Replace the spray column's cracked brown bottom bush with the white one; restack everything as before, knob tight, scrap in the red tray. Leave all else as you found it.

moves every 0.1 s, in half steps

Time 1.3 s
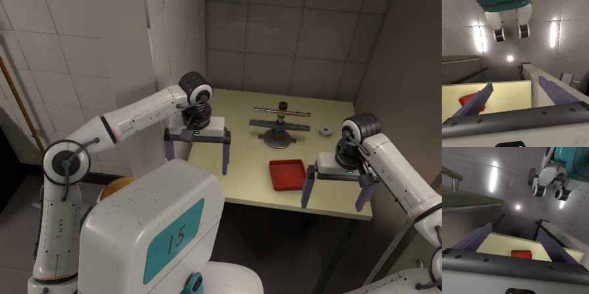C545 R574690388500600500400500506128e602639320 L488684411500600500400500505128e427630369

hold
R505494491 L493500492
R511486476 L482500479
R519474458 L466498463
R528464442 L451498448
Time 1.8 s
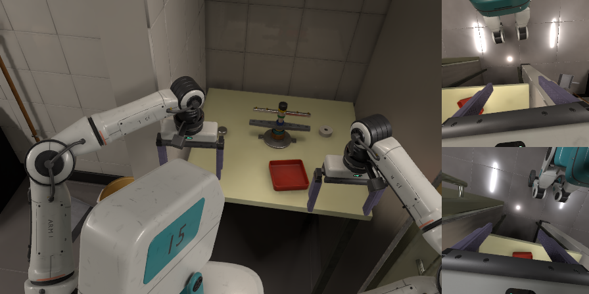C545 R577686381500600500400500506128e604641316 L483684405500600500400500505128e421628367

R531460432 L444500437
R532460431 L442500436e427482459
R534460432e501506445 L442498436e432484458
R535458430e477478426 L442500436e433492460
R533456429e458460415 L451500445
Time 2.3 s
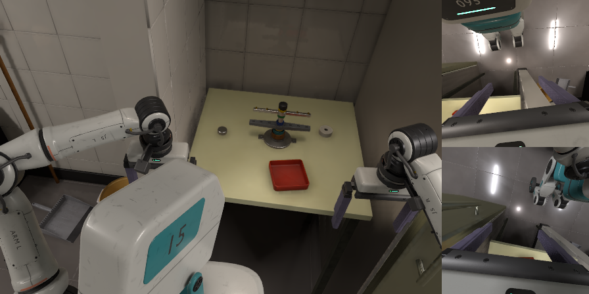C545 R586675362499600501400499506128e606644300 L467684387501600500400501505128e400624356

R532456431e445456414 L463500459
R529464440e443462429 L479500477
R520476456e454474451
R511488476e473484474
R504496493
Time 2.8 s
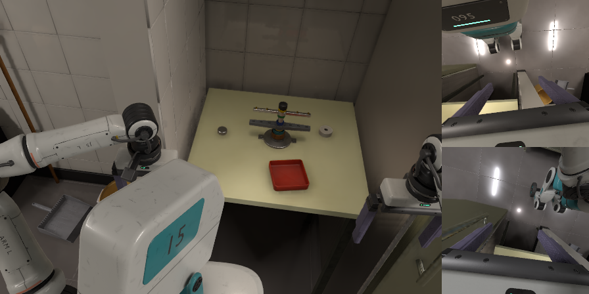C545 R592668350500600501400500506128e594636284 L463684383500600500400500505128e394624353

L500500500
hold
hold
hold
B501500501
B504500508
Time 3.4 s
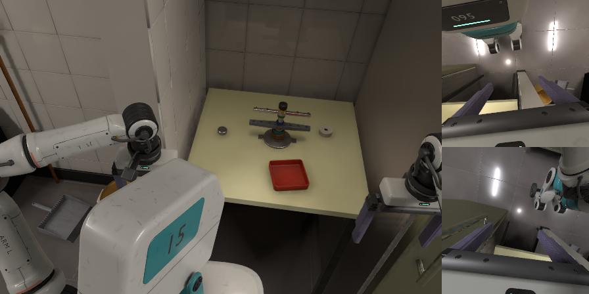C545 R592668351500600500400500505128e593636284 L462684383500600500400500505128e394624353

B509500520
B515500533
R498500503 B521501545
B526502555
L497502501 B529502563
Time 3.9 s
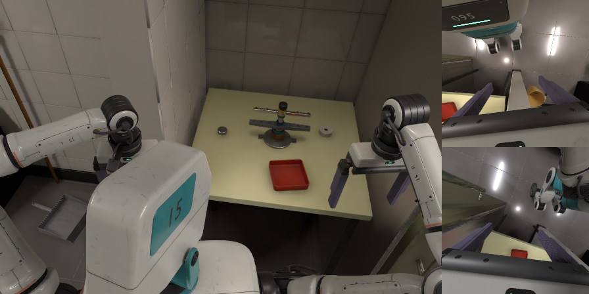C545 R582668379500600500401500489128e595635309 L449684390500600500401500489128e388624350

R499500502 B532502569
B533502572
R499500502 B534502573
B533502571
B531502568
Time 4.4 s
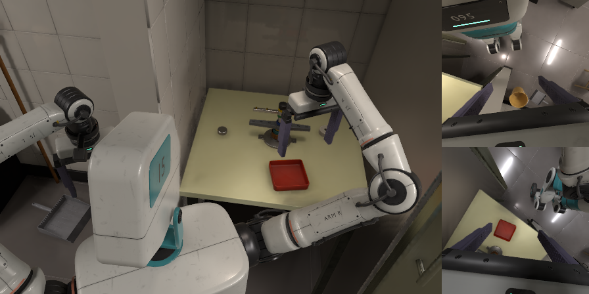C545 R555668422500600500407500462128e587635358 L424684396500600500408500462128e376624340

B528502562
B524501553
B520501542
B515501531
R501500498 L500498500 B508500518
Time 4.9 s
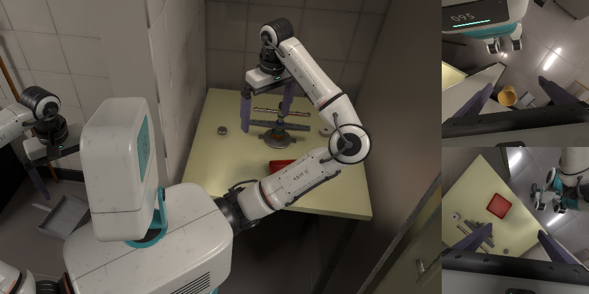C545 R533668444500600500415500447128e573635390 L408684396500600500415500447128e370624332

R504500497
L504498500
hold
hold
hold
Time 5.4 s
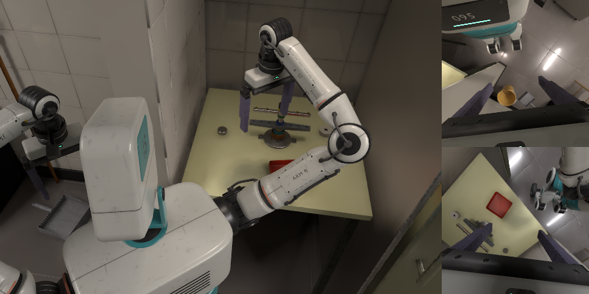C545 R533668444500600500415500447128e573636391 L409684396500600500416500446128e370624332

hold
R505498512500534500460e496496503
R510498524500570500460e494496510
R514498528500586500460e488488505
R515500531500592500500e480480498
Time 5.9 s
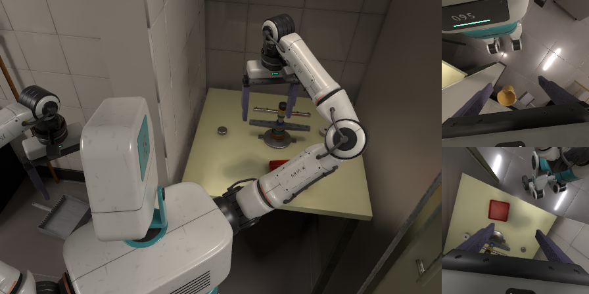C545 R536667449500600500400500496105e571634392 L409684396500600500416500446128e370624332

R513498530500594500460e483482502
R512498532501596498466e484484505
R514500533501596498500e485488510
R515500531502596501500e491496516
R515502531502596501500e489494515
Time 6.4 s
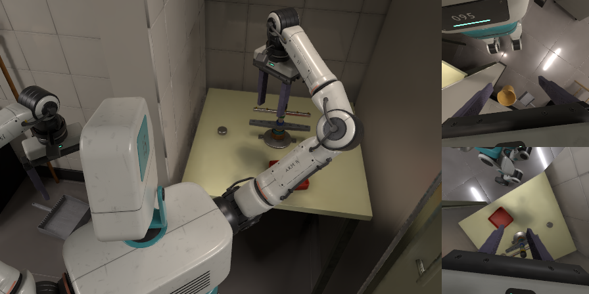C545 R539667458500600500437500578060e567630395 L409684396500600500416500446128e370624332

R514502533500596500500e489494516
R514500533500596500500e489496519
R515502531500596500500e488494518
R515502531501596498500e491496520
R512500532501594498500e489496519
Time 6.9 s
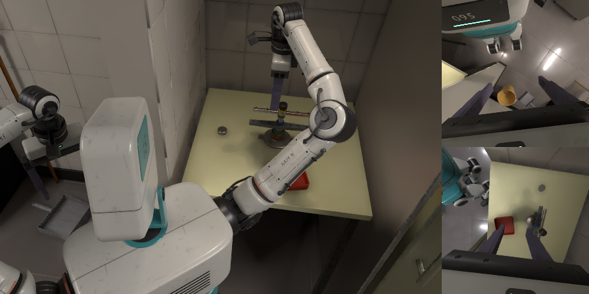C545 R543667467500600500524500597060e564629400 L409684396500600500416500446128e370624332

R514502533500594500500e488498521
R515504531500596500500e486496517
R515504531501596498500e488498518
R513504530501596498500e487498520
R514506533502596501500e488500521
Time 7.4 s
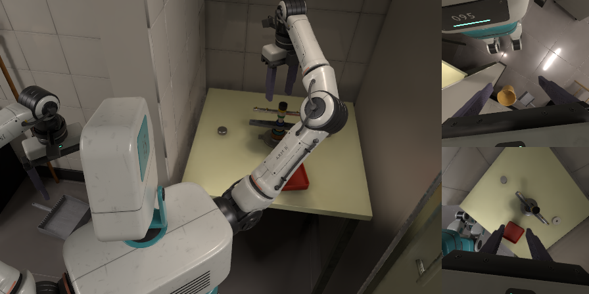C545 R547669476500600499592500539060e560628406 L409684396500600500416500446128e370624332

R514506533502596501500e484496521
R513506530501596498500e487500523
R513506530501596498500e486500524
R515508531500596500500e483500523
R513510530500596500500e486504524
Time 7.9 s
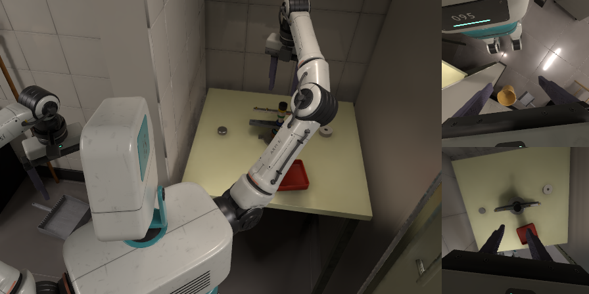C545 R551671484500600500586500449060e555628413 L409684396500600500416500446128e370624332

R513512530501596498500e485504523
R513514530501596498500
R512516527500596500500e489506524
R512518527500596500500e493510521
R511522525500596500500e488504518
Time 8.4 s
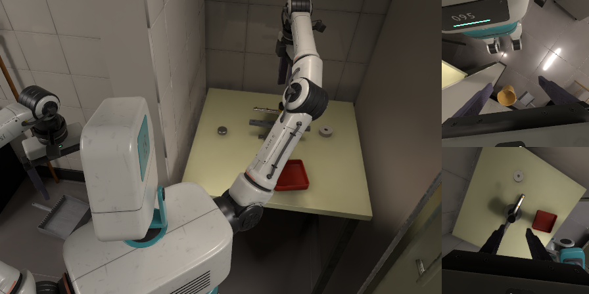C545 R555675492500600500511500401060e552629420 L409684396500600500416500446128e370624332

R509524521501596498500e494506515
R508526518501596498500e501508510
R506530515500594500500e501506507
R504530509500584500500e508508502
R503526504500570500500
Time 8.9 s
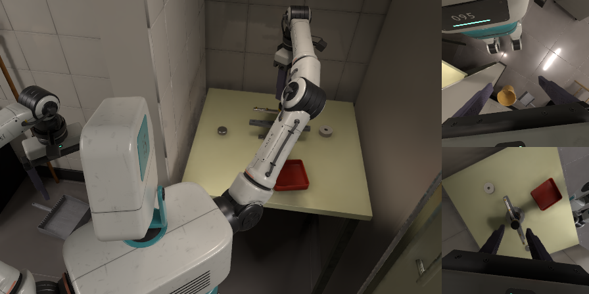C545 R556683496500600500432500427060e551631423 L409684396500600500416500446128e370624332

R500516500502540501500
R500506500
R500502500500502500500
hold
R500500500
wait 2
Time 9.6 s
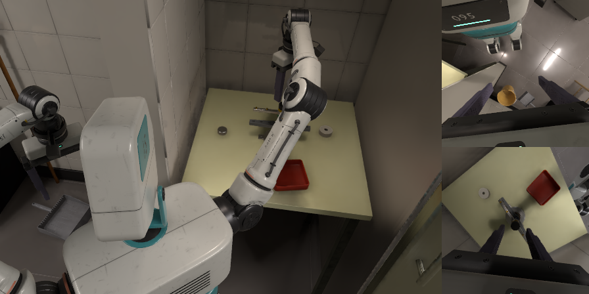C545 R556684496500600500424500435060e552631423 L409684396500600500416500446128e370624332

hold
R500508500500524500484
R500518500500548500500
R501528498500558500500
R501534498500558500500
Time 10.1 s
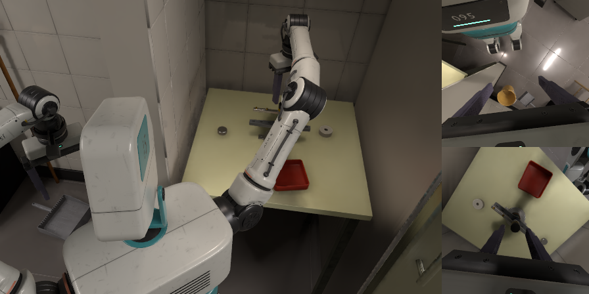C545 R556689496500600500406500466047e551630422 L409684396500600500416500446128e370624332

R500534500500536500500
R500528500500512500500
R500520500500502500500
R502512501500500500460
R502506501500500500460
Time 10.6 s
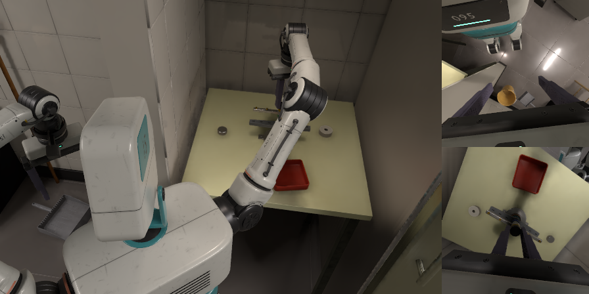C545 R556695496500600500403500476029e552630421 L409684396500600500416500446128e370624332

R500504500500492500490
R500506500500450500490
R500506500500404500490
R500504500500384500500
R500504500500382500500
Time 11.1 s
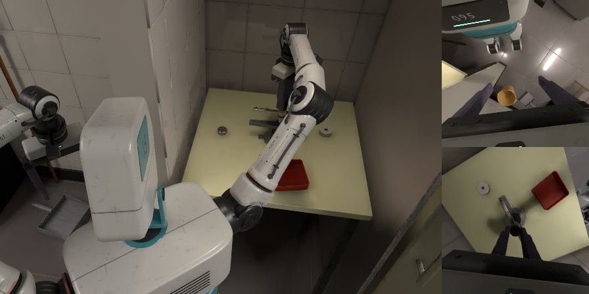C545 R557695496500600500441500419029e556633421 L409684396500600500416500446128e370624332

R500504500500382500500
R500504500500382500500
R500504500500382500500
R500504500500380500500
R500504500500380500500
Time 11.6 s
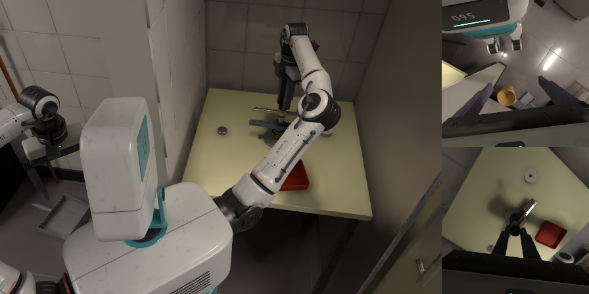C545 R557695496500600500547500412029e562639422 L409684396500600500416500446128e370624332

R500504500500382500500
R500504500500382500500
R500504500500382500500
R500504500500382500500
R500504500500382500500
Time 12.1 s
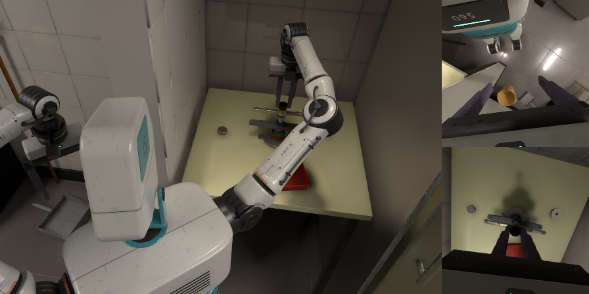C545 R556695496500600500600500503029e566644423 L409684396500600500416500446128e370624332

R500504500498382499500
R500504500498382499500
R500504500500382500500
R500504500500382500500
R500504500500382500500e503508502
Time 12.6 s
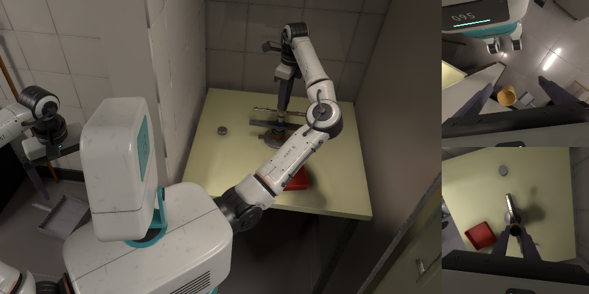C545 R556695496500600500541500591029e568649425 L409684396500600500416500446128e370624332

R500504500500382500500
R500504500500382500500e501498498
R502504501500380500500
R502504501500380500500
R502504501500382500500e500500496
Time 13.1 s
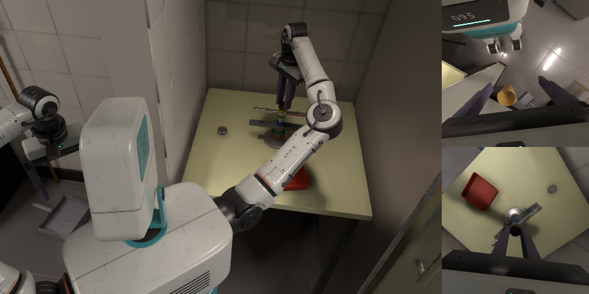C545 R556695496500600500436500576029e569650425 L409684396500600500416500446128e370624332

R500504500500384500500
R500504500500392500500
R500504500500432500500
R500504500500476500500
R500504500500494500500
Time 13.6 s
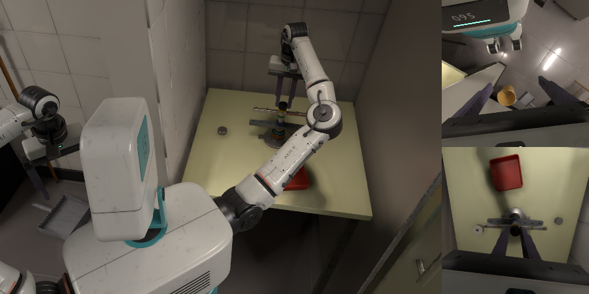C545 R556695496500600500403500524029e569650426 L409684396500600500416500446128e370624332

hold
hold
R500500500
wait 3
R500502500500506500511
R500504500500518500500
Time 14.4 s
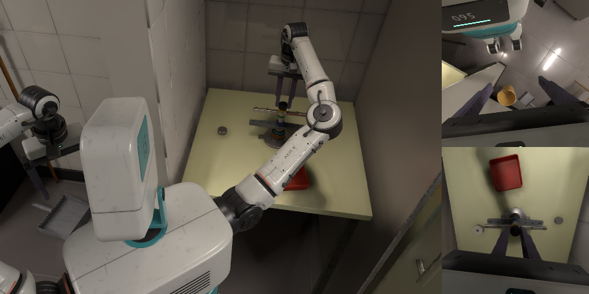C545 R556695496500600500404500527029e569650426 L409684396500600500416500446128e370624332

R502506501500556500500
R502506501500596500500
R502506501500612500500
R500500500500614500500
R498498499500614500500
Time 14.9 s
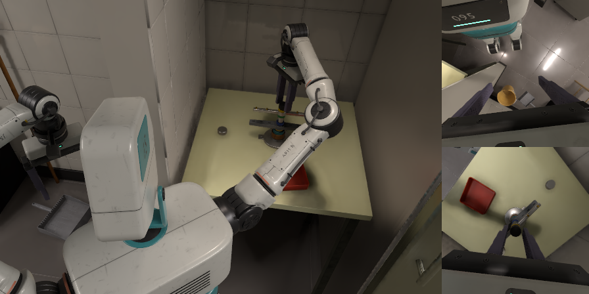C545 R557695496500600500464500593040e568647424 L409684396500600500416500446128e370624332

R500498500501614498500
R500498500500614500500
R500500500502614501500
R500500500500614500500
R500500500500614500500
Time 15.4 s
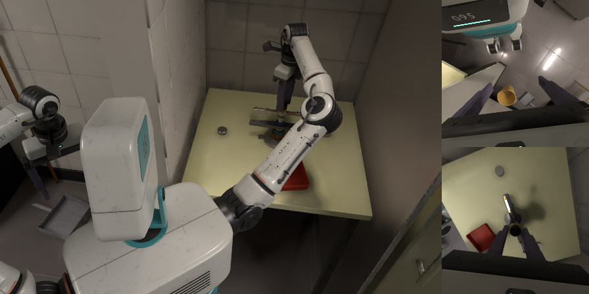C545 R557695496500600500566500575040e564642423 L409684396500600500416500446128e370624332

R500500500500614500500
R500500500500614500500
R500500500500614500500
R500500500501614498500
R500500500501614498500
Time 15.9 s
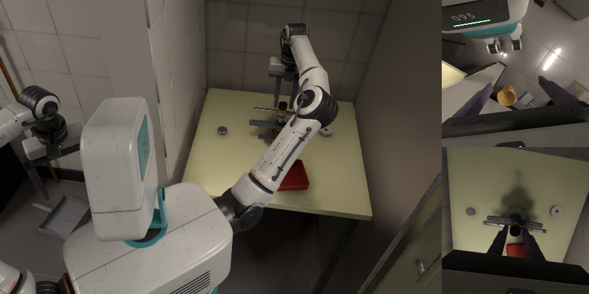C545 R557695496500600500597500475040e560636422 L409684396500600500416500446128e370624332

R500500500502614501500
R500500500500614500500e490490497
R500500500500614500500e500500500
R500500500500614500500e502502501
R500500500500614500500e498500499
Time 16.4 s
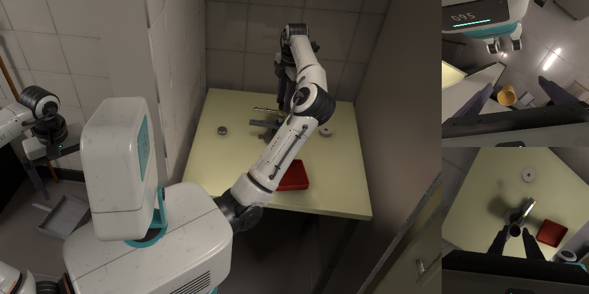C545 R557695496500600500522500402040e557634421 L409684396500600500416500446128e370624332

R500500500500614500500e500500500
R500500500500614500500e503502499
R500500500500614500500e497498501
R500500500500614500500
R500500500500614500500
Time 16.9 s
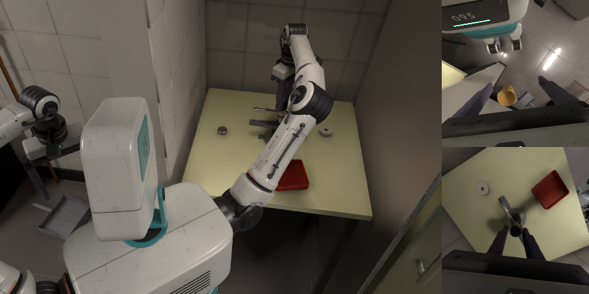C545 R557695496500600500423500436040e556632421 L409684396500600500416500446128e370624332

R498500499500608500460
R500500500500572500500
R500500500500524500500
R500500500500460500500
R500500500500408500500
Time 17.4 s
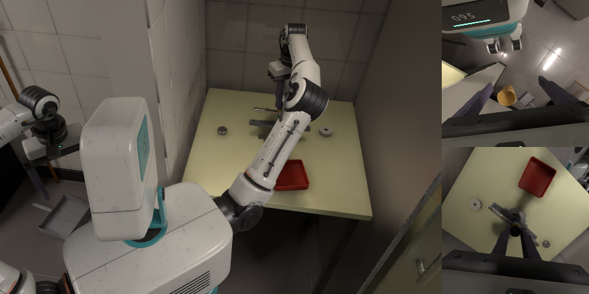C545 R556695496501600500412501452029e552630421 L409684396500600500416500446128e370624332

R500500500499388502500
R500500500500384500500
R500500500500384500500
R500500500499384502500
R500500500500382500500
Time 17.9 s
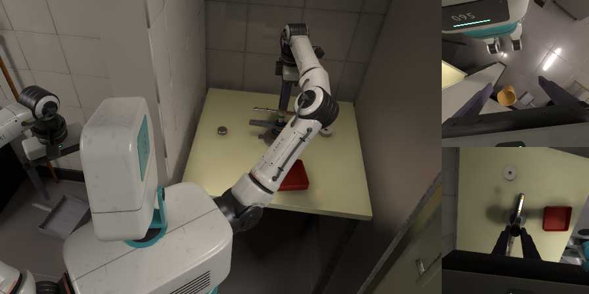C545 R557695496500600500505500400029e560636421 L409684396500600500416500446128e370624332

R500500500500384500500
R501500498498384499500
R501500498498384499500
R501500498498384499500
R501500498500384500500
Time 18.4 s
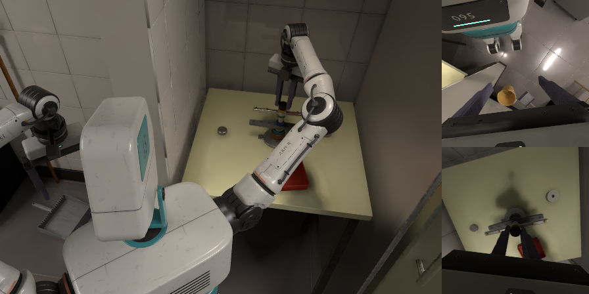C545 R556695496500600500592501460029e565642423 L409684396500600500416500446128e370624332

R501500498498384499500
R501500498499384497500
R501500498500384500500
R501500498501382498500
R501500498501382498500
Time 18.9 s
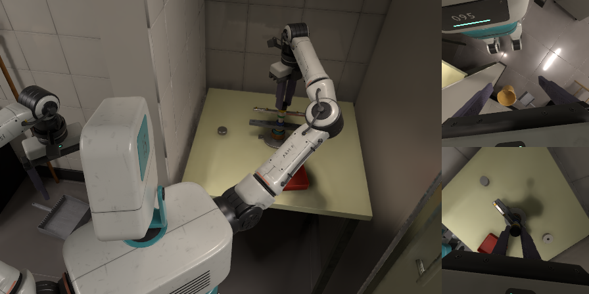C545 R556695496500600500576500565029e568647424 L409684397500600500416500446128e370624332

R501500498500384500500
R501500498501384498500e502504501
R501500498501384498500
R501500498500384500500e500498500
R503500499500384500500
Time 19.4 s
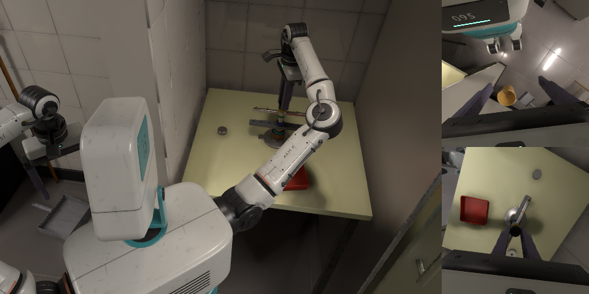C545 R556695496500600500475500597029e568649425 L409684396500600500416500446128e370624332

R503500499501384498500
R503500499500384500500e497494496
R500500500500384500500
R500500500500392500500
R502500501500432500500
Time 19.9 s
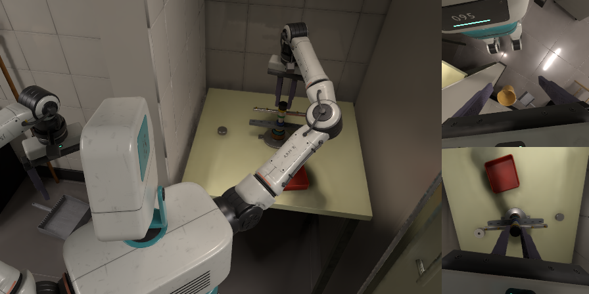C545 R556695496500600500404500527029e568649425 L409684396500600500416500446128e370624332

hold
hold
R500500500500500500500
R500500500500500500510
R500500500500506500500
R502500501502518501500
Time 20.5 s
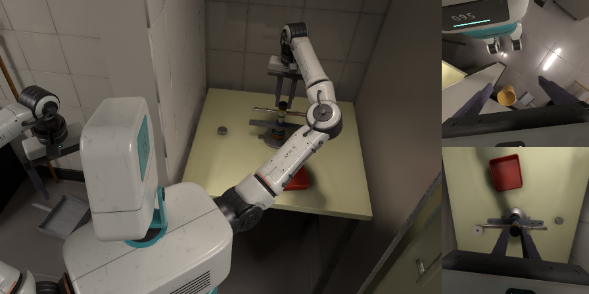C545 R557695496500600500404500527037e569650425 L409684396500600500416500446128e370624332

R502500501502556501500
R500500500500596500500
R498500499500612500500
R500500500500614500500
R500500500500614500500
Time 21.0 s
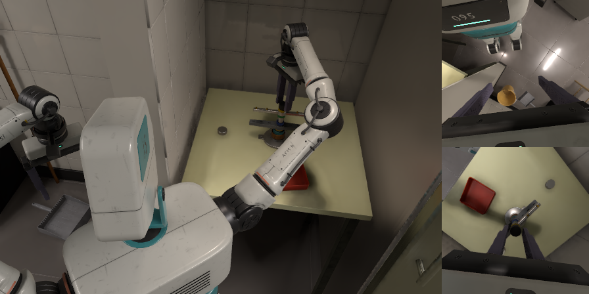C545 R557695496500600500464500593039e567647424 L409684396500600500416500446128e370624332

R500500500500614500500
R500500500502614501500
R500498500502614501500
R498500499500614500500
R500500500500614500500
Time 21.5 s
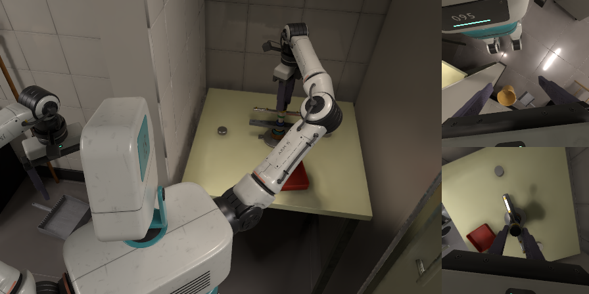C545 R556695496500600500567500575039e564641423 L409684396500600500416500446128e370624332

R500500500500614500500
R500500500502614501500
R500500500500614500500
R500500500500614500500
R500500500500614500500
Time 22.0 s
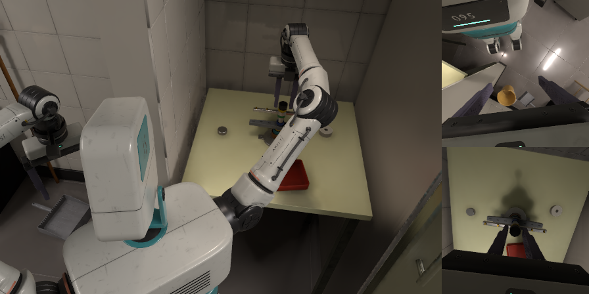C545 R557695496500600500597500475039e559636421 L409684396500600500416500446128e370624332

R500498500500614500500e483484497
R500500500500614500500e494494499
R500502500500614500500e498498499
R500500500500614500500e501502498
R500498500500614500500e503502499
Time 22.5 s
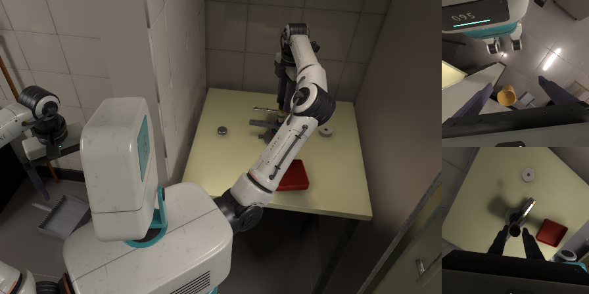C545 R557695496500600500522500402039e557634421 L409684396500600500416500446128e370624332

R500500500500614500500e497498501
R500500500500614500500e497498501
R500500500500614500500e499500502
R500500500500614500500e497498501
R500500500500614500500
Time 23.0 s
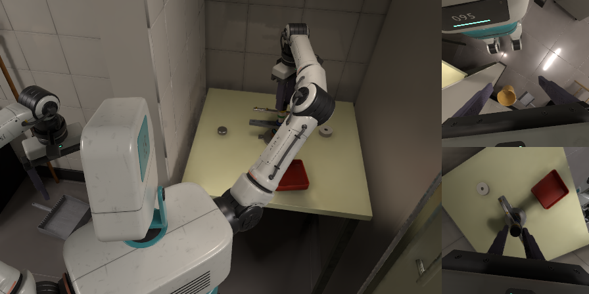C545 R557695496500600500423500436039e557633421 L409684396500600500416500446128e370624332

R500500500498606499461
R498500499500570500500
R500500500500524500500
R500500500500462500500
R500500500500408500500
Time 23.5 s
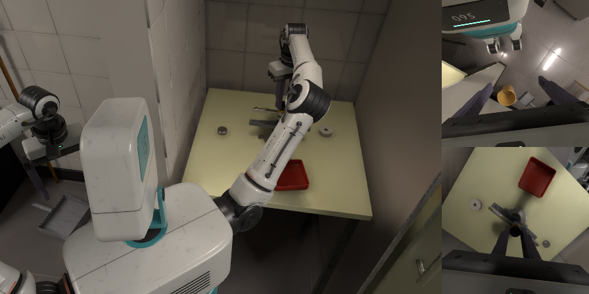C545 R557695496500600500412500452029e554631421 L409684396500600500416500446128e370624332

R500500500499386502500
R500500500500384500500
R500498500500384500500
R500498500500384500500
R500498500500384500500
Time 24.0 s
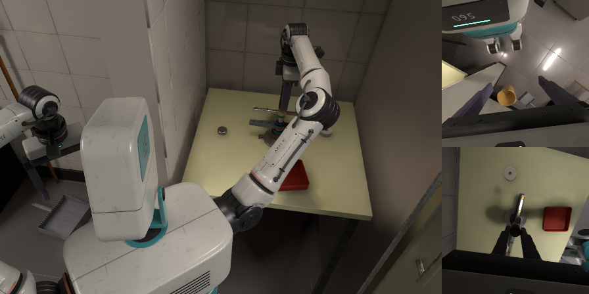C545 R557695496500600500505500400029e561637421 L409684396500600500416500446128e370624332

R500498500498384499500
R498498499500384500500
R498498499500384500500
R499498497500382500500
R501498498500384500500
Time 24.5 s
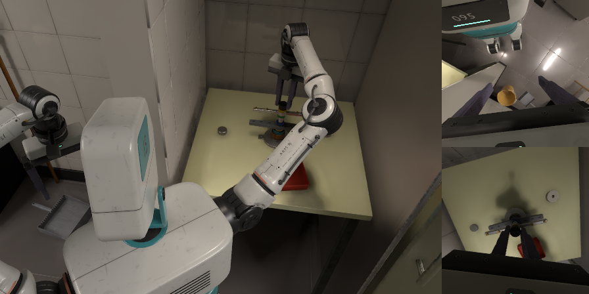C545 R557695496500600500592500461029e565643423 L409684397500600500416500446128e370624332

R501496498498384499500e511522509
R501496498500384500500
R501496498500384500500
R501496498501384498500
R501496498500384500500e502504501
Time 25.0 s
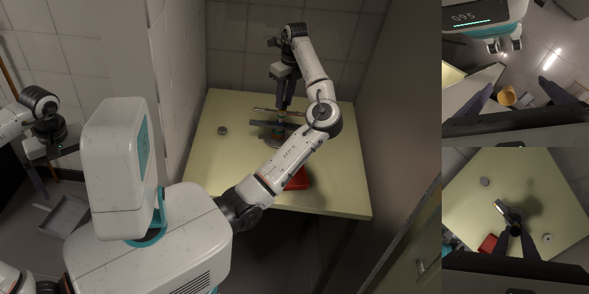C545 R556695496500600500576500565029e568648425 L409684397500600500416500446128e370624332

R501496498500384500500
R501496498501384498500
R503496499501384498500e497494498
R503494499500384500500
R503494499500384500500e498498499
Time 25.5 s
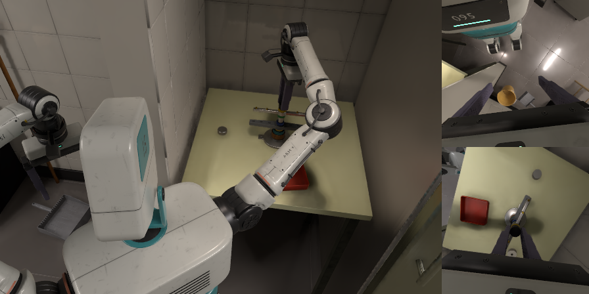C545 R556695496500600500475500597029e568649425 L408684396500600500416500446128e370624332

R503494499500382500500e497492496
R503494499500382500500
R502494501500384500500
R502494501500394500500
R502494501500434500500
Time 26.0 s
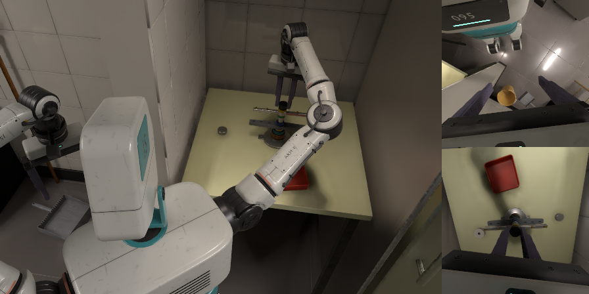C545 R556695496500600500404500528029e569650426 L409684396500600500416500446128e370624332

hold
R502494501500496500500
hold
hold
R502496501500508500510
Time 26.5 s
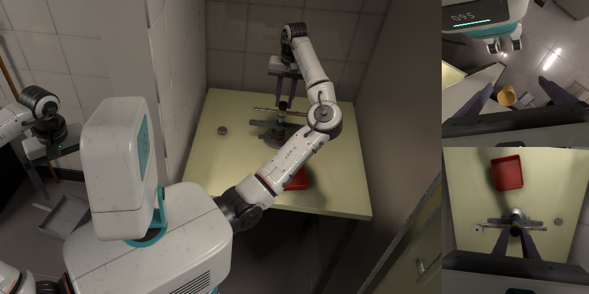C545 R556695496500600500403500523029e569651426 L409684396500600500416500446128e370624332

R502500501500520500500
R502500501500558500500
R502500501500596500500
R500500500500612500500
R498500499500614500500
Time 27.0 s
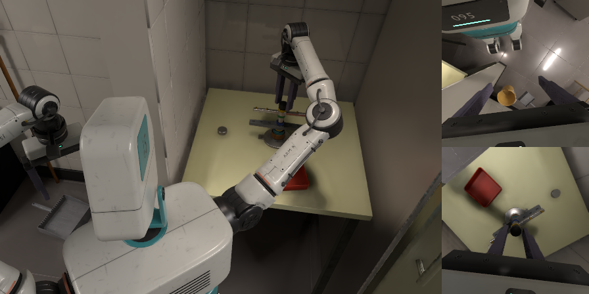C545 R557695496500600500444500583039e568648425 L409684396500600500416500446128e370624332

R500500500500614500500
R500500500500614500500
R499500502500614500500
R500500500500614500500
R500500500501614498500
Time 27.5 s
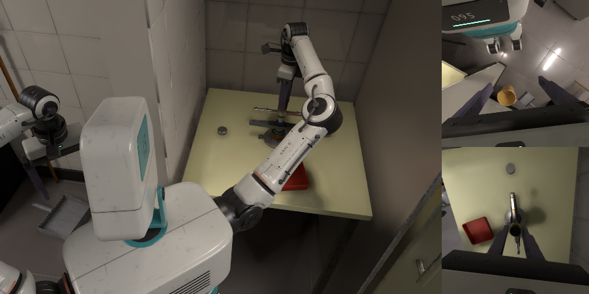C545 R557695496500600500548500587039e565643424 L409684396500600500416500446128e370624332

R500500500503614499500
R500500500502614501500
R500500500499614502500
R500500500500614500500
R500500500501614498500
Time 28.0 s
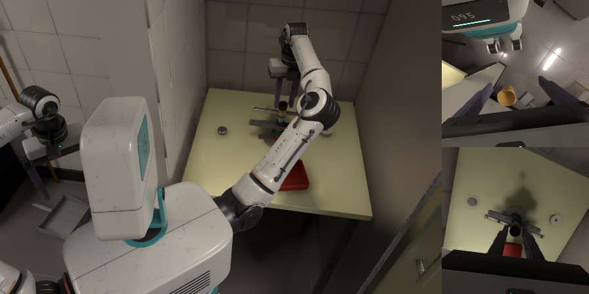C545 R557695496500600500600500497039e561638422 L409684396500600500416500446128e370624332

R500500500500614500500
R498500499500614500500
R500500500500614500500e484486496
R500500500500614500500e492494498
R502500501500614500500e498498499
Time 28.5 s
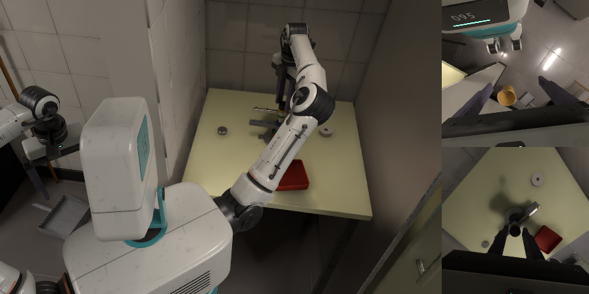C545 R557695496500600500543500410039e557634421 L409684396500600500416500446128e370624332

R500498500500614500500e503502499
R500500500500614500500e503504499
R500500500500614500500e498500499
R500500500500614500500e498498499
R498500499500614500500e493494501
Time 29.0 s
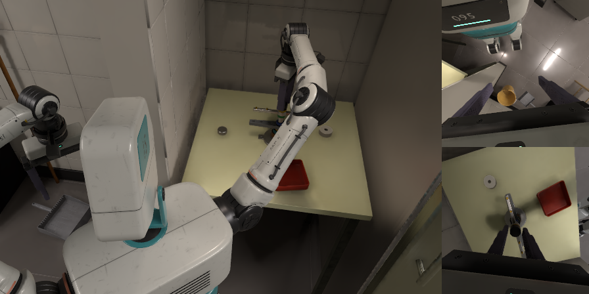C545 R557695496500600500439500421039e557634421 L409684396500600500416500446128e370624332

R500500500500614500500
R500500500500608500461
R500500500500572500500
R500500500500524500500
R500500500500460500500
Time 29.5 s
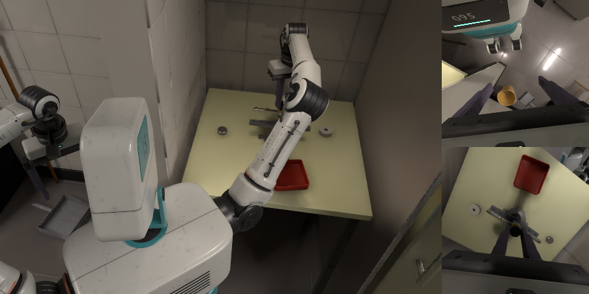C545 R556695496500600500405500469030e552630421 L409684396500600500416500446128e370624332

R500500500500408500500
R500498500500386500500
R500498500500384500500
R500498500500384500500
R500498500500384500500
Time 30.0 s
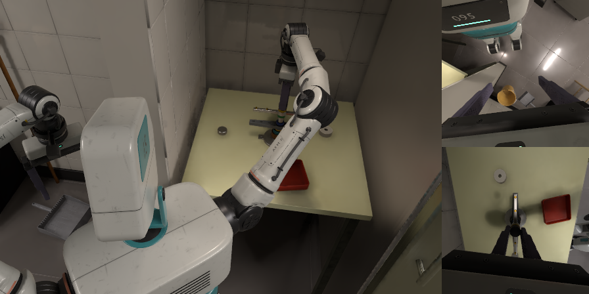C545 R557695496500600500482500402029e559636421 L409684396500600500416500446128e370624332

R500498500500384500500
R500498500500384500500
R500498500500384500500
R500498500500384500500
R501496498500384500500
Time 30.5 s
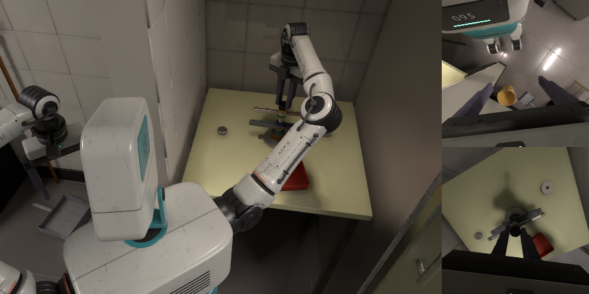C545 R557695496500600500581500441029e564642423 L409684396500600500416500446128e370624332

R501496498500384500500
R501496498500384500500
R501496498501384498500
R501496498501384498500
R501496498500382500500
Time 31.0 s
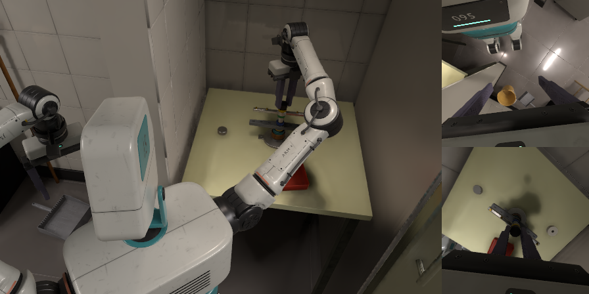C545 R556695496500600500589500547029e567647424 L409684397500600500416500446128e370624332

R501496498500382500500
R501496498501384498500e503504504
R501496498500384500500
R503494499500384500500e497494498
R503494499500384500500
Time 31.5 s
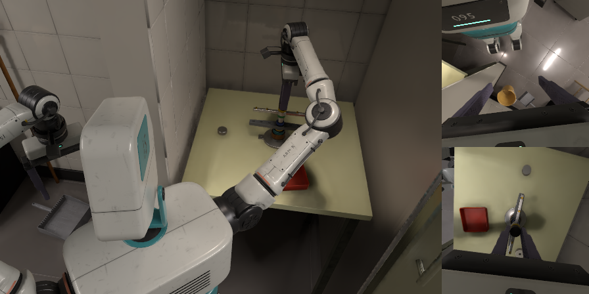C545 R556694496500600500497500600029e568648425 L408684396500600500416500446128e370624332

R503494499500384500500e498498499
R503494499500384500500e497494498
R503494499500384500500
R502494501500384500500
R502494501500392500500
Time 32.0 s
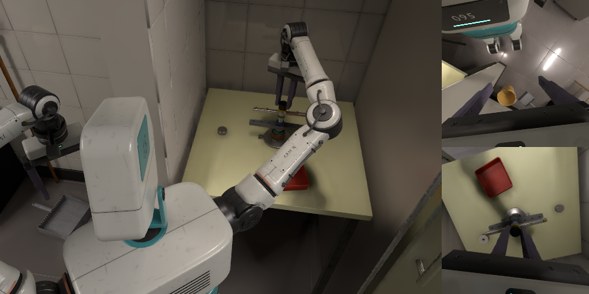C545 R556694496500600500409500542029e569649425 L409684396500600500416500446128e370624332

R502494501500434500500
R502494501500478500500
hold
R502494501500500500500
hold
R502494501500502500510
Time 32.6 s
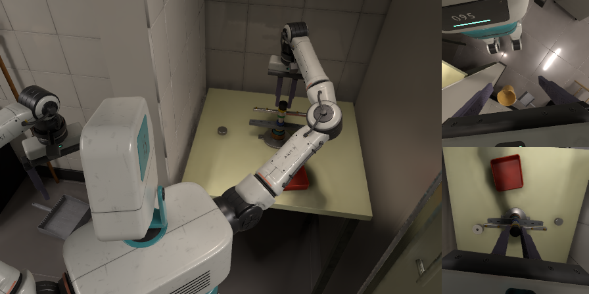C545 R556694496500600500403500523029e569650426 L409684396500600500416500446128e370624332

R502496501500508500500
R502498501500520500500
R502500501500558500500
R498504499500596500500
R498502499500610500500
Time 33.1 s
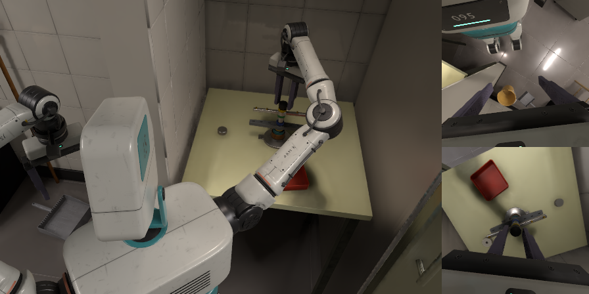C545 R557695496500600500428500569039e568649425 L409684396500600500416500446128e370624332

R500500500500612500500
R500500500500614500500
R500500500500614500500
R500498500502614501500
R500500500502614501500
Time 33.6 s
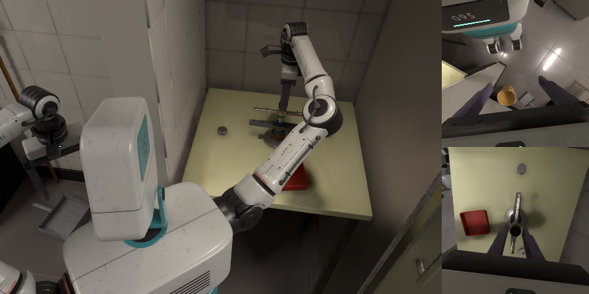C545 R557694496500600500528500596039e566644424 L409684396500600500416500446128e370624332

R500500500500614500500
R500500500500614500500
R500500500500614500500
R500500500500614500500
R500500500500614500500
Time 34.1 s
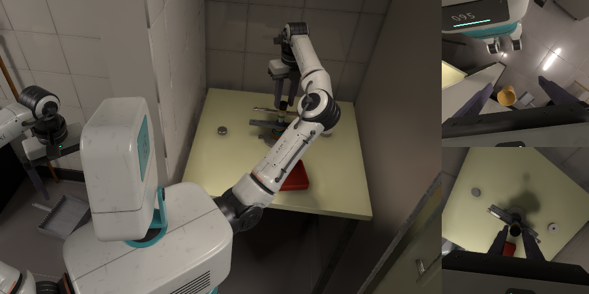C545 R557695496500600500598500519039e562639422 L409684396500600500416500446128e370624332

R500498500500614500500
R500498500501614498500
R500500500501614498500
R500500500500614500500e486486497
R500500500500614500500e498498499
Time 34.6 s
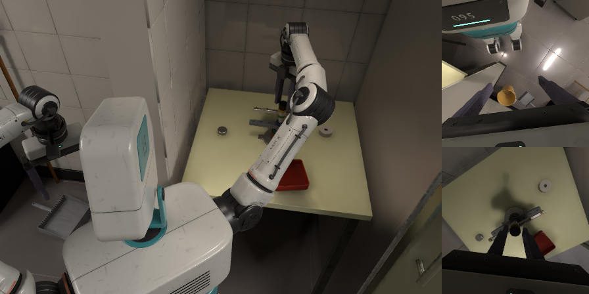C545 R557694496500600500561500421039e557634421 L409684396500600500416500446128e370624332

R500502500500614500500e501500498
R500500500500614500500e501500498
R500498500500614500500e498498499
R500500500500614500500e496498500
R500500500500614500500e500500500
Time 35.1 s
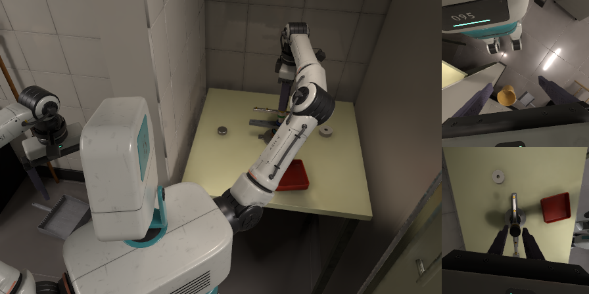C545 R557694496500600500458500409039e557633421 L409684396500600500416500446128e370624332

R500500500500614500500
R500500500500614500500
R500500500500608500461
R500500500500572500500e486492501
R500500500500524500500
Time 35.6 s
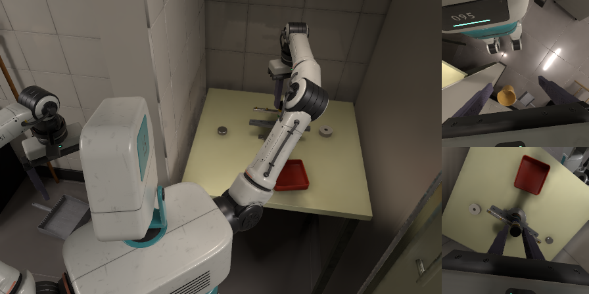C545 R557694496500600500404500473039e552630421 L408684396500600500416500446128e370624332

R500500500500460500500
R500498500500408500500
R500498500500388500500
R500498500500384500500
R500498500500382500500
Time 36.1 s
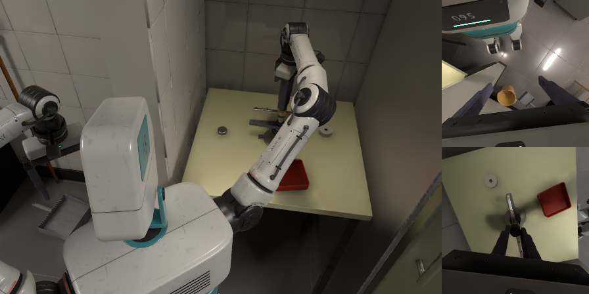C545 R557694496500600500461500408029e558634421 L409684396500600500416500446128e370624332

R500498500500384500500
R500498500500384500500
R500498500500384500500
R500498500500384500500
R501496498500384500500
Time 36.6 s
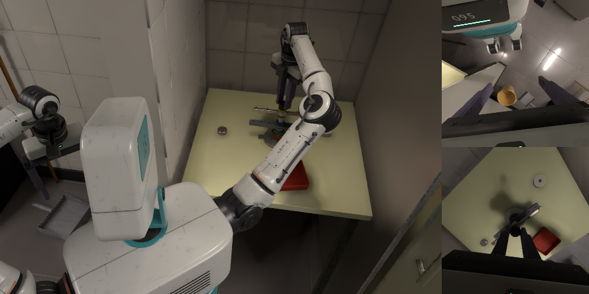C545 R557694496500600500566500425029e563640422 L409684396500600500416500446128e370624332

R501496498500384500500
R501496498500384500500
R501496498500384500500
R501496498500384500500
R501496498500384500500
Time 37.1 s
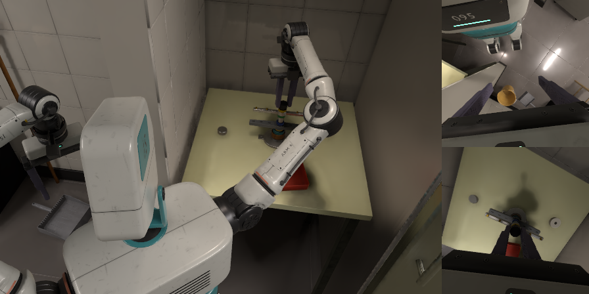C545 R556694496500600500597500526029e567646424 L409684397500600500416500446128e370624332

R501496498500384500500
R501496498500382500500
R501496498500382500500e501504503
R501496498500384500500
R500500500500384500500e500500500
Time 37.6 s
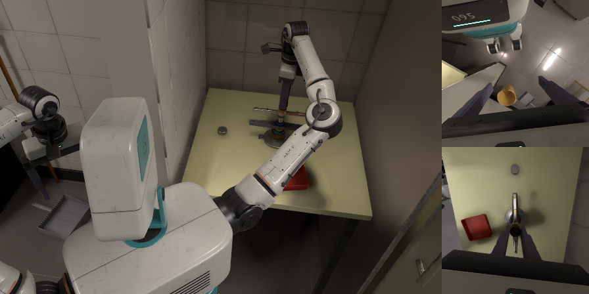C545 R556693496500600500519500598029e568648425 L409684396500600500416500446128e370624332

R500502500498384499500
R500500500500384500500e499502502
R500500500500384500500e497494496
R500498500500384500500
R500498500501384498500
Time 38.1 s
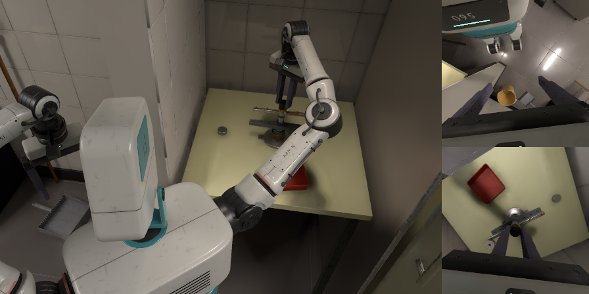C545 R556693496500600500420500560029e568648425 L409684396500600500416500446128e370624332

R500502500500392500500
R501500498500432500500
hold
hold
hold
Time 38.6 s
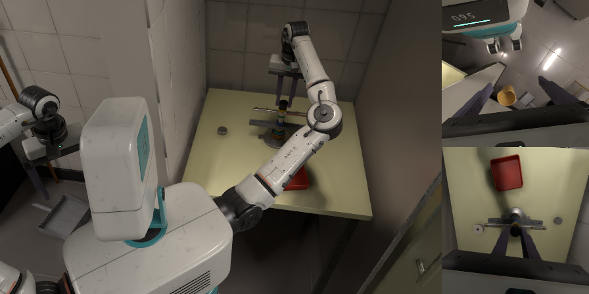C545 R557693496500600501403500523029e569650425 L409684396500600500416500446128e370624332

R504484497498506499500
R510472490498518499500
R533472466500546500500e508474461
R560482442502574501500e521462429
R574496429500586500500e528470417
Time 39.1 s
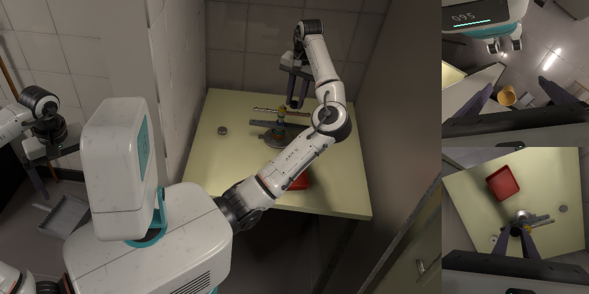C545 R566688487500600501421499562029e570644417 L409684396500600500416500446128e370624332

R575508427498590499500e531488424
R573524431498592499500e532502426
R570538432498592499500e528504426
R565556438498594499500e522504432
R554572448498594499500e521514441
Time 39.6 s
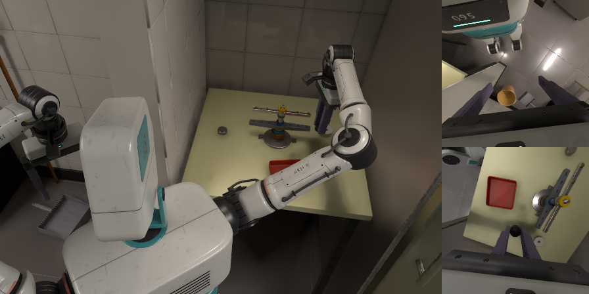C545 R585699468500600500499500600029e579644396 L409684396500600500416500446128e370624332

R539588462500594500500
R525600475500594500500
R514604487500594500500
R505602496500590500500
R501584498500568500500
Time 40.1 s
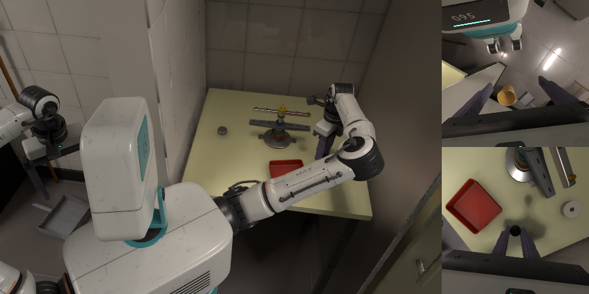C545 R590727464500600500575500566029e581646390 L409684396500600500416500446128e370624332

R501560498500540500500
R500536500500518500500
R500518500500504500519
hold
R500508500
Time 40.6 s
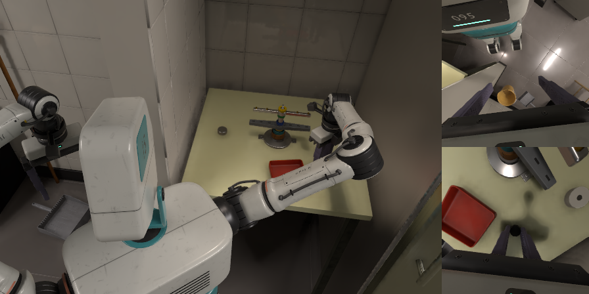C545 R590733464500600500583500556029e581647391 L408684396500600500416500446128e370624332

hold
hold
hold
hold
hold
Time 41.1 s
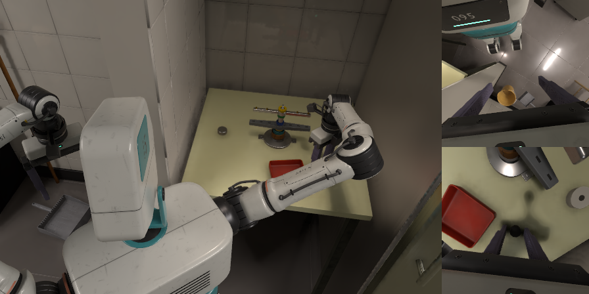C545 R590734463500600500583500556048e582647391 L409684396500600500416500446128e370624332

hold
R500478500500506500500
R500452500500518500512
R500424500501548498500
R496406503500576500500
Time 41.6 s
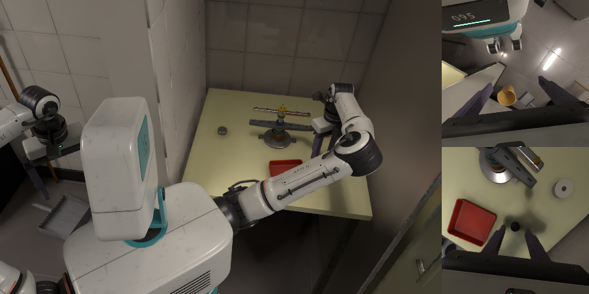C545 R590721464500600500595500532060e579643390 L409684396500600500416500446128e370624332

R489398508500588500500e485480503
R482400515500590500500e502506508
R474406527500590500500e488490525
R462414539499590502500e467466543
R448428551500592500500e463470555
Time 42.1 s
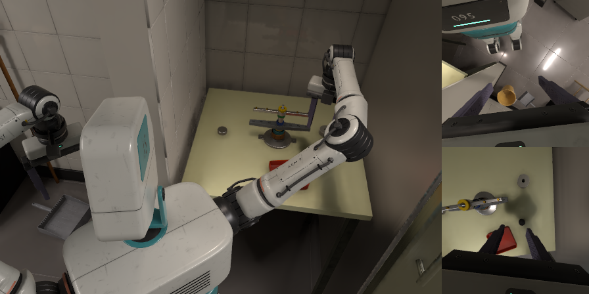C545 R582695471500600500586500449060e573637395 L409684396500600500416500446128e370624332

R439446560500592500500
R431466567500590500500e454480566
R426478571500590500500e450484568
R427492574502592501500e453494568
R431504571502588501500e455502564
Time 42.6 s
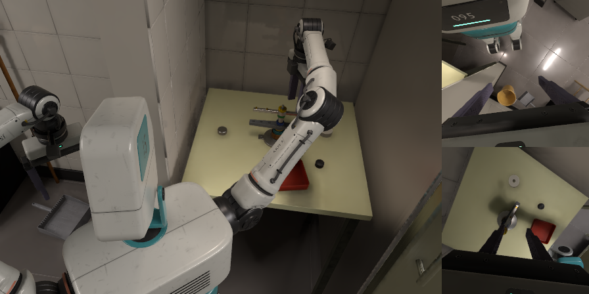C545 R563688490500600499516499401060e560631414 L409684396500600500416500446128e370624332

R448518551502570501500e472508546
R468524533502548501500e491510525
R486518513502524501500
R496508503
hold
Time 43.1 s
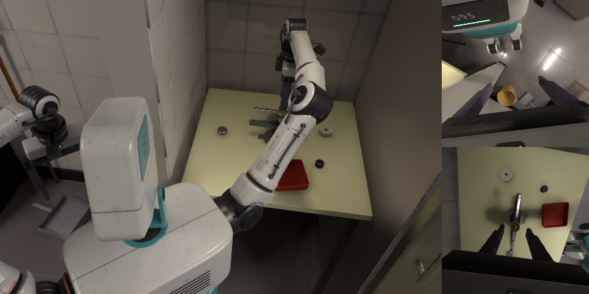C545 R556692496500600500485500401060e556633421 L409684396500600500416500446128e370624332

hold
hold
R502518501
R501540503
R501566503
R500584500
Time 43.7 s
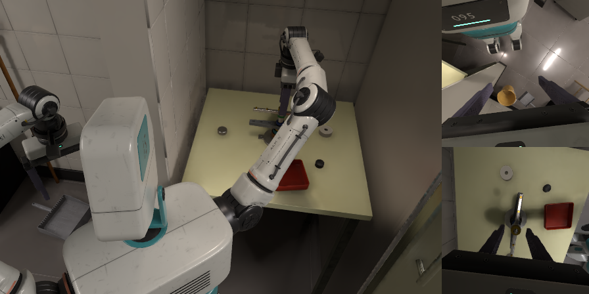C545 R557700496500600500486500401060e558635421 L409684396500600500416500446128e370624332

R501594498
R500592500
R500572500
R500548500
R500526500
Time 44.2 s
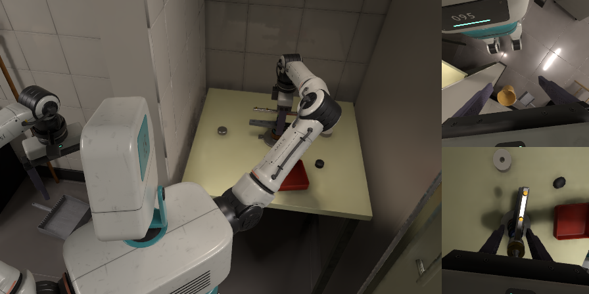C545 R557721496500600500486500401060e562640423 L409684396500600500416500446128e370624332

R500514500500500500460
R500506500500500500460
R500502500500500500460
R500500500500500500460
R502500501500500500490
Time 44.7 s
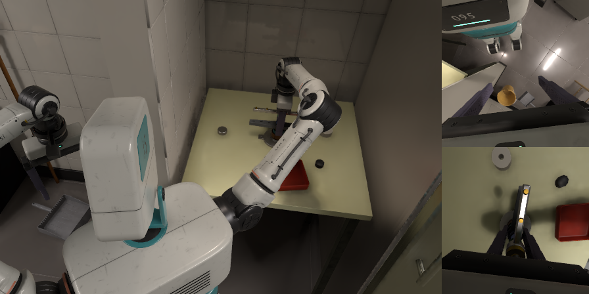C545 R557723496500600500486500401041e563640423 L409684396500600500416500446128e370624332

R502500501500500500490
R500500500501500498490
hold
R500500500500500500500
hold
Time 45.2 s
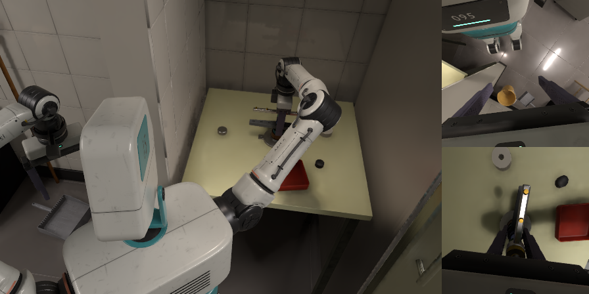C545 R557723496500600500486500401041e563640423 L409684396500600500416500446128e370624332

hold
R500486500
R500468500
R499436502
R500410500
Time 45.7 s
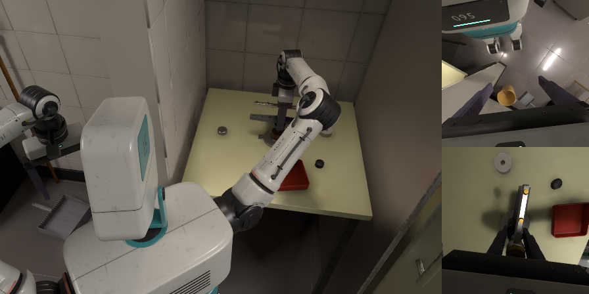C545 R557714496500600500486500401041e562638422 L409684396500600500416500446128e370624332

R500394500
R500392500
R499408502
R492428498
R471454486e491488491
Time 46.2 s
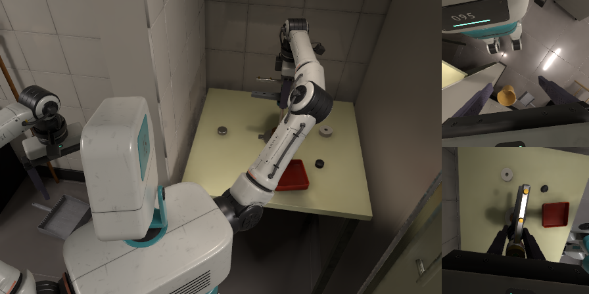C545 R555690496500600500486500401041e555633421 L409684397500600500416500446128e370624332

R447472475e508494482
R424490464e517498477
R407506457e521502479
R406528459e521508487
R413548463e523520499
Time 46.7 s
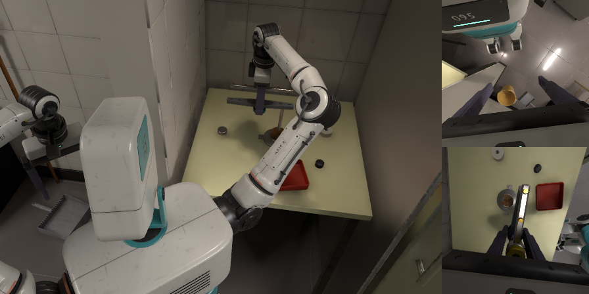C545 R533693486501600501486501401041e559632416 L409684396500600500416500446128e370624332

R428570469e521524507
R446588477
R465600485
R480606491
R491600495
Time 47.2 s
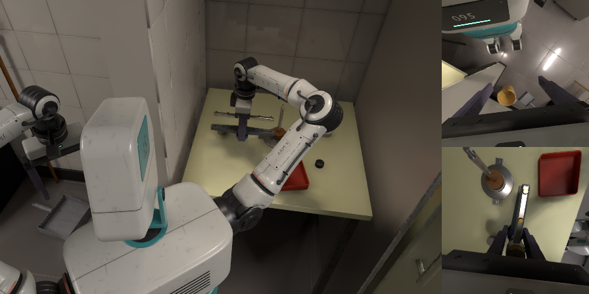C545 R522719481501600500486500401041e563638420 L409684396500600500416500446128e370624332

R499588497
R501564498
R500538500
R500520500
R498514499500500500519
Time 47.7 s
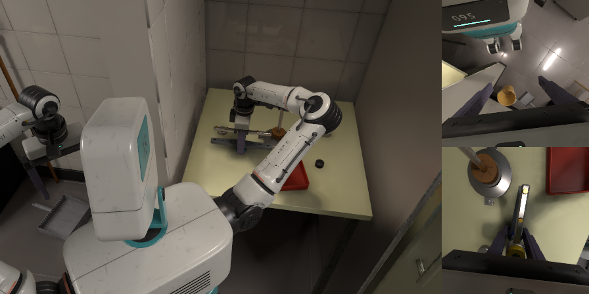C545 R522733481500600500486500401041e564642423 L409684396500600500416500446128e370624332

R500508500
hold
hold
hold
hold
hold
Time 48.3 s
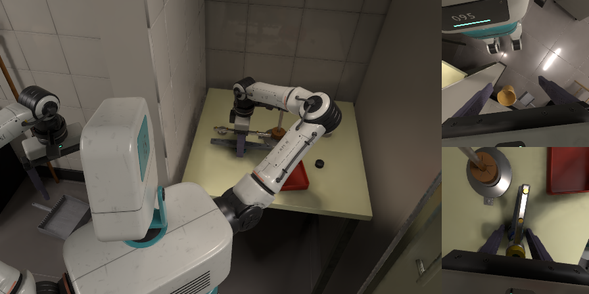C545 R522734481500600500486500401060e564643424 L409684396500600500416500446128e370624332

hold
R500480500
R500454500
R498426499
R498406499500500500506e498480478
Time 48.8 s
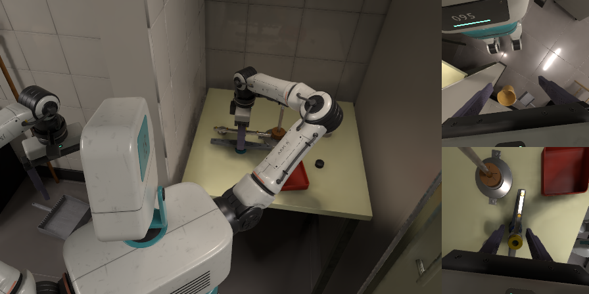C545 R522721481500600500486500401060e564640421 L409684396500600500416500446128e370624332

R500398500
R502398501498496499500
R515400506498482492500
R532408513500468484500
R555428524501462482500
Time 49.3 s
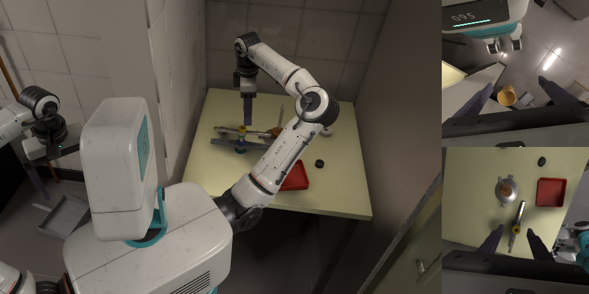C545 R527694483508600501503501400066e559633417 L408684396500600500416500446128e370624332

R575448535501462482500
R588470540502462480500
R594486541505460480500
R593498543506460481500
R586512539507464483500
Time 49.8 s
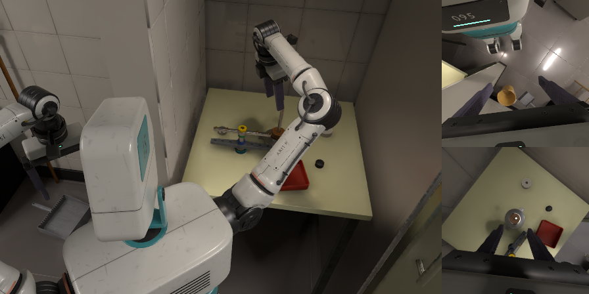C545 R551689494523597510539500408066e561635418 L409684396500600500416500446128e370624332

R556540527506474490500
R525566512504486493500
R507586504503494495500e531536501
R502598501
R500604500
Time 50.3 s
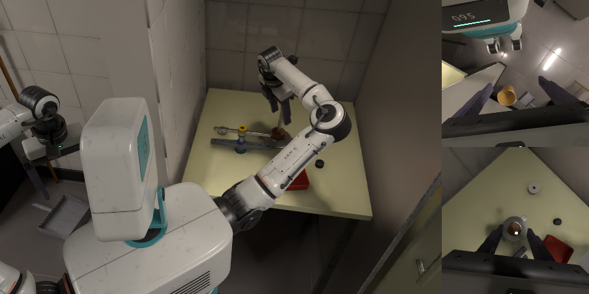C545 R557710496526595514548500412066e570644418 L409684396500600500416500446128e370624332

R500600500
R498580499
R498556499
R500532500
R500514500500500500460
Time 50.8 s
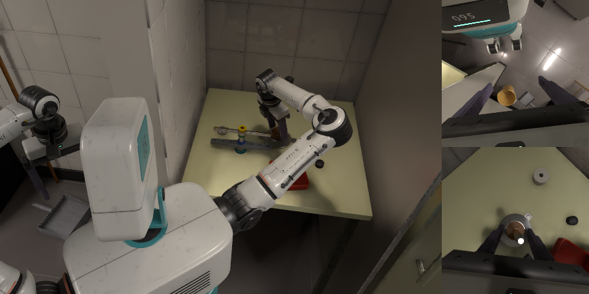C545 R557727496526595514548500412066e573650420 L409684396500600500416500446128e370624332

R500506500500500500460
R500502500500500500460
hold
hold
R500500500500500500460
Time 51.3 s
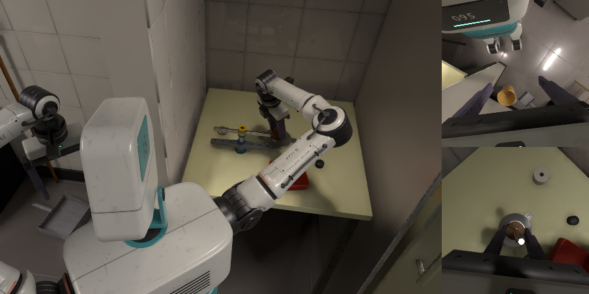C545 R557728496526595514548500412048e573651421 L409684396500600500416500446128e370624332

R500500500500500500490
R500500500500500500490
R500500500500500500490
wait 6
R500480500
R500456500
R500428500
R500408500
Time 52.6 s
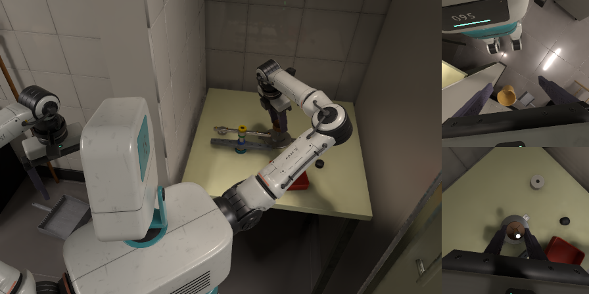C545 R557716496526595515548500412048e572648419 L409684396500600500416500446128e370624332

R500398500
R500398500
R500406500
R500418496
R503442470
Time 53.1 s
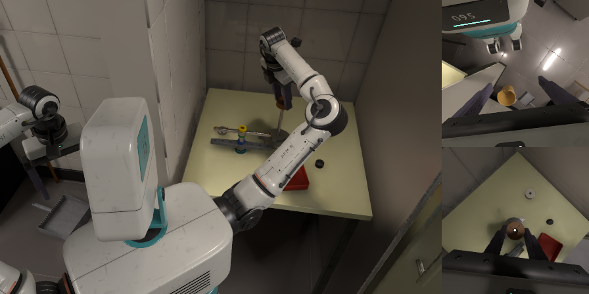C545 R557690495526595515548500412048e566638417 L408684396500600500416500446128e370624332

R506466439
R508486415
R508498404
R510512400
R510522400
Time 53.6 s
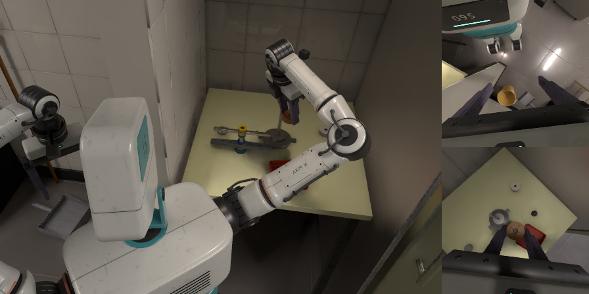C545 R559689471526595516548501412048e575640398 L409684396500600500416500446128e370624332

R509538406
R507552414
R505570429497502501500
R505584446
R503594465e519538474
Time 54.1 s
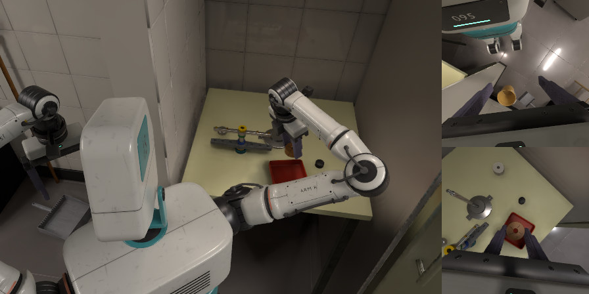C545 R561707451526595515547500412048e583649379 L409684396500600500416500446128e370624332

R502594480e527552497
R499576493e521542507
R498550499
R498524499
R500506500
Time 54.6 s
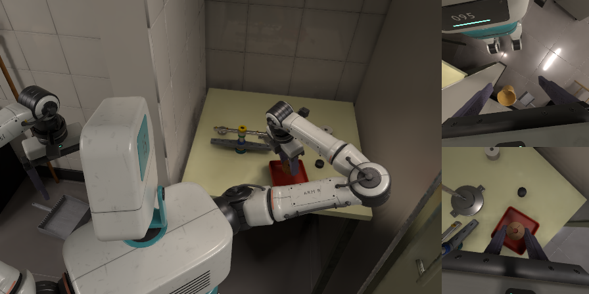C545 R561723449526595514547500412048e587657379 L409684396500600500416500446128e370624332

hold
hold
R500516500
R500532500
R500538500
R500536500
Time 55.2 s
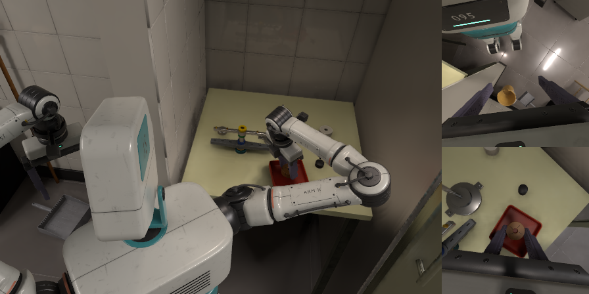C545 R561728450526595514547500412048e587657379 L409684396500600500416500446128e370624332

R500526500
R500514500500500500510
R500506500500500500509
hold
hold
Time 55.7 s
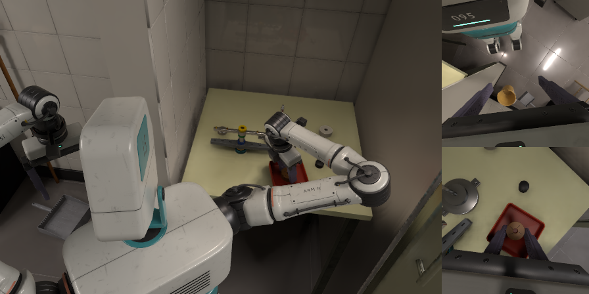C545 R561732450526595514547500412050e587657380 L409684396500600500416500446128e370624332

hold
hold
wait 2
R500476500
R503452504500500500513
R516436520
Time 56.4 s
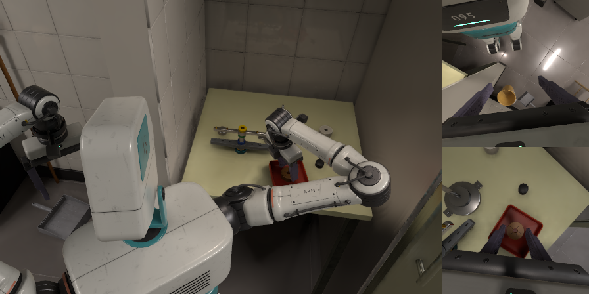C545 R561727450526595514547500412057e587657379 L409684396500600500416500446128e370624332

R532434541
R547452563e502504538
R561472580
R568486588500502500500
R568492588
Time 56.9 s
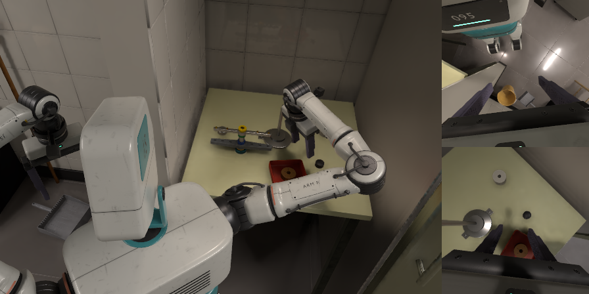C545 R575715468525596513547500412070e587657390 L409684396500600500416500446128e370624332

R568498588
R568500591
R570504592
R568512591e488538576
R567522590e484550578
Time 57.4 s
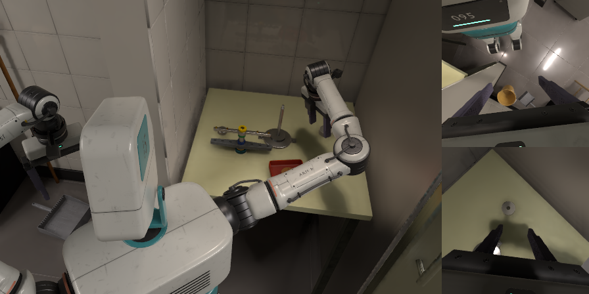C545 R593716492525596513547500411070e585664410 L409684396500600500416500446128e370624332

R562532582
R546542558
R525544532
R511526518
R503512506
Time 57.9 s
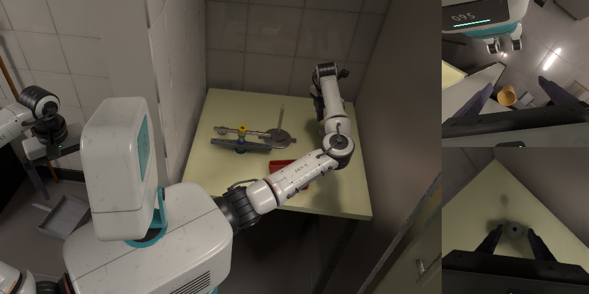C545 R604725505525596513547500412070e581674423 L409684396500600500416500446128e370624332

hold
hold
R501510503
R502522505
R503526504
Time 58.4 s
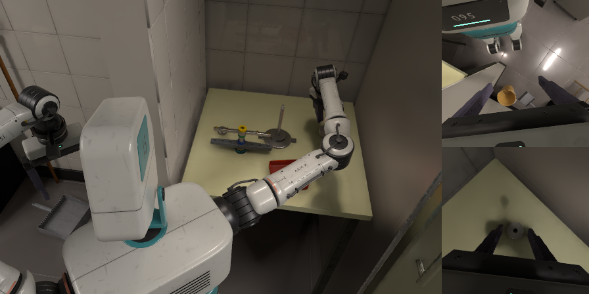C545 R604728506526596514547500412070e581675423 L409684396500600500416500446128e370624332

R502524501
R500518500
R500512500
hold
hold
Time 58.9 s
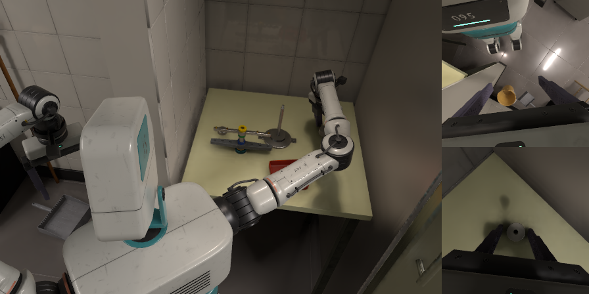C545 R604733506526596514547500412070e581675422 L409684396500600500416500446128e370624332

R500500500500500500460
R500502500500500500460
R500502500500500500460
R500500500500500500460
R500500500500500500490
R500500500500500500490
R500500500500500500490
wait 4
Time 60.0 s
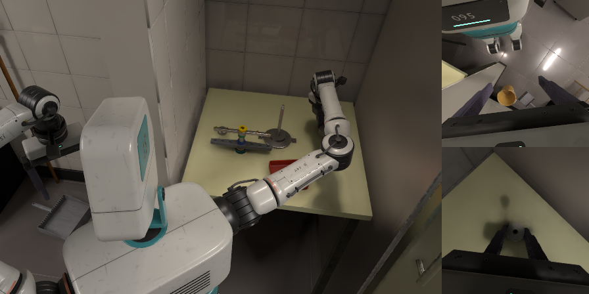C545 R604733506526596514547500412047e581675422 L409684396500600500416500446128e370624332

R498478499
R497452501
R499436502e493520517
R501432498e490502517
R500426496e487456507
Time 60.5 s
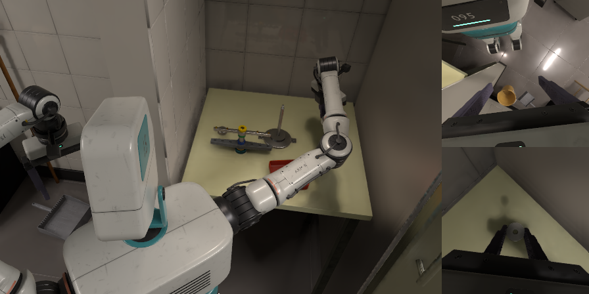C545 R604718506526596513547500411047e580676425 L409684397500600500416500446128e370624332

R489410496
R474398497
R456402494
R441410490
R425426486
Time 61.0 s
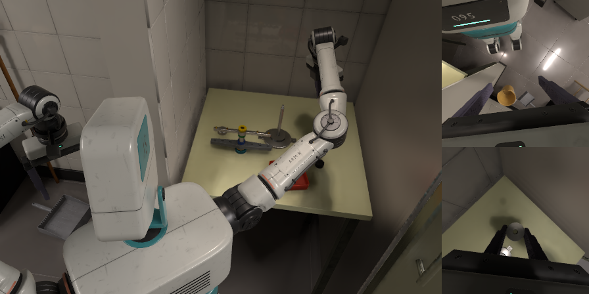C545 R593692504527595514547500412047e574657425 L409684396500600500416500446128e370624332

R412442481e482452488
R404460479e479444479
R398478477e475442475
R395496476e480458482
R400508478
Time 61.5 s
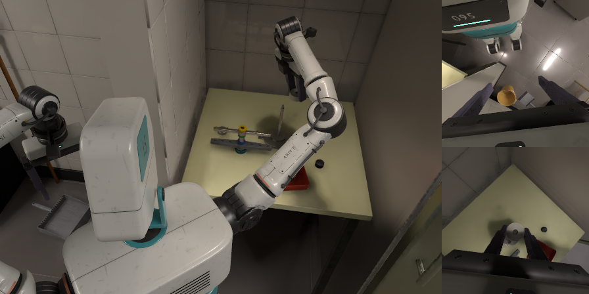C545 R565685498527595514547500412047e568643420 L408684396500600500416500446128e370624332

R426524484
R457534490
R481524496
R496508500
hold
hold
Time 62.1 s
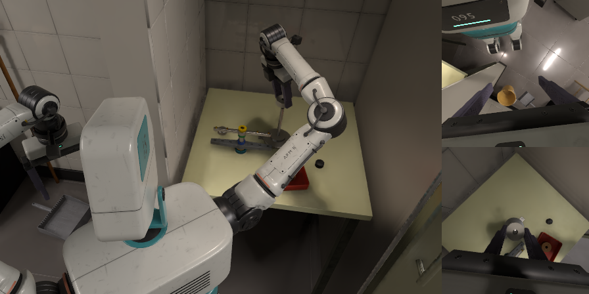C545 R557690496526596514547500412047e568643420 L409684396500600500416500446128e370624332

hold
R503508502
R505518503
R503526502
R502530501
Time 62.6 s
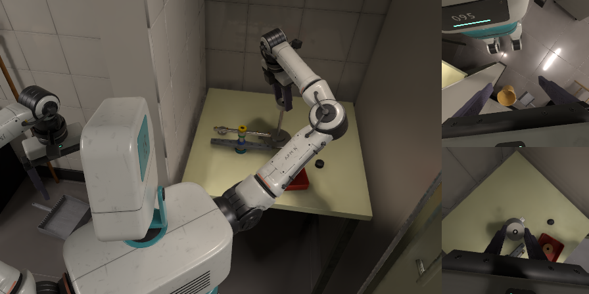C545 R557695497526596514547500412047e569645420 L409684396500600500416500446128e370624332

R500542500
R500558500
R502574501
R502578501
R502582501
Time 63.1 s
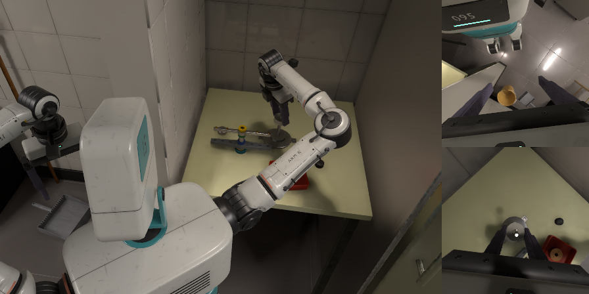C545 R557713497526596514547500412047e574652420 L408684396500600500416500446128e370624332

R500582500
R502568501
R502550501
R502530501
R502516501500500500517e505514503
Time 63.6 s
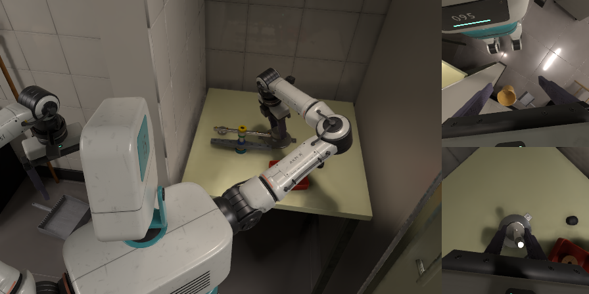C545 R557727497526596514547500412047e576658422 L409684396500600500416500446128e370624332

R502506501
hold
R502502501
hold
hold
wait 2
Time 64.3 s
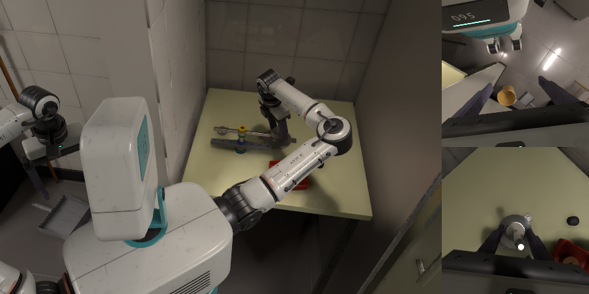C545 R557728497526596514547500412064e577660422 L409684396500600500416500446128e370624332

R498480499
R498456499
R500430500
R502410501
R500400500
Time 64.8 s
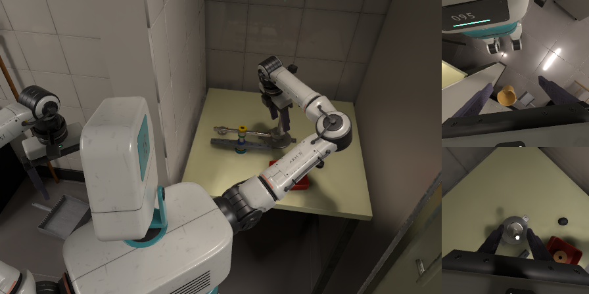C545 R557713497526596514547500412064e575654421 L409684396500600500416500446128e370624332

R498400499500500500496
R498408499
R495416497499504502500
R468440487496516507500
R440466476495528513500
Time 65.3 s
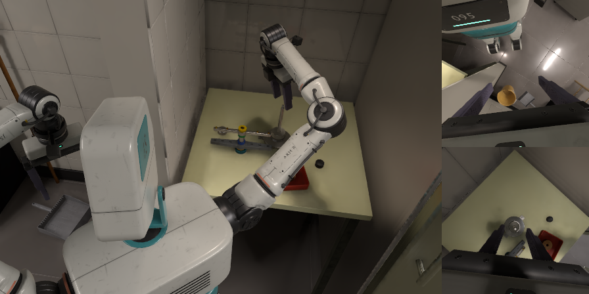C545 R554690495524596511542500409060e567642420 L409684396500600500416500446128e370624332

R423488466494536515500
R414502461496538516500
R411514459496538519500
R412524460496538519500
R421542465498538520500e509510500
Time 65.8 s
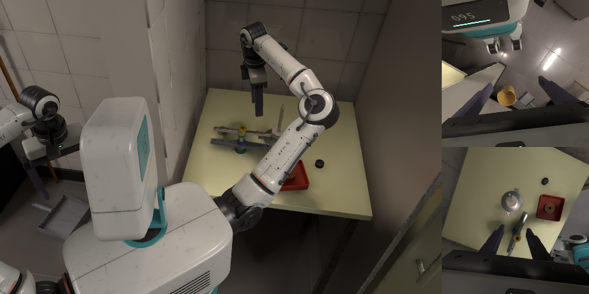C545 R531691485511599501507500400060e561637421 L409684396500600500416500446128e370624332

R436558471499536518500
R463558484500526516500
R485548494501516510500
R497530498500508504500
R500514500
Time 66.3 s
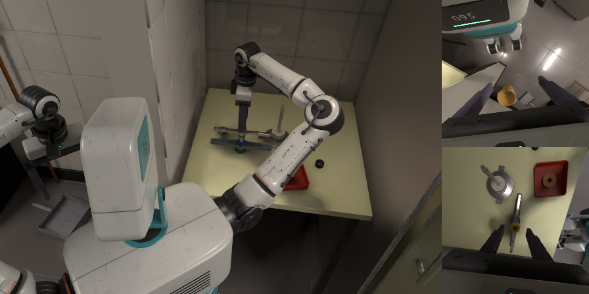C545 R522704481500600500485500401060e566642420 L409684396500600500416500446128e370624332

hold
hold
hold
R500516500
R500536500
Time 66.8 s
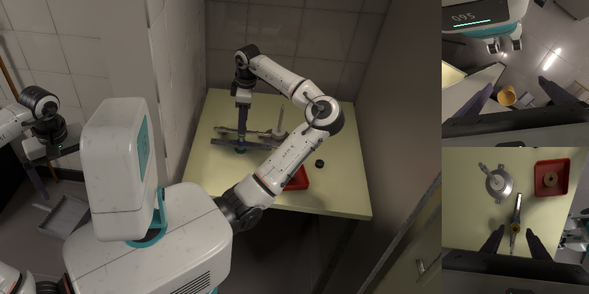C545 R521707481500600500485500401060e566642421 L409684396500600500416500446128e370624332

R502560501
R500578500
R500586500e517536514
R500584500
R500566500
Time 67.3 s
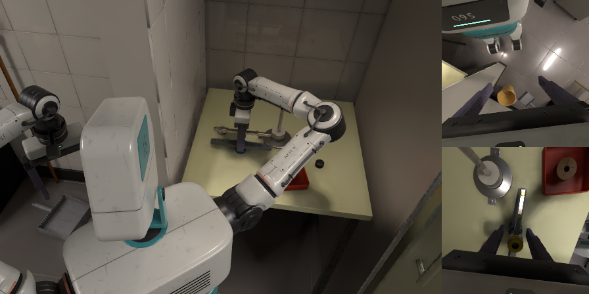C545 R522728481500600500486500401060e570650424 L409684396500600500416500446128e370624332

R500542500
R500524500
R500514500
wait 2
R500500500500500500460
R500500500500500500460
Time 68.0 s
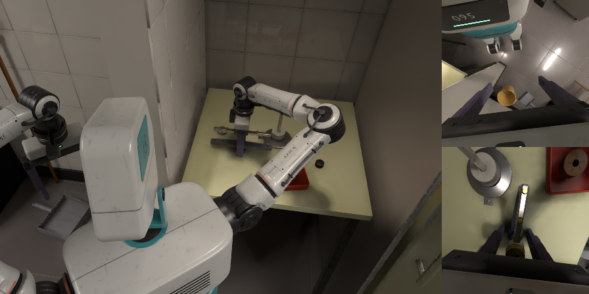C545 R522733481500600500486500401060e570652426 L409684396500600500416500446128e370624332

R500502500500500500460
hold
R500500500500500500460
R500500500500500500490
R500500500500500500490
R500500500500500500490
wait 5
R500488500
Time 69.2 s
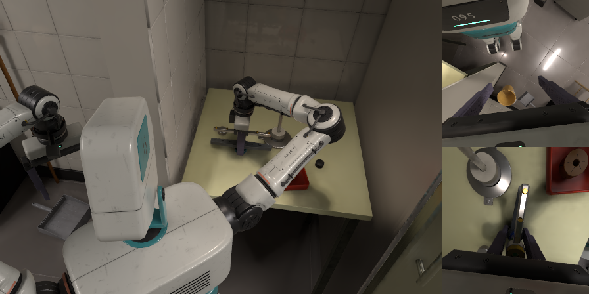C545 R522733481500600500486500401041e570652425 L409684396500600500416500446128e370624332

R500470500
R499440502
R500414500
R504398500
R510392503
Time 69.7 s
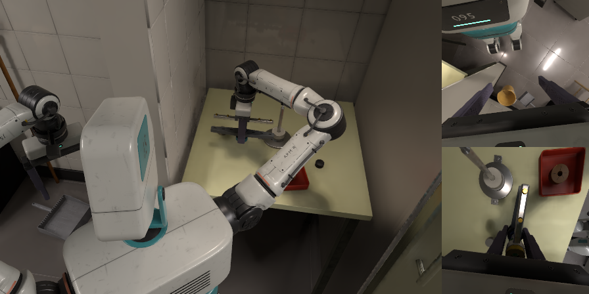C545 R522716481500600500486500401041e569646422 L409684396500600500416500446128e370624332

R520396509e488474489
R534402517
R554414523
R570428530
R582452537
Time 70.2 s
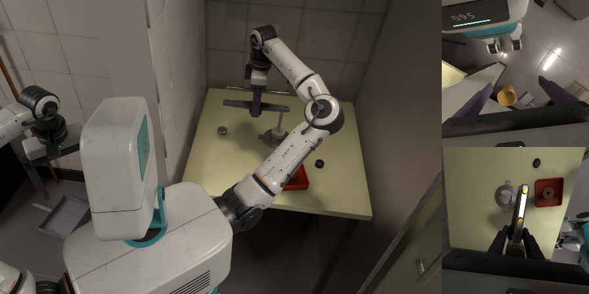C545 R534691486500600500486500401041e565641420 L409684396500600500416500446128e370624332

R591472542
R589492541
R579504535501500498500
R555514524
R529518514
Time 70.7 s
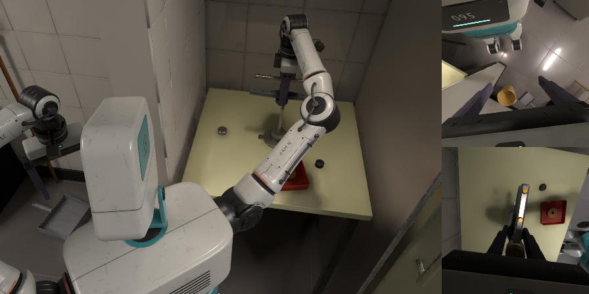C545 R555689496499600500486499401041e564643424 L409684396500600500416500446128e370624332

R510512506
hold
hold
hold
R498508499
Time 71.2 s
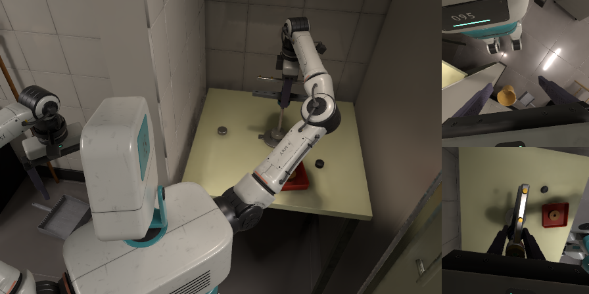C545 R557691496500600500486500401041e565644425 L409684396500600500416500446128e370624332

R497516498
R498520499
R500522500
R500528500
R500534500e516524500
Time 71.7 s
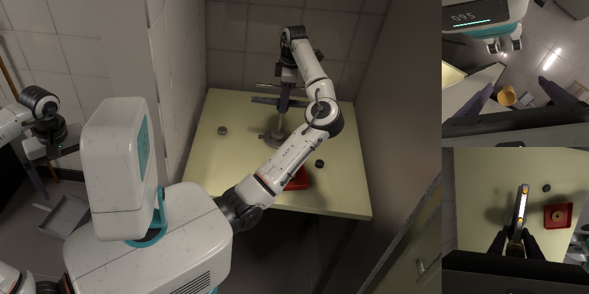C545 R556698496500600500486500401041e568647424 L409684396500600500416500446128e370624332

R500544500
R498548499
R498550499
R500550500
R500550500
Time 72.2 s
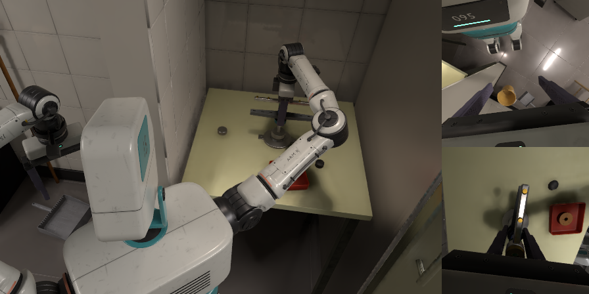C545 R556713496500600500486500401041e573654424 L409684396500600500416500446128e370624332

R500550500
R500544500
R500536500
R500522500
R500512500500500500519
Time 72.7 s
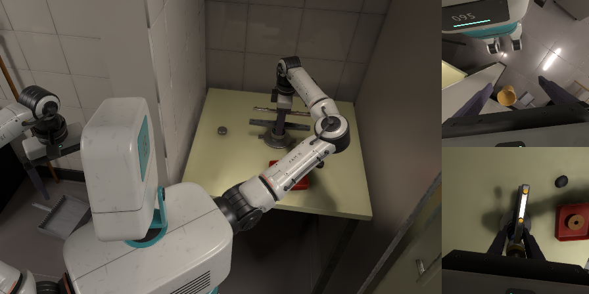C545 R556723496500600500486500401041e576659424 L409684396500600500416500446128e370624332

R500504500
R500502500
hold
hold
hold
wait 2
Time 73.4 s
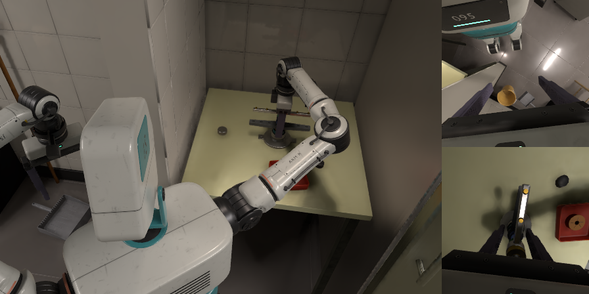C545 R556724496500600500486500401060e576660424 L409684396500600500416500446128e370624332

R500478500
R500450500
R498420499
R500400500
R500394500
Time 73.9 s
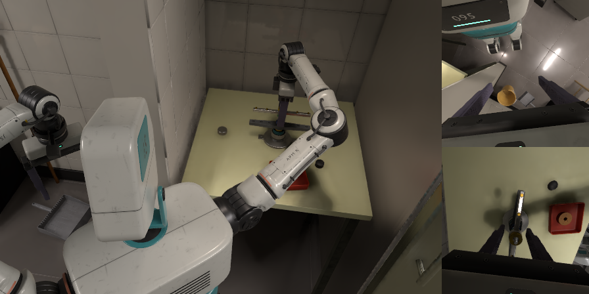C545 R557707496500600500486500401060e571652424 L409684396500600500416500446128e370624332

R502400497500496500492
R515422485500474500500
R534450468500450500500e506482476
R554476448500426500500e523482446
R570494432500408500500e532482426
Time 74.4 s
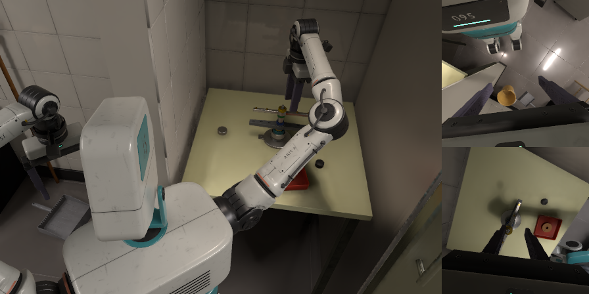C545 R564689489500600500522500402052e570644417 L409684396500600500416500446128e370624332

R576510426498402499500e535492421
R576522426498400499500e536504424
R571538430498400499500e538522427
R565554438498400499500e542540437
R553574450499400497500
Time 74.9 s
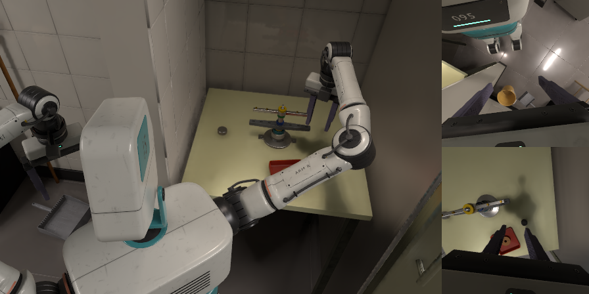C545 R583697470499600500592501461052e581648397 L409684396500600500416500446128e370624332

R540590461499398497500
R525598475498398499500
R513600489498406499500
R505584496498430499500
R501558498500458500500
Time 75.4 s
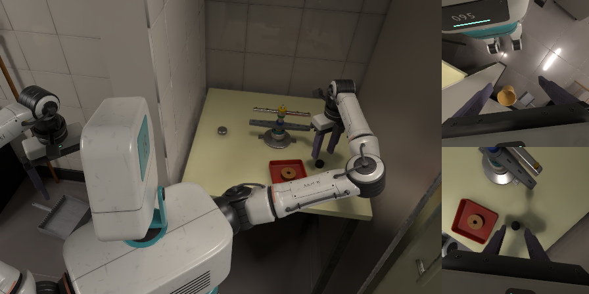C545 R590723464500600500589500545052e588661389 L409684396500600500416500446128e370624332

R500532500500482500500
R500514500
hold
hold
hold
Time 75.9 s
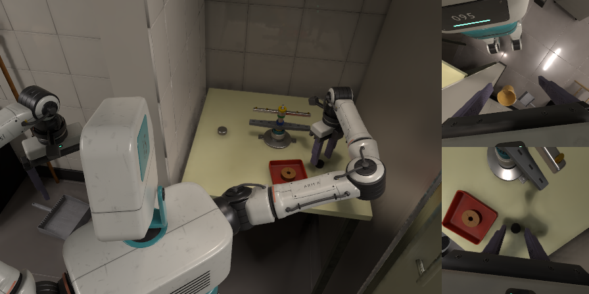C545 R590727463500600500585500552052e589662388 L409684396500600500416500446128e370624332

R502510501
R500520500
R500522500
R500520500
R500518500
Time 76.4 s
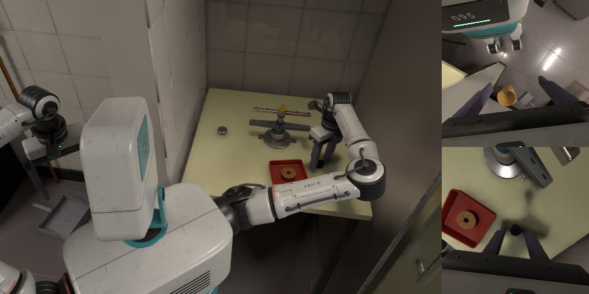C545 R590732464500600500585500552052e589663388 L409684396500600500416500446128e370624332

R500512500
R500506500
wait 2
R500500500500500500460
R500500500500500500460
R500502500500500500460
hold
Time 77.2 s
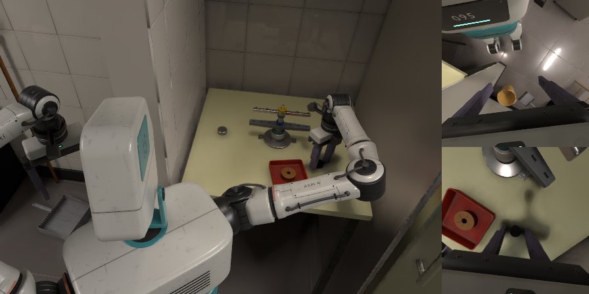C545 R590734463500600500585500552046e589663388 L409684396500600500416500446128e370624332

R500500500500500500460
R500500500500500500470
hold
hold
R500478500500494500500
R500454500500484500500
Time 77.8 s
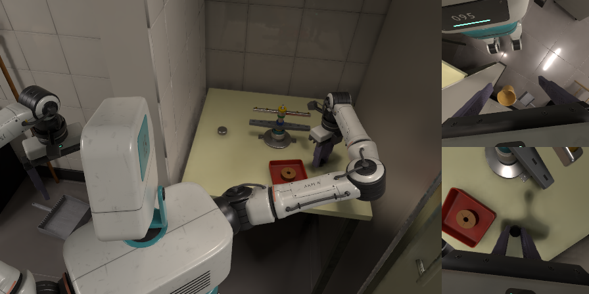C545 R590730464500600500583500555029e589663388 L409684396500600500416500446128e370624332

R500428500500458500500
R499408502500430500500e499500511
R492398507500418500500e491480520
R485400515500416500500e475444525
R472406526498416499500e461424533
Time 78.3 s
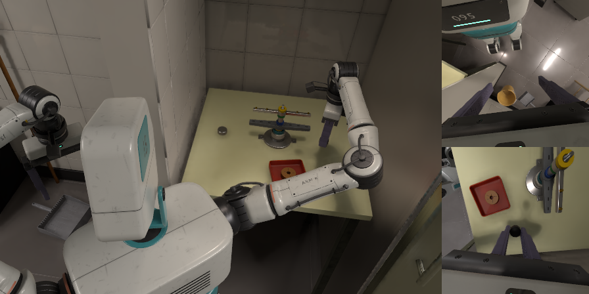C545 R587705466500600500530500596029e586656392 L409684396500600500416500446128e370624332

R460416539500416500500e457430545
R447432553500414500500e456444554
R438448562500414500500e459464564
R432464568500416500500e454470566
R428480572502416501500e455480569
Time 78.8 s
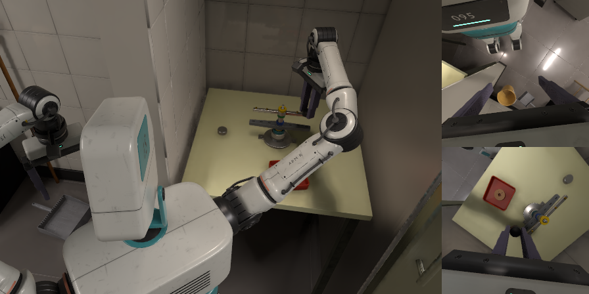C545 R571689482501600499451501587029e574642408 L409684396500600500416500446128e370624332

R427492574502416501500e458494571
R430502568502418501500e459500566
R447512553502436501500
R467518534502456501500
R486514517502476501500
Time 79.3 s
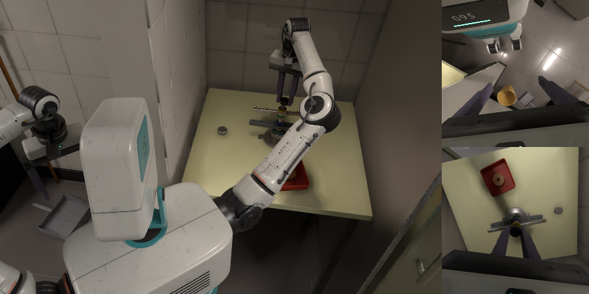C545 R557691496500600500410500544029e564642423 L409684396500600500416500446128e370624332

hold
hold
hold
R500504500
R498508499
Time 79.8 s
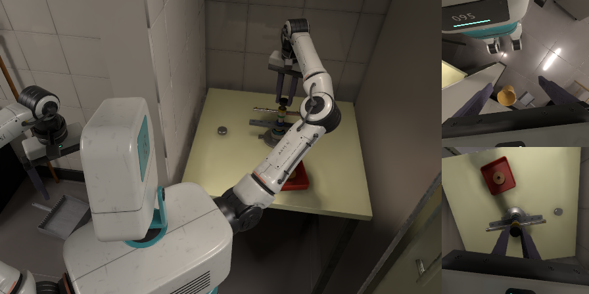C545 R557692496500600500410500543029e564642424 L409684396500600500416500446128e370624332

R500510500500506500500
R500510500500512500500
R500512500500522500500
R500512500500534500500
R500508500500566500500
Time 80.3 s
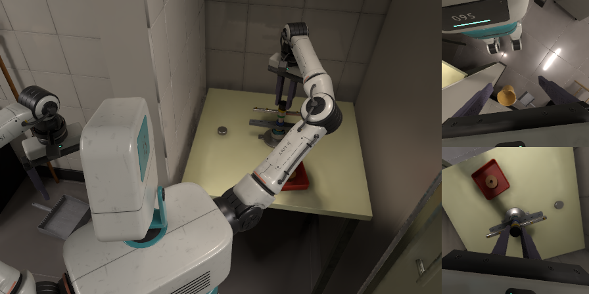C545 R556695496500600500422500563029e565643423 L409684396500600500416500446128e370624332

R502504501500598500500
R502504501500612500500
R502504501500616500500
R502504501500616500500
R502504501500614500500e477474496
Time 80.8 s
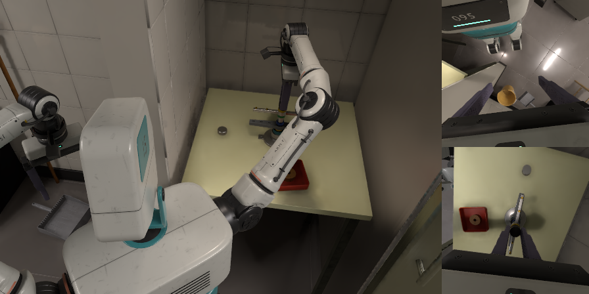C545 R556695496500600500518500598029e561638422 L408684396500600500416500446128e370624332

R502504501500614500500
R502504501500616500500e485484498
R502504501500614500500e493494501
R502504501500614500500e500500500
R502504501500616500500e500500500
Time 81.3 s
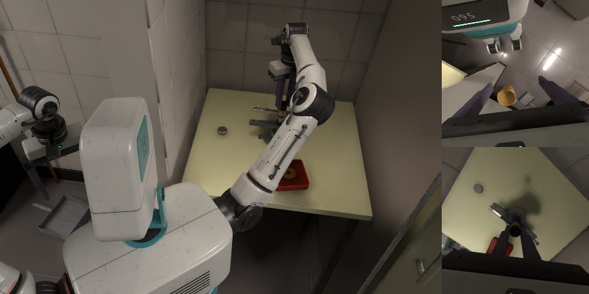C545 R556695496500600500596500528029e557634421 L408684396500600500416500446128e370624332

R502504501500616500500e498498499
R502504501500614500500e500500500
R502504501500614500500e503502499
R502504501500614500500e503500499
R502504501500614500500e503502499
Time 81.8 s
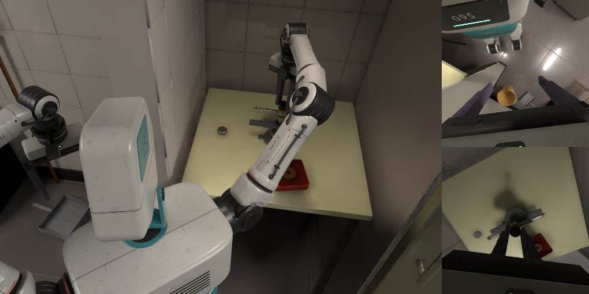C545 R557695496500600500569500427029e557634421 L408684396500600500416500446128e370624332

R502504501500616500500e504504500
R502504501500616500500e502502501
R502504501500614500500e500500500
R502504501500614500500e502502501
R502504501500616500500e497498501
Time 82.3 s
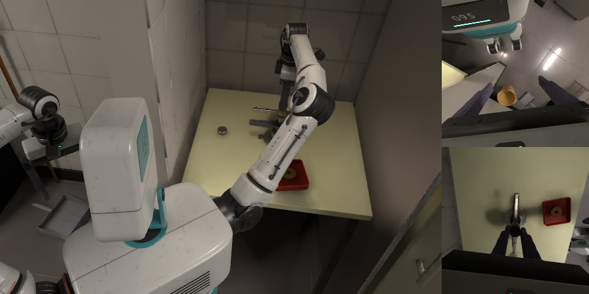C545 R557695496500600500466500406029e557634421 L408684396500600500416500446128e370624332

R502504501500616500500e497498501
R502504501500614500500
R502504501500606500500
R501504503500566500500
R501504503500522500500
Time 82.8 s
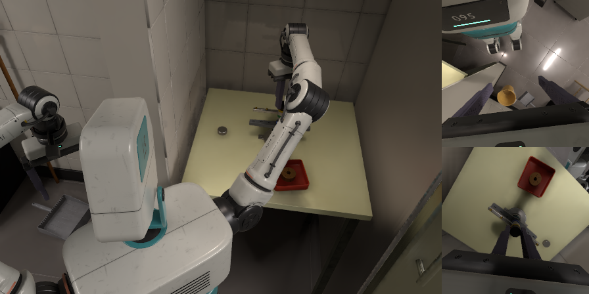C545 R556695496500600500407500463029e553631421 L408684396500600500416500446128e370624332

hold
R502504501500500500500
hold
R501504503500498500510
R501502503500492500500
R501500503500480500500
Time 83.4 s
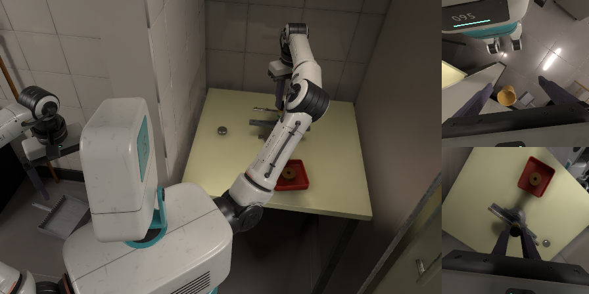C545 R557695496500600500408500460031e553631421 L409684396500600500416500446128e370624332

R502500501500442500500
R500500500500404500500e530520500
R500500500500388500500
R500500500500386500500
R500500500500386500500
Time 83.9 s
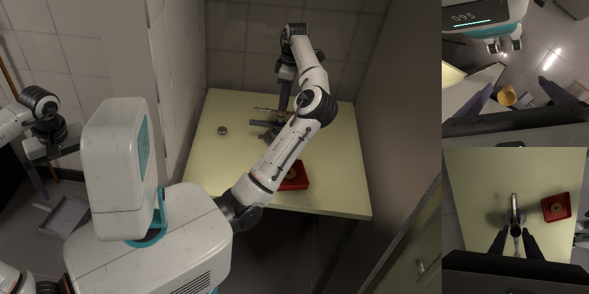C545 R557695496500600500477500403039e559636422 L409684396500600500416500446128e370624332

R500500500500386500500
R500500500500386500500
R500500500500386500500
R500500500500386500500
R500500500500386500500
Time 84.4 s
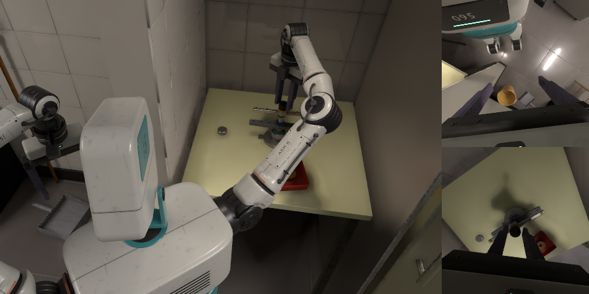C545 R557695496500600500576500435039e564642423 L409684396500600500416500446128e370624332

R500500500500386500500
R500500500500386500500
R500500500500386500500
R500500500500386500500
R500500500500386500500
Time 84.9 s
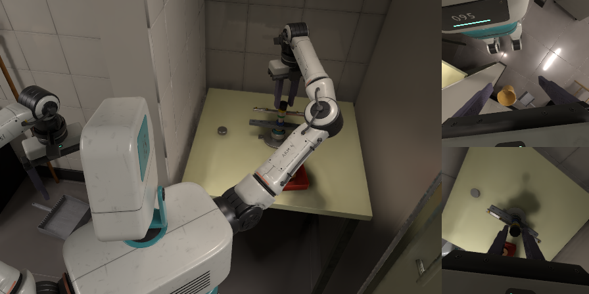C545 R557695496500600500592500538039e567647424 L409684396500600500416500446128e370624332

R500502500500386500500
R500502500500386500500
R500500500500386500500e501504503
R500500500500386500500
R498500499500386500500e498496503
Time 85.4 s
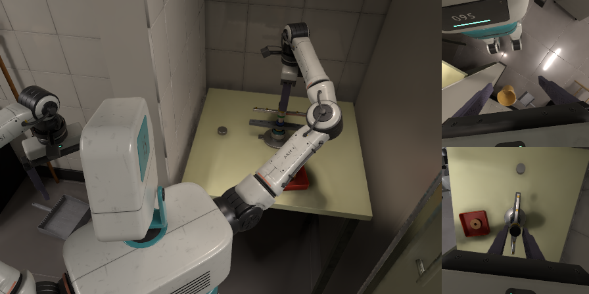C545 R557695496500600500508500600039e569649425 L409684396500600500416500446128e370624332

R500500500498386499500
R500498500500386500500
R500500500500386500500e498496499
R500502500500386500500
R500500500500386500500
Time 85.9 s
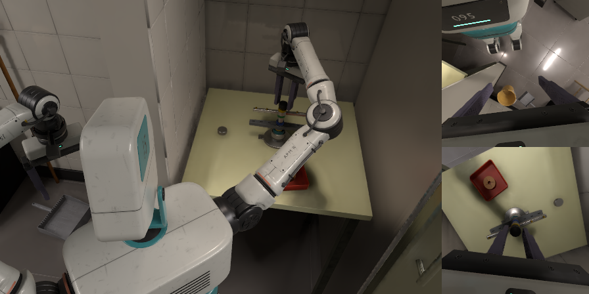C545 R557695496500600500415500553039e569649425 L408684396500600500416500446128e370624332

R500500500500394500461
R500500500500430500500
hold
R502500501498538499500
R502500501500592500500
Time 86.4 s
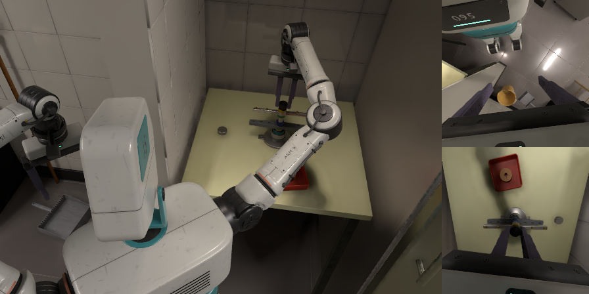C545 R556695496500600500406500535029e569650426 L409684396500600500416500446128e370624332

R502500501501614498500
R500500500498618499500
R500500500500618500500
R500500500500616500500
R500500500500616500500
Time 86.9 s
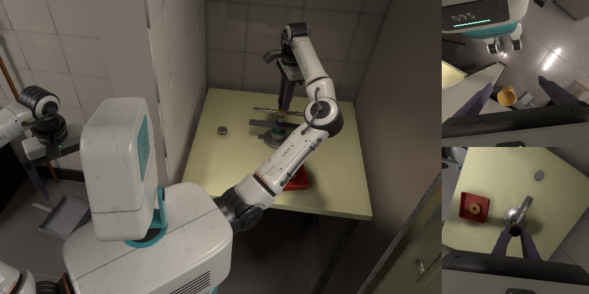C545 R557695496500600500491500600029e567646424 L409684396500600500416500446128e370624332

R500500500500616500500
R500500500500616500500
R499500502500616500500
R499502502500616500500
R501502503500616500500
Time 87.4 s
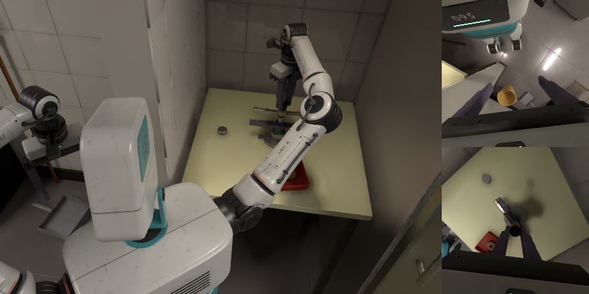C545 R557695496500600500585500552029e564641422 L409684396500600500416500446128e370624332

R501502503500616500500
R501502503500616500500
R501502503500616500500
R501502503500616500500
R501502503500616500500
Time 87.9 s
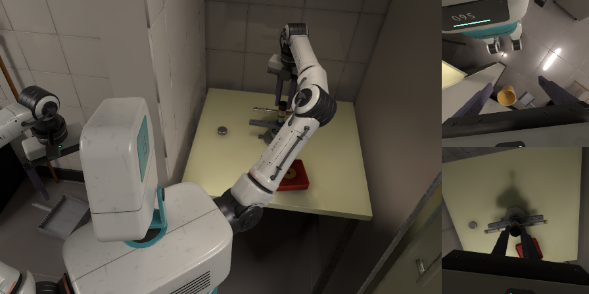C545 R556695496500600500584500446029e558635421 L409684396500600500416500446128e370624332

R501502503500616500500e488488498
R502502501500616500500e500500500
R502502501500616500500e503504499
R502502501500618500500e500500500
R502502501500618500500e501500498
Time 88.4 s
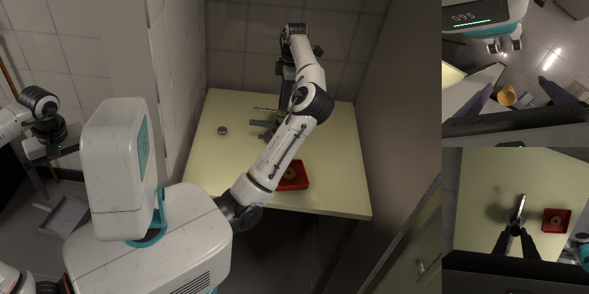C545 R556695496500600500488500401029e556634421 L408684396500600500416500446128e370624332

R502502501500616500500e500500500
R502502501500616500500e496496500
R502502501501616498500
R502502501500608500500
R502502501500566500500
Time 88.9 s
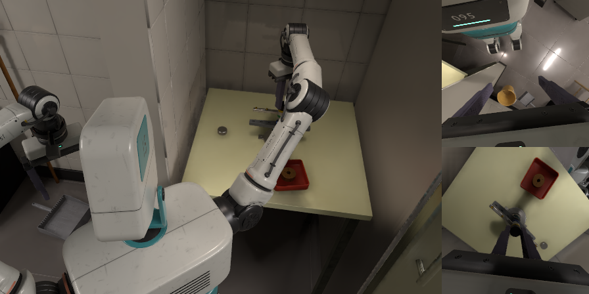C545 R556695496500600500408500460029e553631421 L408684396500600500416500446128e370624332

R502502501501522498500
hold
hold
R502500501500494500510
R502500501500482500500
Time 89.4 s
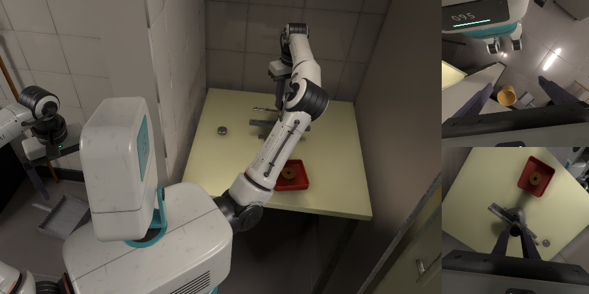C545 R556695496500600500408499460031e553631421 L408684396500600500416500446128e370624332

R502500501501444498500
R500500500500404500500
R498500499500388500500
R500500500500386500500
R500500500500386500500
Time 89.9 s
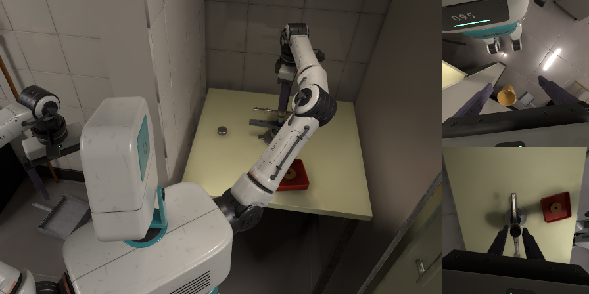C545 R557695496500600500477500403039e558635421 L409684396500600500416500446128e370624332

R500500500500386500500
R500500500500386500500
R500500500500386500500
R500500500500386500500
R500500500500386500500
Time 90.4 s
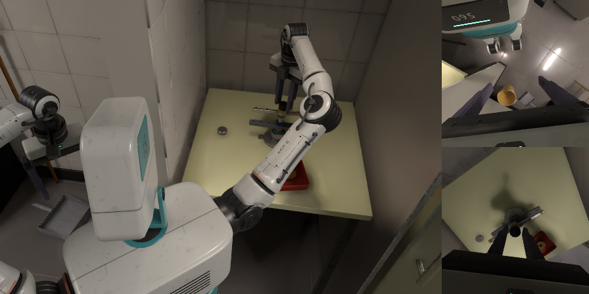C545 R557695496500600500576500435039e564641423 L409684396500600500416500446128e370624332

R500500500500386500500
R500500500500386500500
R500500500500386500500
R500500500500386500500
R500500500500386500500e511524509
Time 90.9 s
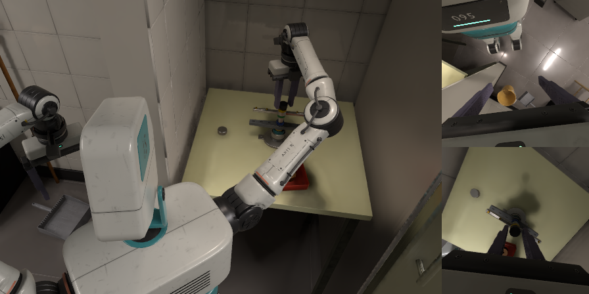C545 R557695496500600500592500538039e567646424 L409684396500600500416500446128e370624332

R500500500500386500500
R500502500500386500500
R500500500500386500500e501500503
R499500502500386500500
R500500500500386500500
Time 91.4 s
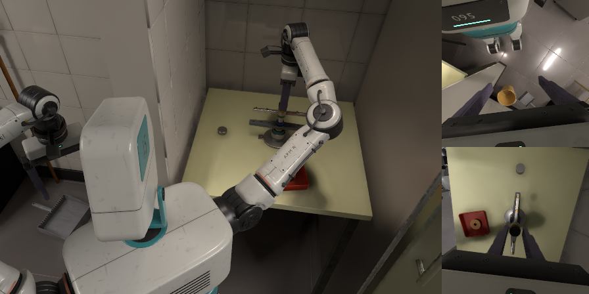C545 R557695496500600501508499600039e569649425 L409684396500600500416500446128e370624332

R500502500498386499500e497496498
R500500500498386499500
R498498499500386500500e498498499
R500502500500386500500e499498497
R500500500500386500500
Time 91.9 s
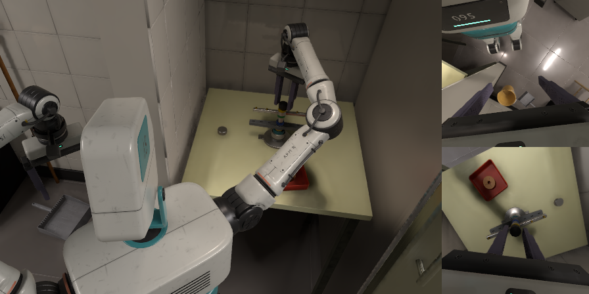C545 R557695496500600500415500553039e568649425 L409684396500600500416500446128e370624332

R500500500500392500461
R500500500500428500500
R500500500500476500500
R500500500500540500500
R500500500500592500500
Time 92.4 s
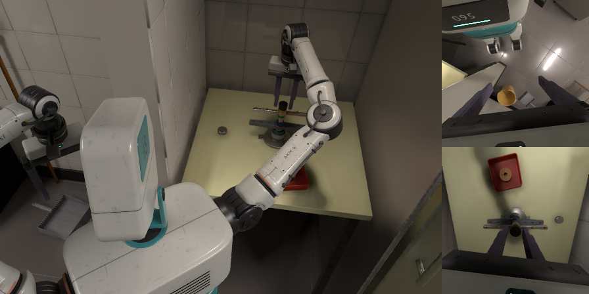C545 R557695496500600500407500536039e569650425 L409684396500600500416500446128e370624332

R500500500500612500500
R500500500500616500500
R500500500500616500500
R500500500500616500500
R500500500500616500500
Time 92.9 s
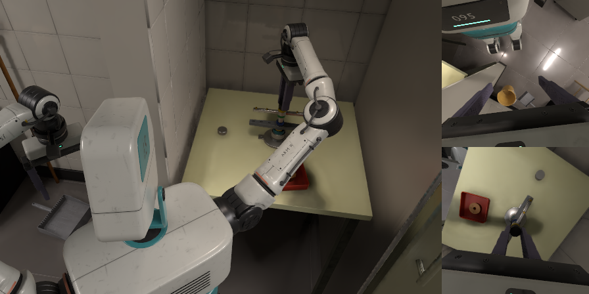C545 R557695496500600500491500600029e567646424 L409684396500600500416500446128e370624332

R500500500500616500500
R499500502500616500500
R499500502500616500500
R499500502500616500500
R499500502500616500500
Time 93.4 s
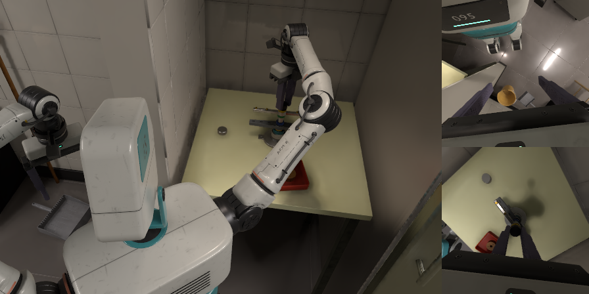C545 R557695496500600500585500552029e563640422 L409684396500600500416500446128e370624332

R501500503500616500500
R501500503500616500500
R501500503501616498500
R501500503500618500500
R501500503500618500500e485486498
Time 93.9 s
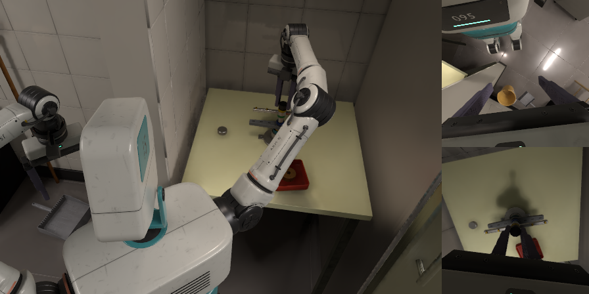C545 R556695496500600500584500446029e558635421 L408684396500600500416500446128e370624332

R501500503501616498500e496494500
R503500504500616500500e497498501
R503500502500616500500e499500502
R503500502501616498500e503502499
R503500502500616500500e500502500
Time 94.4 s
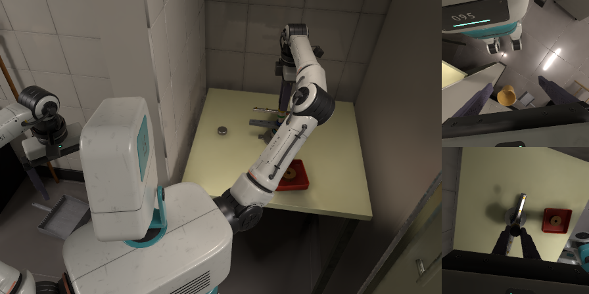C545 R556695496499600500488500401029e557634421 L408684396500600500416500446128e370624332

R502500501500616500500e497498501
R502500501499616497500e497498501
R502500501500616500500e495496502
R503500499500608500500
R503500499498566499500
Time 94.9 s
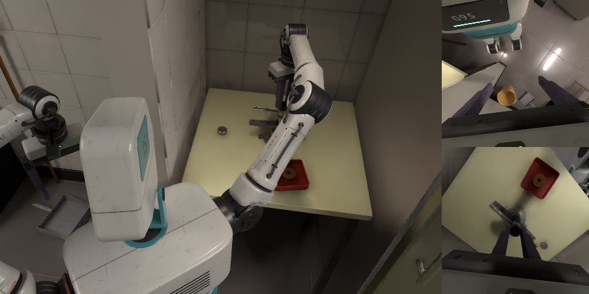C545 R556695496500600500409500459029e555632421 L408684396500600500416500446128e370624332

R503500499500522500500
R503500499500504500500
hold
R502500501500498500511
R503500499498494499500
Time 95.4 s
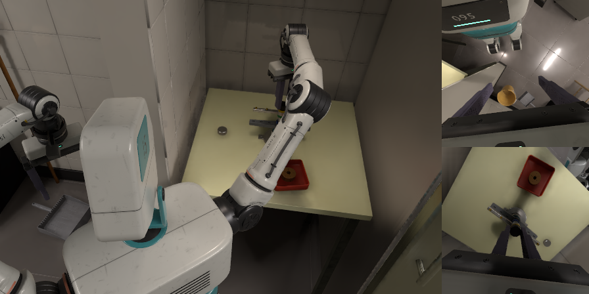C545 R556695496500600500407500463029e554632421 L409684396500600500416500446128e370624332

R503500499500480500500
R503500499500442500500
R498500499498404499500
R497500501500388500500
R500500500500386500500
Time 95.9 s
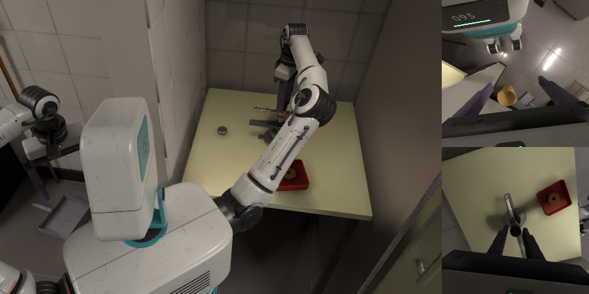C545 R556695496500600500457500410040e558635421 L409684396500600500416500446128e370624332

R501500498500386500500
R500500500500386500500
R499500502500386500500
R500500500500386500500
R500500500500386500500
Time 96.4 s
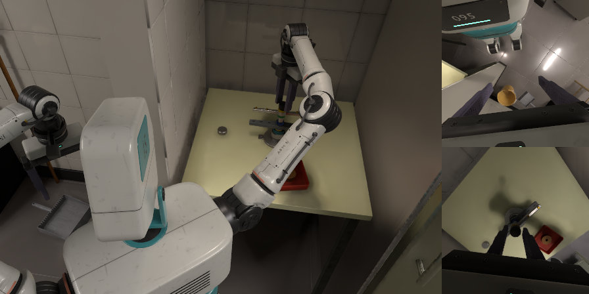C545 R557695496500600500560500420040e564641423 L409684396500600500416500446128e370624332

R500500500500386500500
R500500500500386500500
R500500500500386500500
R500500500500386500500
R500502500500386500500
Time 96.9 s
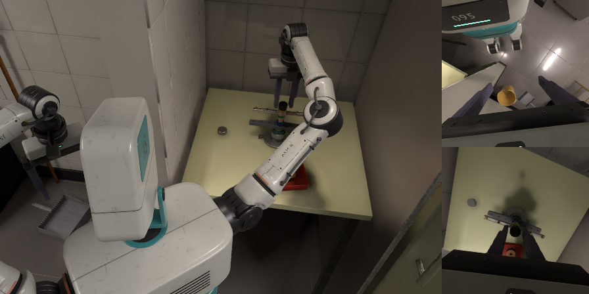C545 R557695496500600500598500517040e567646424 L409684396500600500416500446128e370624332

R500502500500386500500
R500500500500386500500
R500500500500386500500
R500500500500386500500e502502501
R500500500500386500500
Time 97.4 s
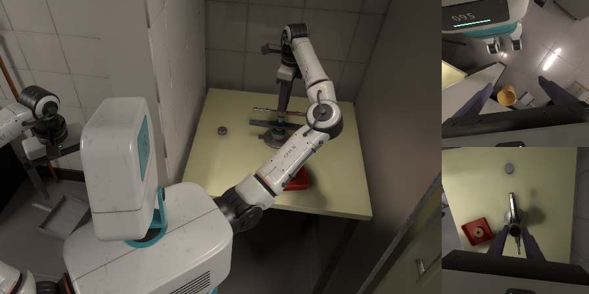C545 R557695496500600500530500596040e569649425 L409684396500600500416500446128e370624332

R500500500500386500500e499498502
R500502500500386500500
R500500500500386500500
R500500500498386499500e496496500
R500500500498386499500
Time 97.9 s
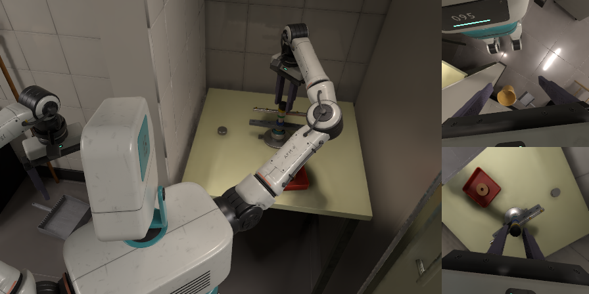C545 R557695496500600500429500570040e569650425 L409684396500600500416500446128e370624332

R500498500500386500500
R500500500500394500460
R500500500500428500500
R500500500500476500500
R500500500500540500500
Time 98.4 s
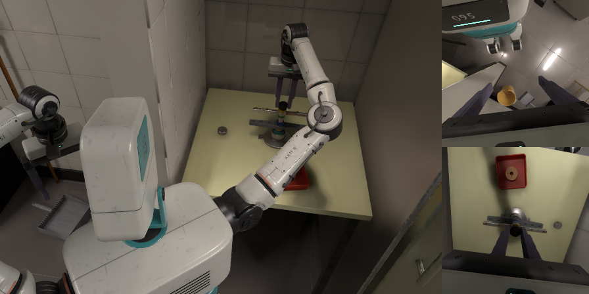C545 R556695496500600500402500518030e569651426 L408684396500600500416500446128e370624332

R500500500500592500500
R500500500500612500500
R500502500500616500500
R500502500500616500500
R500502500500616500500
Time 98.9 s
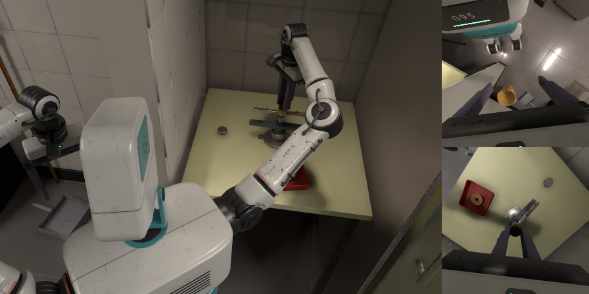C545 R557695496500600500469500595029e568648425 L409684396500600500416500446128e370624332

R500502500500616500500
R500502500500616500500
R500502500500616500500
R499502502500616500500
R499502502500616500500
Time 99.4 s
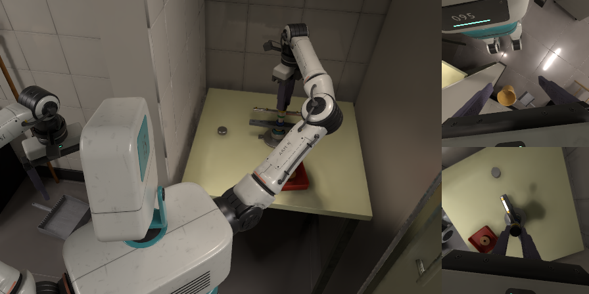C545 R557695496500600500572500570029e565643423 L409684396500600500416500446128e370624332

R501502503500616500500
R501502503500616500500
R501502503500616500500
R501502503500618500500
R501502503500618500500
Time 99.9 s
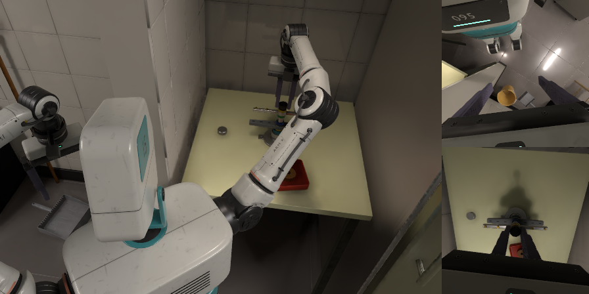C545 R556695496500600500594500466029e560637422 L408684396500600500416500446128e370624332

R501502503500616500500
R501502503500616500500e485486498
R501502503500616500500e497498501
R502502501500616500500e500500500
R502502501500616500500e498500499
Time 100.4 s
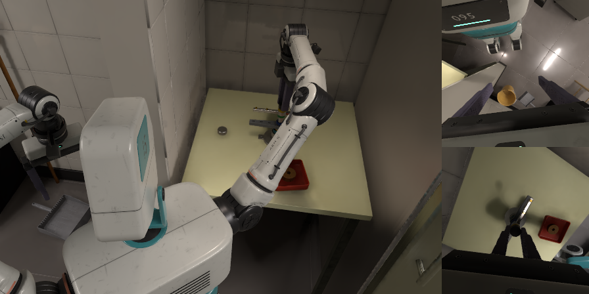C545 R556695496500600500510500401029e557634421 L408684396500600500416500446128e370624332

R502502501500616500500e502502501
R502502501500616500500e502502501
R502502501500616500500e498498499
R502502501500616500500
R502502501500608500500
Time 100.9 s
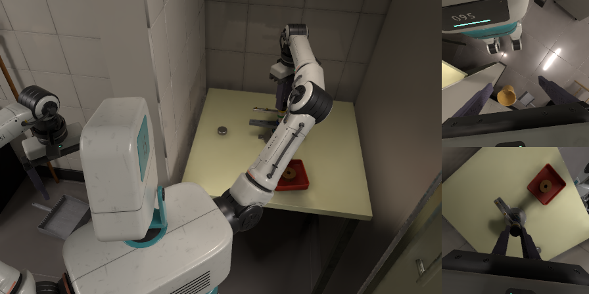C545 R556696496500600500416500446029e555632421 L408684396500600500416500446128e370624332

R502502501500566500500
R502502501500522500500
hold
hold
R502500501500494500511
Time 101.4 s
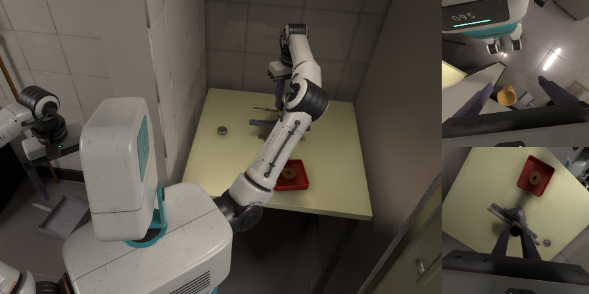C545 R556696496500600500407500463029e553631421 L408684396500600500416500446128e370624332

R502500501500482500500
R502500501500442500500
R502500501500404500500
R500500500500388500500
R498500499500386500500
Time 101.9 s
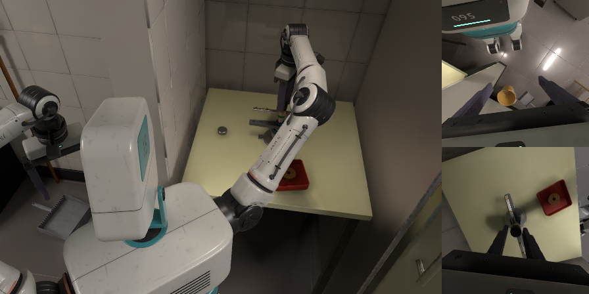C545 R557696496500600500456500410040e557634421 L409684396500600500416500446128e370624332

R498500499500386500500
R500500500500386500500
R500500500500386500500
R500500500500386500500
R500500500500386500500
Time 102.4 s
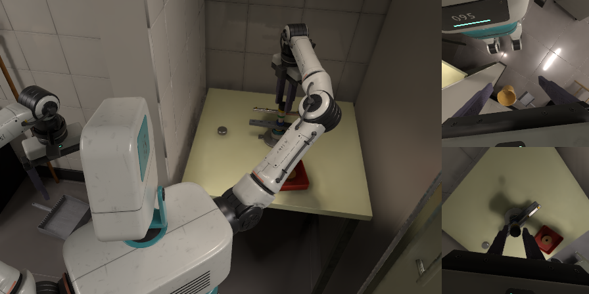C545 R557696496500600500560500420040e563640422 L409684396500600500416500446128e370624332

R500500500500386500500
R500500500500386500500
R500500500500386500500
R499500502500386500500
R500500500500386500500
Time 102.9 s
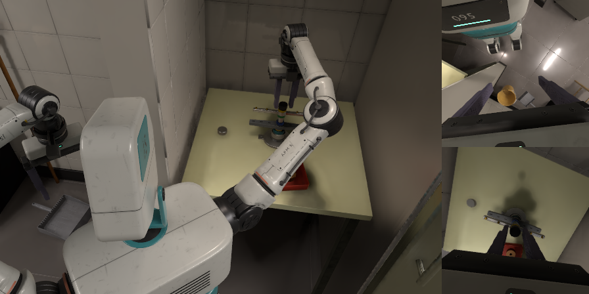C545 R557695496500600500599499517040e567645424 L409684396500600500416500446128e370624332

R500500500500386500500
R500500500499386502500
R500500500500386500500
R500502500500386500500
R500500500498386499500e500504500
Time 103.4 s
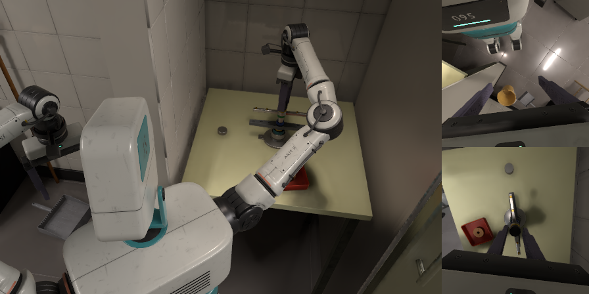C545 R557696496500600500530500595040e569650425 L409684396500600500416500446128e370624332

R500500500498386499500
R498500499500386500500e498496499
R500502500500386500500
R500500500500386500500e500500500
R500500500500386500500e498496499
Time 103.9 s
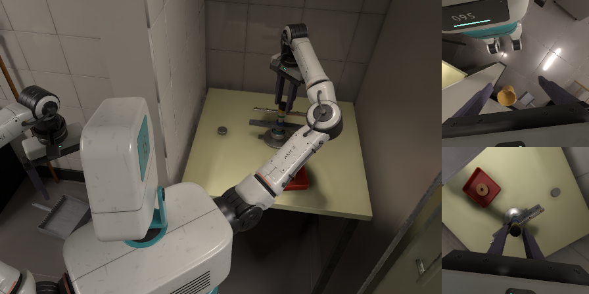C545 R557696496500600500429500570040e569650425 L409684396500600500416500446128e370624332

R500500500500386500500
R500500500500392500460
R500500500500428500500
R500500500498476499500
R500500500500538500500
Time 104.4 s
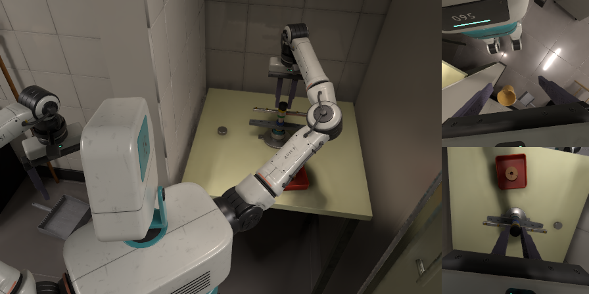C545 R556696496500600500402500518030e569651426 L409684396500600500416500446128e370624332

R500500500500592500500
R500500500500614500500
R500500500500616500500
R500500500500616500500
R500500500500616500500
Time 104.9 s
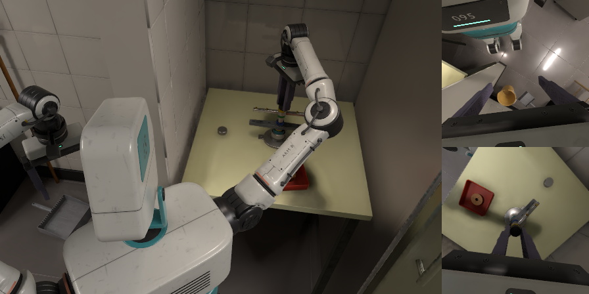C545 R557696496500600500469500595029e567647424 L409684396500600500416500446128e370624332

R500500500500616500500
R500500500500616500500
R499500502500616500500
R499500502500616500500
R499500502500616500500
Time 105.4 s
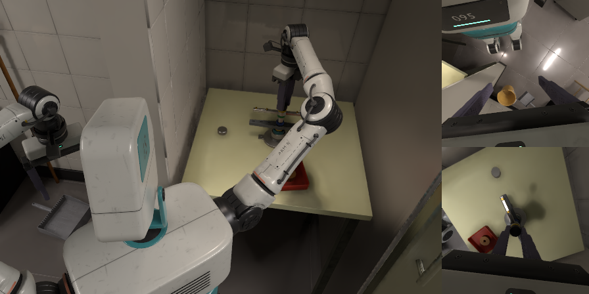C545 R557696496500600500572500570029e564642423 L409684396500600500416500446128e370624332

R501500503500616500500
R501500503500616500500
R501500503500610500500
R501500503500568500500
R501500503500522500500
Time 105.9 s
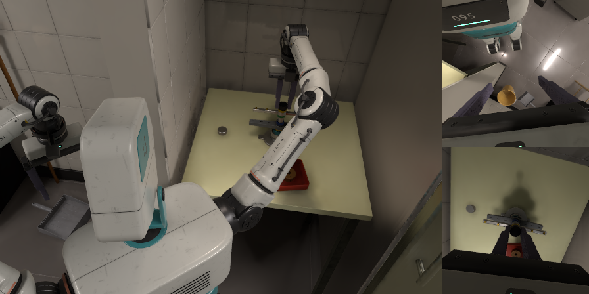C545 R556696496500600500600500491029e560637421 L408684396500600500416500446128e370624332

hold
hold
R501500503500548500500
R501500503500598500500
R501500503500614500500e484486500
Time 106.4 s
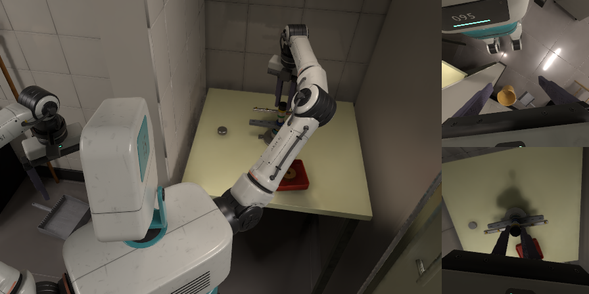C545 R556696496500600500584500446029e558635421 L408684396500600500416500446128e370624332

R501500503500616500500e495496502
R501500503500616500500e496496500
R502500501500616500500e497498501
R502500501500616500500e500500500
R502500501500616500500e499500502
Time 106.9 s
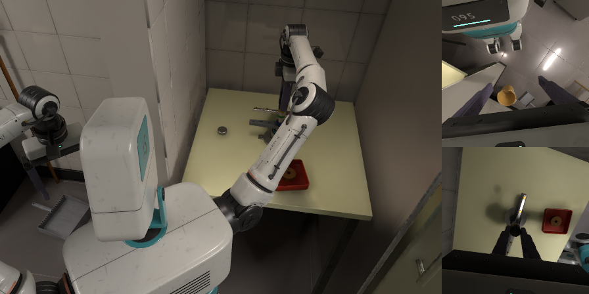C545 R556696496500600500489500401029e557634421 L409684396500600500416500446128e370624332

R502500501500618500500e501502503
R502500501500618500500
R502500501500624500500
R502500501500618500500
R502500501500578500500
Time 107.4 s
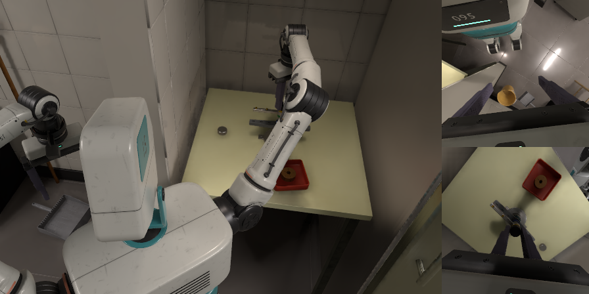C545 R556696496500600500410500455030e553631421 L408684396500600500416500446128e370624332

R502500501500534500500
hold
hold
R502500501500506500511
hold
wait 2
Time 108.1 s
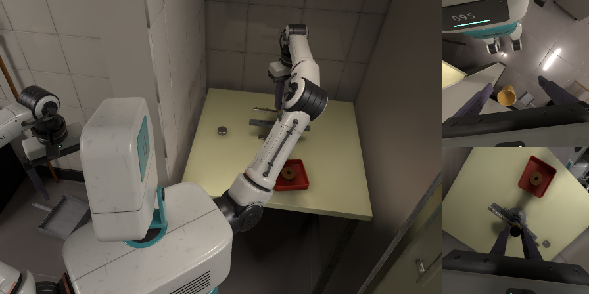C545 R557696496500600500408500462040e552630421 L409684396500600500416500446128e370624332

hold
hold
R498496499500502500540
R498480499
R497458494
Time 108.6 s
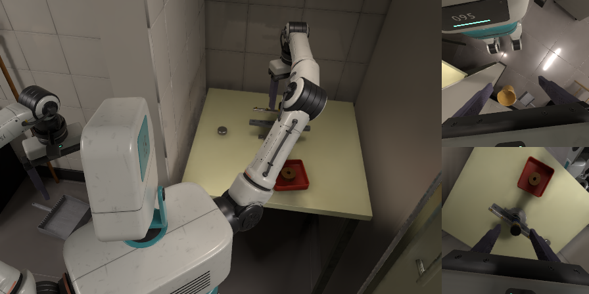C545 R557693496500600500407500464080e551630421 L409684396500600500416500446128e370624332

R488442473e506488476
R480436445e523484451
R475454422e537486429
R469478412e539488418
R471492424e533496433
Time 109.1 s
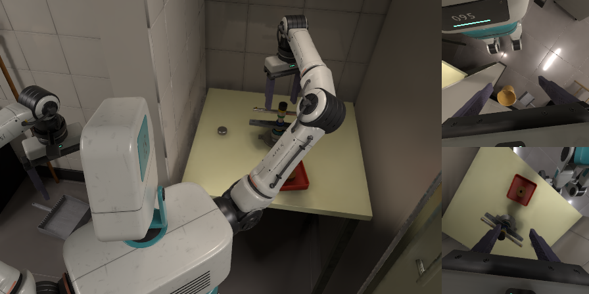C545 R550681478500600501407501463080e557626406 L409684396500600500416500446128e370624332

R480498445e528506458
R491502472e519508483
hold
hold
hold
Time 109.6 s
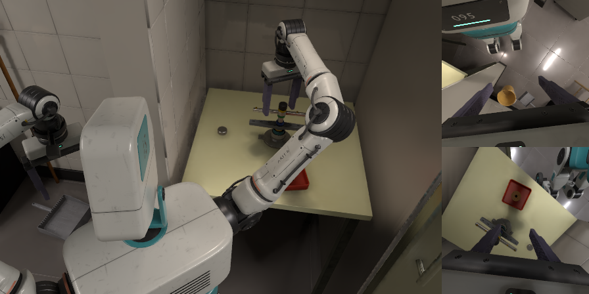C545 R548681473500600500407500464080e562627400 L409684396500600500416500446128e370624332

hold
hold
hold
hold
hold
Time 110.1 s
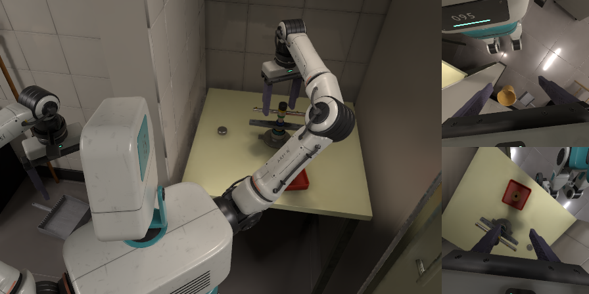C545 R548681473500600500407500463080e561627400 L409684396500600500416500446128e370624332

hold
hold
hold
hold
hold
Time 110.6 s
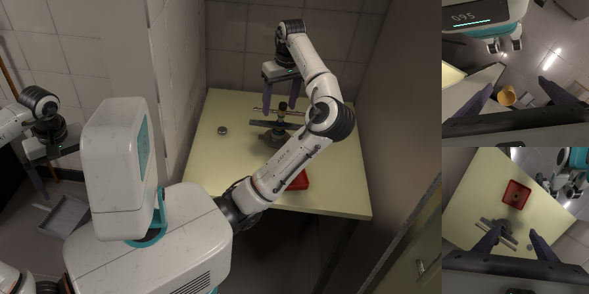C545 R548681473500600500407500463080e561627400 L409684396500600500416500446128e370624332

done
